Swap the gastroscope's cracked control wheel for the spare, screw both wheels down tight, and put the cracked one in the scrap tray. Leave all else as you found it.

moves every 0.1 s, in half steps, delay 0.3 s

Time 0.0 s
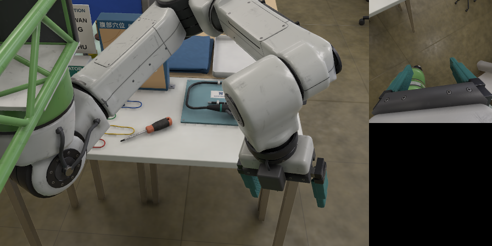C540 R542624356533594514588475459094e502574428

hold
B503500500
B509500500
B518500500
B527500500
B533500499
B536500499
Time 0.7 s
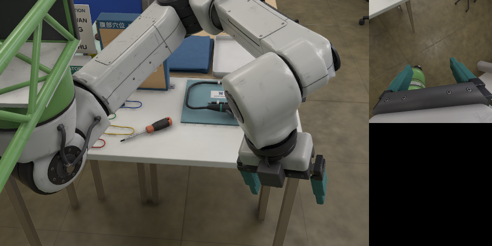C540 R542624359533594514588475459094e502574430

B537500499
B535500500
B531500500
B525500500
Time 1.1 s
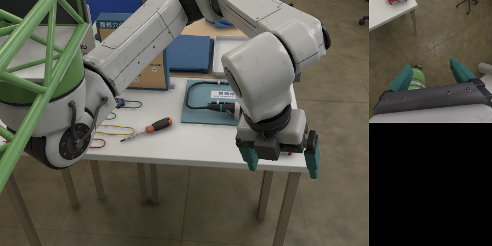C540 R543624371533594514588475459094e503574443

B517500500
hold
hold
hold
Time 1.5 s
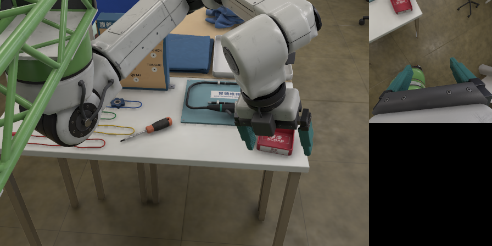C540 R544624386533594513588475459094e504574457

hold
R488502515494490502500
R475508535488476507500
R458514560480458514500
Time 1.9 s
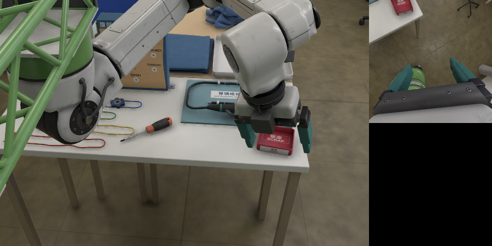C540 R544624387533594513588475459094e504574458

R447516575475446518500
R438518585473438520500e405540571
R436520587477436524500e398538565
R436520587480436527500e397536555
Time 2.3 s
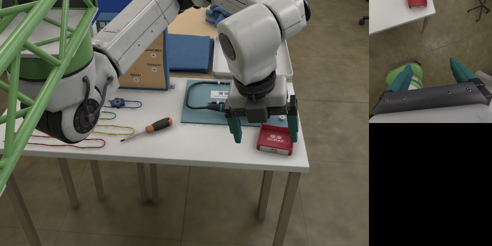C540 R538626396524597509596478482094e498578465

R436520587483436528500e397534544
R436518587487436528500e398528536
R436520587490436529500e392504525
R436520587493436533500e395478511
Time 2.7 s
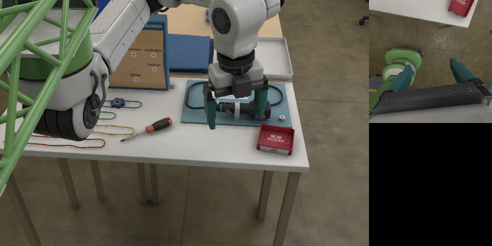C540 R526630412507600501597493523094e478586479

R436518587495436534500e406480505
R439518589498438535500e422492501
R437520589503438537500e430474494
R436520587506440538500e441454485
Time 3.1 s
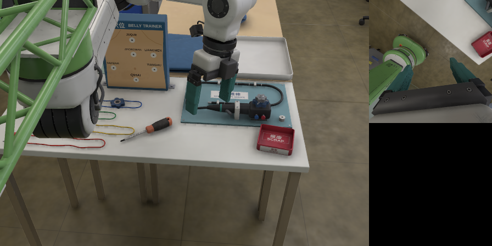C540 R511635433485598490570518569094e455587485

R436518587508440540500e455464487
R436518587511442541500e469484492
R438520587513444542500e481488494
R438520587519446544500e490488495
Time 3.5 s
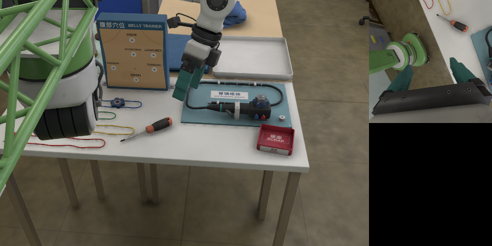C540 R500638449468593481533529590094e440582484

R438520587521448546500e501492497
R441524584520452544500e509500501
R447530575519460540500
R465538549515474529500
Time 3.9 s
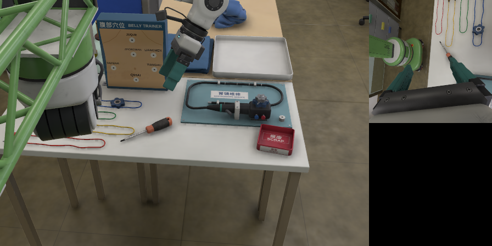C540 R487642467451583472485523596094e435579483

R485540523509490514500
R498528507503498503500
hold
hold
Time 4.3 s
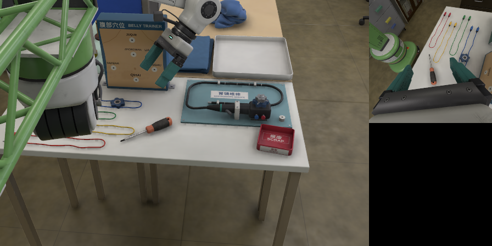C540 R476650483438571466453501588094e436581484

hold
hold
hold
hold
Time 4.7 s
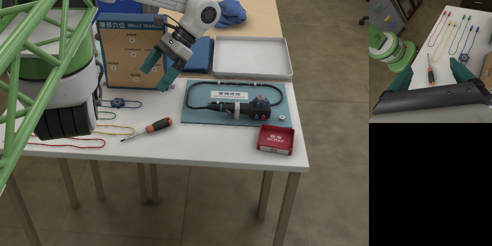C540 R476652484438571466452500588094e437584484

R501498497
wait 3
R504518499500500500460e513494500
R508538497500500500460e524498502
R511560494501500502460e528518507
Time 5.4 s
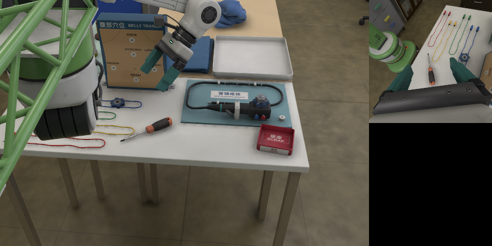C540 R476652483438571466452500588094e437583484

R512574491500498500500e523540511
R514580493
R512580493500498500460
R512578493500498500465
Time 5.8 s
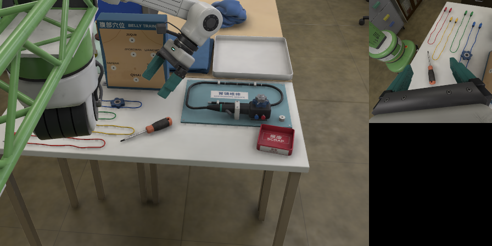C540 R477657483438571466452500588094e441584485

R511576494e519546506
R507564495
R504548499
R502526499
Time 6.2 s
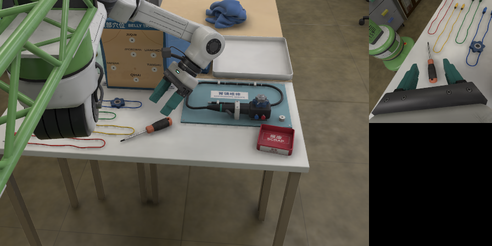C540 R480674481438570465451500587062e445596487

hold
R500500500
hold
hold
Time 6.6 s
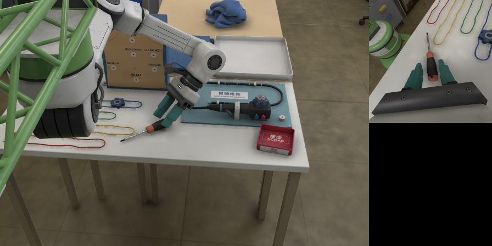C540 R481686481438570465451500587041e448603487

hold
R501504502
R500512504
R499516503
R500514500
hold
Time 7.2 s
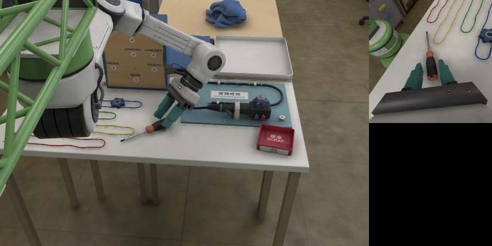C540 R481687481438571465451500587041e448603487

R500502500
hold
hold
hold
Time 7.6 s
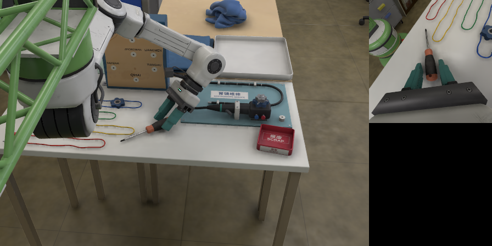C540 R481690481438570465451500587041e448605487

R500502500
R500504500
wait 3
R500502500
R500504500
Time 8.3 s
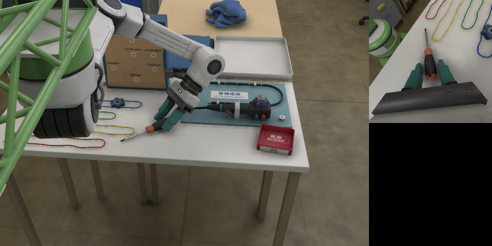C540 R481691481438570465451500587041e449606488

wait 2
R499500498500500500460
hold
R500498500
R500498500
hold
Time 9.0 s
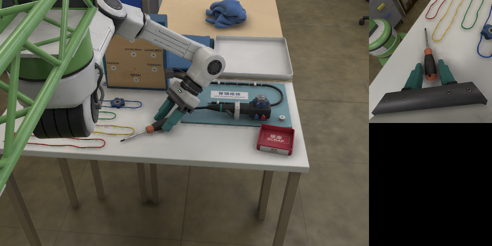C540 R481691481438570465451500587041e449606487

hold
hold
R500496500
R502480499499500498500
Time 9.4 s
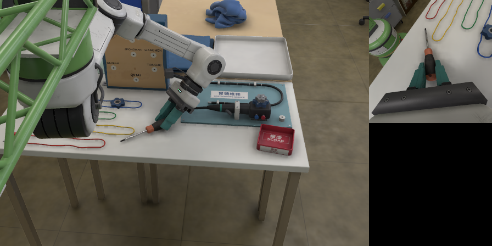C540 R481691481438570465451500587026e449606488

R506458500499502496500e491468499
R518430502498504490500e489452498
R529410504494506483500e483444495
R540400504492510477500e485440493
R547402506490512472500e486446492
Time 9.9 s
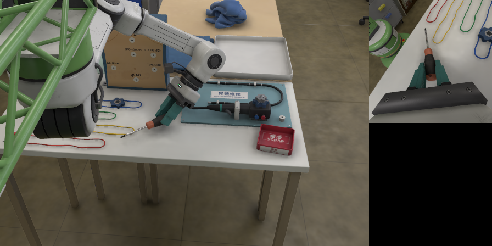C540 R482685481440572465452502588026e447603487

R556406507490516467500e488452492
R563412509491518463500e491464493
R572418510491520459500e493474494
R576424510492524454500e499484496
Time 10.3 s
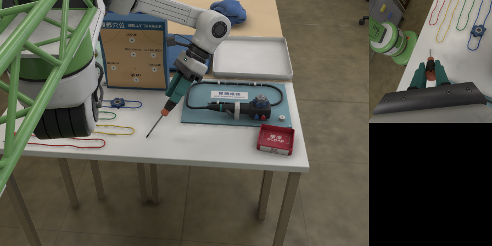C540 R491665482451580465460515590025e444591486

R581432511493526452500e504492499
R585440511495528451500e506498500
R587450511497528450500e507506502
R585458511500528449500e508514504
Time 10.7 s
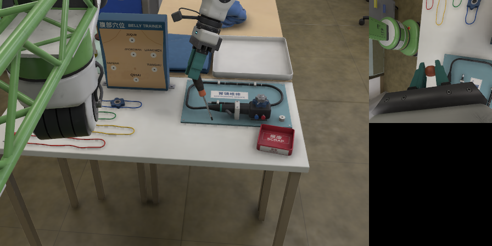C540 R504650484468588466478529593025e443585485

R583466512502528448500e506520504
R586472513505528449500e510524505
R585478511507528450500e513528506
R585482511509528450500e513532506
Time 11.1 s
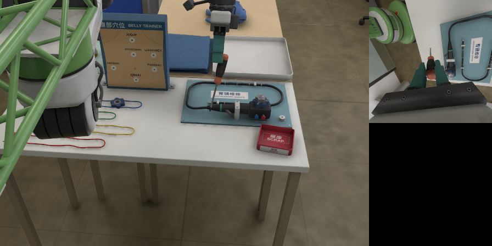C540 R522639486494594467510534594025e445586485

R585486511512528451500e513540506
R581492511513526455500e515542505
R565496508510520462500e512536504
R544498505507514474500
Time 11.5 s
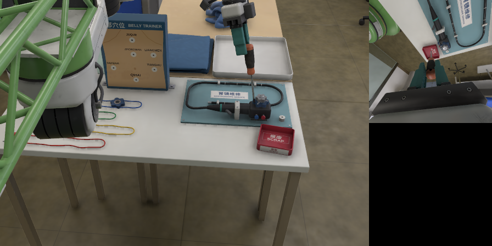C540 R542634489525592469542518589025e448592486

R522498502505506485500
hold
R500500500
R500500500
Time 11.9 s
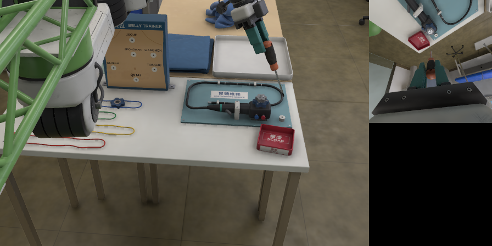C540 R553633490541586470556502583025e451599487

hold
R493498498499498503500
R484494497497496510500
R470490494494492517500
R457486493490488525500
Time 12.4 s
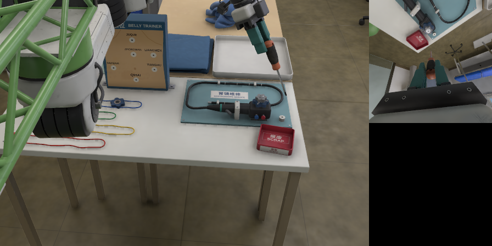C540 R555633490543585471556500583025e451599487

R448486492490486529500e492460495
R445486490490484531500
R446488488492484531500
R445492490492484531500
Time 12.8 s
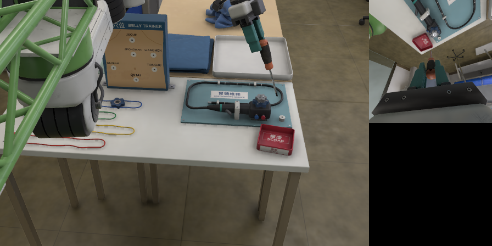C540 R549631489535589470551509586025e450596487

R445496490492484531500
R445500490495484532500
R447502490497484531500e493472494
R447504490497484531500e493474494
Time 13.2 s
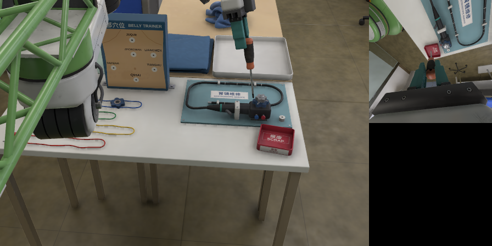C540 R538629487519593468537524590025e448589486

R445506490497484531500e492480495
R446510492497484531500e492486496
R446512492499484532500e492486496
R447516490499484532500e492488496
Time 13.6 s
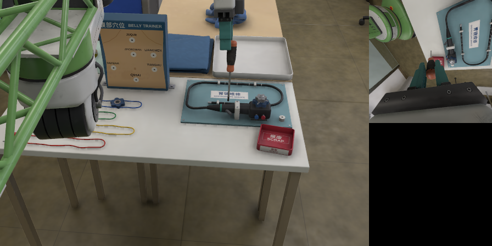C540 R526629486502594466520533592025e446584485

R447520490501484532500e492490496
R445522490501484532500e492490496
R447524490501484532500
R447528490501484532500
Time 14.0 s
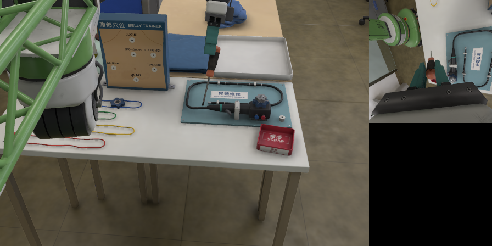C540 R515632484484592464500536593025e444581484

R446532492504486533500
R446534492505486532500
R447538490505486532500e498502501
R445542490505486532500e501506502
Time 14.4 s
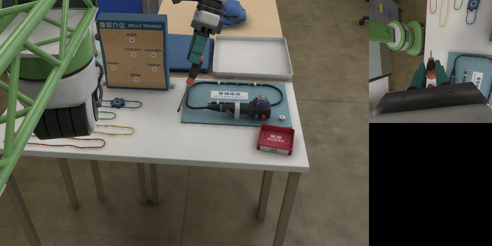C540 R505637482470588463484534593025e442580484

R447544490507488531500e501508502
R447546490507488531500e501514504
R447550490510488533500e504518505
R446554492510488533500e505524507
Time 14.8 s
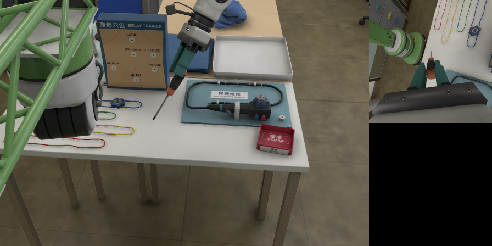C540 R492646481452579462465523591025e442581484

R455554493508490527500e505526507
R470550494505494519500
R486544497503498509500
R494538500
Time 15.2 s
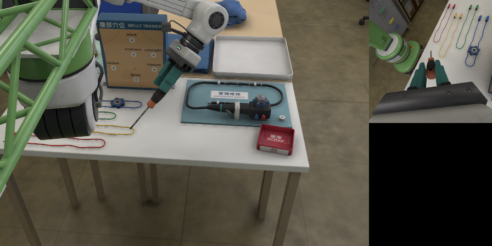C540 R481657479438569462454507588025e442585485

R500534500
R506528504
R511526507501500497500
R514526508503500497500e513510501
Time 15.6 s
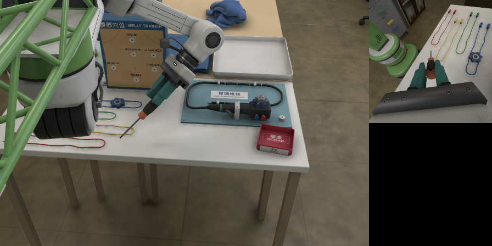C540 R476666478433564462451500587025e443591486

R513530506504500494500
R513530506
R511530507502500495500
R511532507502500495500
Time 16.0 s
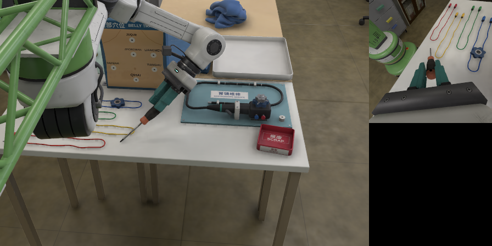C540 R478672479434565463451500587025e446595487

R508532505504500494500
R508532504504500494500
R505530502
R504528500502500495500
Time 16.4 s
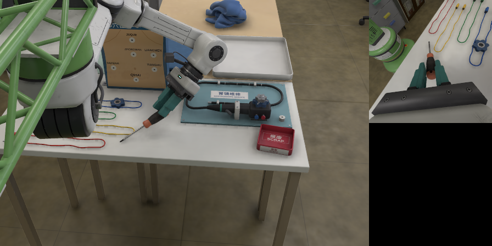C540 R481679481435567463451500587025e448599487

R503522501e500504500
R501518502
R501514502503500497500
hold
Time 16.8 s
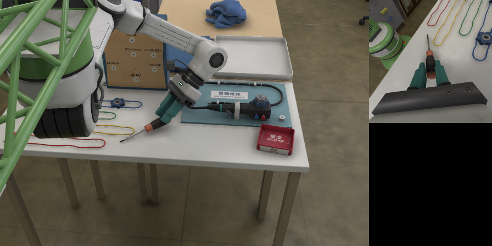C540 R482684481437569464451500587025e449603487

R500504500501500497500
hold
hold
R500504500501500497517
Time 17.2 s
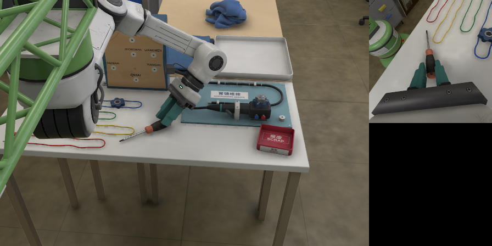C540 R482687481438570465451500587025e449604487

hold
hold
hold
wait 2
R499502498
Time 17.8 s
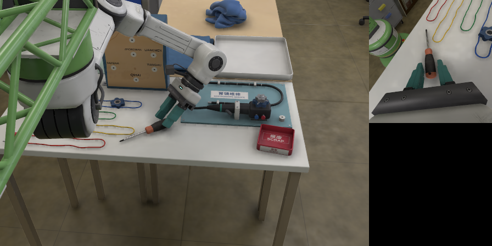C540 R482688481438571465451500587040e449604487

R497506497
R494512496
R492514496500502500500
R494510496
R497504499
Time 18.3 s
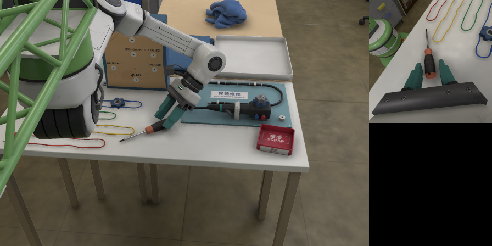C540 R482688481439571465451500587042e448604487

hold
R500500500
hold
R500500500500500500460
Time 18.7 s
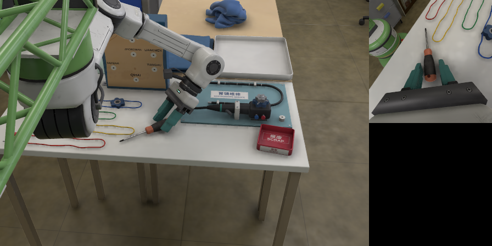C540 R481691481438571466452500588042e448606488

R500500500500500500460
R500500500500500500460
hold
hold
R501500497500500500465
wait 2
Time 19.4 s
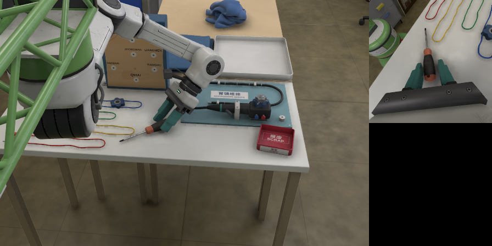C540 R481691481438571466452500588034e448606488

R500496500
R502480499499500498500
R507458502499502496500
R518430502497504491500e490450497
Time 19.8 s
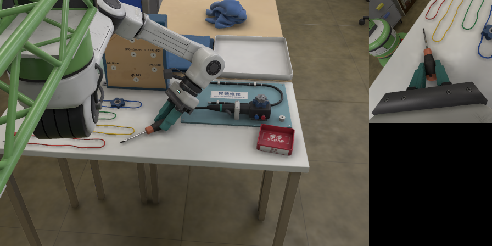C540 R481691481438571466452500588027e448606488

R527410503494506485500e490440495
R538400505492510477500e485440493
R547402506490512472500e485452493
R558406508490516467500e488454492
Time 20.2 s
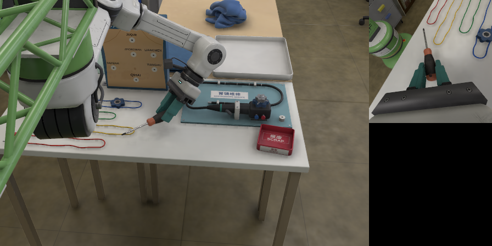C540 R483680481441573466454504589027e446600487

R564410511491518463500e491464493
R572418510489520459500e493474494
R576426510490522455500e499484496
R583434510493526452500e501490497
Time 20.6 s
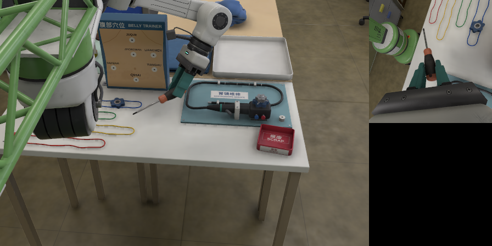C540 R492663482452581466463517591027e443589486

R583440512495526451500e504500500
R585448511497528450500e507508502
R588458512498528449500e505514502
R588466512502528448500e510520505
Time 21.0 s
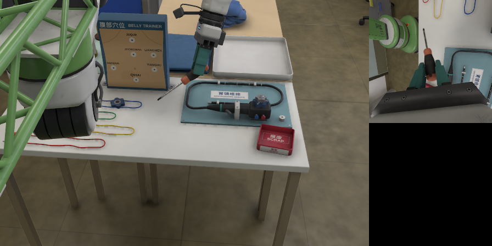C540 R510645484478591466490532594027e443585485

R586472513505528449500e513524506
R583478512507528450500e513528506
R585482511509528450500e513534506
R585486511512526451500e513540506
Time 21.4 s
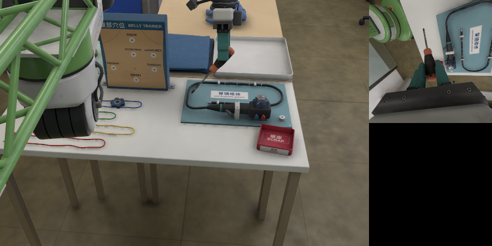C540 R529637487505594467522531593027e445587485

R581492511512524453500e513544506
R565496510511520462500e512536504
R545500507507514474500
R524500502503506486500
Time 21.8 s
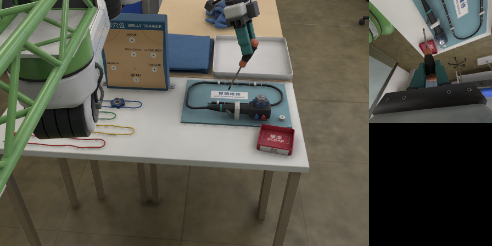C540 R546633489532590469548513587027e448594487

R508500499502502495500
R500498500
hold
hold
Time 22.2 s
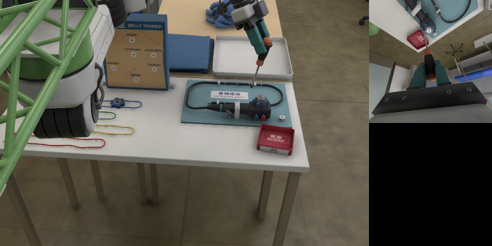C540 R554633490544585470556500583027e451600487

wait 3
R497500499
hold
R500500500
hold
hold
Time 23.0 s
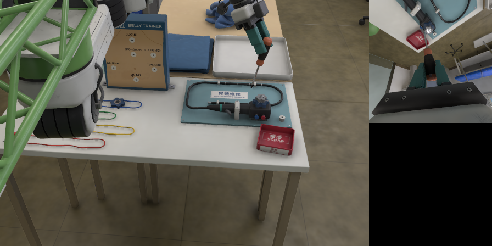C540 R554633490543585470557500582027e450600487

R503500501498500494500
R505502502496498489500
R507504502494498483500
R509504501495498481500
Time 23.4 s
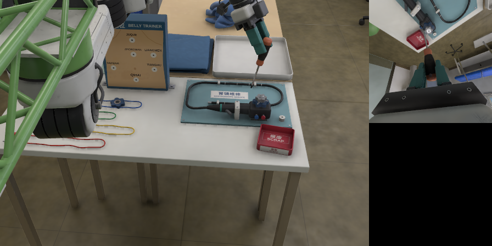C540 R554633490543585470557500582027e450600487

R510510503496498482500
R508516504497498486500
R506520500497500492500
R502518499
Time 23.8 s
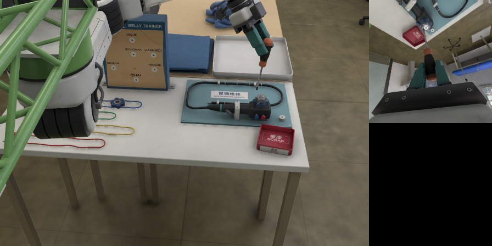C540 R556634490552579468555497583027e447606488

R500516500e496502500
R500514500e496500500
R500512500
hold
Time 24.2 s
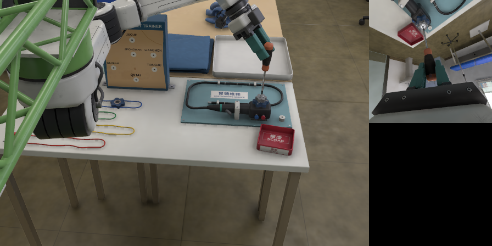C540 R557638491558575467555495584027e446612487

hold
R502512499500484500500
R502512499500468500500
R500512500503462501500
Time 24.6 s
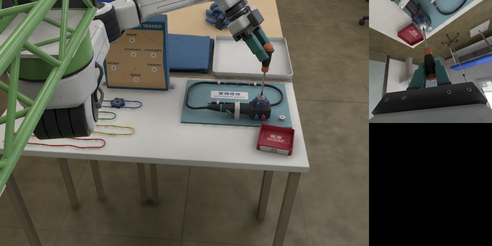C540 R557638491558574466555495584027e445612487

R501512502501462502500
R501510502501462502500e474466499
R501510502501460502500
R501510502501460504500
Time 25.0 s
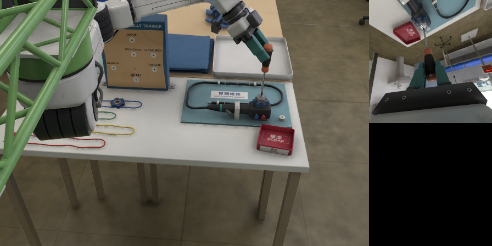C540 R557638491563574475542495591027e440611487

R499510503501464504500
R499510503501474502500
hold
hold
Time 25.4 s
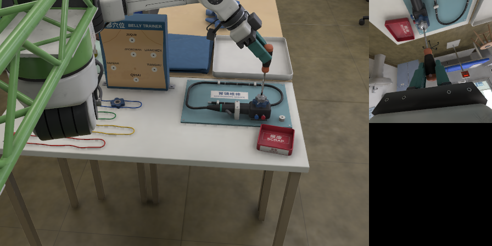C540 R557638491567574495514495599026e436603487

hold
R501510502501482502500
R501510502501466502500e509448495
R501510502501458502500e512430491
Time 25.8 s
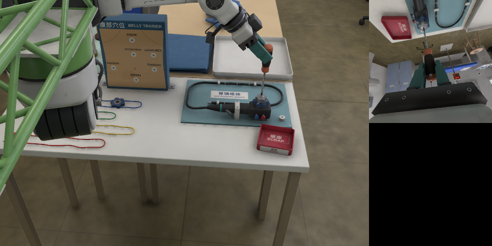C540 R557638491567574501503495600026e435600487

R499510503501458502500e522432490
R499510503499460503500e528440490
R499510503499460503500
R499510503500460504500
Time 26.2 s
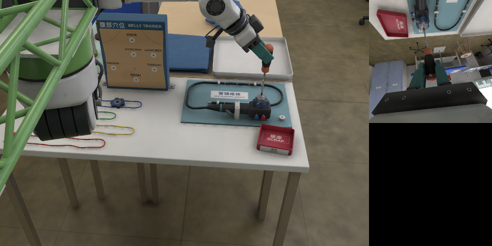C540 R557638491566574513486495599026e436591486

R498510501500460504500
R496510501499460503500e544488497
R496510501499460503500e541506502
R497510503499460503500
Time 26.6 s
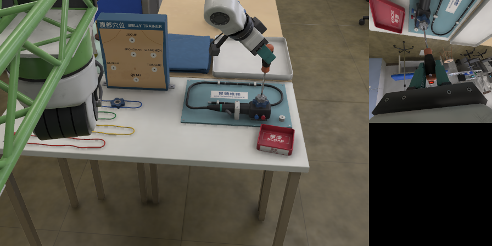C540 R557638491560574531459495591026e442580484

R497510503499462503500
R497508503498474501500
hold
hold
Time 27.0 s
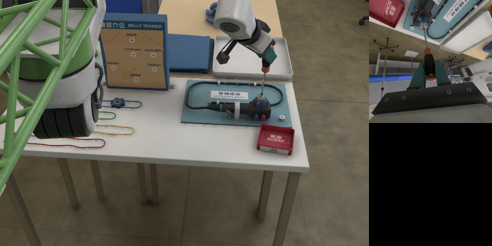C540 R557638491549574547435495576026e450578483

hold
R498496501
R494482500498500505500e496504501
R473476497490500514500e489512504
R450482493484502525500
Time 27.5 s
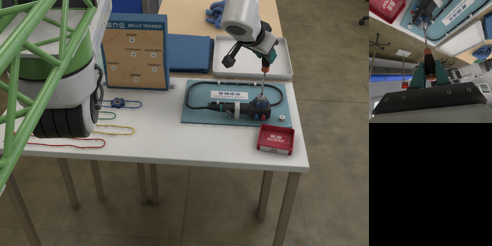C540 R557638491544574551427496569026e453578482

R428496490476504534500
R414504487470504541500
R406514483467506544500e474496499
R405520484465506545500e478500499
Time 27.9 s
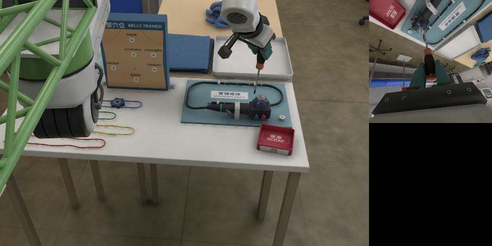C540 R552635491537581546428493569026e450579483

R403524485465506545500e484508502
R403532485465506545500e485518506
R405540484465506543500e489520506
R405548484463506544500e493516505
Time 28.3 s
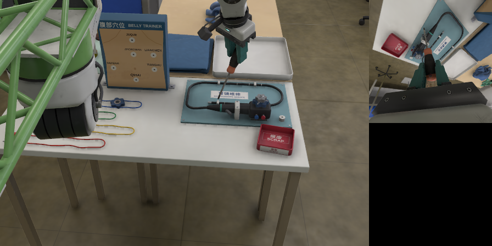C540 R536637488515595529434488574026e445578483

R405558486464506541500e492528507
R410566486466506540500e495542510
R416574486467506538500e502544510
R422578486468504533500e509530507
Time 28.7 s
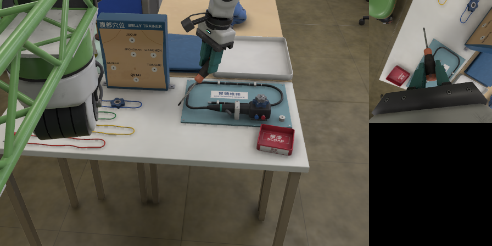C540 R513645485481598501442488581026e442581484

R430584490471504530500e511532507
R437590491476504526500e512550508
R448594492478502521500e512564508
R457592493483502517500
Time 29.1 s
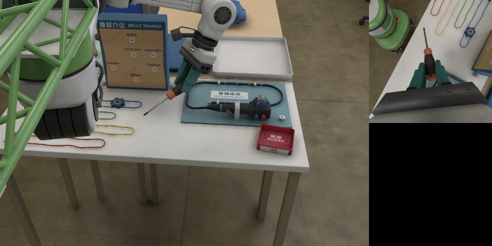C540 R495661483455587480448493585026e442589486

R470582494488502513500
R482566496493502509500
R491544499
R496528500
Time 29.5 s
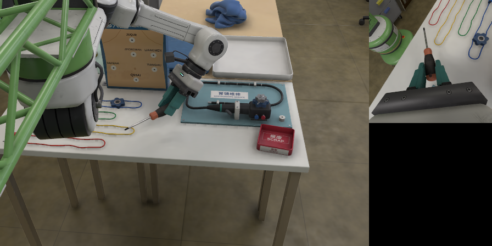C540 R484680481442574467450499587026e444601487

hold
hold
hold
R500500500500500500510
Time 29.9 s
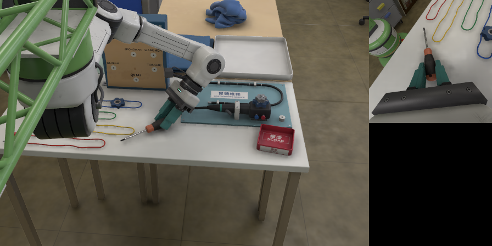C540 R481690481438571466451500587026e446610488

R500500500500500500508
hold
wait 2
R499496498
R499484498
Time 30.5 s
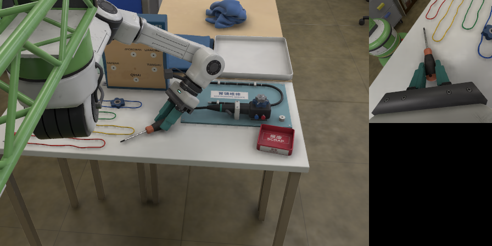C540 R481691481438571466451500587031e446610488

R500466500e496472501
R507448502496504495500e496462500
R518438502490514489500e497458499
R543446506477538472500
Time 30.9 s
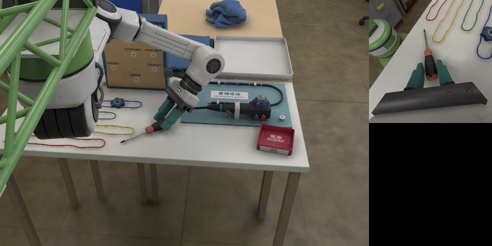C540 R481689481438571466451500587034e445609488

R568458511464560456500e521474499
R583472512460574449500e533476498
R588476512462580448500e533486498
R588480512464584449500e533498498
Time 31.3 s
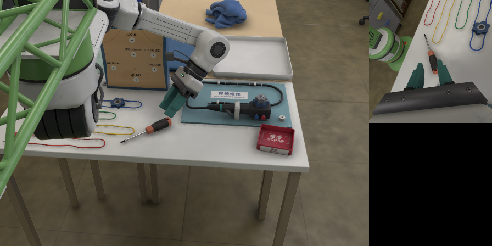C540 R487678482442575468469516594034e445602487

R586480513467586450500e527506499
R586478513472590453500e529502498
R586478513475592456500e531504497
R588476512478594459500e535502496
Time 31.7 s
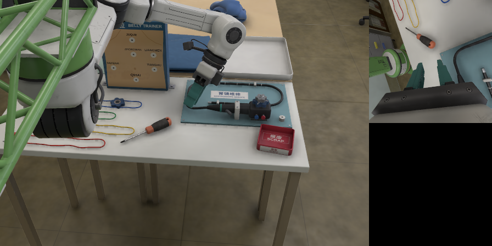C540 R505673484455586475534542584034e452599487

R586478513483594459500e535502496
R586478513486596462500e534498494
R588478512491598463500e536498493
R588478512494600466500e540496492
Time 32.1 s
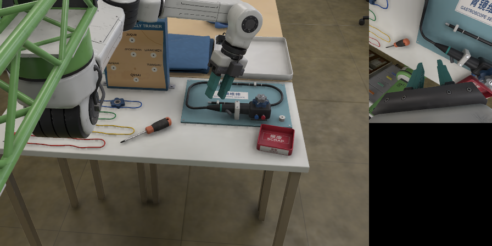C540 R524668487470594484588534534034e459600486

R586476513499600468500
R583478512502598471500
R576484510506590476500
R554504508506566483500
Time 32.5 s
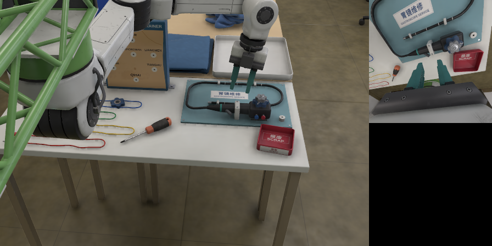C540 R542663489486599492593510465034e467599485

R532522505503538490500
R512520504
R504508499502504499500
R499500498502500499500
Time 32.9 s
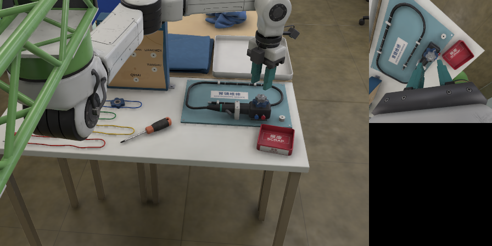C540 R555662491499600500561500421034e474601483

hold
hold
R500498500500500500478
hold
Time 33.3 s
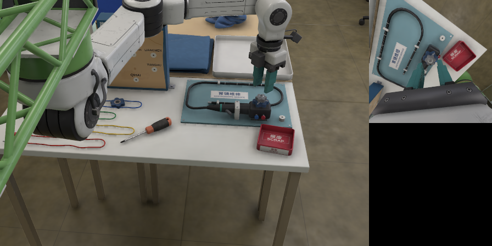C540 R556664491500600500558500419034e474603483

hold
hold
hold
hold
R500502500500502500500
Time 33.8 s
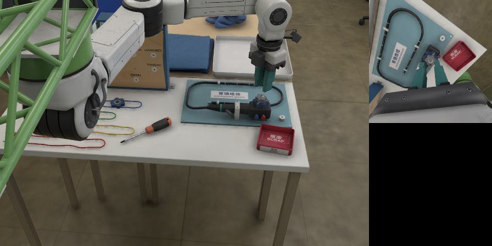C540 R556664491500600500558500419018e474603483

R498506501500506500500
R498510501500512500500
R499512498500516500500
R499514498500518500500
R500514500500518500500
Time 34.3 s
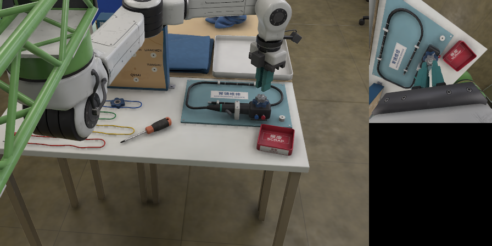C540 R556665491500600500557500418012e474603483

R498514501500516500500
R500512500500516500500
R499512498500512500500
R500512500500506500500
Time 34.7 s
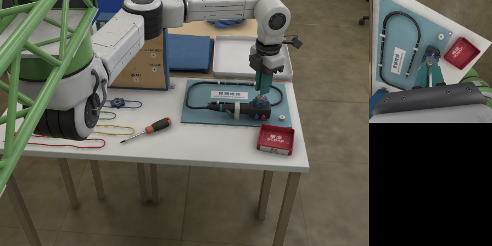C540 R556668491500600500546500411012e474605483

R500512500
R500510500
R500508500
R500504500
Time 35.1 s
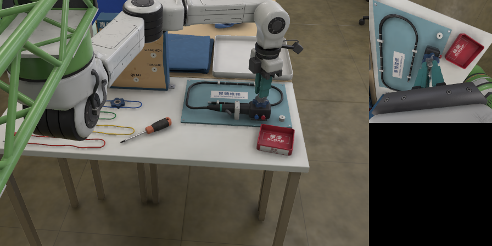C540 R556670491500600500538500408012e474607483

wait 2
R500504500500500500497
hold
R500504500500500500497
R500504500500500500497
R500504500500500500497
hold
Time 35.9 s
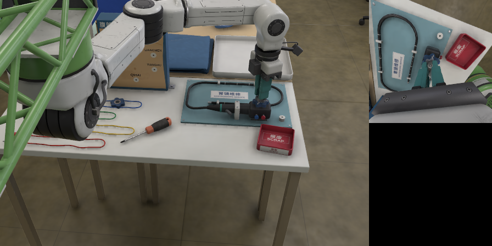C540 R556672491500600500538500408012e474608483

hold
hold
R500504500500486500500
R500504500500460500497e501494502
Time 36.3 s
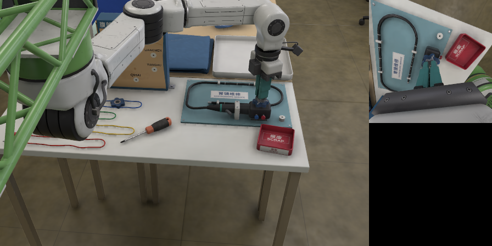C540 R556672491500600500538500408007e474608483

R500504500500430500500
R498504501500404500500
R498504501500390500500e501500502
R498504501500384500500
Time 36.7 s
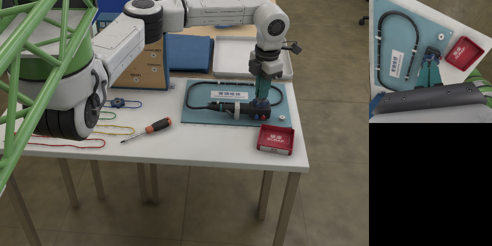C540 R556671491500600500549500413006e474607483

R498504501500382500500
R498504501500382500500e501500502
R498504501501384502500
R498504501501384502500e501498502
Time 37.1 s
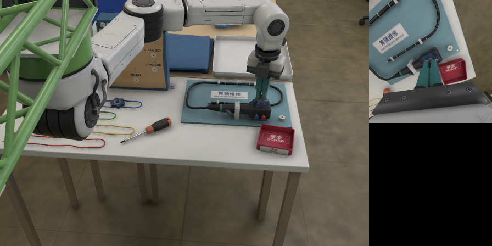C540 R556671491500600500595500468006e474607483

R498504501500382500500
R498504501500382500500e498498501
R498504501500382500500
R498504501500382500500
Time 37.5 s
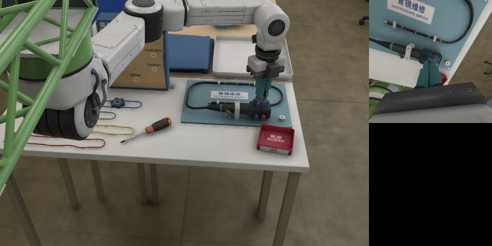C540 R556671491500600500587500548006e474607483

R498504501498382501500
R498504501498382501500
R497504499501384502500
R497504499501384502500
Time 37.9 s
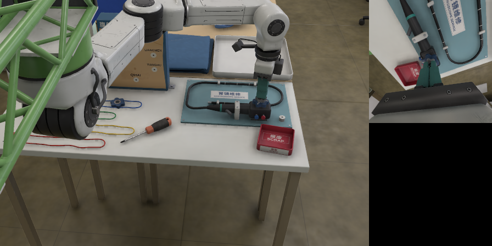C540 R556671491501600500523500597006e474607483

R497504499500382500500
R497504499500382500500
R497504499498382501500
R497504499498382501500
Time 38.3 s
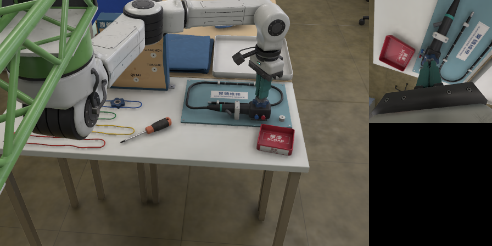C540 R556671491500600500443500582006e474609483

R497504499500384500500
R497502499500384500500
R497500499498382501500
R497500499498382501500
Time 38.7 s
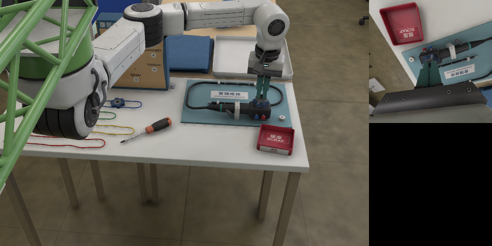C540 R556671491500600500401500513006e474611483

R499498498500382500500
R499496498500384500500
R499494498500394500500
R500494500500414500500
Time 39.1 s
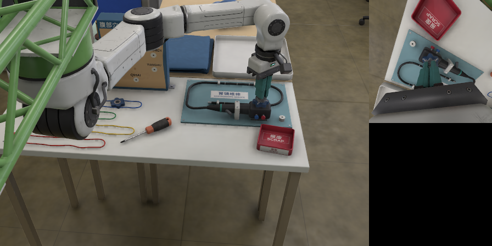C540 R556671491500600500424500435006e474613483

R500492500500442500500
hold
R500492500500494500500
Re497414503
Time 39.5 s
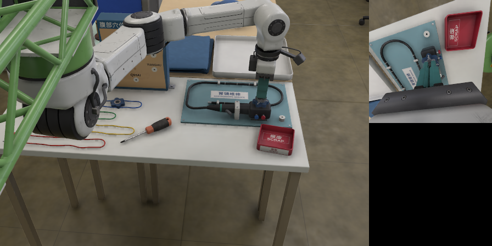C540 R556671491500600500481500402006e474616482

Re497414503
hold
hold
R500492500500500500507
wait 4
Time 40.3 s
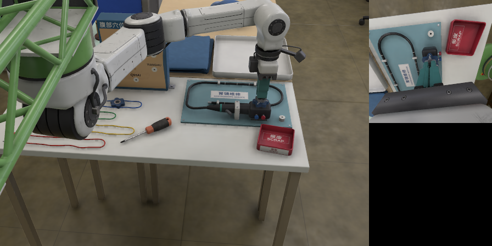C540 R556671491499600500499500400006e474616482

R497502499500500500500
R497502499500504500500
R500502500500528500500
R500502500500556500500
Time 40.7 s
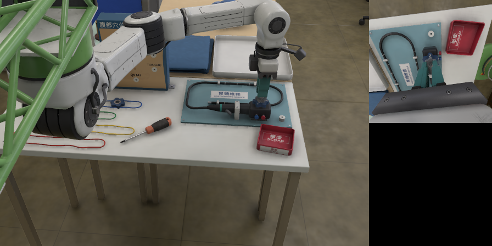C540 R556670491500600500499500400013e474616482

R499500498500584500500
R499500498500604500500e496490501
R500500500500612500500
R500498500500614500500
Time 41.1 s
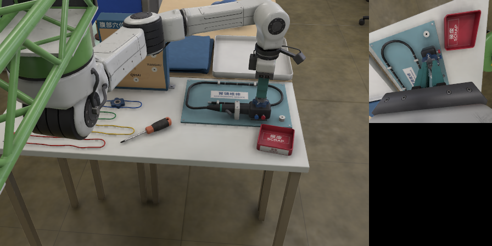C540 R556671491500600500479500402013e474616482

R500500500500616500500e498496501
R500500500500616500500
R500498500500616500500
R500498500500616500500e498494501
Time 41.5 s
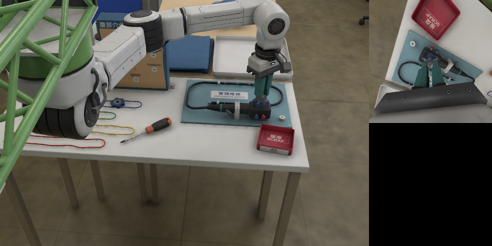C540 R556671491500600500417500444013e474615483

R500500500500616500500
R500500500500616500500
R500500500500616500500e504492500
R500498500500616500500
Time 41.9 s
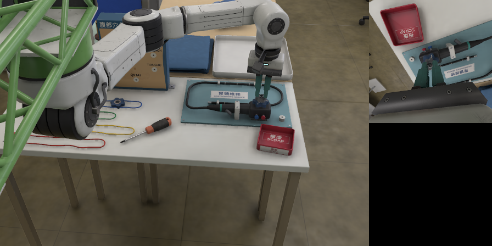C540 R556671491500600500406500534013e474614483

R500498500500616500500
R499500498500616500500e500498500
R499500498500616500500
R500498500502614499500
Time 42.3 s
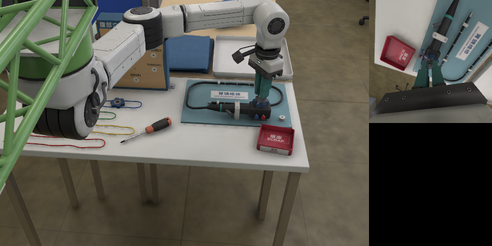C540 R556671491500600500462500593013e474613483

R500500500500614500500e500496500
R500498500500616500500
R500498500500616500500e498490501
R499500498500616500500
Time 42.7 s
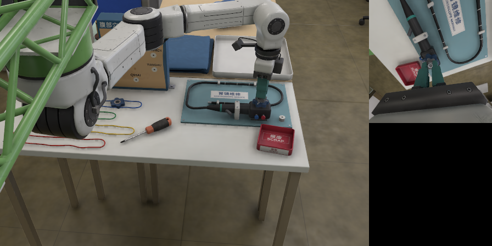C540 R556671491500600500543500590013e474613483

R500498500502616499500
R500498500500616500500e500494500
R500500500500616500500
R500500500500616500500
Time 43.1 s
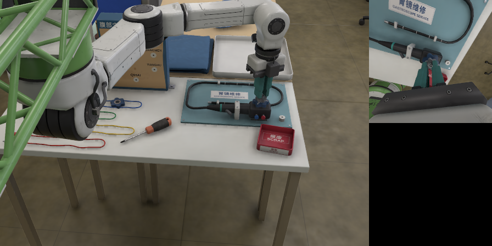C540 R556671491500600500596500529013e474611483

R500500500500616500500e500500500
R500498500500612500500
R500498500500596500500
R500500500500576500500e500498500
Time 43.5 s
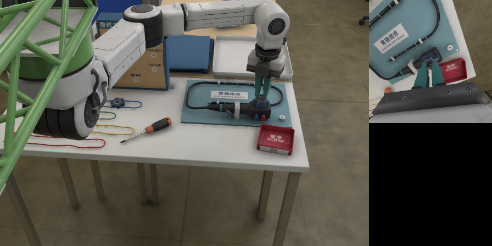C540 R556671491500600500586500449013e474611483

R500504500500544500500
R500508500
R499508498
hold
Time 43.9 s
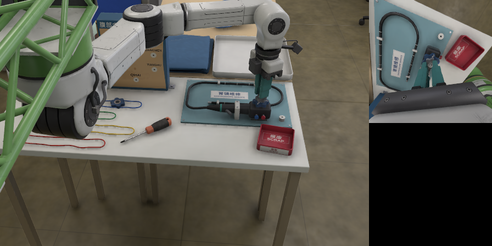C540 R556671491500600500539500408013e474611483

hold
R500502500500500500497
hold
R500502500500498500497
hold
R500504500500498500497
R499502498500500500497
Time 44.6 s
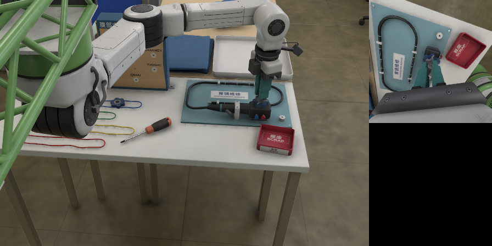C540 R556671491500600500536500407013e474611483

hold
hold
hold
hold
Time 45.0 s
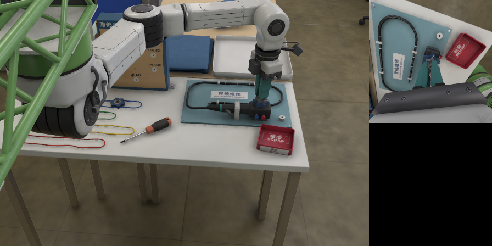C540 R556671491500600500536500407010e474611483

R500504500500484500497
R500504500500458500500
R500504500500428500500e500502500
R498502501500402500500
R498502501500388500506e498500501
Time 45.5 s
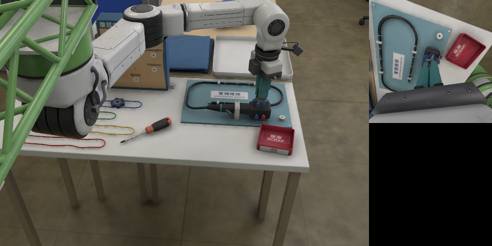C540 R556671491500600500540500408006e474611483

R498502501500382500500
R500502500500382500500e502504499
R500502500500382500500
R498502501500382500500e498498501
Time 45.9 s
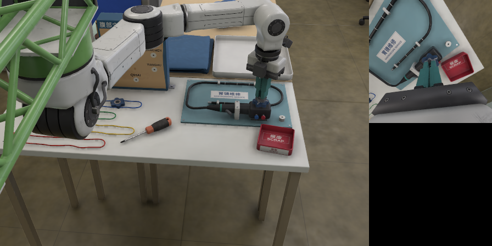C540 R556671491500600500580500440006e474612483

R498502501500382500500
R498502501500382500500
R498504501500384500500e500504500
R498504501500384500500
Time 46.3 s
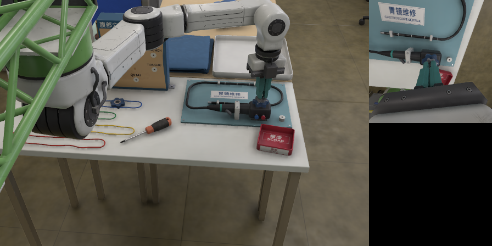C540 R556671491500600500596500529006e474612483

R498502501500382500500
R498502501500382500500e500504500
R498502501500384500500
R497502499498384501500
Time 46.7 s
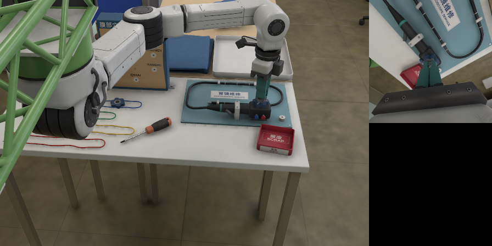C540 R556671491500600500552500585006e474613483

R497502499498382501500e500504500
R497502499498382501500
R497502499501382502500
R497502499501384502500e502504499
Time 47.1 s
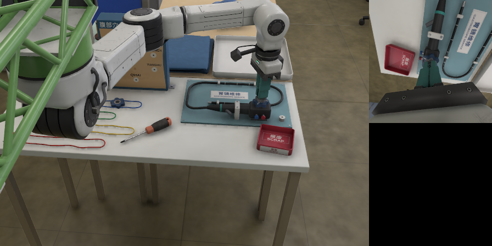C540 R556671491501600500462500593006e474614483

R497502499498384501500
R497502499498384501500e500502500
R497502499500382500500
R497502499500382500500
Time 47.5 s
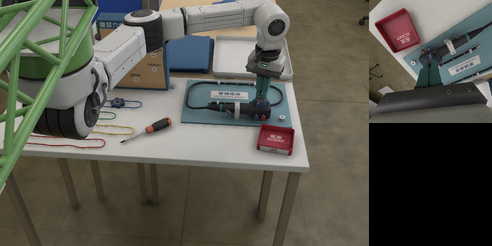C540 R556671491500600501410500543006e474614483

R497500499500382500500e500504500
R497498499498384501500
R499496498498384501500
R500496500500392500500e502502499
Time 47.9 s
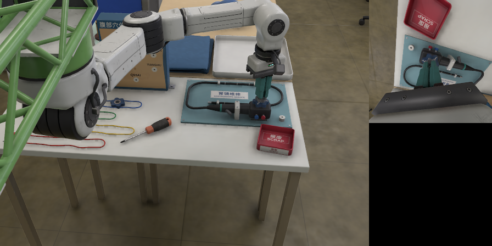C540 R556671491500600500412501453006e474616482

R500494500500410500500
R498492501500440500500
R498492501500472500500
hold
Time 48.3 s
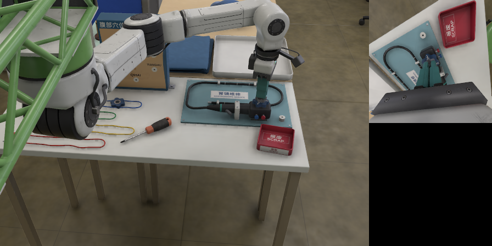C540 R556671491500600500464500407006e474617482

hold
R500492500500500500510
R500492500500500500506
hold
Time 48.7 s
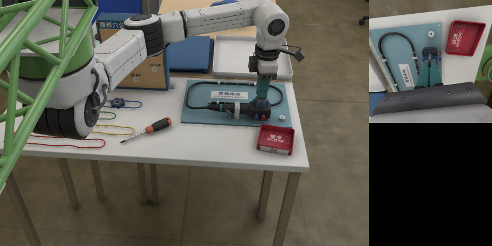C540 R556671491500600500500500400006e474617482

hold
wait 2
R499502498501506502500
R499502498501528502500
R499502498500556500500e496494501
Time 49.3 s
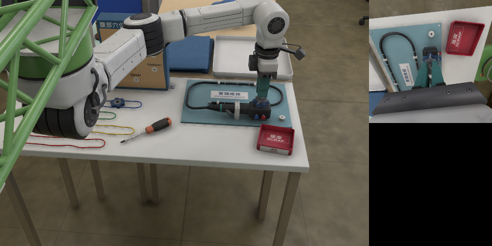C540 R556670491501600500500500400012e474616482

R500500500500584500500
R500498500500604500500
R500498500500614500500e498494501
R500500500500616500500
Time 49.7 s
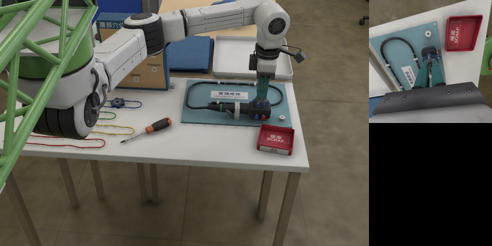C540 R556671491500600500481500402012e474616482

R500500500500616500500e498494501
R500500500498616501500
R498498501500616500500e503492501
R500500500500616500500
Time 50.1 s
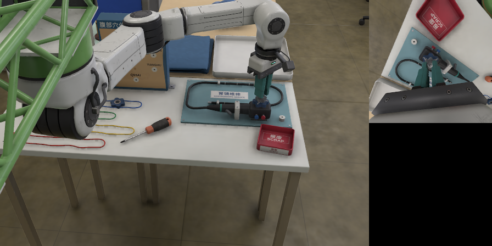C540 R556670491500600500417500444012e474615483

R499500498500616500500
R499500498500614500500e503494501
R500498500500616500500
R500498500500616500500
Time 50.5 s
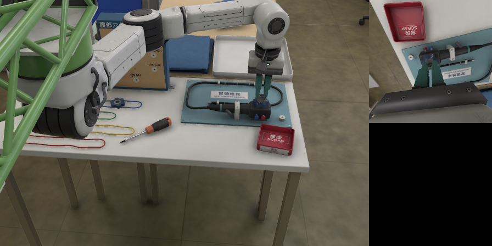C540 R556670491500600500403500524012e474614483

R500498500500616500500e500496500
R500500500500616500500
R500498500500616500500e498488501
R500500500500616500500
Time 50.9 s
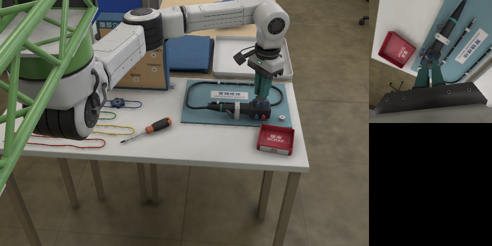C540 R556670491500600500443500582012e474614483

R500498500500614500500
R500500500500614500500e500498500
R499500498500616500500
R499500498500616500500
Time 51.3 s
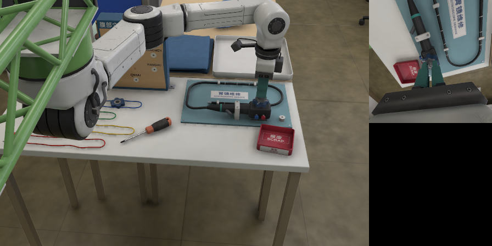C540 R556670491500600500533500594012e474612483

R500500500500616500500e498494501
R500498500500616500500
R500498500500616500500
R500498500500616500500e500498500
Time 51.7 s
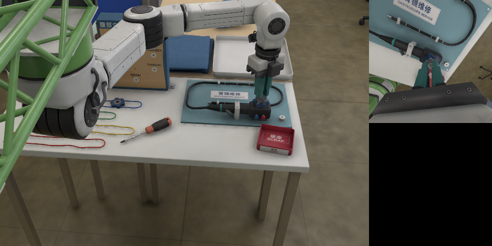C540 R556671491500600500592500540012e474612483

R500500500500616500500
R500500500500612500500e500496500
R500500500500596500500
R500498500500576500500
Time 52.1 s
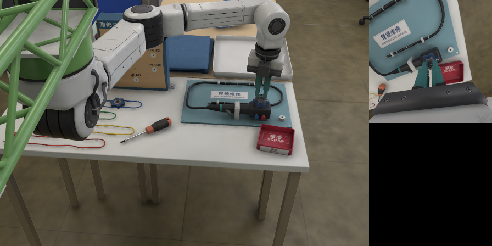C540 R556670491500600500591500459012e474611483

R500504500500544500500
R500508500
R500506500
hold
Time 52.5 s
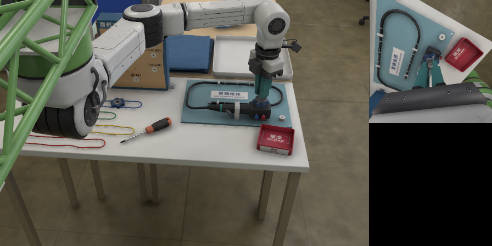C540 R556670491500600500543501410012e474611483

hold
R499502498500500500497
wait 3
R500504500498500501497
hold
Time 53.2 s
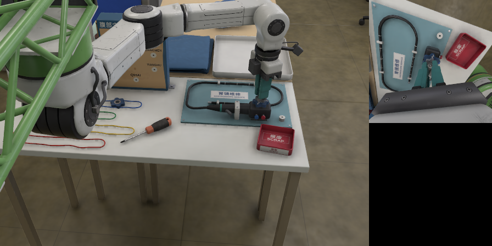C540 R556671491500600501537501407012e474612483

hold
hold
R500504500500484500500e498494501
R500504500500458500500
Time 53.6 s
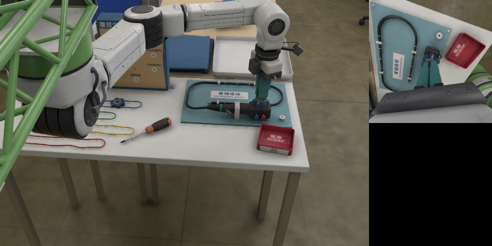C540 R556671491500600500536500407006e474612483

R500504500500428500500
R500504500500404500500
R500504500500388500500e500502500
R498504501500382500500
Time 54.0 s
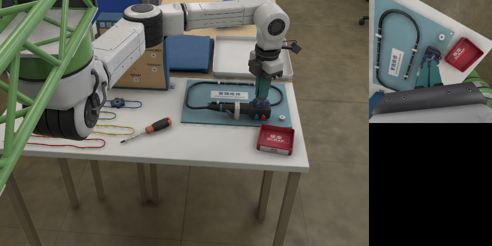C540 R556671491500600500548500412006e474611483

R498504501501382502500
R498502501501382502500e502504499
R498502501501382502500
R498504501500382500500e498502501
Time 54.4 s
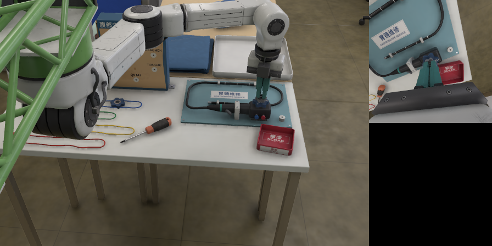C540 R556671491500600500597499477006e474612483

R498504501500382500500
R498504501501382502500
R498504501501382502500e502504499
R498504501501382502500
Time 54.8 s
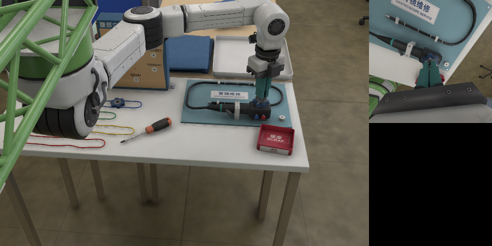C540 R556671491501600500582500557006e474612483

R498504501500382500500e498500501
R498504501500382500500
R497504499501382502500
R497502499499382503500e497504499
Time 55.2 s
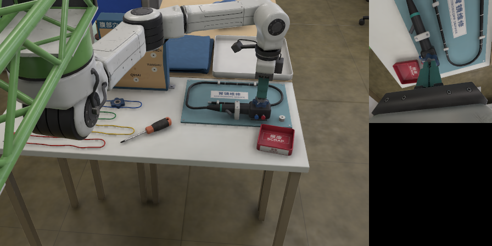C540 R557671491500600500524500597006e474613483

R497502499498382501500
R497504499500382500500
R497502499500382500500e498502501
R497502499498382501500
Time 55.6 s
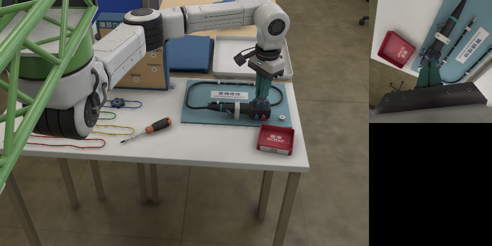C540 R556671491500600500436500577006e474614483

R497502499498382501500
R497502499500382500500e502510499
R499502498500382500500
R499500498498382501500e502502499
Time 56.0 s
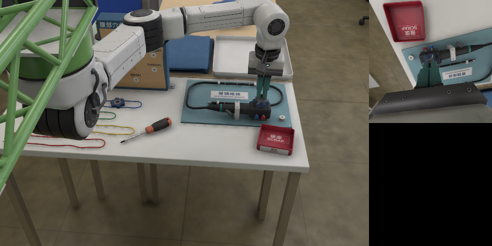C540 R556671491500600500401500514006e474614483

R499498498498382501500
R499498498500384500500
R499496498500394500500e500502500
R500494500500412500500
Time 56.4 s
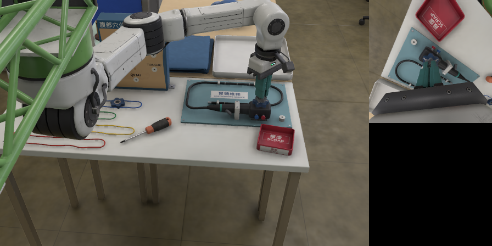C540 R556671491500600500430500428006e474616482

R500492500500442500500
R500492500500472500500
hold
hold
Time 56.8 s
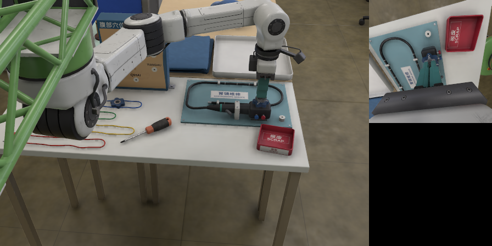C540 R556671491500600500492500400006e474617482

R500492500500500500506
hold
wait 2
R497500499500506500500
R499504498500528500500
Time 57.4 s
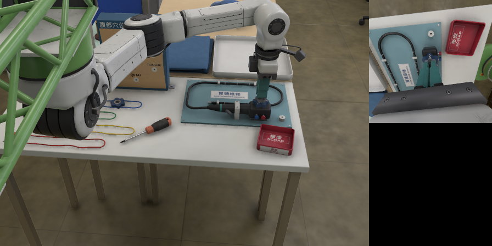C540 R556671491500600500500500400006e474617482

R500502500500556500500
R500500500500584500500e498494501
R500500500500604500500
R500500500500614500500e498492501
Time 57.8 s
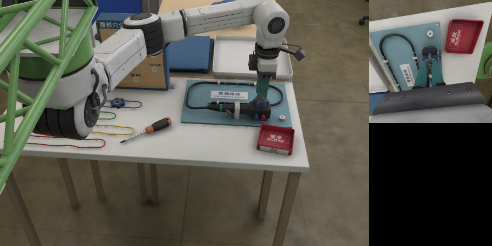C540 R556670491500600500492500400012e474617482

R500500500500616500500
R500498500500616500500e498490501
R499500498500616500500
R500498500500616500500
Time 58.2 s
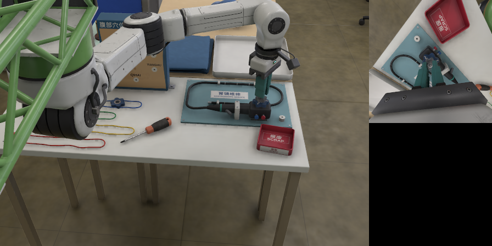C540 R556670491500600500430500429012e474616482

R500500500500616500500e498494501
R500498500500616500500
R500498500500616500500
R500500500500616500500e498492501
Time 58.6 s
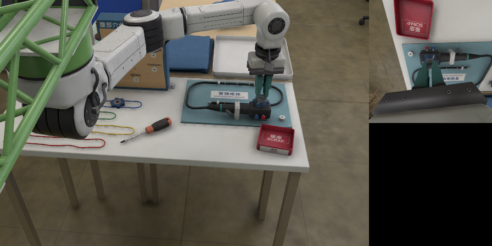C540 R556670491500600500400500504012e474615482

R499500498500616500500
R500498500500614500500
R500500500500614500500e500496500
R500500500500616500500
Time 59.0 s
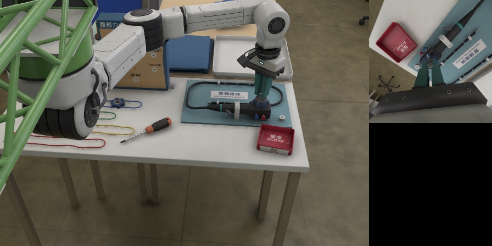C540 R556670491500600500436500577012e474613483

R500498500500616500500
R500500500500616500500e500498500
R500500500500616500500
R499498498500616500500e498492501
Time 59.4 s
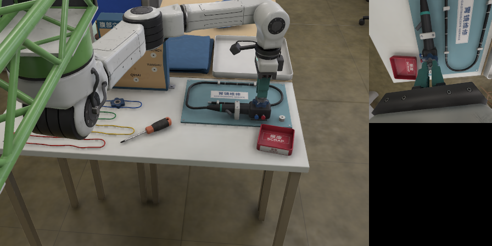C540 R556670491500600500513500599012e474612483

R499500498500616500500
R500498500500616500500
R500500500500616500500e500498500
R500498500500616500500
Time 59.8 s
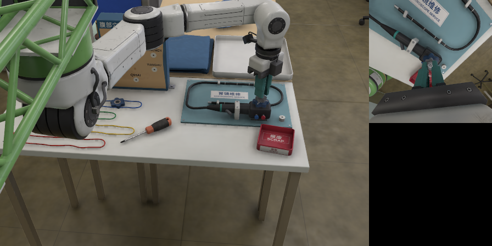C540 R556670491500600500582500557012e474612483

R500498500499616498500e496494501
R500500500499614498500
R500500500500612500500
R500500500500598500500e500498500
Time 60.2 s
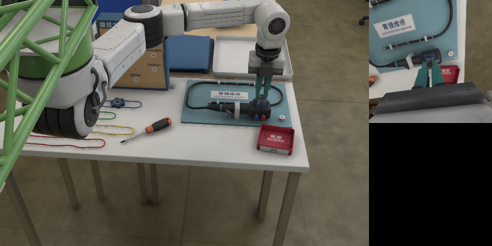C540 R556670491500600500597501477012e474611483

R500500500500576500500
R500502500500542500500
R499506498500516500500
R500506500
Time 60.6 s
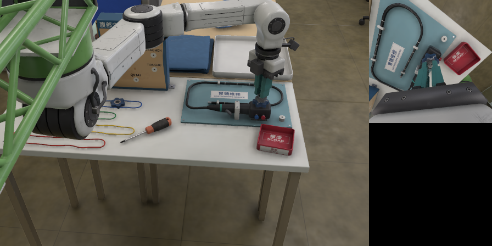C540 R556670491500600500553500415012e474611483

hold
hold
R500502500500498500497
hold
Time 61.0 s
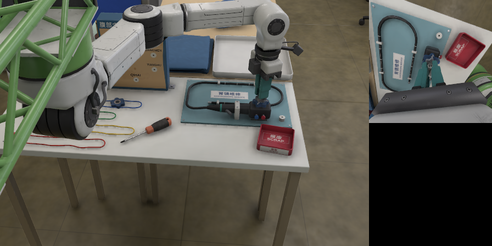C540 R556671491500600500536500407012e474612483

hold
R500504500500500500497
hold
hold
R500504500500484500500
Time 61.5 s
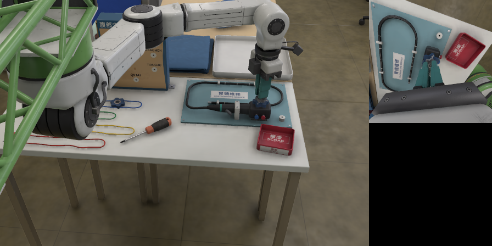C540 R556671491500600500536500407007e474612483

R500504500500458500497
R500504500500428500500e500500500
R500504500500402500500
R498504501500388500506
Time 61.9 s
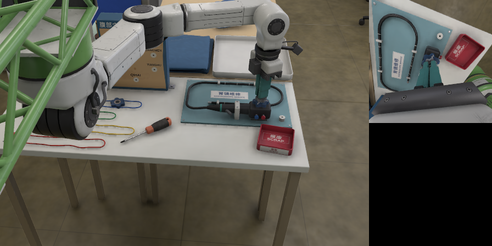C540 R556671491500600500543500410006e474612483

R498504501500382500500e498502501
R498504501501382502500
R498504501501382502500
R498504501500382500500e498502501
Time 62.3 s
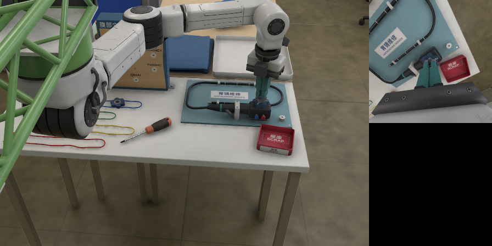C540 R556671491500600500591500458005e474612483

R498504501500382500500
R498504501500382500500
R498504501500382500500e500504500
R498504501498382501500
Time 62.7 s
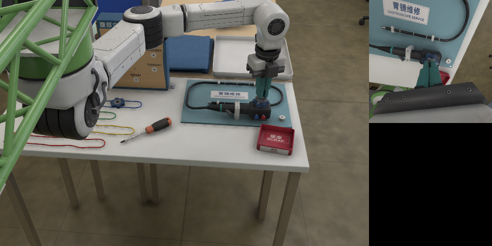C540 R556671491501600500592499539006e474612483

R498504501499382503500
R498504501501382502500e497504499
R498504501500382500500
R497504499500382500500
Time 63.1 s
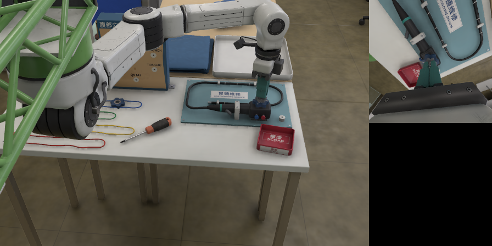C540 R556671491501600500534500594006e474613483

R497504499498382501500e500506500
R497504499498382501500
R497504499498382501500
R497504499501382502500e502502499
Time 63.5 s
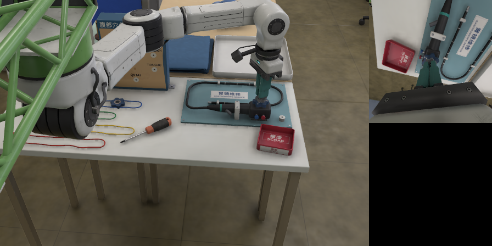C540 R556671491500600500453500588006e474614483

R497504499501382502500
R497504499498382501500
R499502498500382500500e497510499
R499500498500382500500
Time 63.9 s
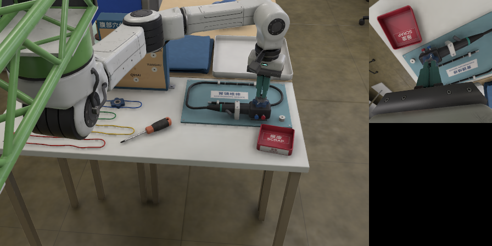C540 R556671491500600500406500535006e474615483

R499500498500382500500e500502500
R500498500500382500500
R500496500500384500500
R500496500500394500500e502502499
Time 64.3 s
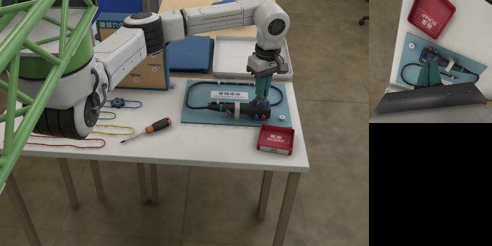C540 R556671491500600501411500453006e474616482

R499496498500412500500
R499496498500440500500
R500498500500472500500
R500500500500492500500
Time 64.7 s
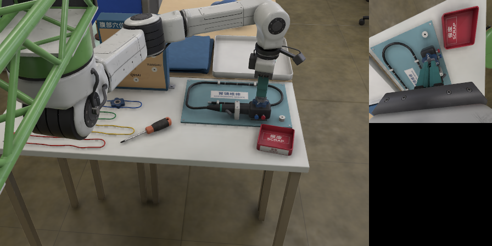C540 R556670491500600500481500402006e474617482

R500500500
hold
R500496500
R502486499
R510474498
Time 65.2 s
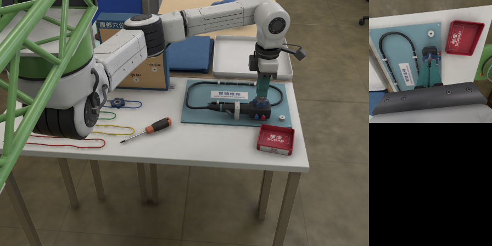C540 R556670491500600500500500400006e474617482

R538478492500506500500
R565492487500512500500e564484476
R577514484500514500500e576492468
R572530486502512499500
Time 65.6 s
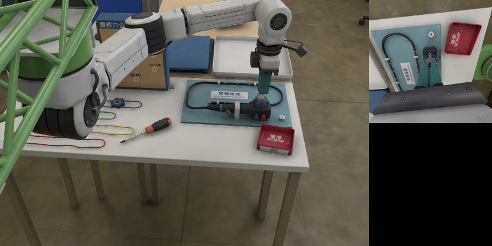C540 R557667491500600500500500400006e475616482

R545544490
R518544496
R501528502
R498510501
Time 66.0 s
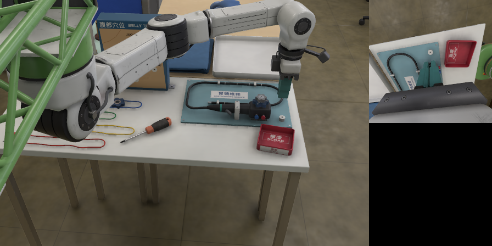C540 R572671488499600500491500400006e490614476

hold
hold
R500518500
R502538499
R501552497
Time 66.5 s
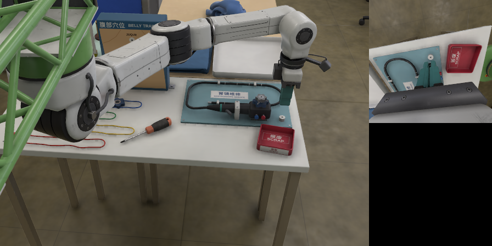C540 R573676488500600501491500400006e492618474

R499548498
R500536500
R500520500
R500512500
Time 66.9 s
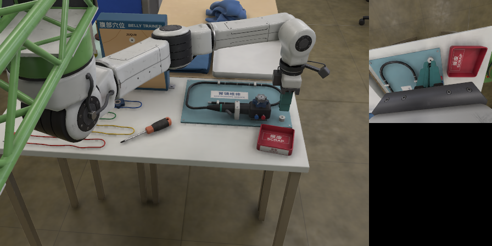C540 R573682487500600500491500400006e492621473

R500508500
R500506500
hold
hold
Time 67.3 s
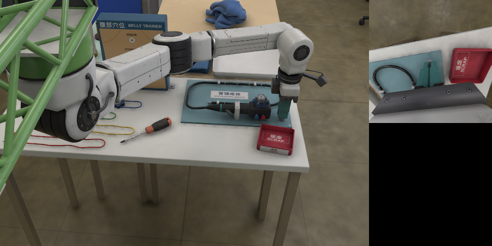C540 R573688487500600500491500400006e492624473

R500502500500500500513
R500500500
Re501490502
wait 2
R499496498
R499482498
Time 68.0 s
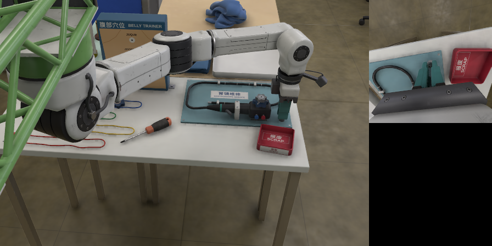C540 R573688487500600500491500400015e492624473

R498462501500502500500
R496434501497508499500
R490414502492518496500
R477414502483542489500
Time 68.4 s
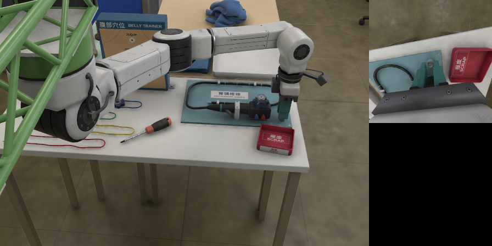C540 R573686487500600500491500400019e492623473

R465430502479564482500
R455458506476578477500e439508527
R455478504476582470500e444520523
R455490504477582466500e444532516
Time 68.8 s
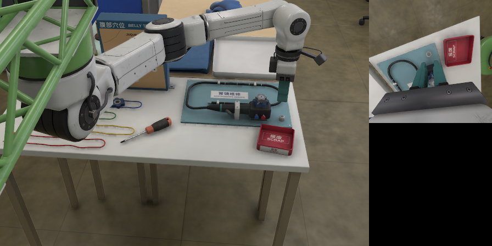C540 R570670488504600492470494405019e488617476

R456494503481576465500e448534511
R467506504488556473500
R481514501493534481500
R493514498
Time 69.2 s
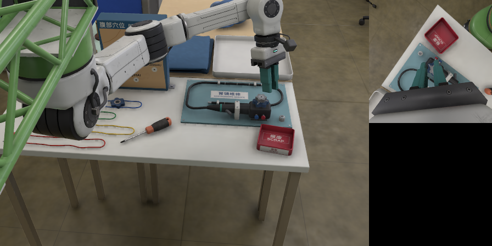C540 R562665489513595473426492433019e476621481

R498504501499504498500
R500500500
hold
hold
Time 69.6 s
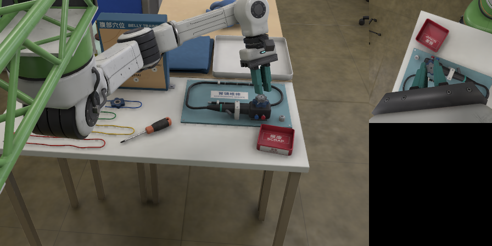C540 R557667489518591462410500457019e470626482

R500498500500500500523
hold
hold
R500500500
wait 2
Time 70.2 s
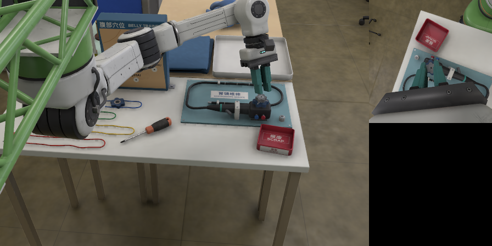C540 R557667489518591462409500458020e470626482

hold
hold
R500508500
R500522500
R500530500
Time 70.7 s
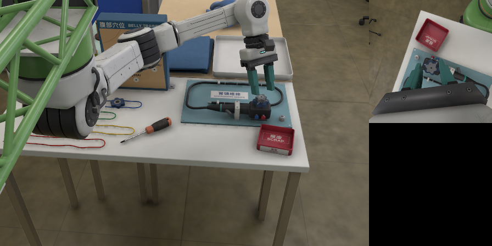C540 R557667489518591462409500458042e470626482

R500526500
R500516500
R500508500
hold
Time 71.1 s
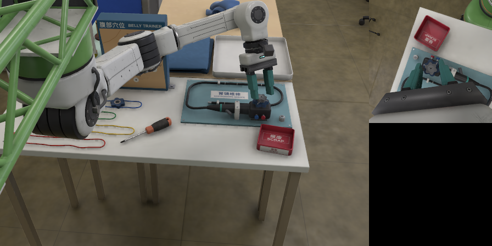C540 R557672489518591462409500458042e470628481

hold
hold
R499498498500500500494
hold
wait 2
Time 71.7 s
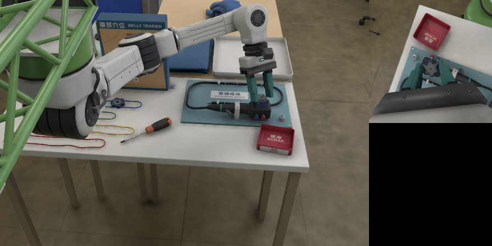C540 R557673489518591462409500458042e470629481

R500500500500500500494
hold
R500500500500500500494
hold
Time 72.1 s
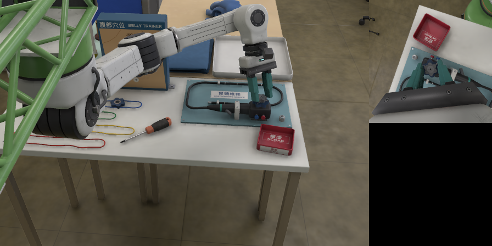C540 R557673489518591462409500458036e470629481

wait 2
R500494500500500500494
R500484500
R497468499
R494458496500496500500
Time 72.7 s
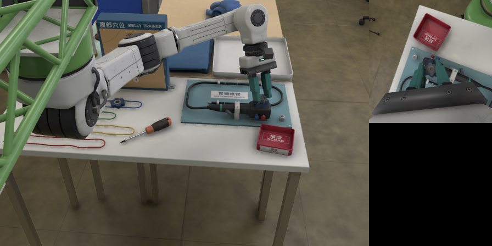C540 R557673489518591462409500458028e470629481

R479460482501482502500
R454476462503464503500e418514513
R433494446503448503500e386532510
R422506439501440502500e379542500
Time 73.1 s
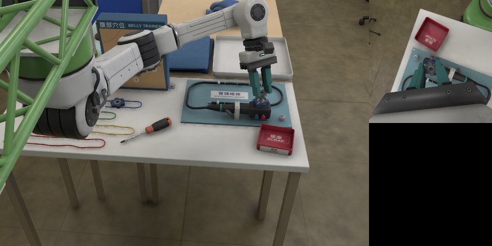C540 R556668489518591462410500457028e470627482

R421518437500440500500e383550488
R424530439499440498500e391554476
R433550446497448497500e404564465
R445568456497458497500e421568459
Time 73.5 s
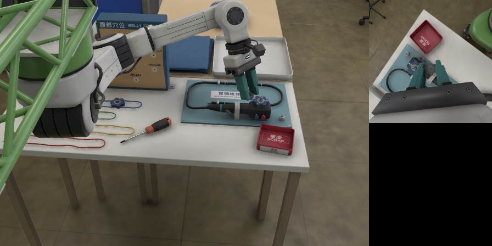C540 R544665480528592473429500429028e449633484

R463580469497470497500e442566458
R479584482497484499500e462558461
R491572493498494501500e481542471
R497550497500498500500
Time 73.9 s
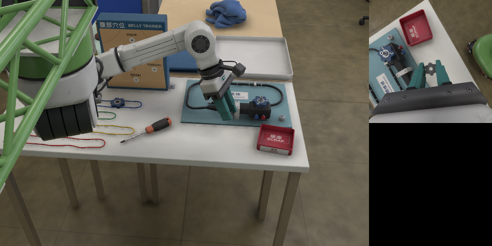C540 R530675469538591484460501408028e429645478

R500528500
R501516502
R500510500
hold
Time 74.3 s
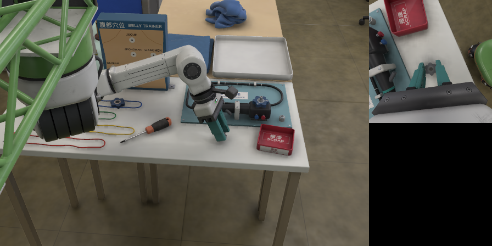C540 R527690466540591486467500405028e423655471

hold
R500502500500500500528
R500500500
hold
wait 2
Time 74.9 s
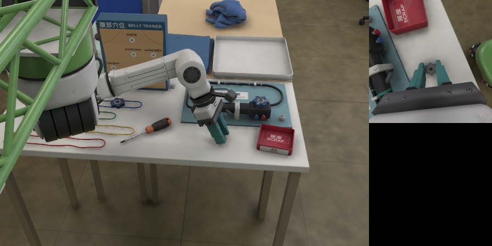C540 R527692467540591487467500405028e423656470

R500496500
R500484500
R500466500
R502442499e508466523
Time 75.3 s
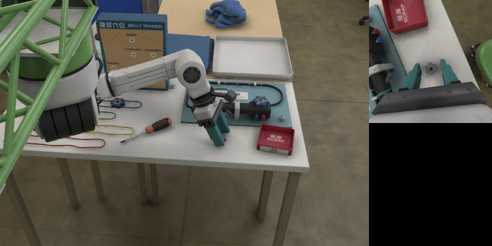C540 R527692467540591487468500405054e423656470

R505422502501504502500
R516412513501514502500
R532414524501526504500
R551432541501540504500
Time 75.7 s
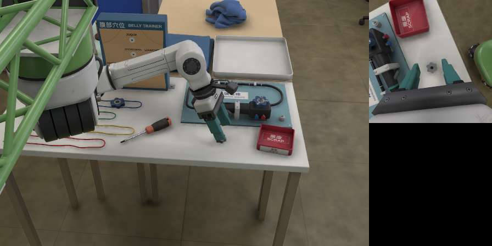C540 R527683467540591486467500405056e424653473

R566454552501552504500
R575476560501558502500
R578490561500560500500e613448516
R575500560497560499500
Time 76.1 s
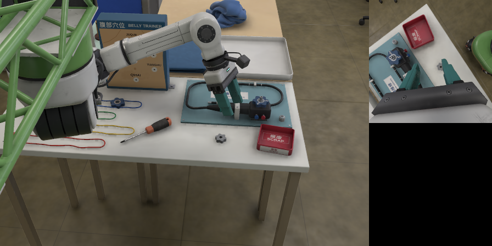C540 R534668472535592481451500413056e435640481

R569504555497554497500
R551514539499538496500
R528526524501522497500
R509524512
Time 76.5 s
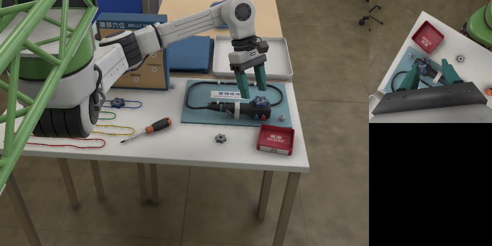C540 R550665484523592467419499441056e458629484

R501512504500502500500
hold
R500500500
hold
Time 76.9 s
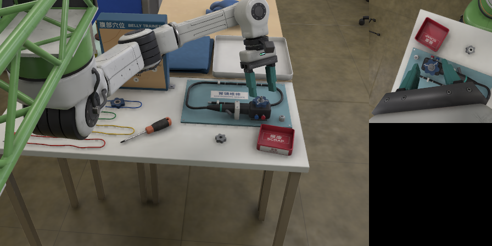C540 R557669489518591462409500458056e471627482

R500508500
R500526500
R500538500
R502534499
R502522499
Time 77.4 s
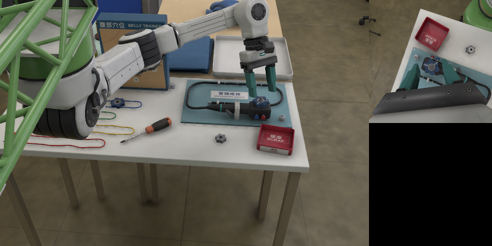C540 R557669490518591462409500458056e471627482

R499510498
hold
hold
hold
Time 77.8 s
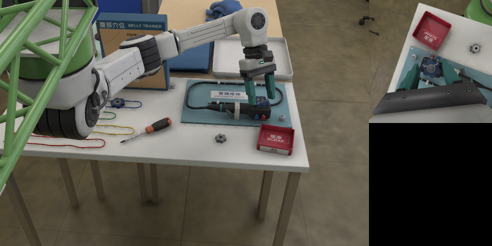C540 R557676490518591462409500458056e471631481

R500498500500500500494
hold
hold
R500500500
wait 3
R500500500500500500494
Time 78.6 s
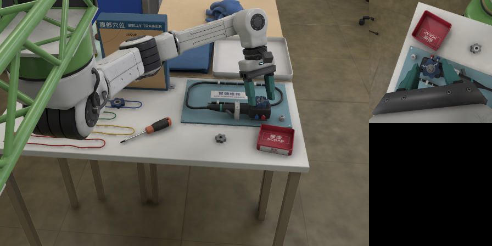C540 R557676490518591462409500458056e471631481

hold
R500498500500500500494
hold
hold
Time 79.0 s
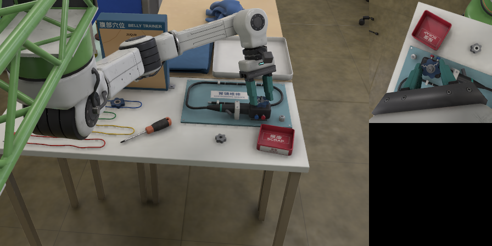C540 R557676490518591462409500458044e471631481

R500494500
R500480500500500500494
R500466500e498478505
R499456498
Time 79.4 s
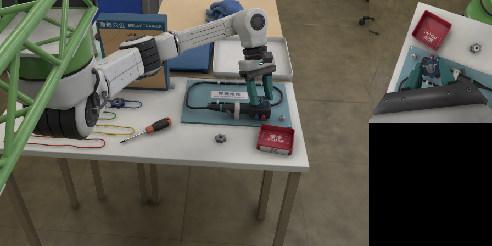C540 R557676490518591462409500458042e471631481

R500452496504512494500
R504450492513536484500
R504458488523560475500
R505476483529576470500
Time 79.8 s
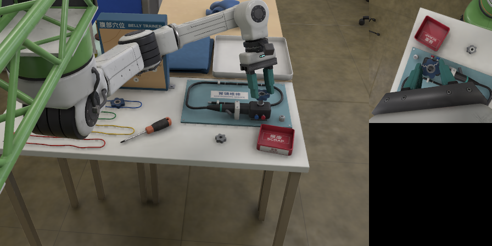C540 R557669489518591462409500458042e471627481

R506494481533584469500e485494506
R507500478534588470500e487492505
R505500479535590472500
R506498481535592474500
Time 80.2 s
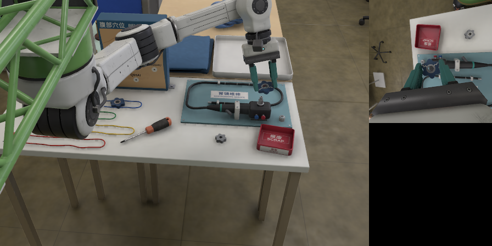C540 R558662487519593469402521504042e469624483

R506500481537592478500
R508500480537592480500e491490503
R506500481536592482500
R506498481538592486500
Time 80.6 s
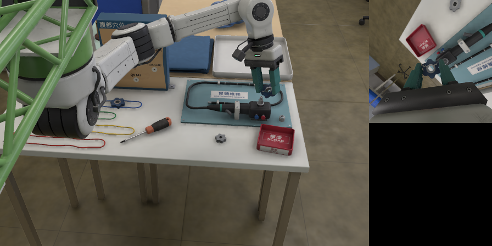C540 R559662483522596480432530567042e467624483

R505498479538592488500
R505498479539594490500e497484503
R506500481540594494500e501476504
R506498481539592496500e503476503
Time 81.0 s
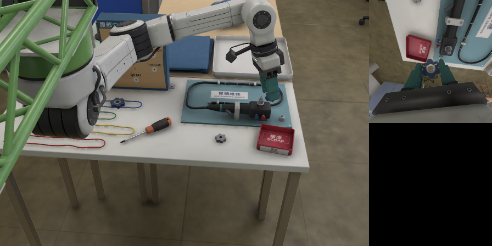C540 R560662479524597490484514598042e465622484

R506500481540592500500e507478502
R506498481541592502500e503480501
R507500478540592504500e504476500
R507498478541592506500e511468500
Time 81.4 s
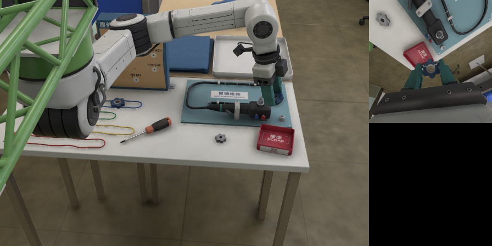C540 R561662474526597502556483581042e465618485

R508500480542592510500e513470500
R506498481543592512500e511466500
R506498481542590514500
R503506480543588518500
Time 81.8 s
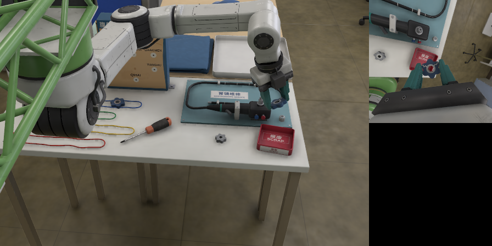C540 R563662471528595512590470530042e467613485

R506520481541584519500
R506554483536572517500e521492494
R504574488526552514500e519510495
R502568493514526508500
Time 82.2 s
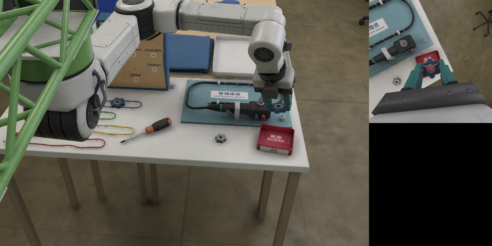C540 R564663466530592524587484453042e470606484

R499548498503508503500
R498520501500502500500
R500504500
R500498500
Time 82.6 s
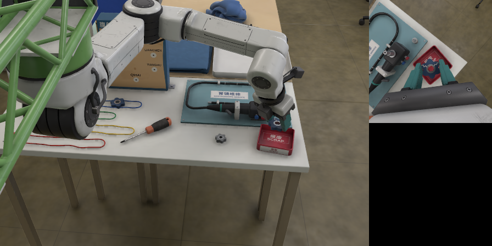C540 R565677464531591529569500427042e474607483

hold
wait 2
R504514500
R507530502
R504546500
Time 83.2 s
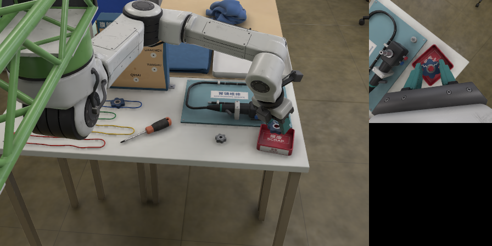C540 R565678464531591529568500427042e474609483

R502550499
R499540498
R499526498
R500516500
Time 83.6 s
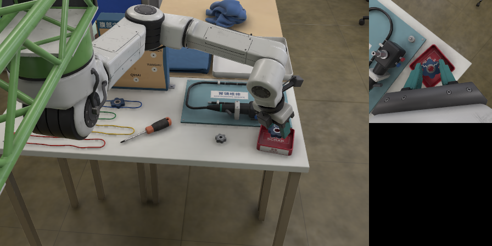C540 R565684464531591529568500427042e475613483

R500512500
R500506500
hold
hold
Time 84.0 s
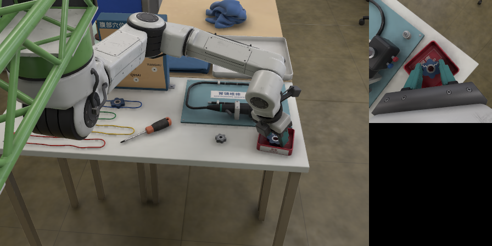C540 R565690464531591529568500427042e475617482

R499502498500500500490
Re492520501
Re489540498
R500502500500500500510e488546496
R500500500500500500505
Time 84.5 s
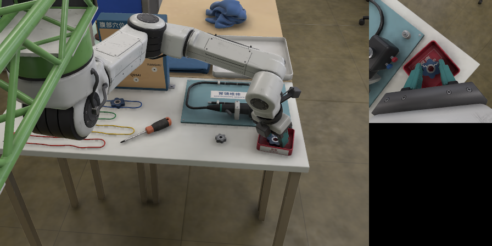C540 R566691464531591529568500427042e475617482

hold
R501498502
hold
hold
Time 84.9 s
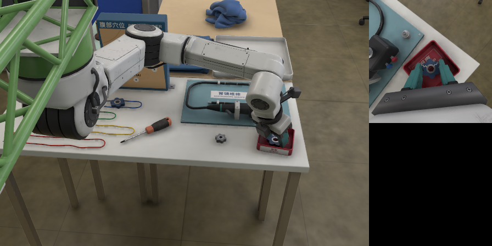C540 R565691464531591529568500427042e473624481

R500496500
R500484500
R499466498
R496448501500498500500
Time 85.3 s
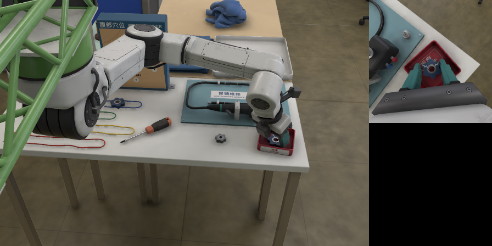C540 R566691464531591529568500427047e473624481

R489442504498496501500
R461454515498490501500
R427474527496482501500
R405490537496476501500
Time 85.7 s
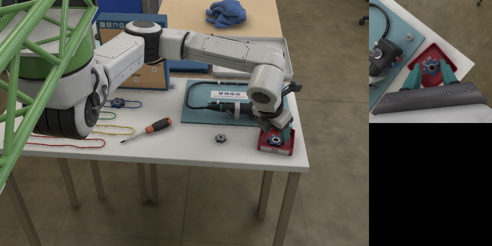C540 R565684464531591529568500427047e473621482

R398496540494474502500
R395498539495472504500e410494510
R396500541497472503500e408490506
R396500541499474503500
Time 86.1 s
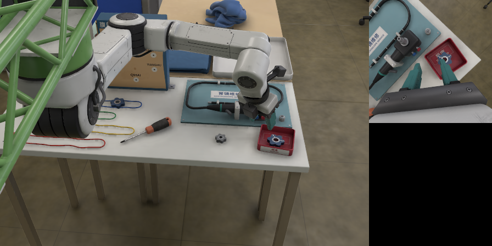C540 R555678469528591530575499434047e461618485

R394500541499474503500
R395498539499472503500
R395498539499472503500
R395498539499472503500
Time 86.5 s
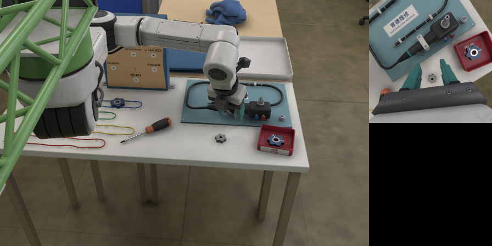C540 R531678478519592533587499451047e442617487

R396498541499472503500
R396498541501472502500
R396498541501474502500e410488465
R396498541503474501500e415484461
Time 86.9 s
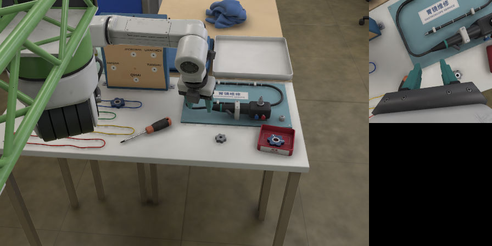C540 R509677487511593535595500470047e421616484

R396498541503472501500
R395498539503472501500
R395498539503472501500
R396498541504474500500e431514445
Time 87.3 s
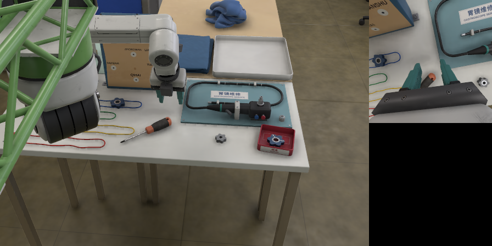C540 R487677496504593537599501489047e402614477

R396498541504474500500e435532441
R397500538504474500500
R404504535504474500500
R431518528504482500500
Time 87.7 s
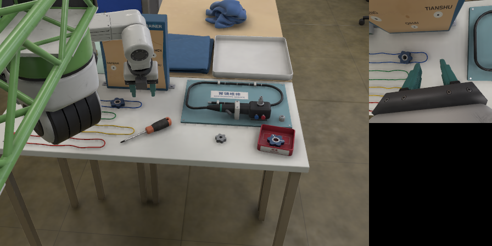C540 R465677505496592539600501509047e387614467

R463530516
R487524505502496499500
R496510501
hold
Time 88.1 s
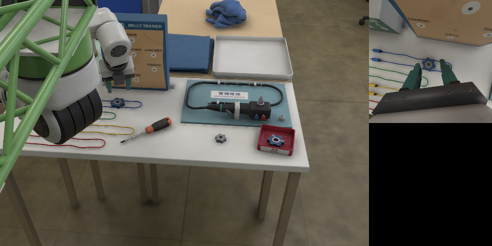C540 R446678512489591540597500526047e376618456

hold
hold
R500512500500500500508
R500526500500498500500
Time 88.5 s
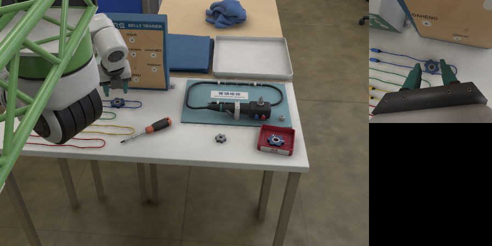C540 R444682513489591541596499527047e376620455

R499536498
R501538497
R500532500
R500520500
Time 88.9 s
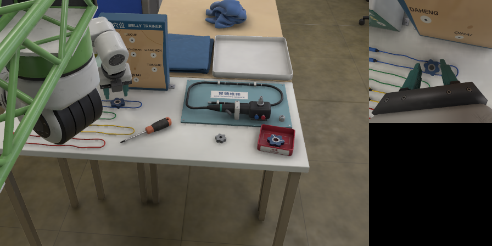C540 R444685513488591541596500528047e376622455

hold
R500502500
hold
hold
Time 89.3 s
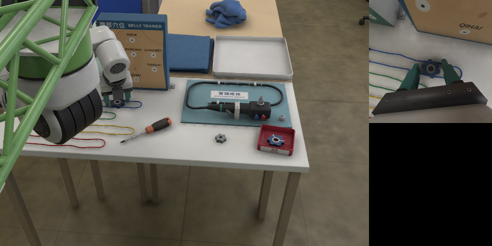C540 R444691513488591541596500528055e376625455

hold
R499500498500500500494
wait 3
R500498500500500500494
hold
R500498500500500500494
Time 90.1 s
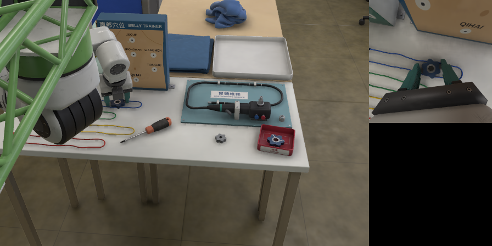C540 R444691513489591541596499528052e376626455

hold
hold
hold
R500490500501500502494
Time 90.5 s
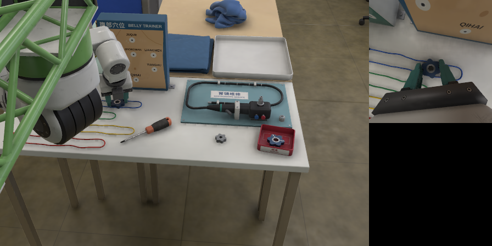C540 R444691513489591541596499528042e376626455

R500470500
R510442498498502501500
R524418495497504499500
R548414493497510499500e519466529
R574430488498516501500e537480544
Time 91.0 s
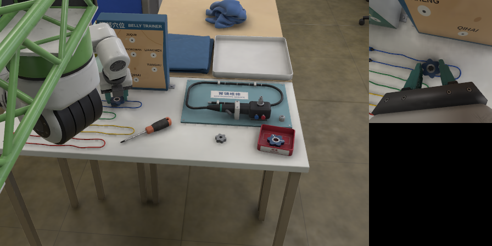C540 R444687513488590541596500528042e376624455

R596456484496522501500e552486555
R606478482496524500500
R611490483497526499500
R613494482497526499500
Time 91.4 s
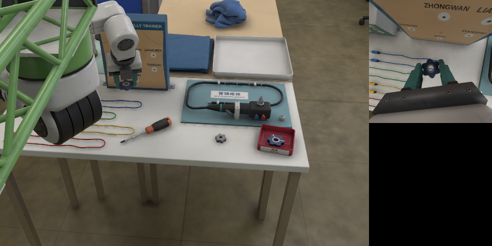C540 R456672511492591540598500520042e381617461

R613492482497526499500
R611494483499526498500
R610494481500526500500
R610492481500526500500
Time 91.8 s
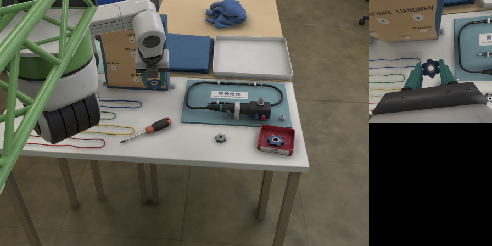C540 R479669507499592539600501501042e395616473

R613492482499526498500
R613492482501526497500e591490528
R612494480501524497500
R610492481502526499500
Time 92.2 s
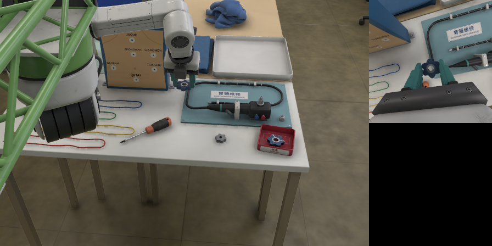C540 R502668502506592538598501482042e414616482

R610494481502526499500e590512512
R611492483504526499500
R611494483503524497500
R611492483503524497500
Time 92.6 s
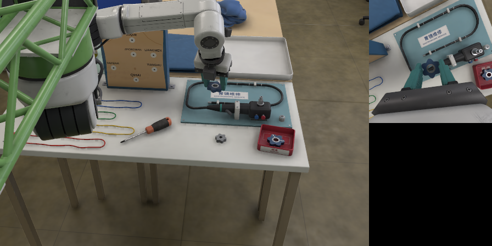C540 R523667499513592537594500467042e433615486

R598502483504522499500
R576518487504518499500
R548530491503512497500
R520532497
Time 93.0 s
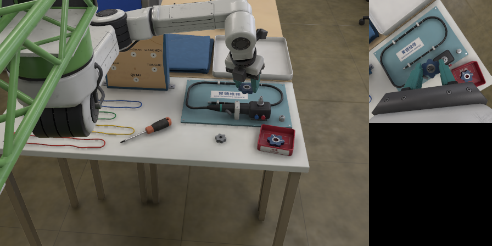C540 R546666495520591535587500451042e452616487

R504524499500502500500
hold
hold
hold
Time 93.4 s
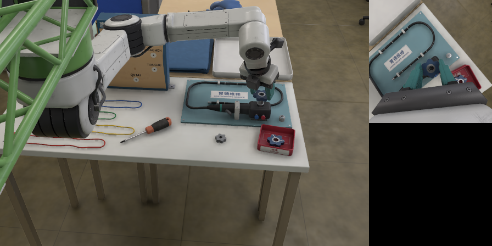C540 R557671493524591535582500443042e461619485

R499500498512500491500
R499502496520500486500
R499504496517500487500
R500506500
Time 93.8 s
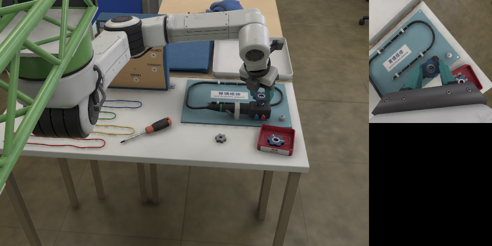C540 R557672493525590535582500443042e461620485

R501504504
R501502508
R504500505499500503500
R508500504497498503500
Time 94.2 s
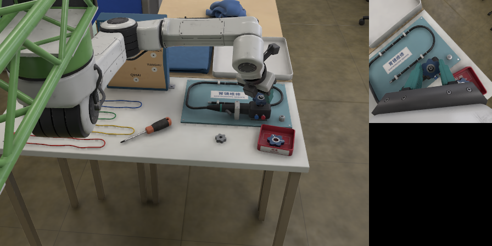C540 R557673492531585543582500442042e458621486

R506502504493498505500
R501502504489500506500
R501504502489500506500
R501504502491500505500
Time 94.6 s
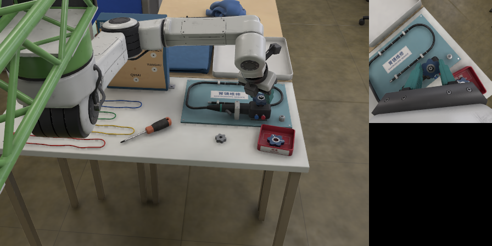C540 R557673492528587541582501443042e459621485

R500504500
hold
hold
hold
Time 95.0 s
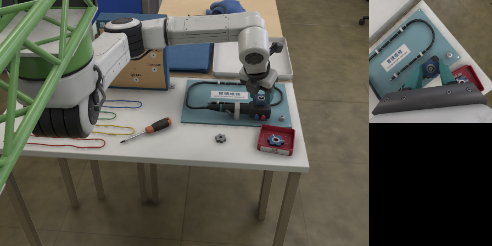C540 R557674492524591534582500443042e461621485

R500506500e504492500
R500512500e500500500
R500512500
R500508500
R500504500
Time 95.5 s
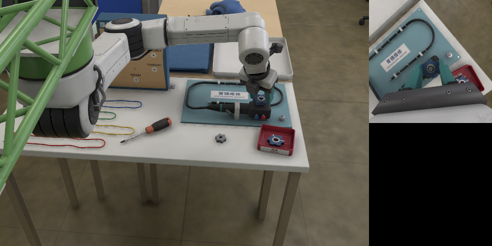C540 R557674492524591535582500443042e461620485

hold
hold
R500502500500500500511
R500498500
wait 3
R500496500
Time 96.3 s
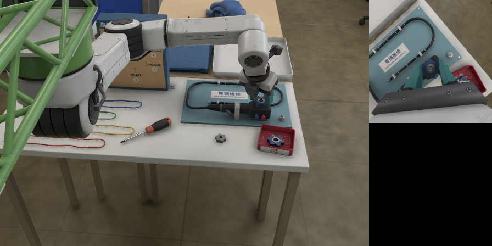C540 R557676492525591534582500443042e461621485

R500484500
R500468500
R499454498
R493450494501502502500
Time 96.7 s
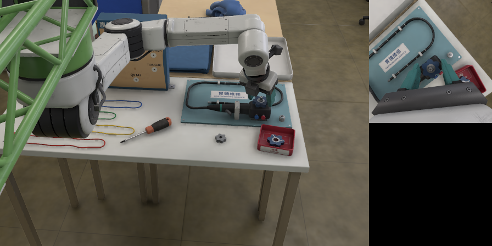C540 R557676492525591535582500443053e461621485

R472466476500506500500
R446492458500512500500
R431514445500516500500
R426524438498518501500e430510502
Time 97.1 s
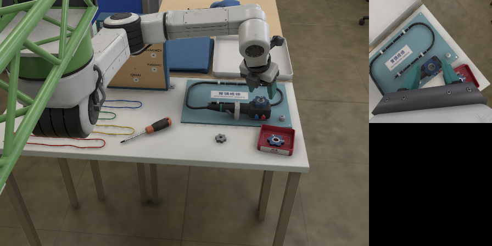C540 R557667492525591535582500442053e461617486

R423528437498518501500e427512499
R424530439500518500500
R430536443500516500500
R439544450501514502500
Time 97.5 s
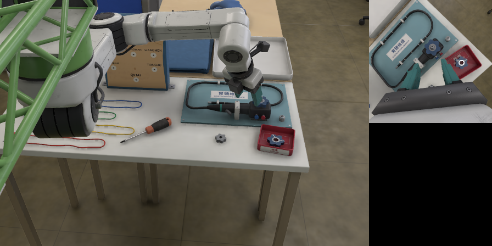C540 R544669482528591532575500434053e448618487

R460546468
R484540487498504501500
R497524497
hold
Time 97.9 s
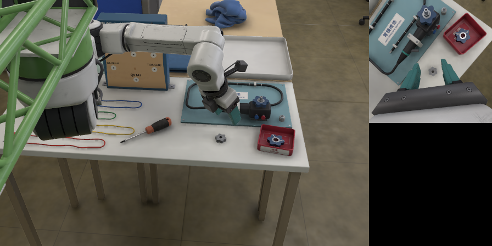C540 R529676470532590529567500426053e434623486

R500500500
hold
hold
R500512500500498500488
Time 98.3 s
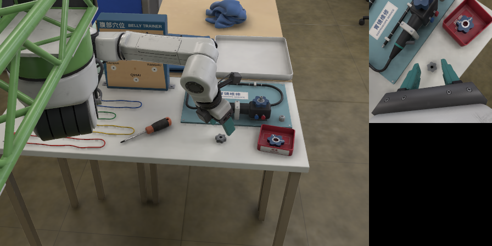C540 R527682468532591528566500425053e432626485

R500526500
R502536499
R500538500
R500532500
R500520500
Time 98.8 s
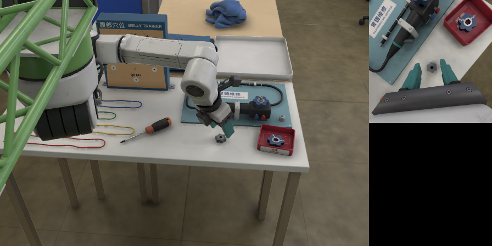C540 R527685468532591528566500425044e432627484

R500510500
hold
R500500500
hold
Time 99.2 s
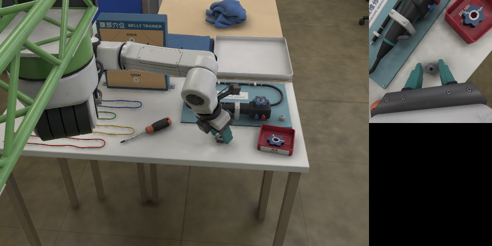C540 R527691468532591528566500425041e432631483

hold
R500498500500500500494
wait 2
R499500498
hold
R500500500500500500494
hold
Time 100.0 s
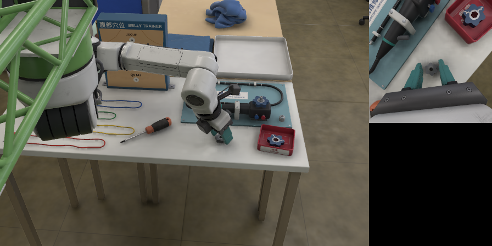C540 R527691469532591528566500425041e432631483

R500500500500500500494
hold
hold
R500490500500500500494
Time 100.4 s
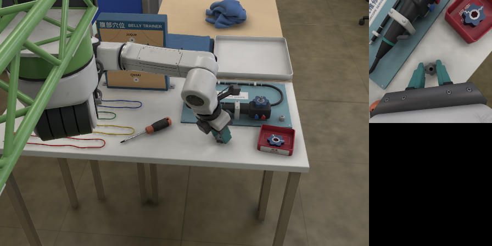C540 R527691468532591528566500425030e432631483

R500476500
R503452503
R508428505500498500500
R521416516500494500500
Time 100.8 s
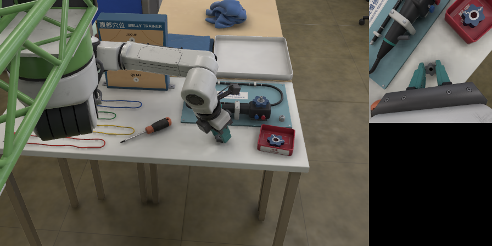C540 R527690468532591528566500425028e432631483

R536420529500492500500
R552434543500488500500
R564452553500486500500
R573470558500484500500
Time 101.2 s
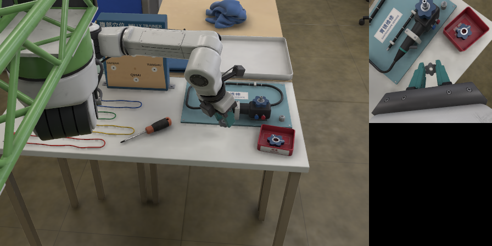C540 R530676471531591529568500427028e434624485

R576480561502484499500
R573488560502484499500
R571494559502484499500
R555508546502488499500
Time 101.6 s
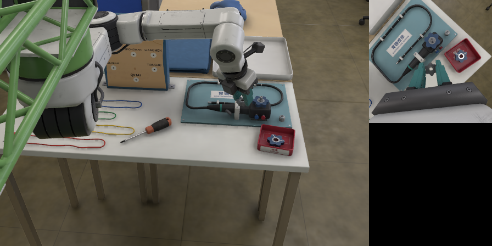C540 R542667480528591531574500433028e446617487

R531524525502494499500
R510526509
R503516501
hold
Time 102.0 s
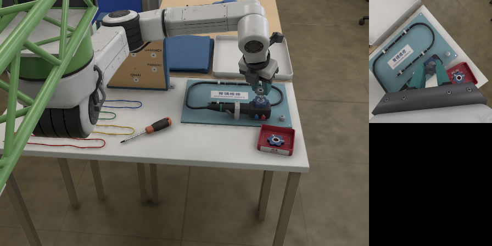C540 R557667492524591534581500442028e460616486

R498500501500498500500
hold
hold
R499502498512500491500
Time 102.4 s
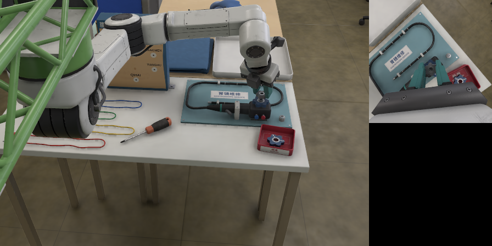C540 R557670493524591535582500442028e461618485

R499504496520500486500
R500504496517500489500
R501504502
R502504506
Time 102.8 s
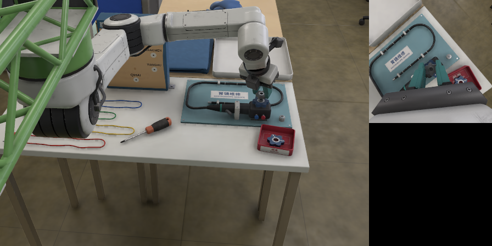C540 R557670493527588539582500443028e461618486

R501506508
R504504505498500501500
R508502504496500501500
R505502502491500505500
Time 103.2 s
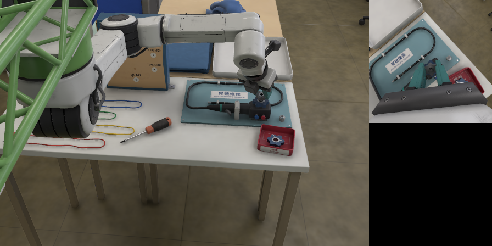C540 R557671493530585544582500443028e459619486

R501504504488500507500
R501504502489500506500
R500504500493500505500
R500502500497500503500
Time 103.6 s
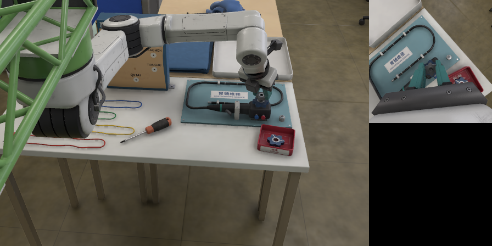C540 R558671493527588539582500443028e460619485

hold
hold
R500506500
R500512500
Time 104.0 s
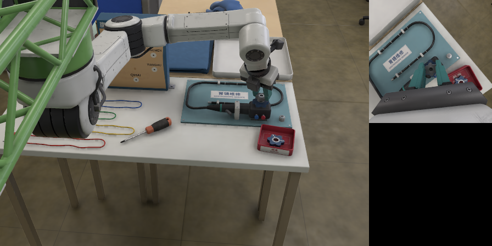C540 R558672493524590535582500443028e461619485

R500512500
hold
hold
R500502500498500501510
R500500500
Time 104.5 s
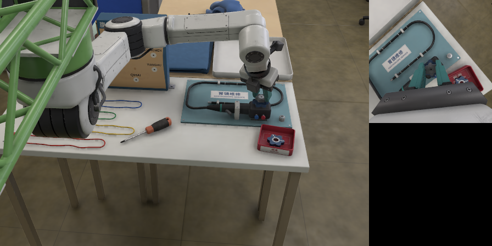C540 R557673493524590535582500443028e461620485

R500498500e503490501
Re503490501
hold
R500496500
R500482500
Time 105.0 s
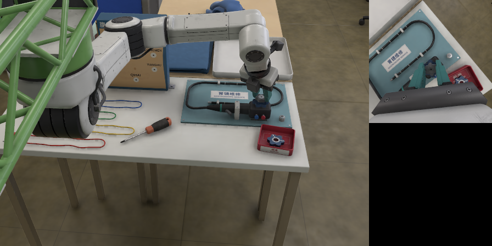C540 R557673493524591534582500443028e462620485

R500466500499496498500
R502450499493476492500
R506444498486454484500
R508462497478432480500
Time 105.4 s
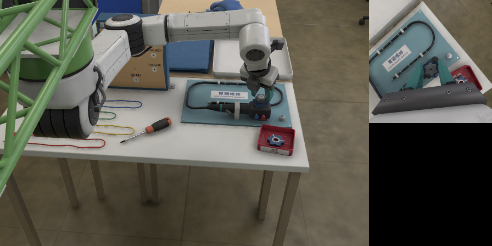C540 R558672493524591534582500443038e462618485

R509486497475420477500
R511500496474414476500
R509500497476412475500e521520492
R509500497476412475500
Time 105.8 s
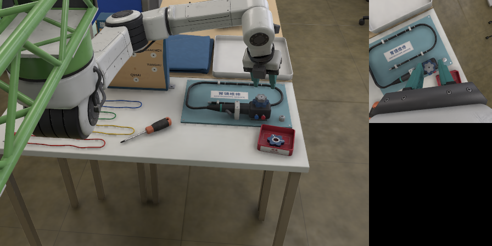C540 R558662493523592533595487470038e464616485

R509500497476412477500
R509502497475410479500
R511498496476410481500
R509498497478410480500
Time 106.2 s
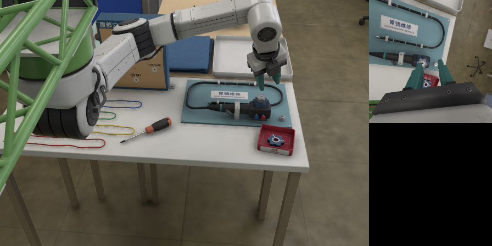C540 R561662492520594529589470534038e468621484

R509500497480410482500e522514490
R509500497480408482500e522512490
R511498496479408484500e523516487
R509500497480408486500e525516487
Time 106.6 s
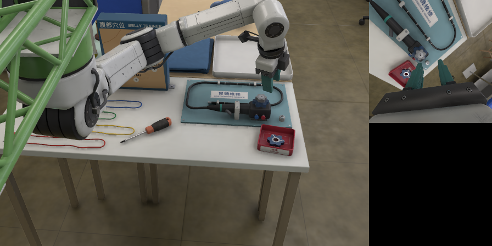C540 R563662491517596524545471585038e473627481

R509500497482408485500e523516487
R509498497483408487500e519498493
R509500497483408489500e518490496
R509500497485406488500e515482499
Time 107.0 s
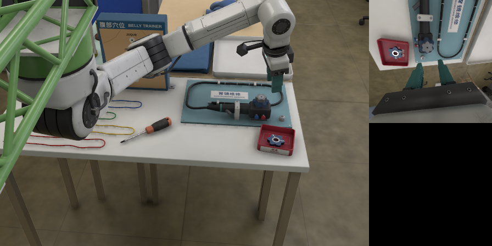C540 R564662491514597520488482598038e478630478

R509500497485406488500e514490497
R509498497486406490500e519496493
R511500496485406493500e519492493
R509500497485406495500e519490493
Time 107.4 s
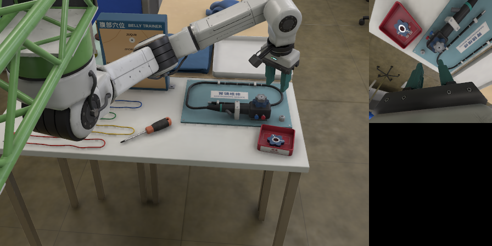C540 R566662490510598516429496570038e482629477

R509498497487406494500e518498491
R509498497490406495500e517490494
R509500497490406495500e516486496
R509498497490406497500
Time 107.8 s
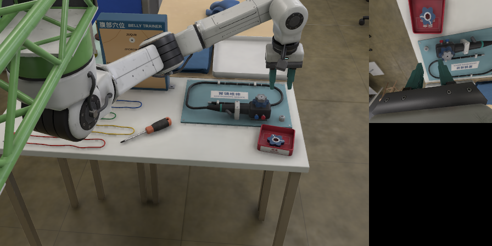C540 R569662489507599510400507501038e486627476

R509500497489406500500
R511502496489406500500
R509508497492406501500
R508534497494416502500e515514488
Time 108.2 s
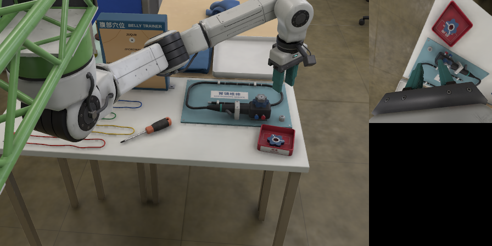C540 R571662488504600506422507437038e489625474

R508558497496432501500
R504564499498458501500
R502550499500482500500
R500528500500496500500
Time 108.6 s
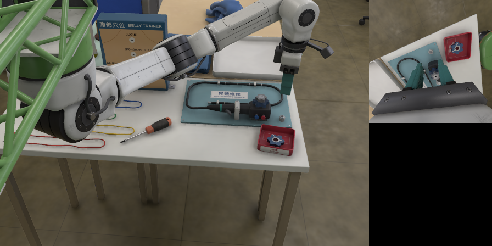C540 R573665488501600501476501403038e494627471

hold
hold
hold
R500498500500500500475
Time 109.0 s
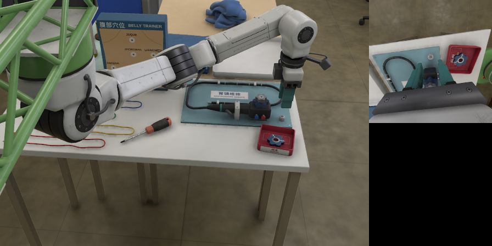C540 R573675487500600500496500400038e494632469

hold
hold
hold
hold
hold
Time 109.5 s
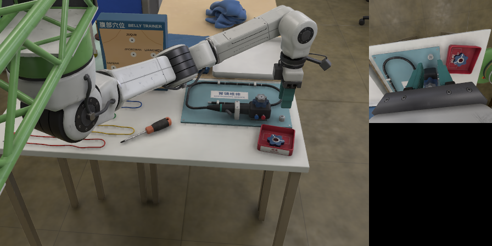C540 R573675487500600500496500400030e494632469

R500508500
R500524500
R499540498
R499550498
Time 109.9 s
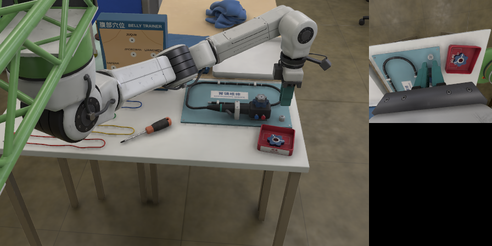C540 R573675487500600500496500400013e494632469

R500544500
R500530500
R500516500
R500514500
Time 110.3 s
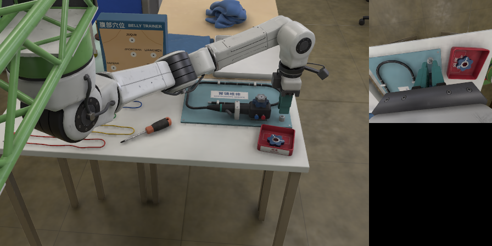C540 R573684487500600500496500400013e494636468

R500510500
hold
hold
R500500500500500500497
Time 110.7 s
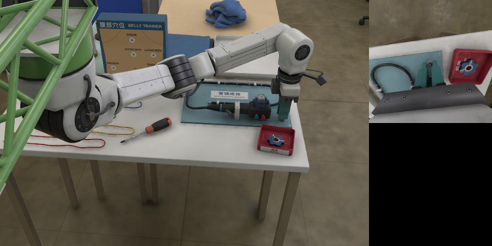C540 R573688487500600500496500400013e493638467

hold
R500500500500500500497
R500500500500500500497
R500502500500500500497
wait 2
R499500498500500500497
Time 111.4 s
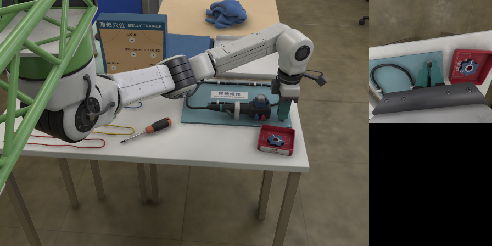C540 R573688487500600500496500400010e493639467

hold
hold
R500496500
R500486500
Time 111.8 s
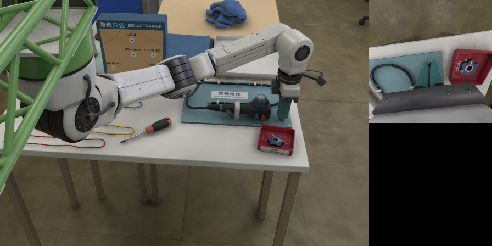C540 R573688487500600500496500400006e493639467

R500466500
R500446500
R500430500e502462512
R500418500
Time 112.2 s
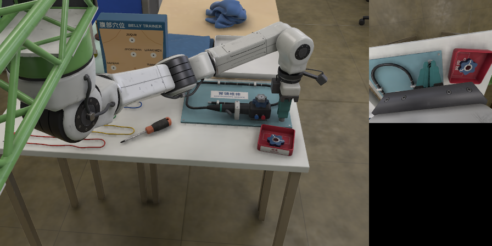C540 R573686487500600500496500400006e493638467

R484424504
R460440508500496500500
R436464513500494500500
R426484514500494500500
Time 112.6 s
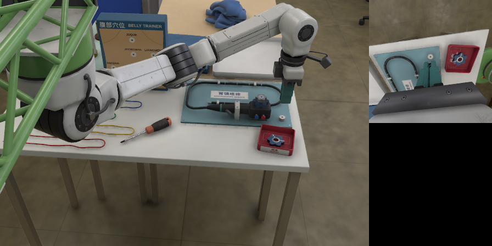C540 R573671487500600500496500400006e494632470

R434504512498494501500
R456520508
R480522503e479512506
R494512500
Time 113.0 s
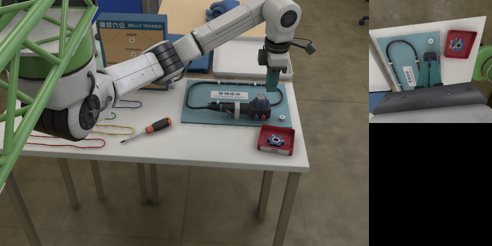C540 R560665490501600501499501400006e485633474

R498502501
hold
hold
R500506500
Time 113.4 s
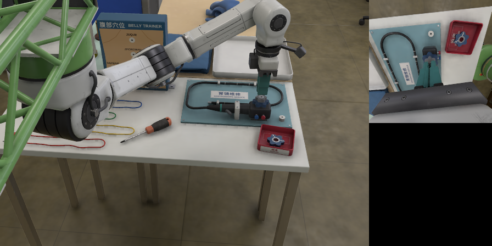C540 R556668491500600500500500400006e479636476

R502512499
R502514499
R500510500
R500506500
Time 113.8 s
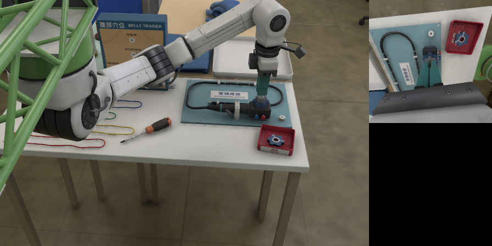C540 R556669491500600500501500400006e479636476

hold
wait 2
R500502500502502499500
R500502500502520499500
R500502500500544500500
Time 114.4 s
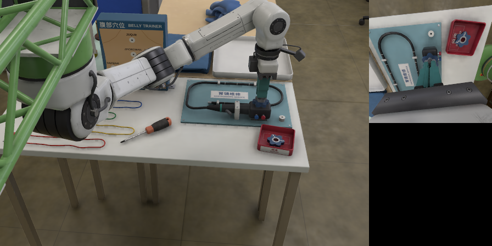C540 R556671491500600500500500400006e479637476

R502502499500576500500e490468514
R502502499500602500500e483446523
R500502500500614500500
R500502500500616500500
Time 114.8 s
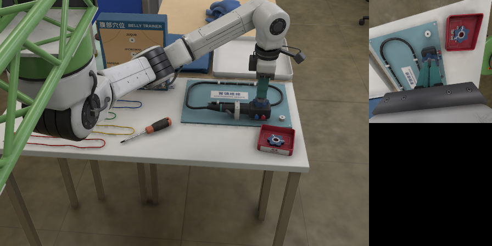C540 R556671491500600500479500402006e479637476

R500502500500616500500e496484506
R500502500500618500500
R499502498500618500500
R499502498500616500500e495488504
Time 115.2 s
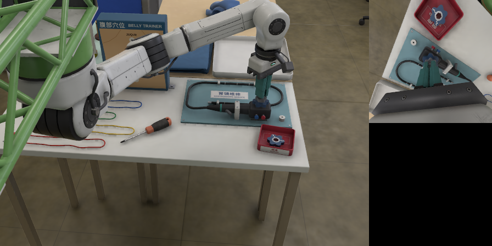C540 R556671491500600500415500447006e476629479

R499502498500616500500
R499502498500616500500
R499502498500616500500e495486504
R499502498500616500500
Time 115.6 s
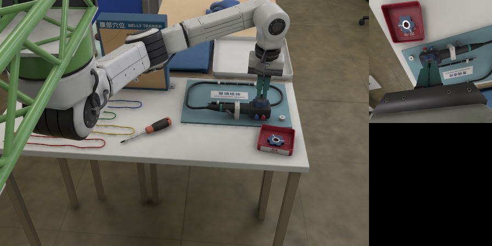C540 R556671491500600500404500528006e475626480

R499502498501616502500
R497502499501614502500
R497502499500614500500e495486504
R498502501500616500500
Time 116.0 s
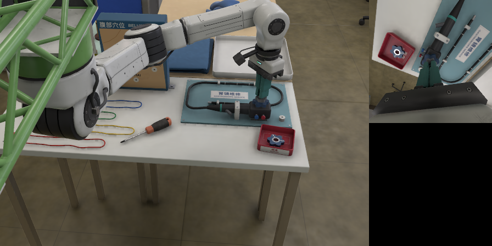C540 R556671491500600500456500590006e475623481

R498502501501616502500
R498502501501616502500
R498502501500616500500e499490503
R498502501500616500500
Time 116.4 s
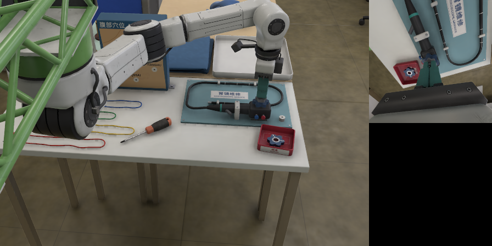C540 R557671491501600500536500593006e474621482

R498502501501616502500
R498502501503616501500e501488502
R498500501500616500500
R498500501500616500500
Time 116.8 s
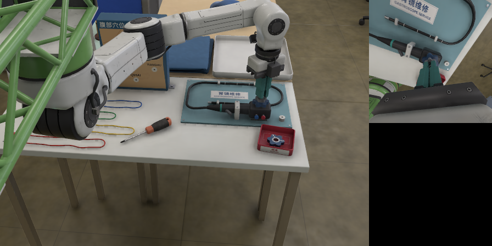C540 R556671491500600500593500536006e474619482

R498498501500616500500
R500496500500612500500e496488501
R500494500500590500500
R500492500500564500500
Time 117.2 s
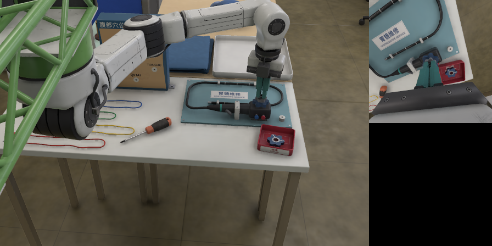C540 R556671491500600500589500455006e474618482

R500492500500534500500
hold
R500492500500502500500
hold
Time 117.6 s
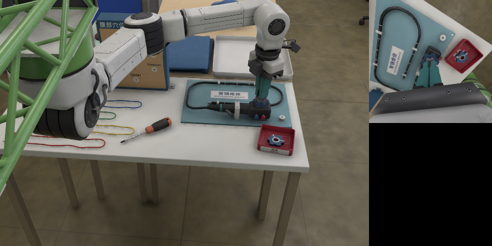C540 R556671491500600500550500413006e474616482

hold
R500492500500500500507
hold
hold
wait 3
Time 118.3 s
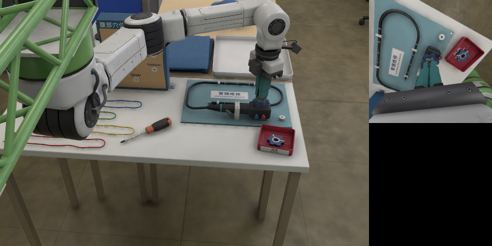C540 R556671491500600500548500412006e474616482

R500502500500486500500
R500502500500462500500
R500502500500432500500
R499500498500406500500e500502500
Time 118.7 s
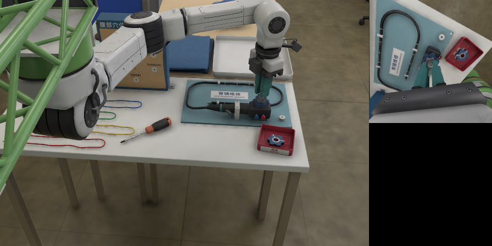C540 R556670491500600500549500413013e474616482

R499500498500390500500
R500500500500384500500
R500500500500384500500e502506499
R500498500500384500500
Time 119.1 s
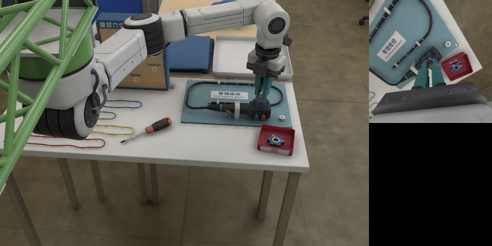C540 R556670491500600500586500450013e474617482

R500498500500384500500
R500500500500384500500e502504499
R499500498501386502500
R499498498501384502500
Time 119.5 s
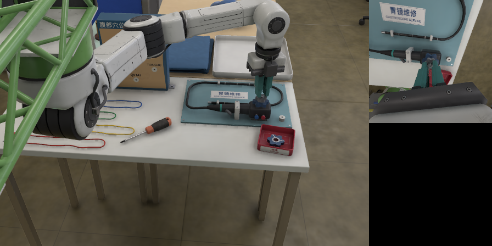C540 R556670491500600500595500530013e474618482

R500500500500384500500
R500500500500384500500e499508498
R500500500500384500500
R500498500500384500500
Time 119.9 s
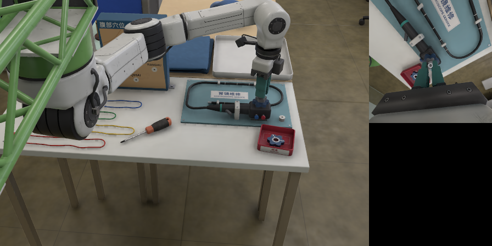C540 R556670491500600500542500591013e475620482

R500500500500384500500e501512497
R500500500500386500500
R500498500500386500500
R499498498500384500500e499508498
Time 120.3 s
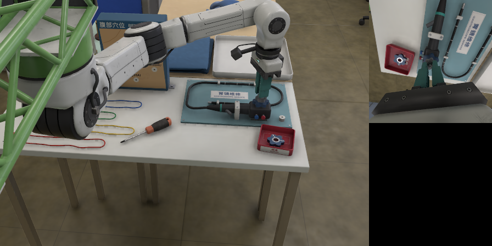C540 R556670491500600500461500592013e475622481

R499500498500384500500
R500500500500384500500
R500500500500384500500
R500498500500384500500e501510497
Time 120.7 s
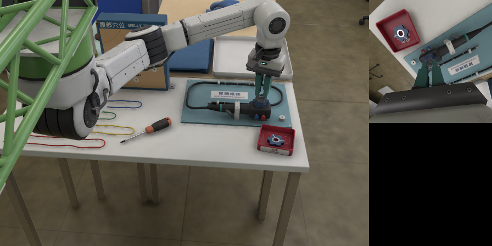C540 R556670491500600500410500543013e475624481

R500500500500384500500
R500498500500384500500
R500500500500384500500e502514495
R500500500500384500500
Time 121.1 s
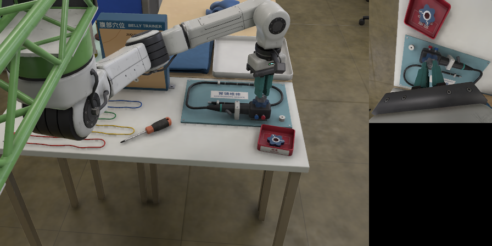C540 R556670491500600500412500453013e476627480

R499500498500396500500
R499500498500416500500
R500502500500444500500
R500506500500474500500
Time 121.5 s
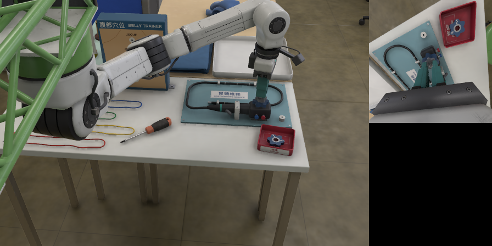C540 R556670491500600500475500403013e477630479

R500506500
Re499494503
hold
R500502500
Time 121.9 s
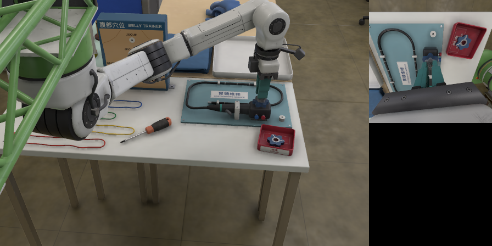C540 R556671491500600500509500400013e477633478

hold
R500502500500500500497
R500502500501500502496
hold
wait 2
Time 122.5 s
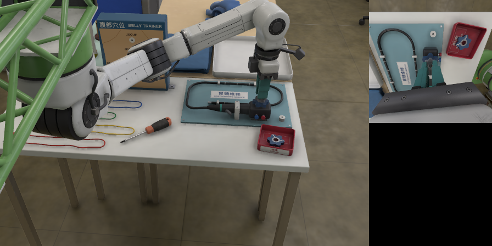C540 R556671491500600500509500400013e477632478

R500502500500500500497
hold
hold
R500502500500506500500
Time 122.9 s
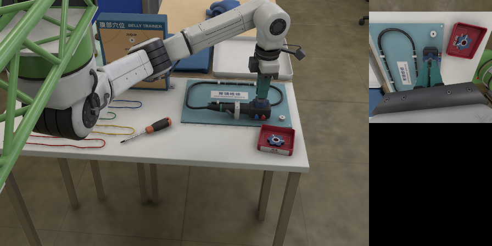C540 R556671491500600500509500400008e477632478

R500502500500536500500
R500502500500570500500
R500502500500596500500
R500502500499610498500e492486507
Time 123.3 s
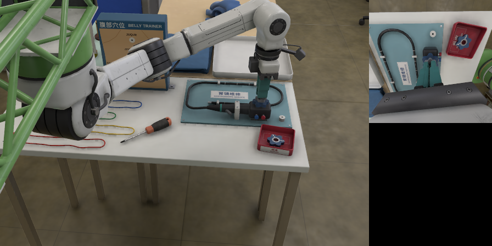C540 R556671491500600500505500400006e477632478

R500502500500616500500
R500502500500618500500
R500502500500618500500e496484506
R500502500500618500500
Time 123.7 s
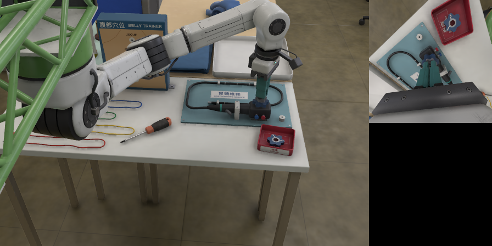C540 R556671491500600500441500420006e476630479

R500502500500616500500
R500502500500616500500e495486504
R500502500500616500500
R500502500500616500500
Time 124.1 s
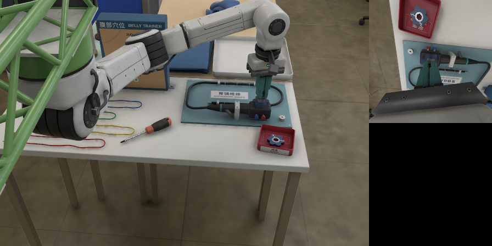C540 R556671491500600500400500491006e476627480

R500502500500616500500e497486503
R500502500500616500500
R500502500500616500500
R500502500502616499500
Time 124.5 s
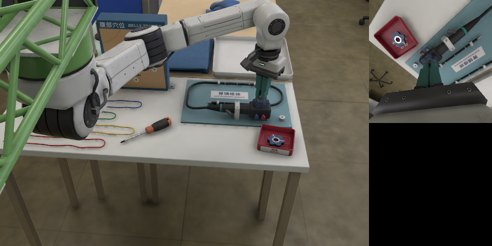C540 R556671491500600500419500559006e475624481

R500502500502616499500e497488503
R500502500500616500500
R500502500501616502500
R500502500502616499500e499490503
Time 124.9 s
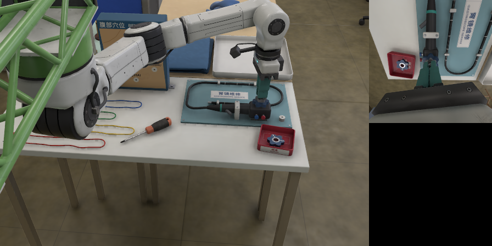C540 R556671491501600500500500600006e475622481

R500502500500616500500
R500502500500616500500
R500502500500616500500e498494501
R500502500502616499500
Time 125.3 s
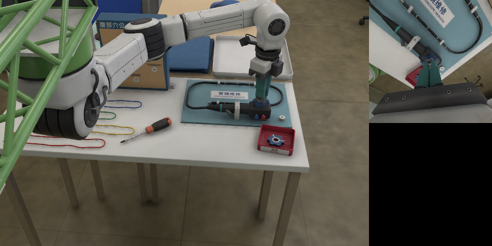C540 R556671491500600500567500575006e475620482

R500502500502616499500e501492502
R500500500500616500500
R500498500500616500500e496490501
R500498500500614500500
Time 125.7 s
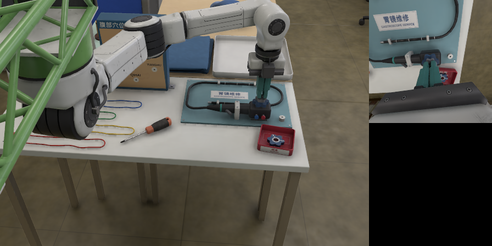C540 R556671491500600500600500501006e474618482

R500496500500604500500
R500496500500588500500
R500494500500554500500e496488501
R500494500500522500500
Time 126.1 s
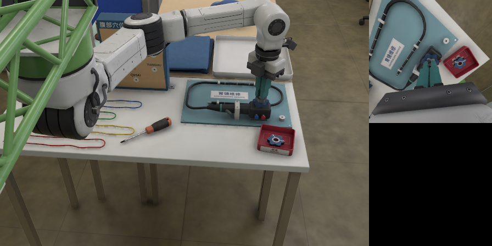C540 R556671491500600500561500421006e474616482

hold
hold
R500494500500500500506
hold
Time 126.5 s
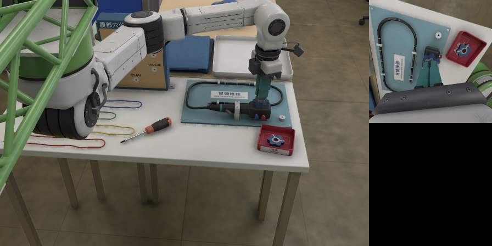C540 R556671491500600500532500405006e474615482

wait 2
R500500500500494500500
R500502500500466500500
R499500498500434500500
R499498498500408500500
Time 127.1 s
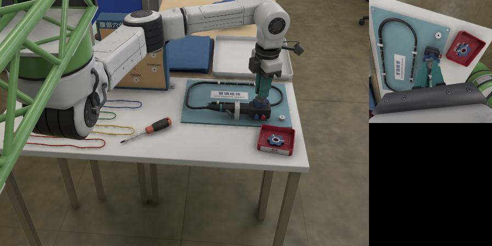C540 R556670491500600500532500405012e474615482

R500498500500394500500e500502500
R500500500500386500500
R500500500500384500500
R500500500500384500500
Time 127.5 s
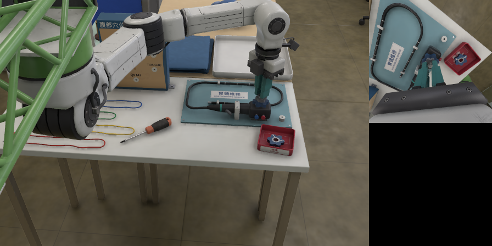C540 R556670491500600500567500426012e474616482

R499498498501384502500e504502499
R500498500501384502500
R500498500500384500500
R500500500500384500500e497508499
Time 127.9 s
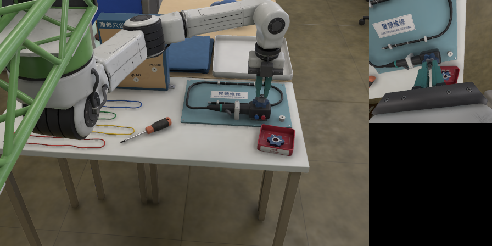C540 R556670491500600500599500489012e474618482

R499500498500386500500
R500500500500386500500
R500500500500384500500e504508499
R500500500500384500500
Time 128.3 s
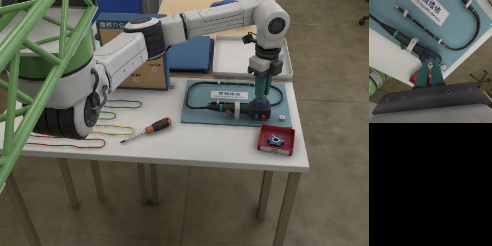C540 R556670491500600500568500574012e475619482

R500498500500384500500
R500500500500384500500e499508498
R499500498500384500500
R500498500500384500500
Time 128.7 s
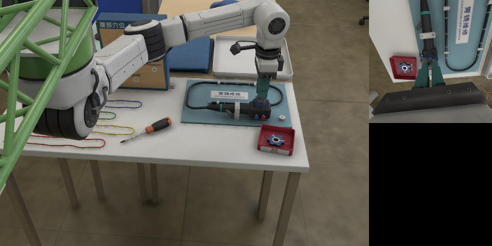C540 R556670491500600500492500600012e475621482

R500500500500384500500e501510497
R500500500500384500500
R500500500500384500500
R499500498500384500500e503512497
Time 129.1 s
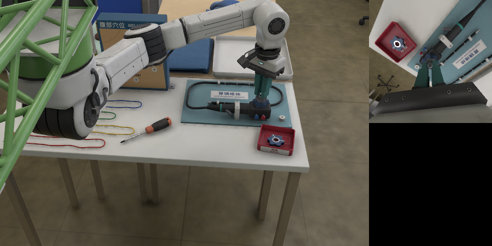C540 R556670491500600500421500561012e475623481

R500498500500384500500
R500498500500386500500
R500500500500386500500e500514496
R499500498500384500500
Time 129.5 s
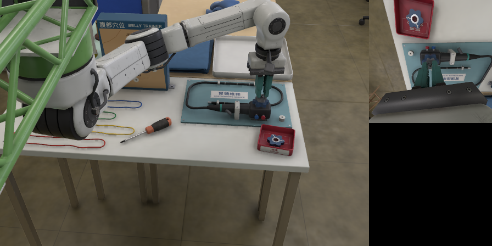C540 R556671491500600500402500482012e475626480

R500498500500386500500
R502500499500398500500e502512495
R500500500500416500500
R500504500500450500500
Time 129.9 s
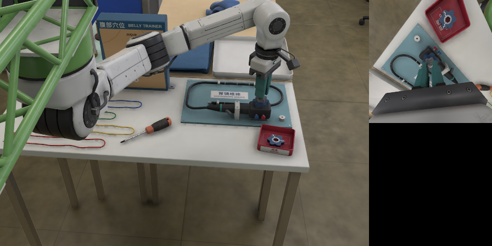C540 R556670491500600500447500415012e476629479

R499508498500480500500
hold
R500502500
hold
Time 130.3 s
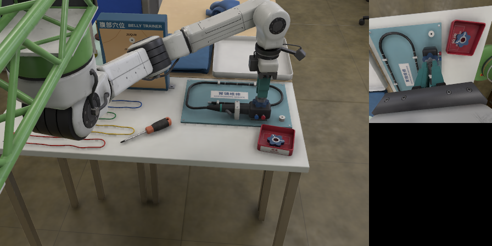C540 R556671491500600500503500400012e477631478

hold
R500502500500502500497
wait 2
R500502500500500500500
R500502500500500500497
hold
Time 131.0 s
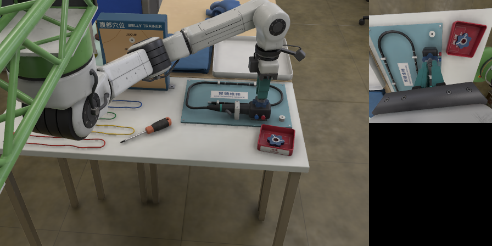C540 R556671491500600500504500400009e477631478

hold
hold
R500502500500516500500
R500502500500546500500
R500502500500576500500
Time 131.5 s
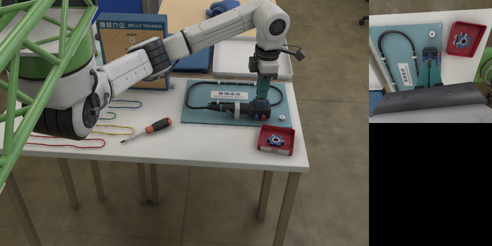C540 R556671491500600500504500400006e477631478

R500502500500600500500e494484507
R500502500500614500500
R500502500500618500500
R500502500500616500500e498484505
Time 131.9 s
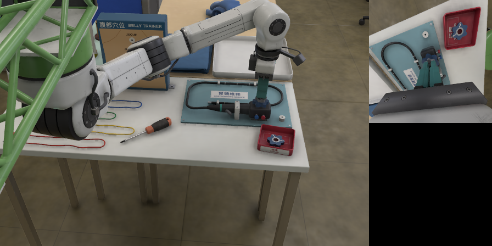C540 R556671491500600500467500406006e477631479

R500502500500616500500
R500502500500616500500
R500502500500616500500e495486504
R500502500500616500500
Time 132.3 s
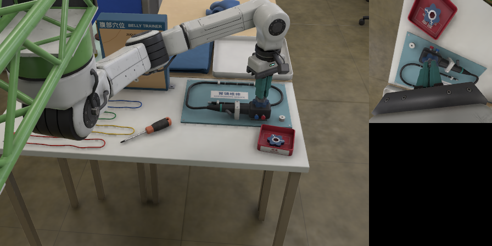C540 R556671491500600500408500460006e476627480

R500502500500616500500
R500502500500616500500e497488503
R500502500500616500500
R500502500500616500500
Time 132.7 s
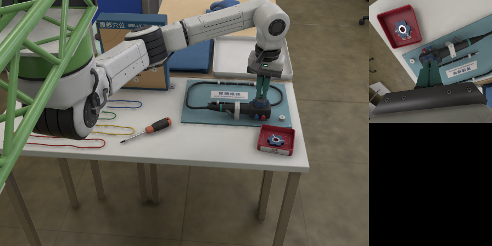C540 R556671491500600500409500541006e475624481

R500502500500616500500e499488503
R500502500500616500500
R500502500500616500500
R500502500500616500500
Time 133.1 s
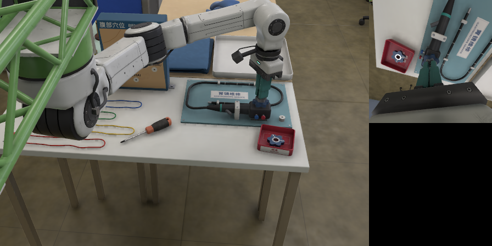C540 R556671491500600500469500595006e475622481

R500502500500616500500e494488502
R500502500500616500500
R500502500500616500500
R500502500500616500500
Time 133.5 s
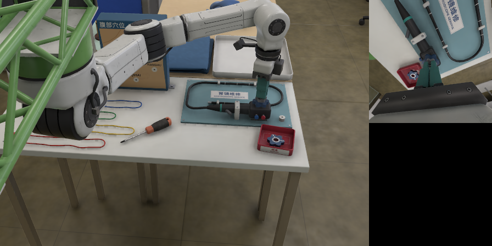C540 R556671491500600500550500587006e475620482

R500502500500616500500e496492501
R500502500500616500500
R500500500500616500500
R500500500500616500500e496490501
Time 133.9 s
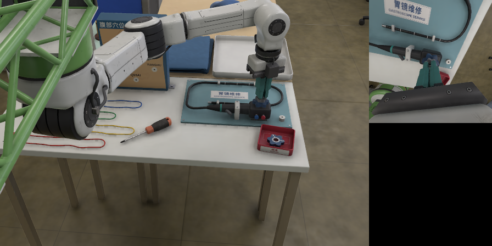C540 R556671491500600500598500522006e475619482

R500498500500616500500
R500496500500608500500
R500496500500592500500
R500494500499564498500e494490502
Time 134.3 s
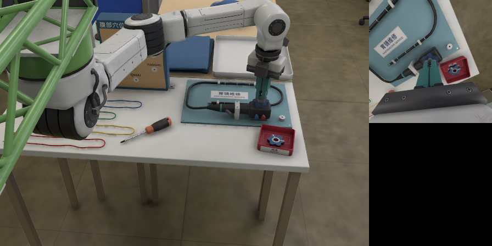C540 R556671491500600500582500442006e475617482

R500494500499532498500
hold
hold
R500494500500498500506
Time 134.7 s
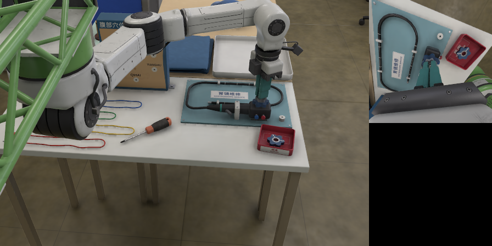C540 R556671491500600500537500407006e474616482

hold
hold
hold
R500500500501496502500
R499500498500472500500
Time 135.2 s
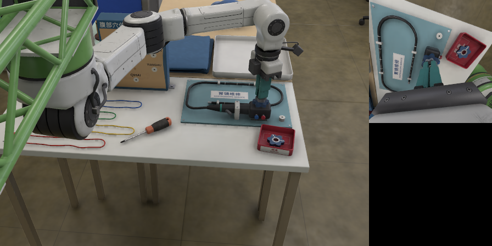C540 R556671491500600500536500407010e474615482

R499498498500440500500
R498500501500412500500
R500500500500394500500e502506499
R500500500500386500500
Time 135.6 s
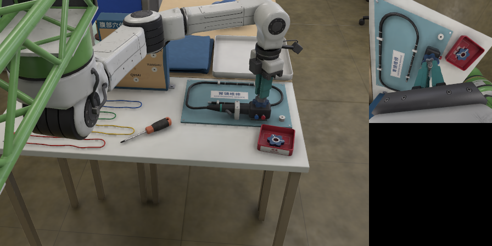C540 R556670491500600500549500413012e474615482

R500498500500384500500e502504499
R500500500500384500500
R499500498500386500500e500502500
R499500498500386500500
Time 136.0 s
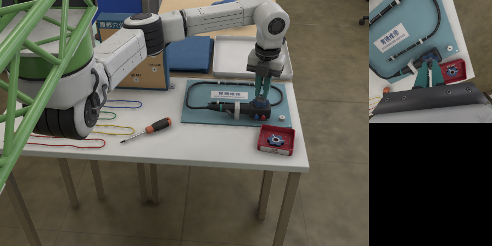C540 R556670491500600500592500460012e474617482

R500498500500384500500
R500500500500384500500
R500500500500384500500e502504499
R500500500500384500500
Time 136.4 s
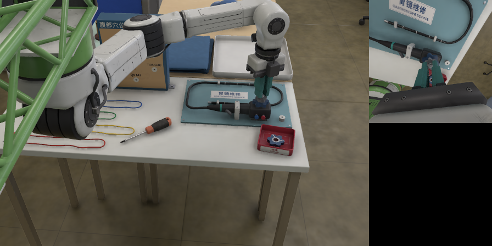C540 R556670491500600500592500540012e474618482

R500498500500384500500
R499500498500384500500
R499500498500384500500e504506499
R500498500500384500500
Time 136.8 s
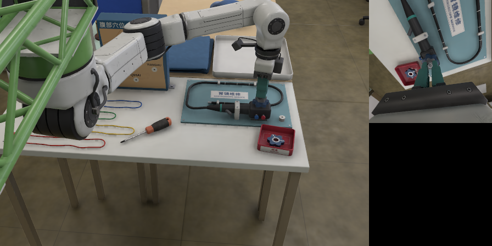C540 R556671491500600500521500598012e474619482

R500498500500384500500
R500500500498384501500e503510497
R500500500500386500500
R500498500500386500500
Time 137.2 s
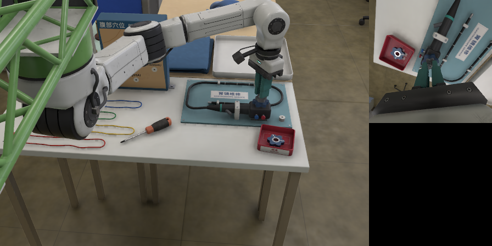C540 R556670491500600501451500587012e475621481

R499500498500384500500e501512497
R500500500500384500500
R500500500500384500500
R500500500500384500500e503512497
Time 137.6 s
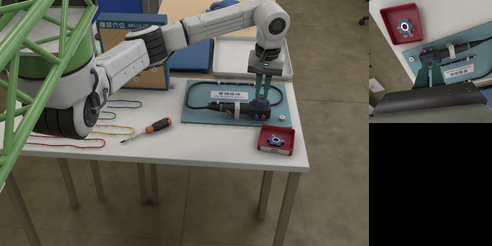C540 R556670491500600500401500513012e475624481

R500500500500384500500
R500498500502384499500
R499498498500388500500e502516495
R500498500500402500500
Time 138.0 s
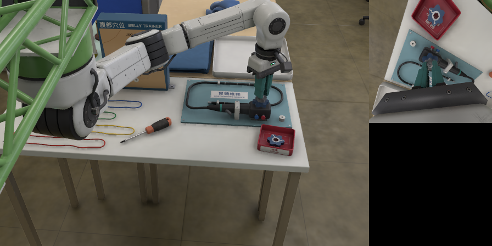C540 R556671491500600500424500435012e476627480

R502500499500420500500
R500506500500452500500
R500508500
hold
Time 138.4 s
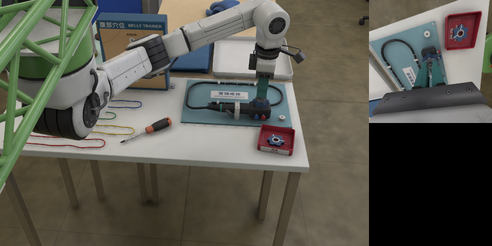C540 R556670491500600500482500402012e476630479

hold
R499502498500500500497
hold
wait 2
R499502498500502500497
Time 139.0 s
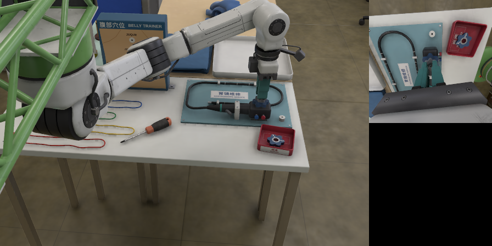C540 R556671491500600500503500400012e477631478

hold
R500502500
hold
R500502500500504500500e499494503
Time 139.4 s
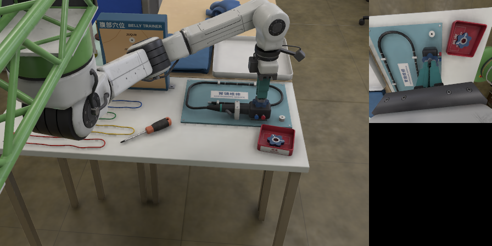C540 R556671491500600500503500400006e477632478

R500502500500528500496e498488505
R500502500500558500500
R500502500500588500500
R500502500500608500508
R500502500500616500500e498484505
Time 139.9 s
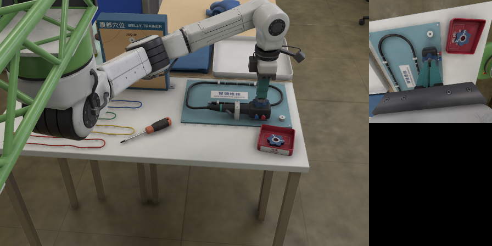C540 R556671491500600500496500400006e476630479

R500502500500616500500
R500502500500618500500
R500502500500618500500e500484504
R500502500500616500500
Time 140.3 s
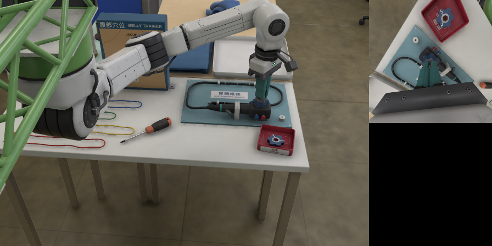C540 R556671491500600500432500426005e476628480

R500502500500616500500
R500502500500616500508e497488503
R499502498500618500500
R499502498500618500500
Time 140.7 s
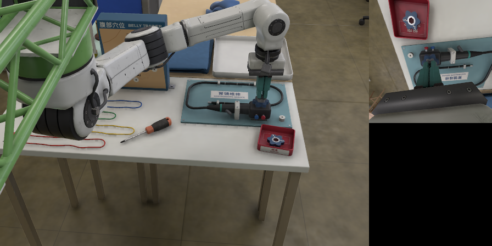C540 R556671491500600500401500511006e475625481

R499502498500616500500e499488503
R500502500500616500500
R500502500500616500500
R498502501500616500500e499490503
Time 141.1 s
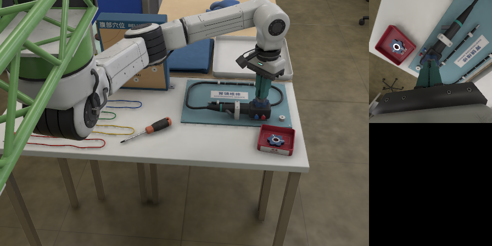C540 R556671491500600500441500581006e475623481

R498502501500616500500
R498502501502616499500
R500502500502616499500e501490502
R500502500500616500500
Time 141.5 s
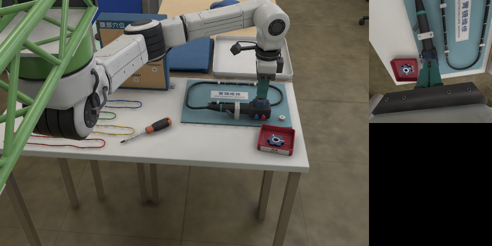C540 R556671491500600500521500598006e475621482

R500502500500616500500
R498502501500616500500e501490502
R498502501502616499500
R498502501502616499500
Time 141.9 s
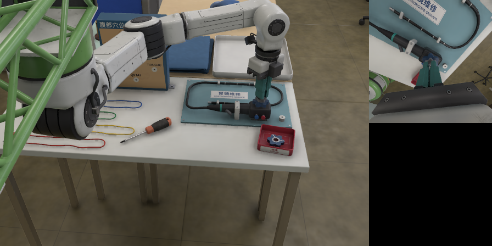C540 R556672491500600500581500559006e474619482

R500502500500616500500
R500500500500616500500e503490501
R500500500500614500500
R500500500500598500500
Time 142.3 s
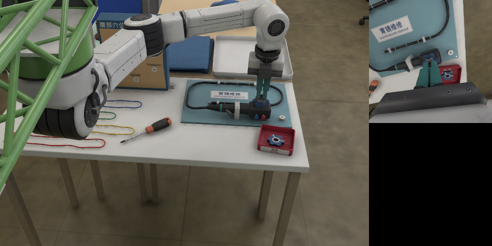C540 R556672491500600500595500470007e474617482

R500498500500578500508
R500498500500546500500
hold
hold
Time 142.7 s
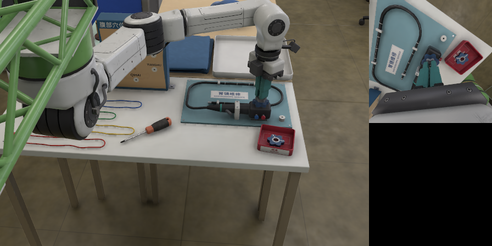C540 R556672491500600500550500413007e474616482

hold
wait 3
R500498500500500500540
R500498500500500500540
R500500500500500500540
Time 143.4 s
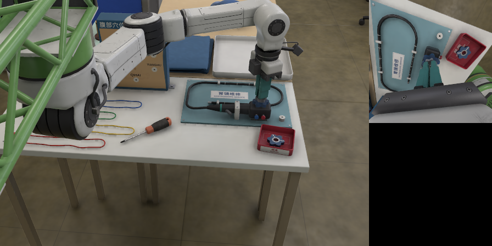C540 R556672491500600500538500407006e474616482

R500500500500500500540
R500500500500500500536
hold
hold
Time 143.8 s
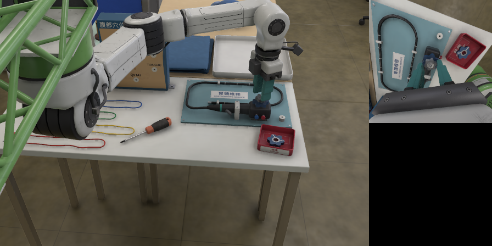C540 R556671491500600500538500407038e474616482

hold
hold
hold
hold
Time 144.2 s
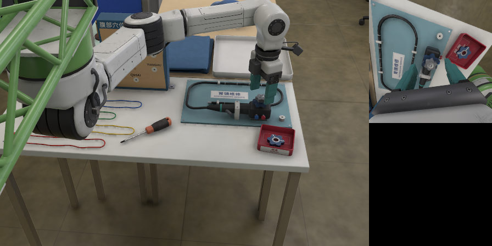C540 R556671491500600500538500407069e474616482

hold
R500496500
R499482498
R495466498501494502500e499476503
R473464497498468507500e489472506
R449472493495436515500
R430486490495414521500
R423498488496404525500e463498509
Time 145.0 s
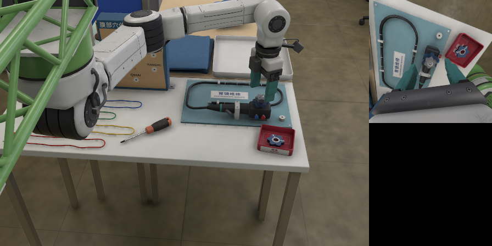C540 R556668491500600500539500408069e474614483

R419506487500398528500e461486510
R419504487505398530500e461464510
R419502487509400535500e463462509
R417504488511400536500
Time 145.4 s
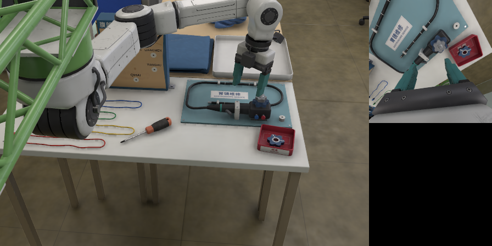C540 R545664489490599495576504435069e468612484

R419504487516402539500
R419504487519404540500
R419504487524406542500
R419504487527408543500
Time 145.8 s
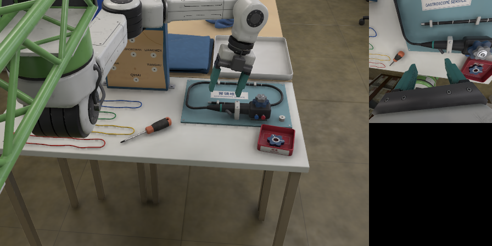C540 R526666487473595485595529511069e460606486

R420504487530410547500
R419504487533412550500
R419504487538414552500
R419506487541418553500
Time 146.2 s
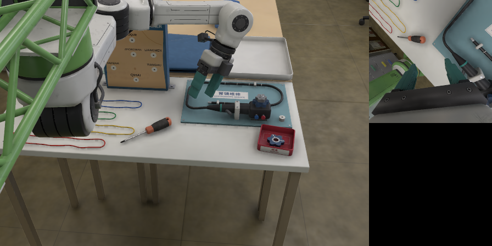C540 R511667485460589478562543566069e451608487

R421512489543422552500
R430522490541432549500
R453532494527456533500
R479538495512480515500
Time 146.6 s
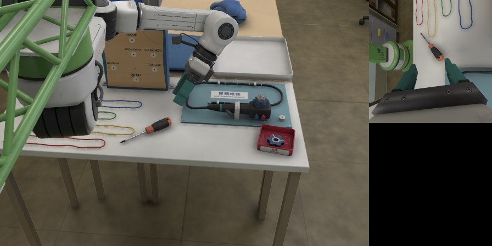C540 R492668482445578470487528595069e443609488

R495526498504494505500
hold
hold
hold
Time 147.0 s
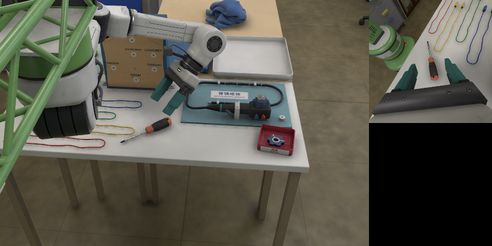C540 R481673481439571465452502588069e439611487

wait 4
R500514500500498500472e504492500
R499530498500494500500e509486501
R497548499500494500500e518488502
R499556498500496500500e522490501
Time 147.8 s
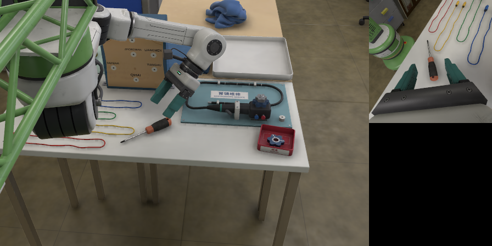C540 R481675481438571465451500587069e439611487

R499550498e522494501
R500534500e513500500
R500522500e506506500
R500516500
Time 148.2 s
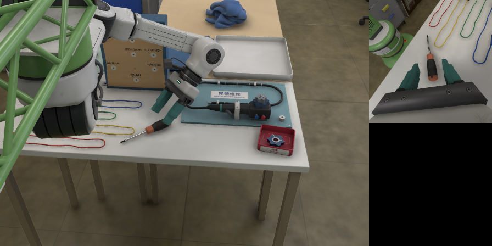C540 R481684481439570463448500585052e443609488

R500508500
hold
R500500500
hold
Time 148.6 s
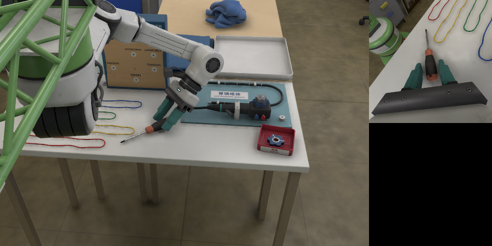C540 R481690481439570463448500585041e445610488

hold
R500500500500500500460
R500500500500500500460
R500498500500500500460
R499498498500500500462
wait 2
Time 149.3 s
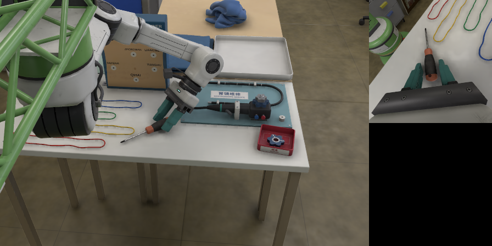C540 R481691481439571463448500585038e445610487

R503490501
R504472500502498499500
R511446502508496499500
R520422503515494501500e502442499
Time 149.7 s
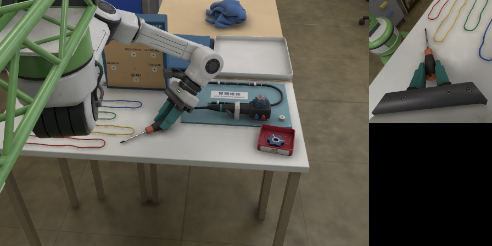C540 R481690481440571463448500585026e445610487

R533408503520490501500e508430497
R544404503526486501500e523410492
R551408507532484499500e533400486
R558412508535480498500e534408481
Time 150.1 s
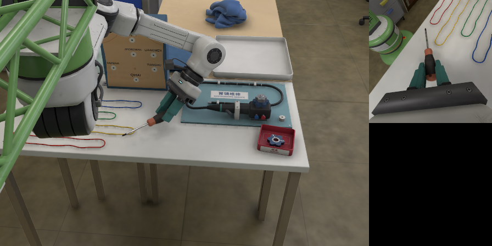C540 R483683481441572465446497584026e444603488

R565418508539478496500e534430481
R571422508541474496500e534446483
R576430508545472494500
R576438510546470492500
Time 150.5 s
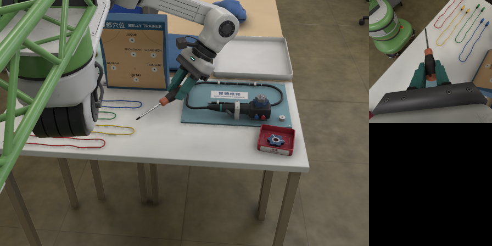C540 R494661482445580476436478574026e450584485

R579446511545470490500
R579452511545470488500
R580460509544470486500e546478481
R580466509545470483500e544494486
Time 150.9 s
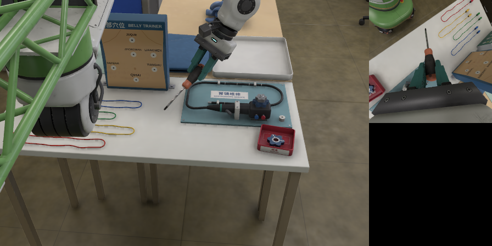C540 R507648484451587490424463554026e458573481

R579472511544468481500
R579476511542468480500e548498485
R579480511541468478500e548504486
R578486510540468477500e549502482
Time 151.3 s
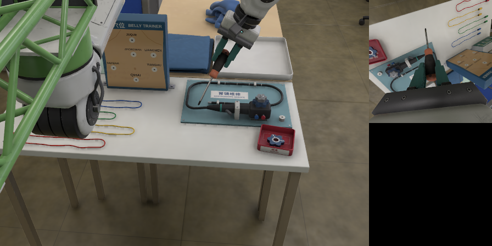C540 R526638486461591512410460518026e467568476

R578488510539470473500e551494477
R578490510536470472500e549506482
R567494509531474476500e545518488
R549498505525480480500
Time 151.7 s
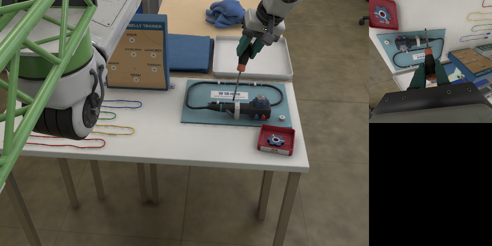C540 R542634488471590531404474486026e478568473

R529498504515490488500
R513498501507496495500
hold
hold
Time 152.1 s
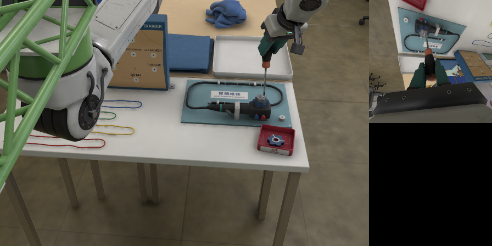C540 R555633489479587545406494466026e487570469

hold
hold
hold
R497498499
hold
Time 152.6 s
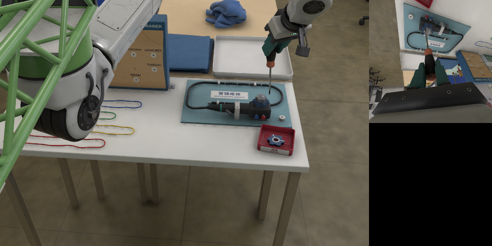C540 R558633490480585548407500463026e488571469

hold
R500500500
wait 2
R498500501505500502500
R497502503512500504500
R495504504517500505500
R494506507517500506500
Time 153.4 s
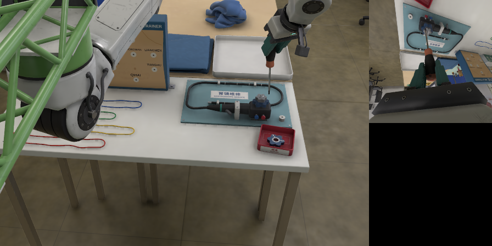C540 R558633490480585548407499463026e488571469

R494512507515500507500
R495518504513500506500
R497518503508500504500
R498516501
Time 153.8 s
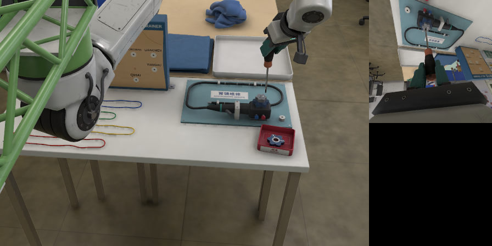C540 R557634491477579557407500463026e490570468

R500516500
R500516500
hold
R500510500500500500500
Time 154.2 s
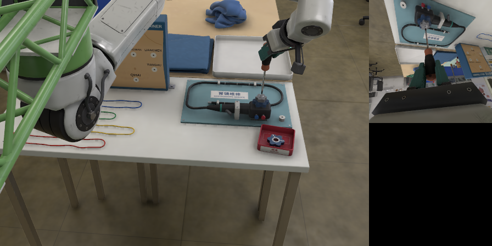C540 R556637491475575562407500463026e492572467

hold
hold
hold
R499510503500516500500e484490504
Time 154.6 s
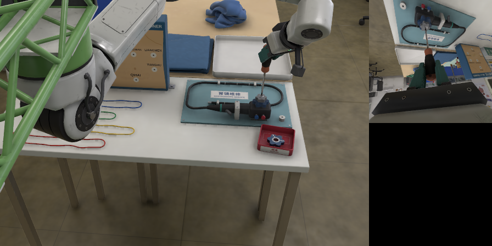C540 R556638491475574562407500463026e492572467

R498510501498532501500e466492517
R499510503498540501500e452508531
R499510503498542501500e448524538
R499510503498542501500e447524535
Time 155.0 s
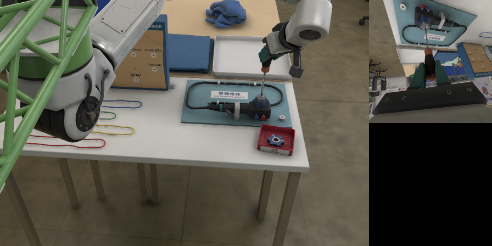C540 R556638491479574564405500470026e492572467

R499510503498540501500e449528534
R501510502498526501500e466524523
hold
hold
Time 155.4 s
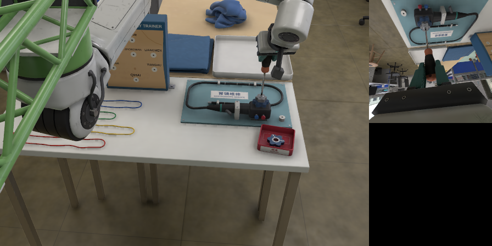C540 R556638491496574567400500494026e482573473

hold
R501508502500520500500
R501508502500534500500
R499508503498528501500
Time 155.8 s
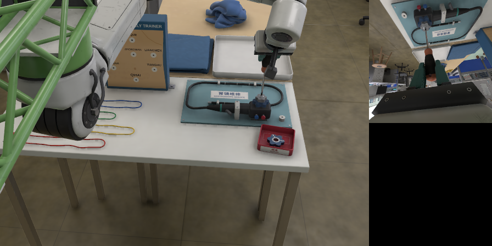C540 R556638491502574567400500504026e478576476

R500508500499518503500
hold
hold
hold
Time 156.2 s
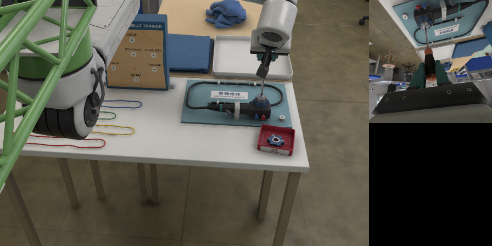C540 R556638492511574566401501515026e473576478

R502506499499500503500
R501502497499490503500
R499502498499490503500
R497498499
R497488499496498501500
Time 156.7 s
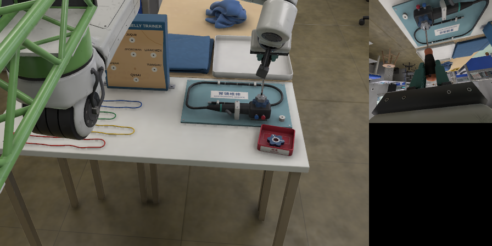C540 R556638492511574566401501515026e474576477

R493476498495500504500e494482496
R475476494488506515500e482478498
R450488493479510525500e468486505
R433500491471514532500e455498512
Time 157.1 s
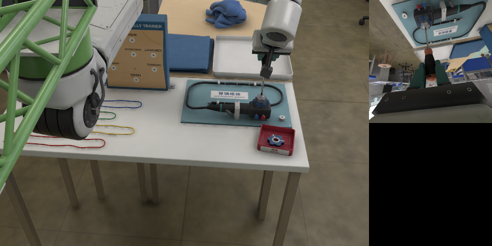C540 R556638491507574566400500510026e475576477

R423504488466516536500e454502513
R419510487463518537500e454508515
R419514487462520535500e454514515
R419520487461520534500e457522516
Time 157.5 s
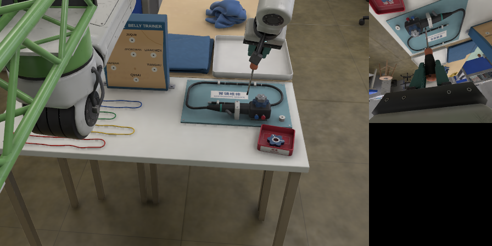C540 R547635490498583556402486517026e469573478

R419524487459520532500e461524515
R419530487458520530500e461530515
R419536487457520529500e462534514
R419542487457520527500e466526511
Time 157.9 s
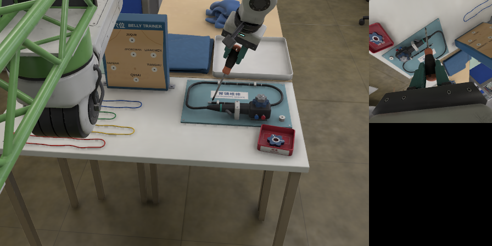C540 R530638488482592534412469537026e460576481

R419546487454520526500e469520507
R420556487453520524500e472518506
R423564488454520521500e477522506
R427570488458518518500e485522506
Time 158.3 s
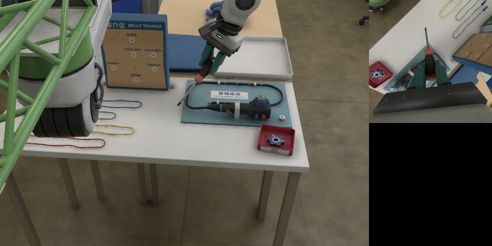C540 R513645486465593509426467559026e452582484

R430576490459514517500e486536507
R437582491462512514500e489558510
R445588490466512511500e489570510
R454588491473510508500
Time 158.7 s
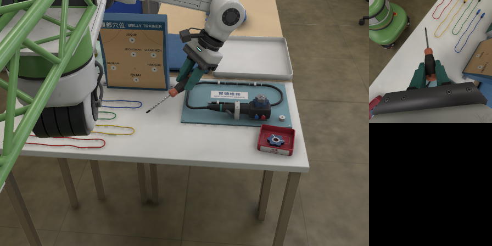C540 R499656483452587488439477576026e447586485

R464586494479508508500
R475574496485504506500
R486558497491504503500
R493538498496502500500
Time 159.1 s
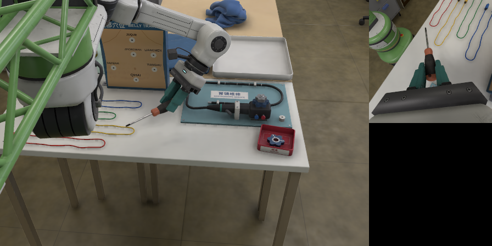C540 R485676481441575470449494586026e445599487

R497524499
R498510501500500500500
hold
hold
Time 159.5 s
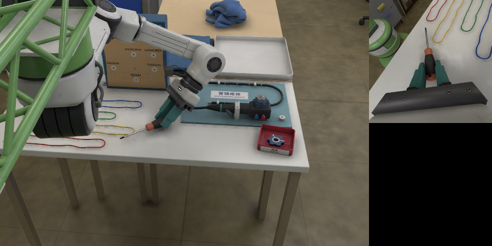C540 R481689481438571465451500587026e445610488

R500500500500500500534
hold
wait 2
R500498500
R500498500
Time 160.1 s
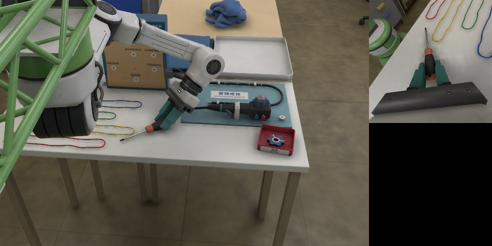C540 R481691481438571465451500587026e445611487

hold
hold
hold
hold
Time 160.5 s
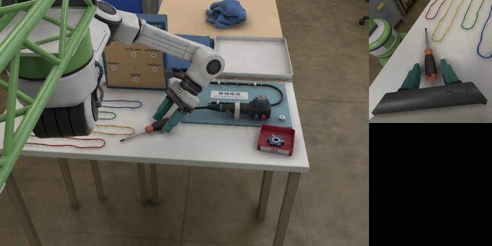C540 R481691481438571465451500587051e445611487

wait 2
R500496500e504490500
R500480500
R499460498
R496438495503500497500
R497420491505500492500
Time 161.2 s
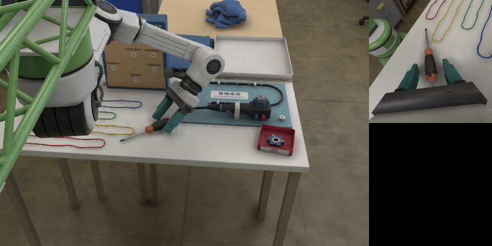C540 R481690481438571465451500587060e445610487

R493408481509500484500e448424492
R490408474512500481500e439422486
R491424476510500481500e445436484
R494448483506498487500
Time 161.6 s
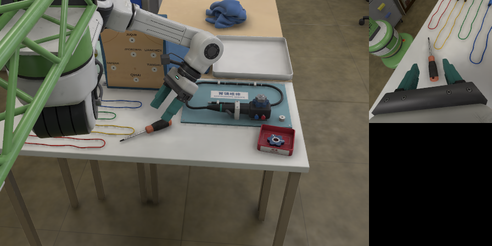C540 R481676480441574468451500587060e441602487

R497474491502498493500
R499490496
R500498500500500500500
hold
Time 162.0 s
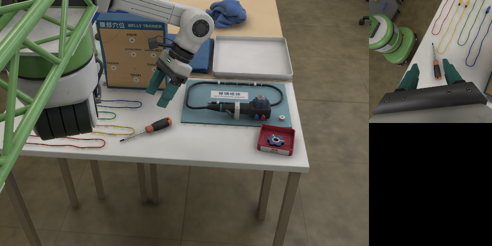C540 R479662475451583472451500587060e430589485

hold
hold
hold
hold
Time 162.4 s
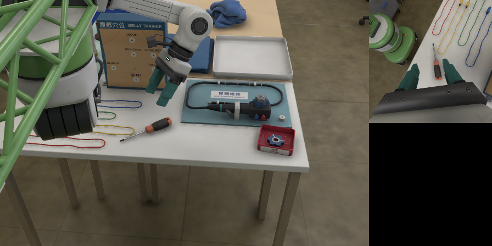C540 R479662475451583472451500587060e429588484

hold
hold
hold
hold
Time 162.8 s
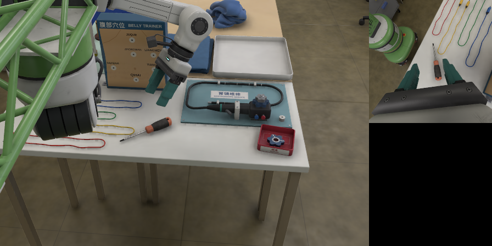C540 R479662475451583472451500587060e429588484

done
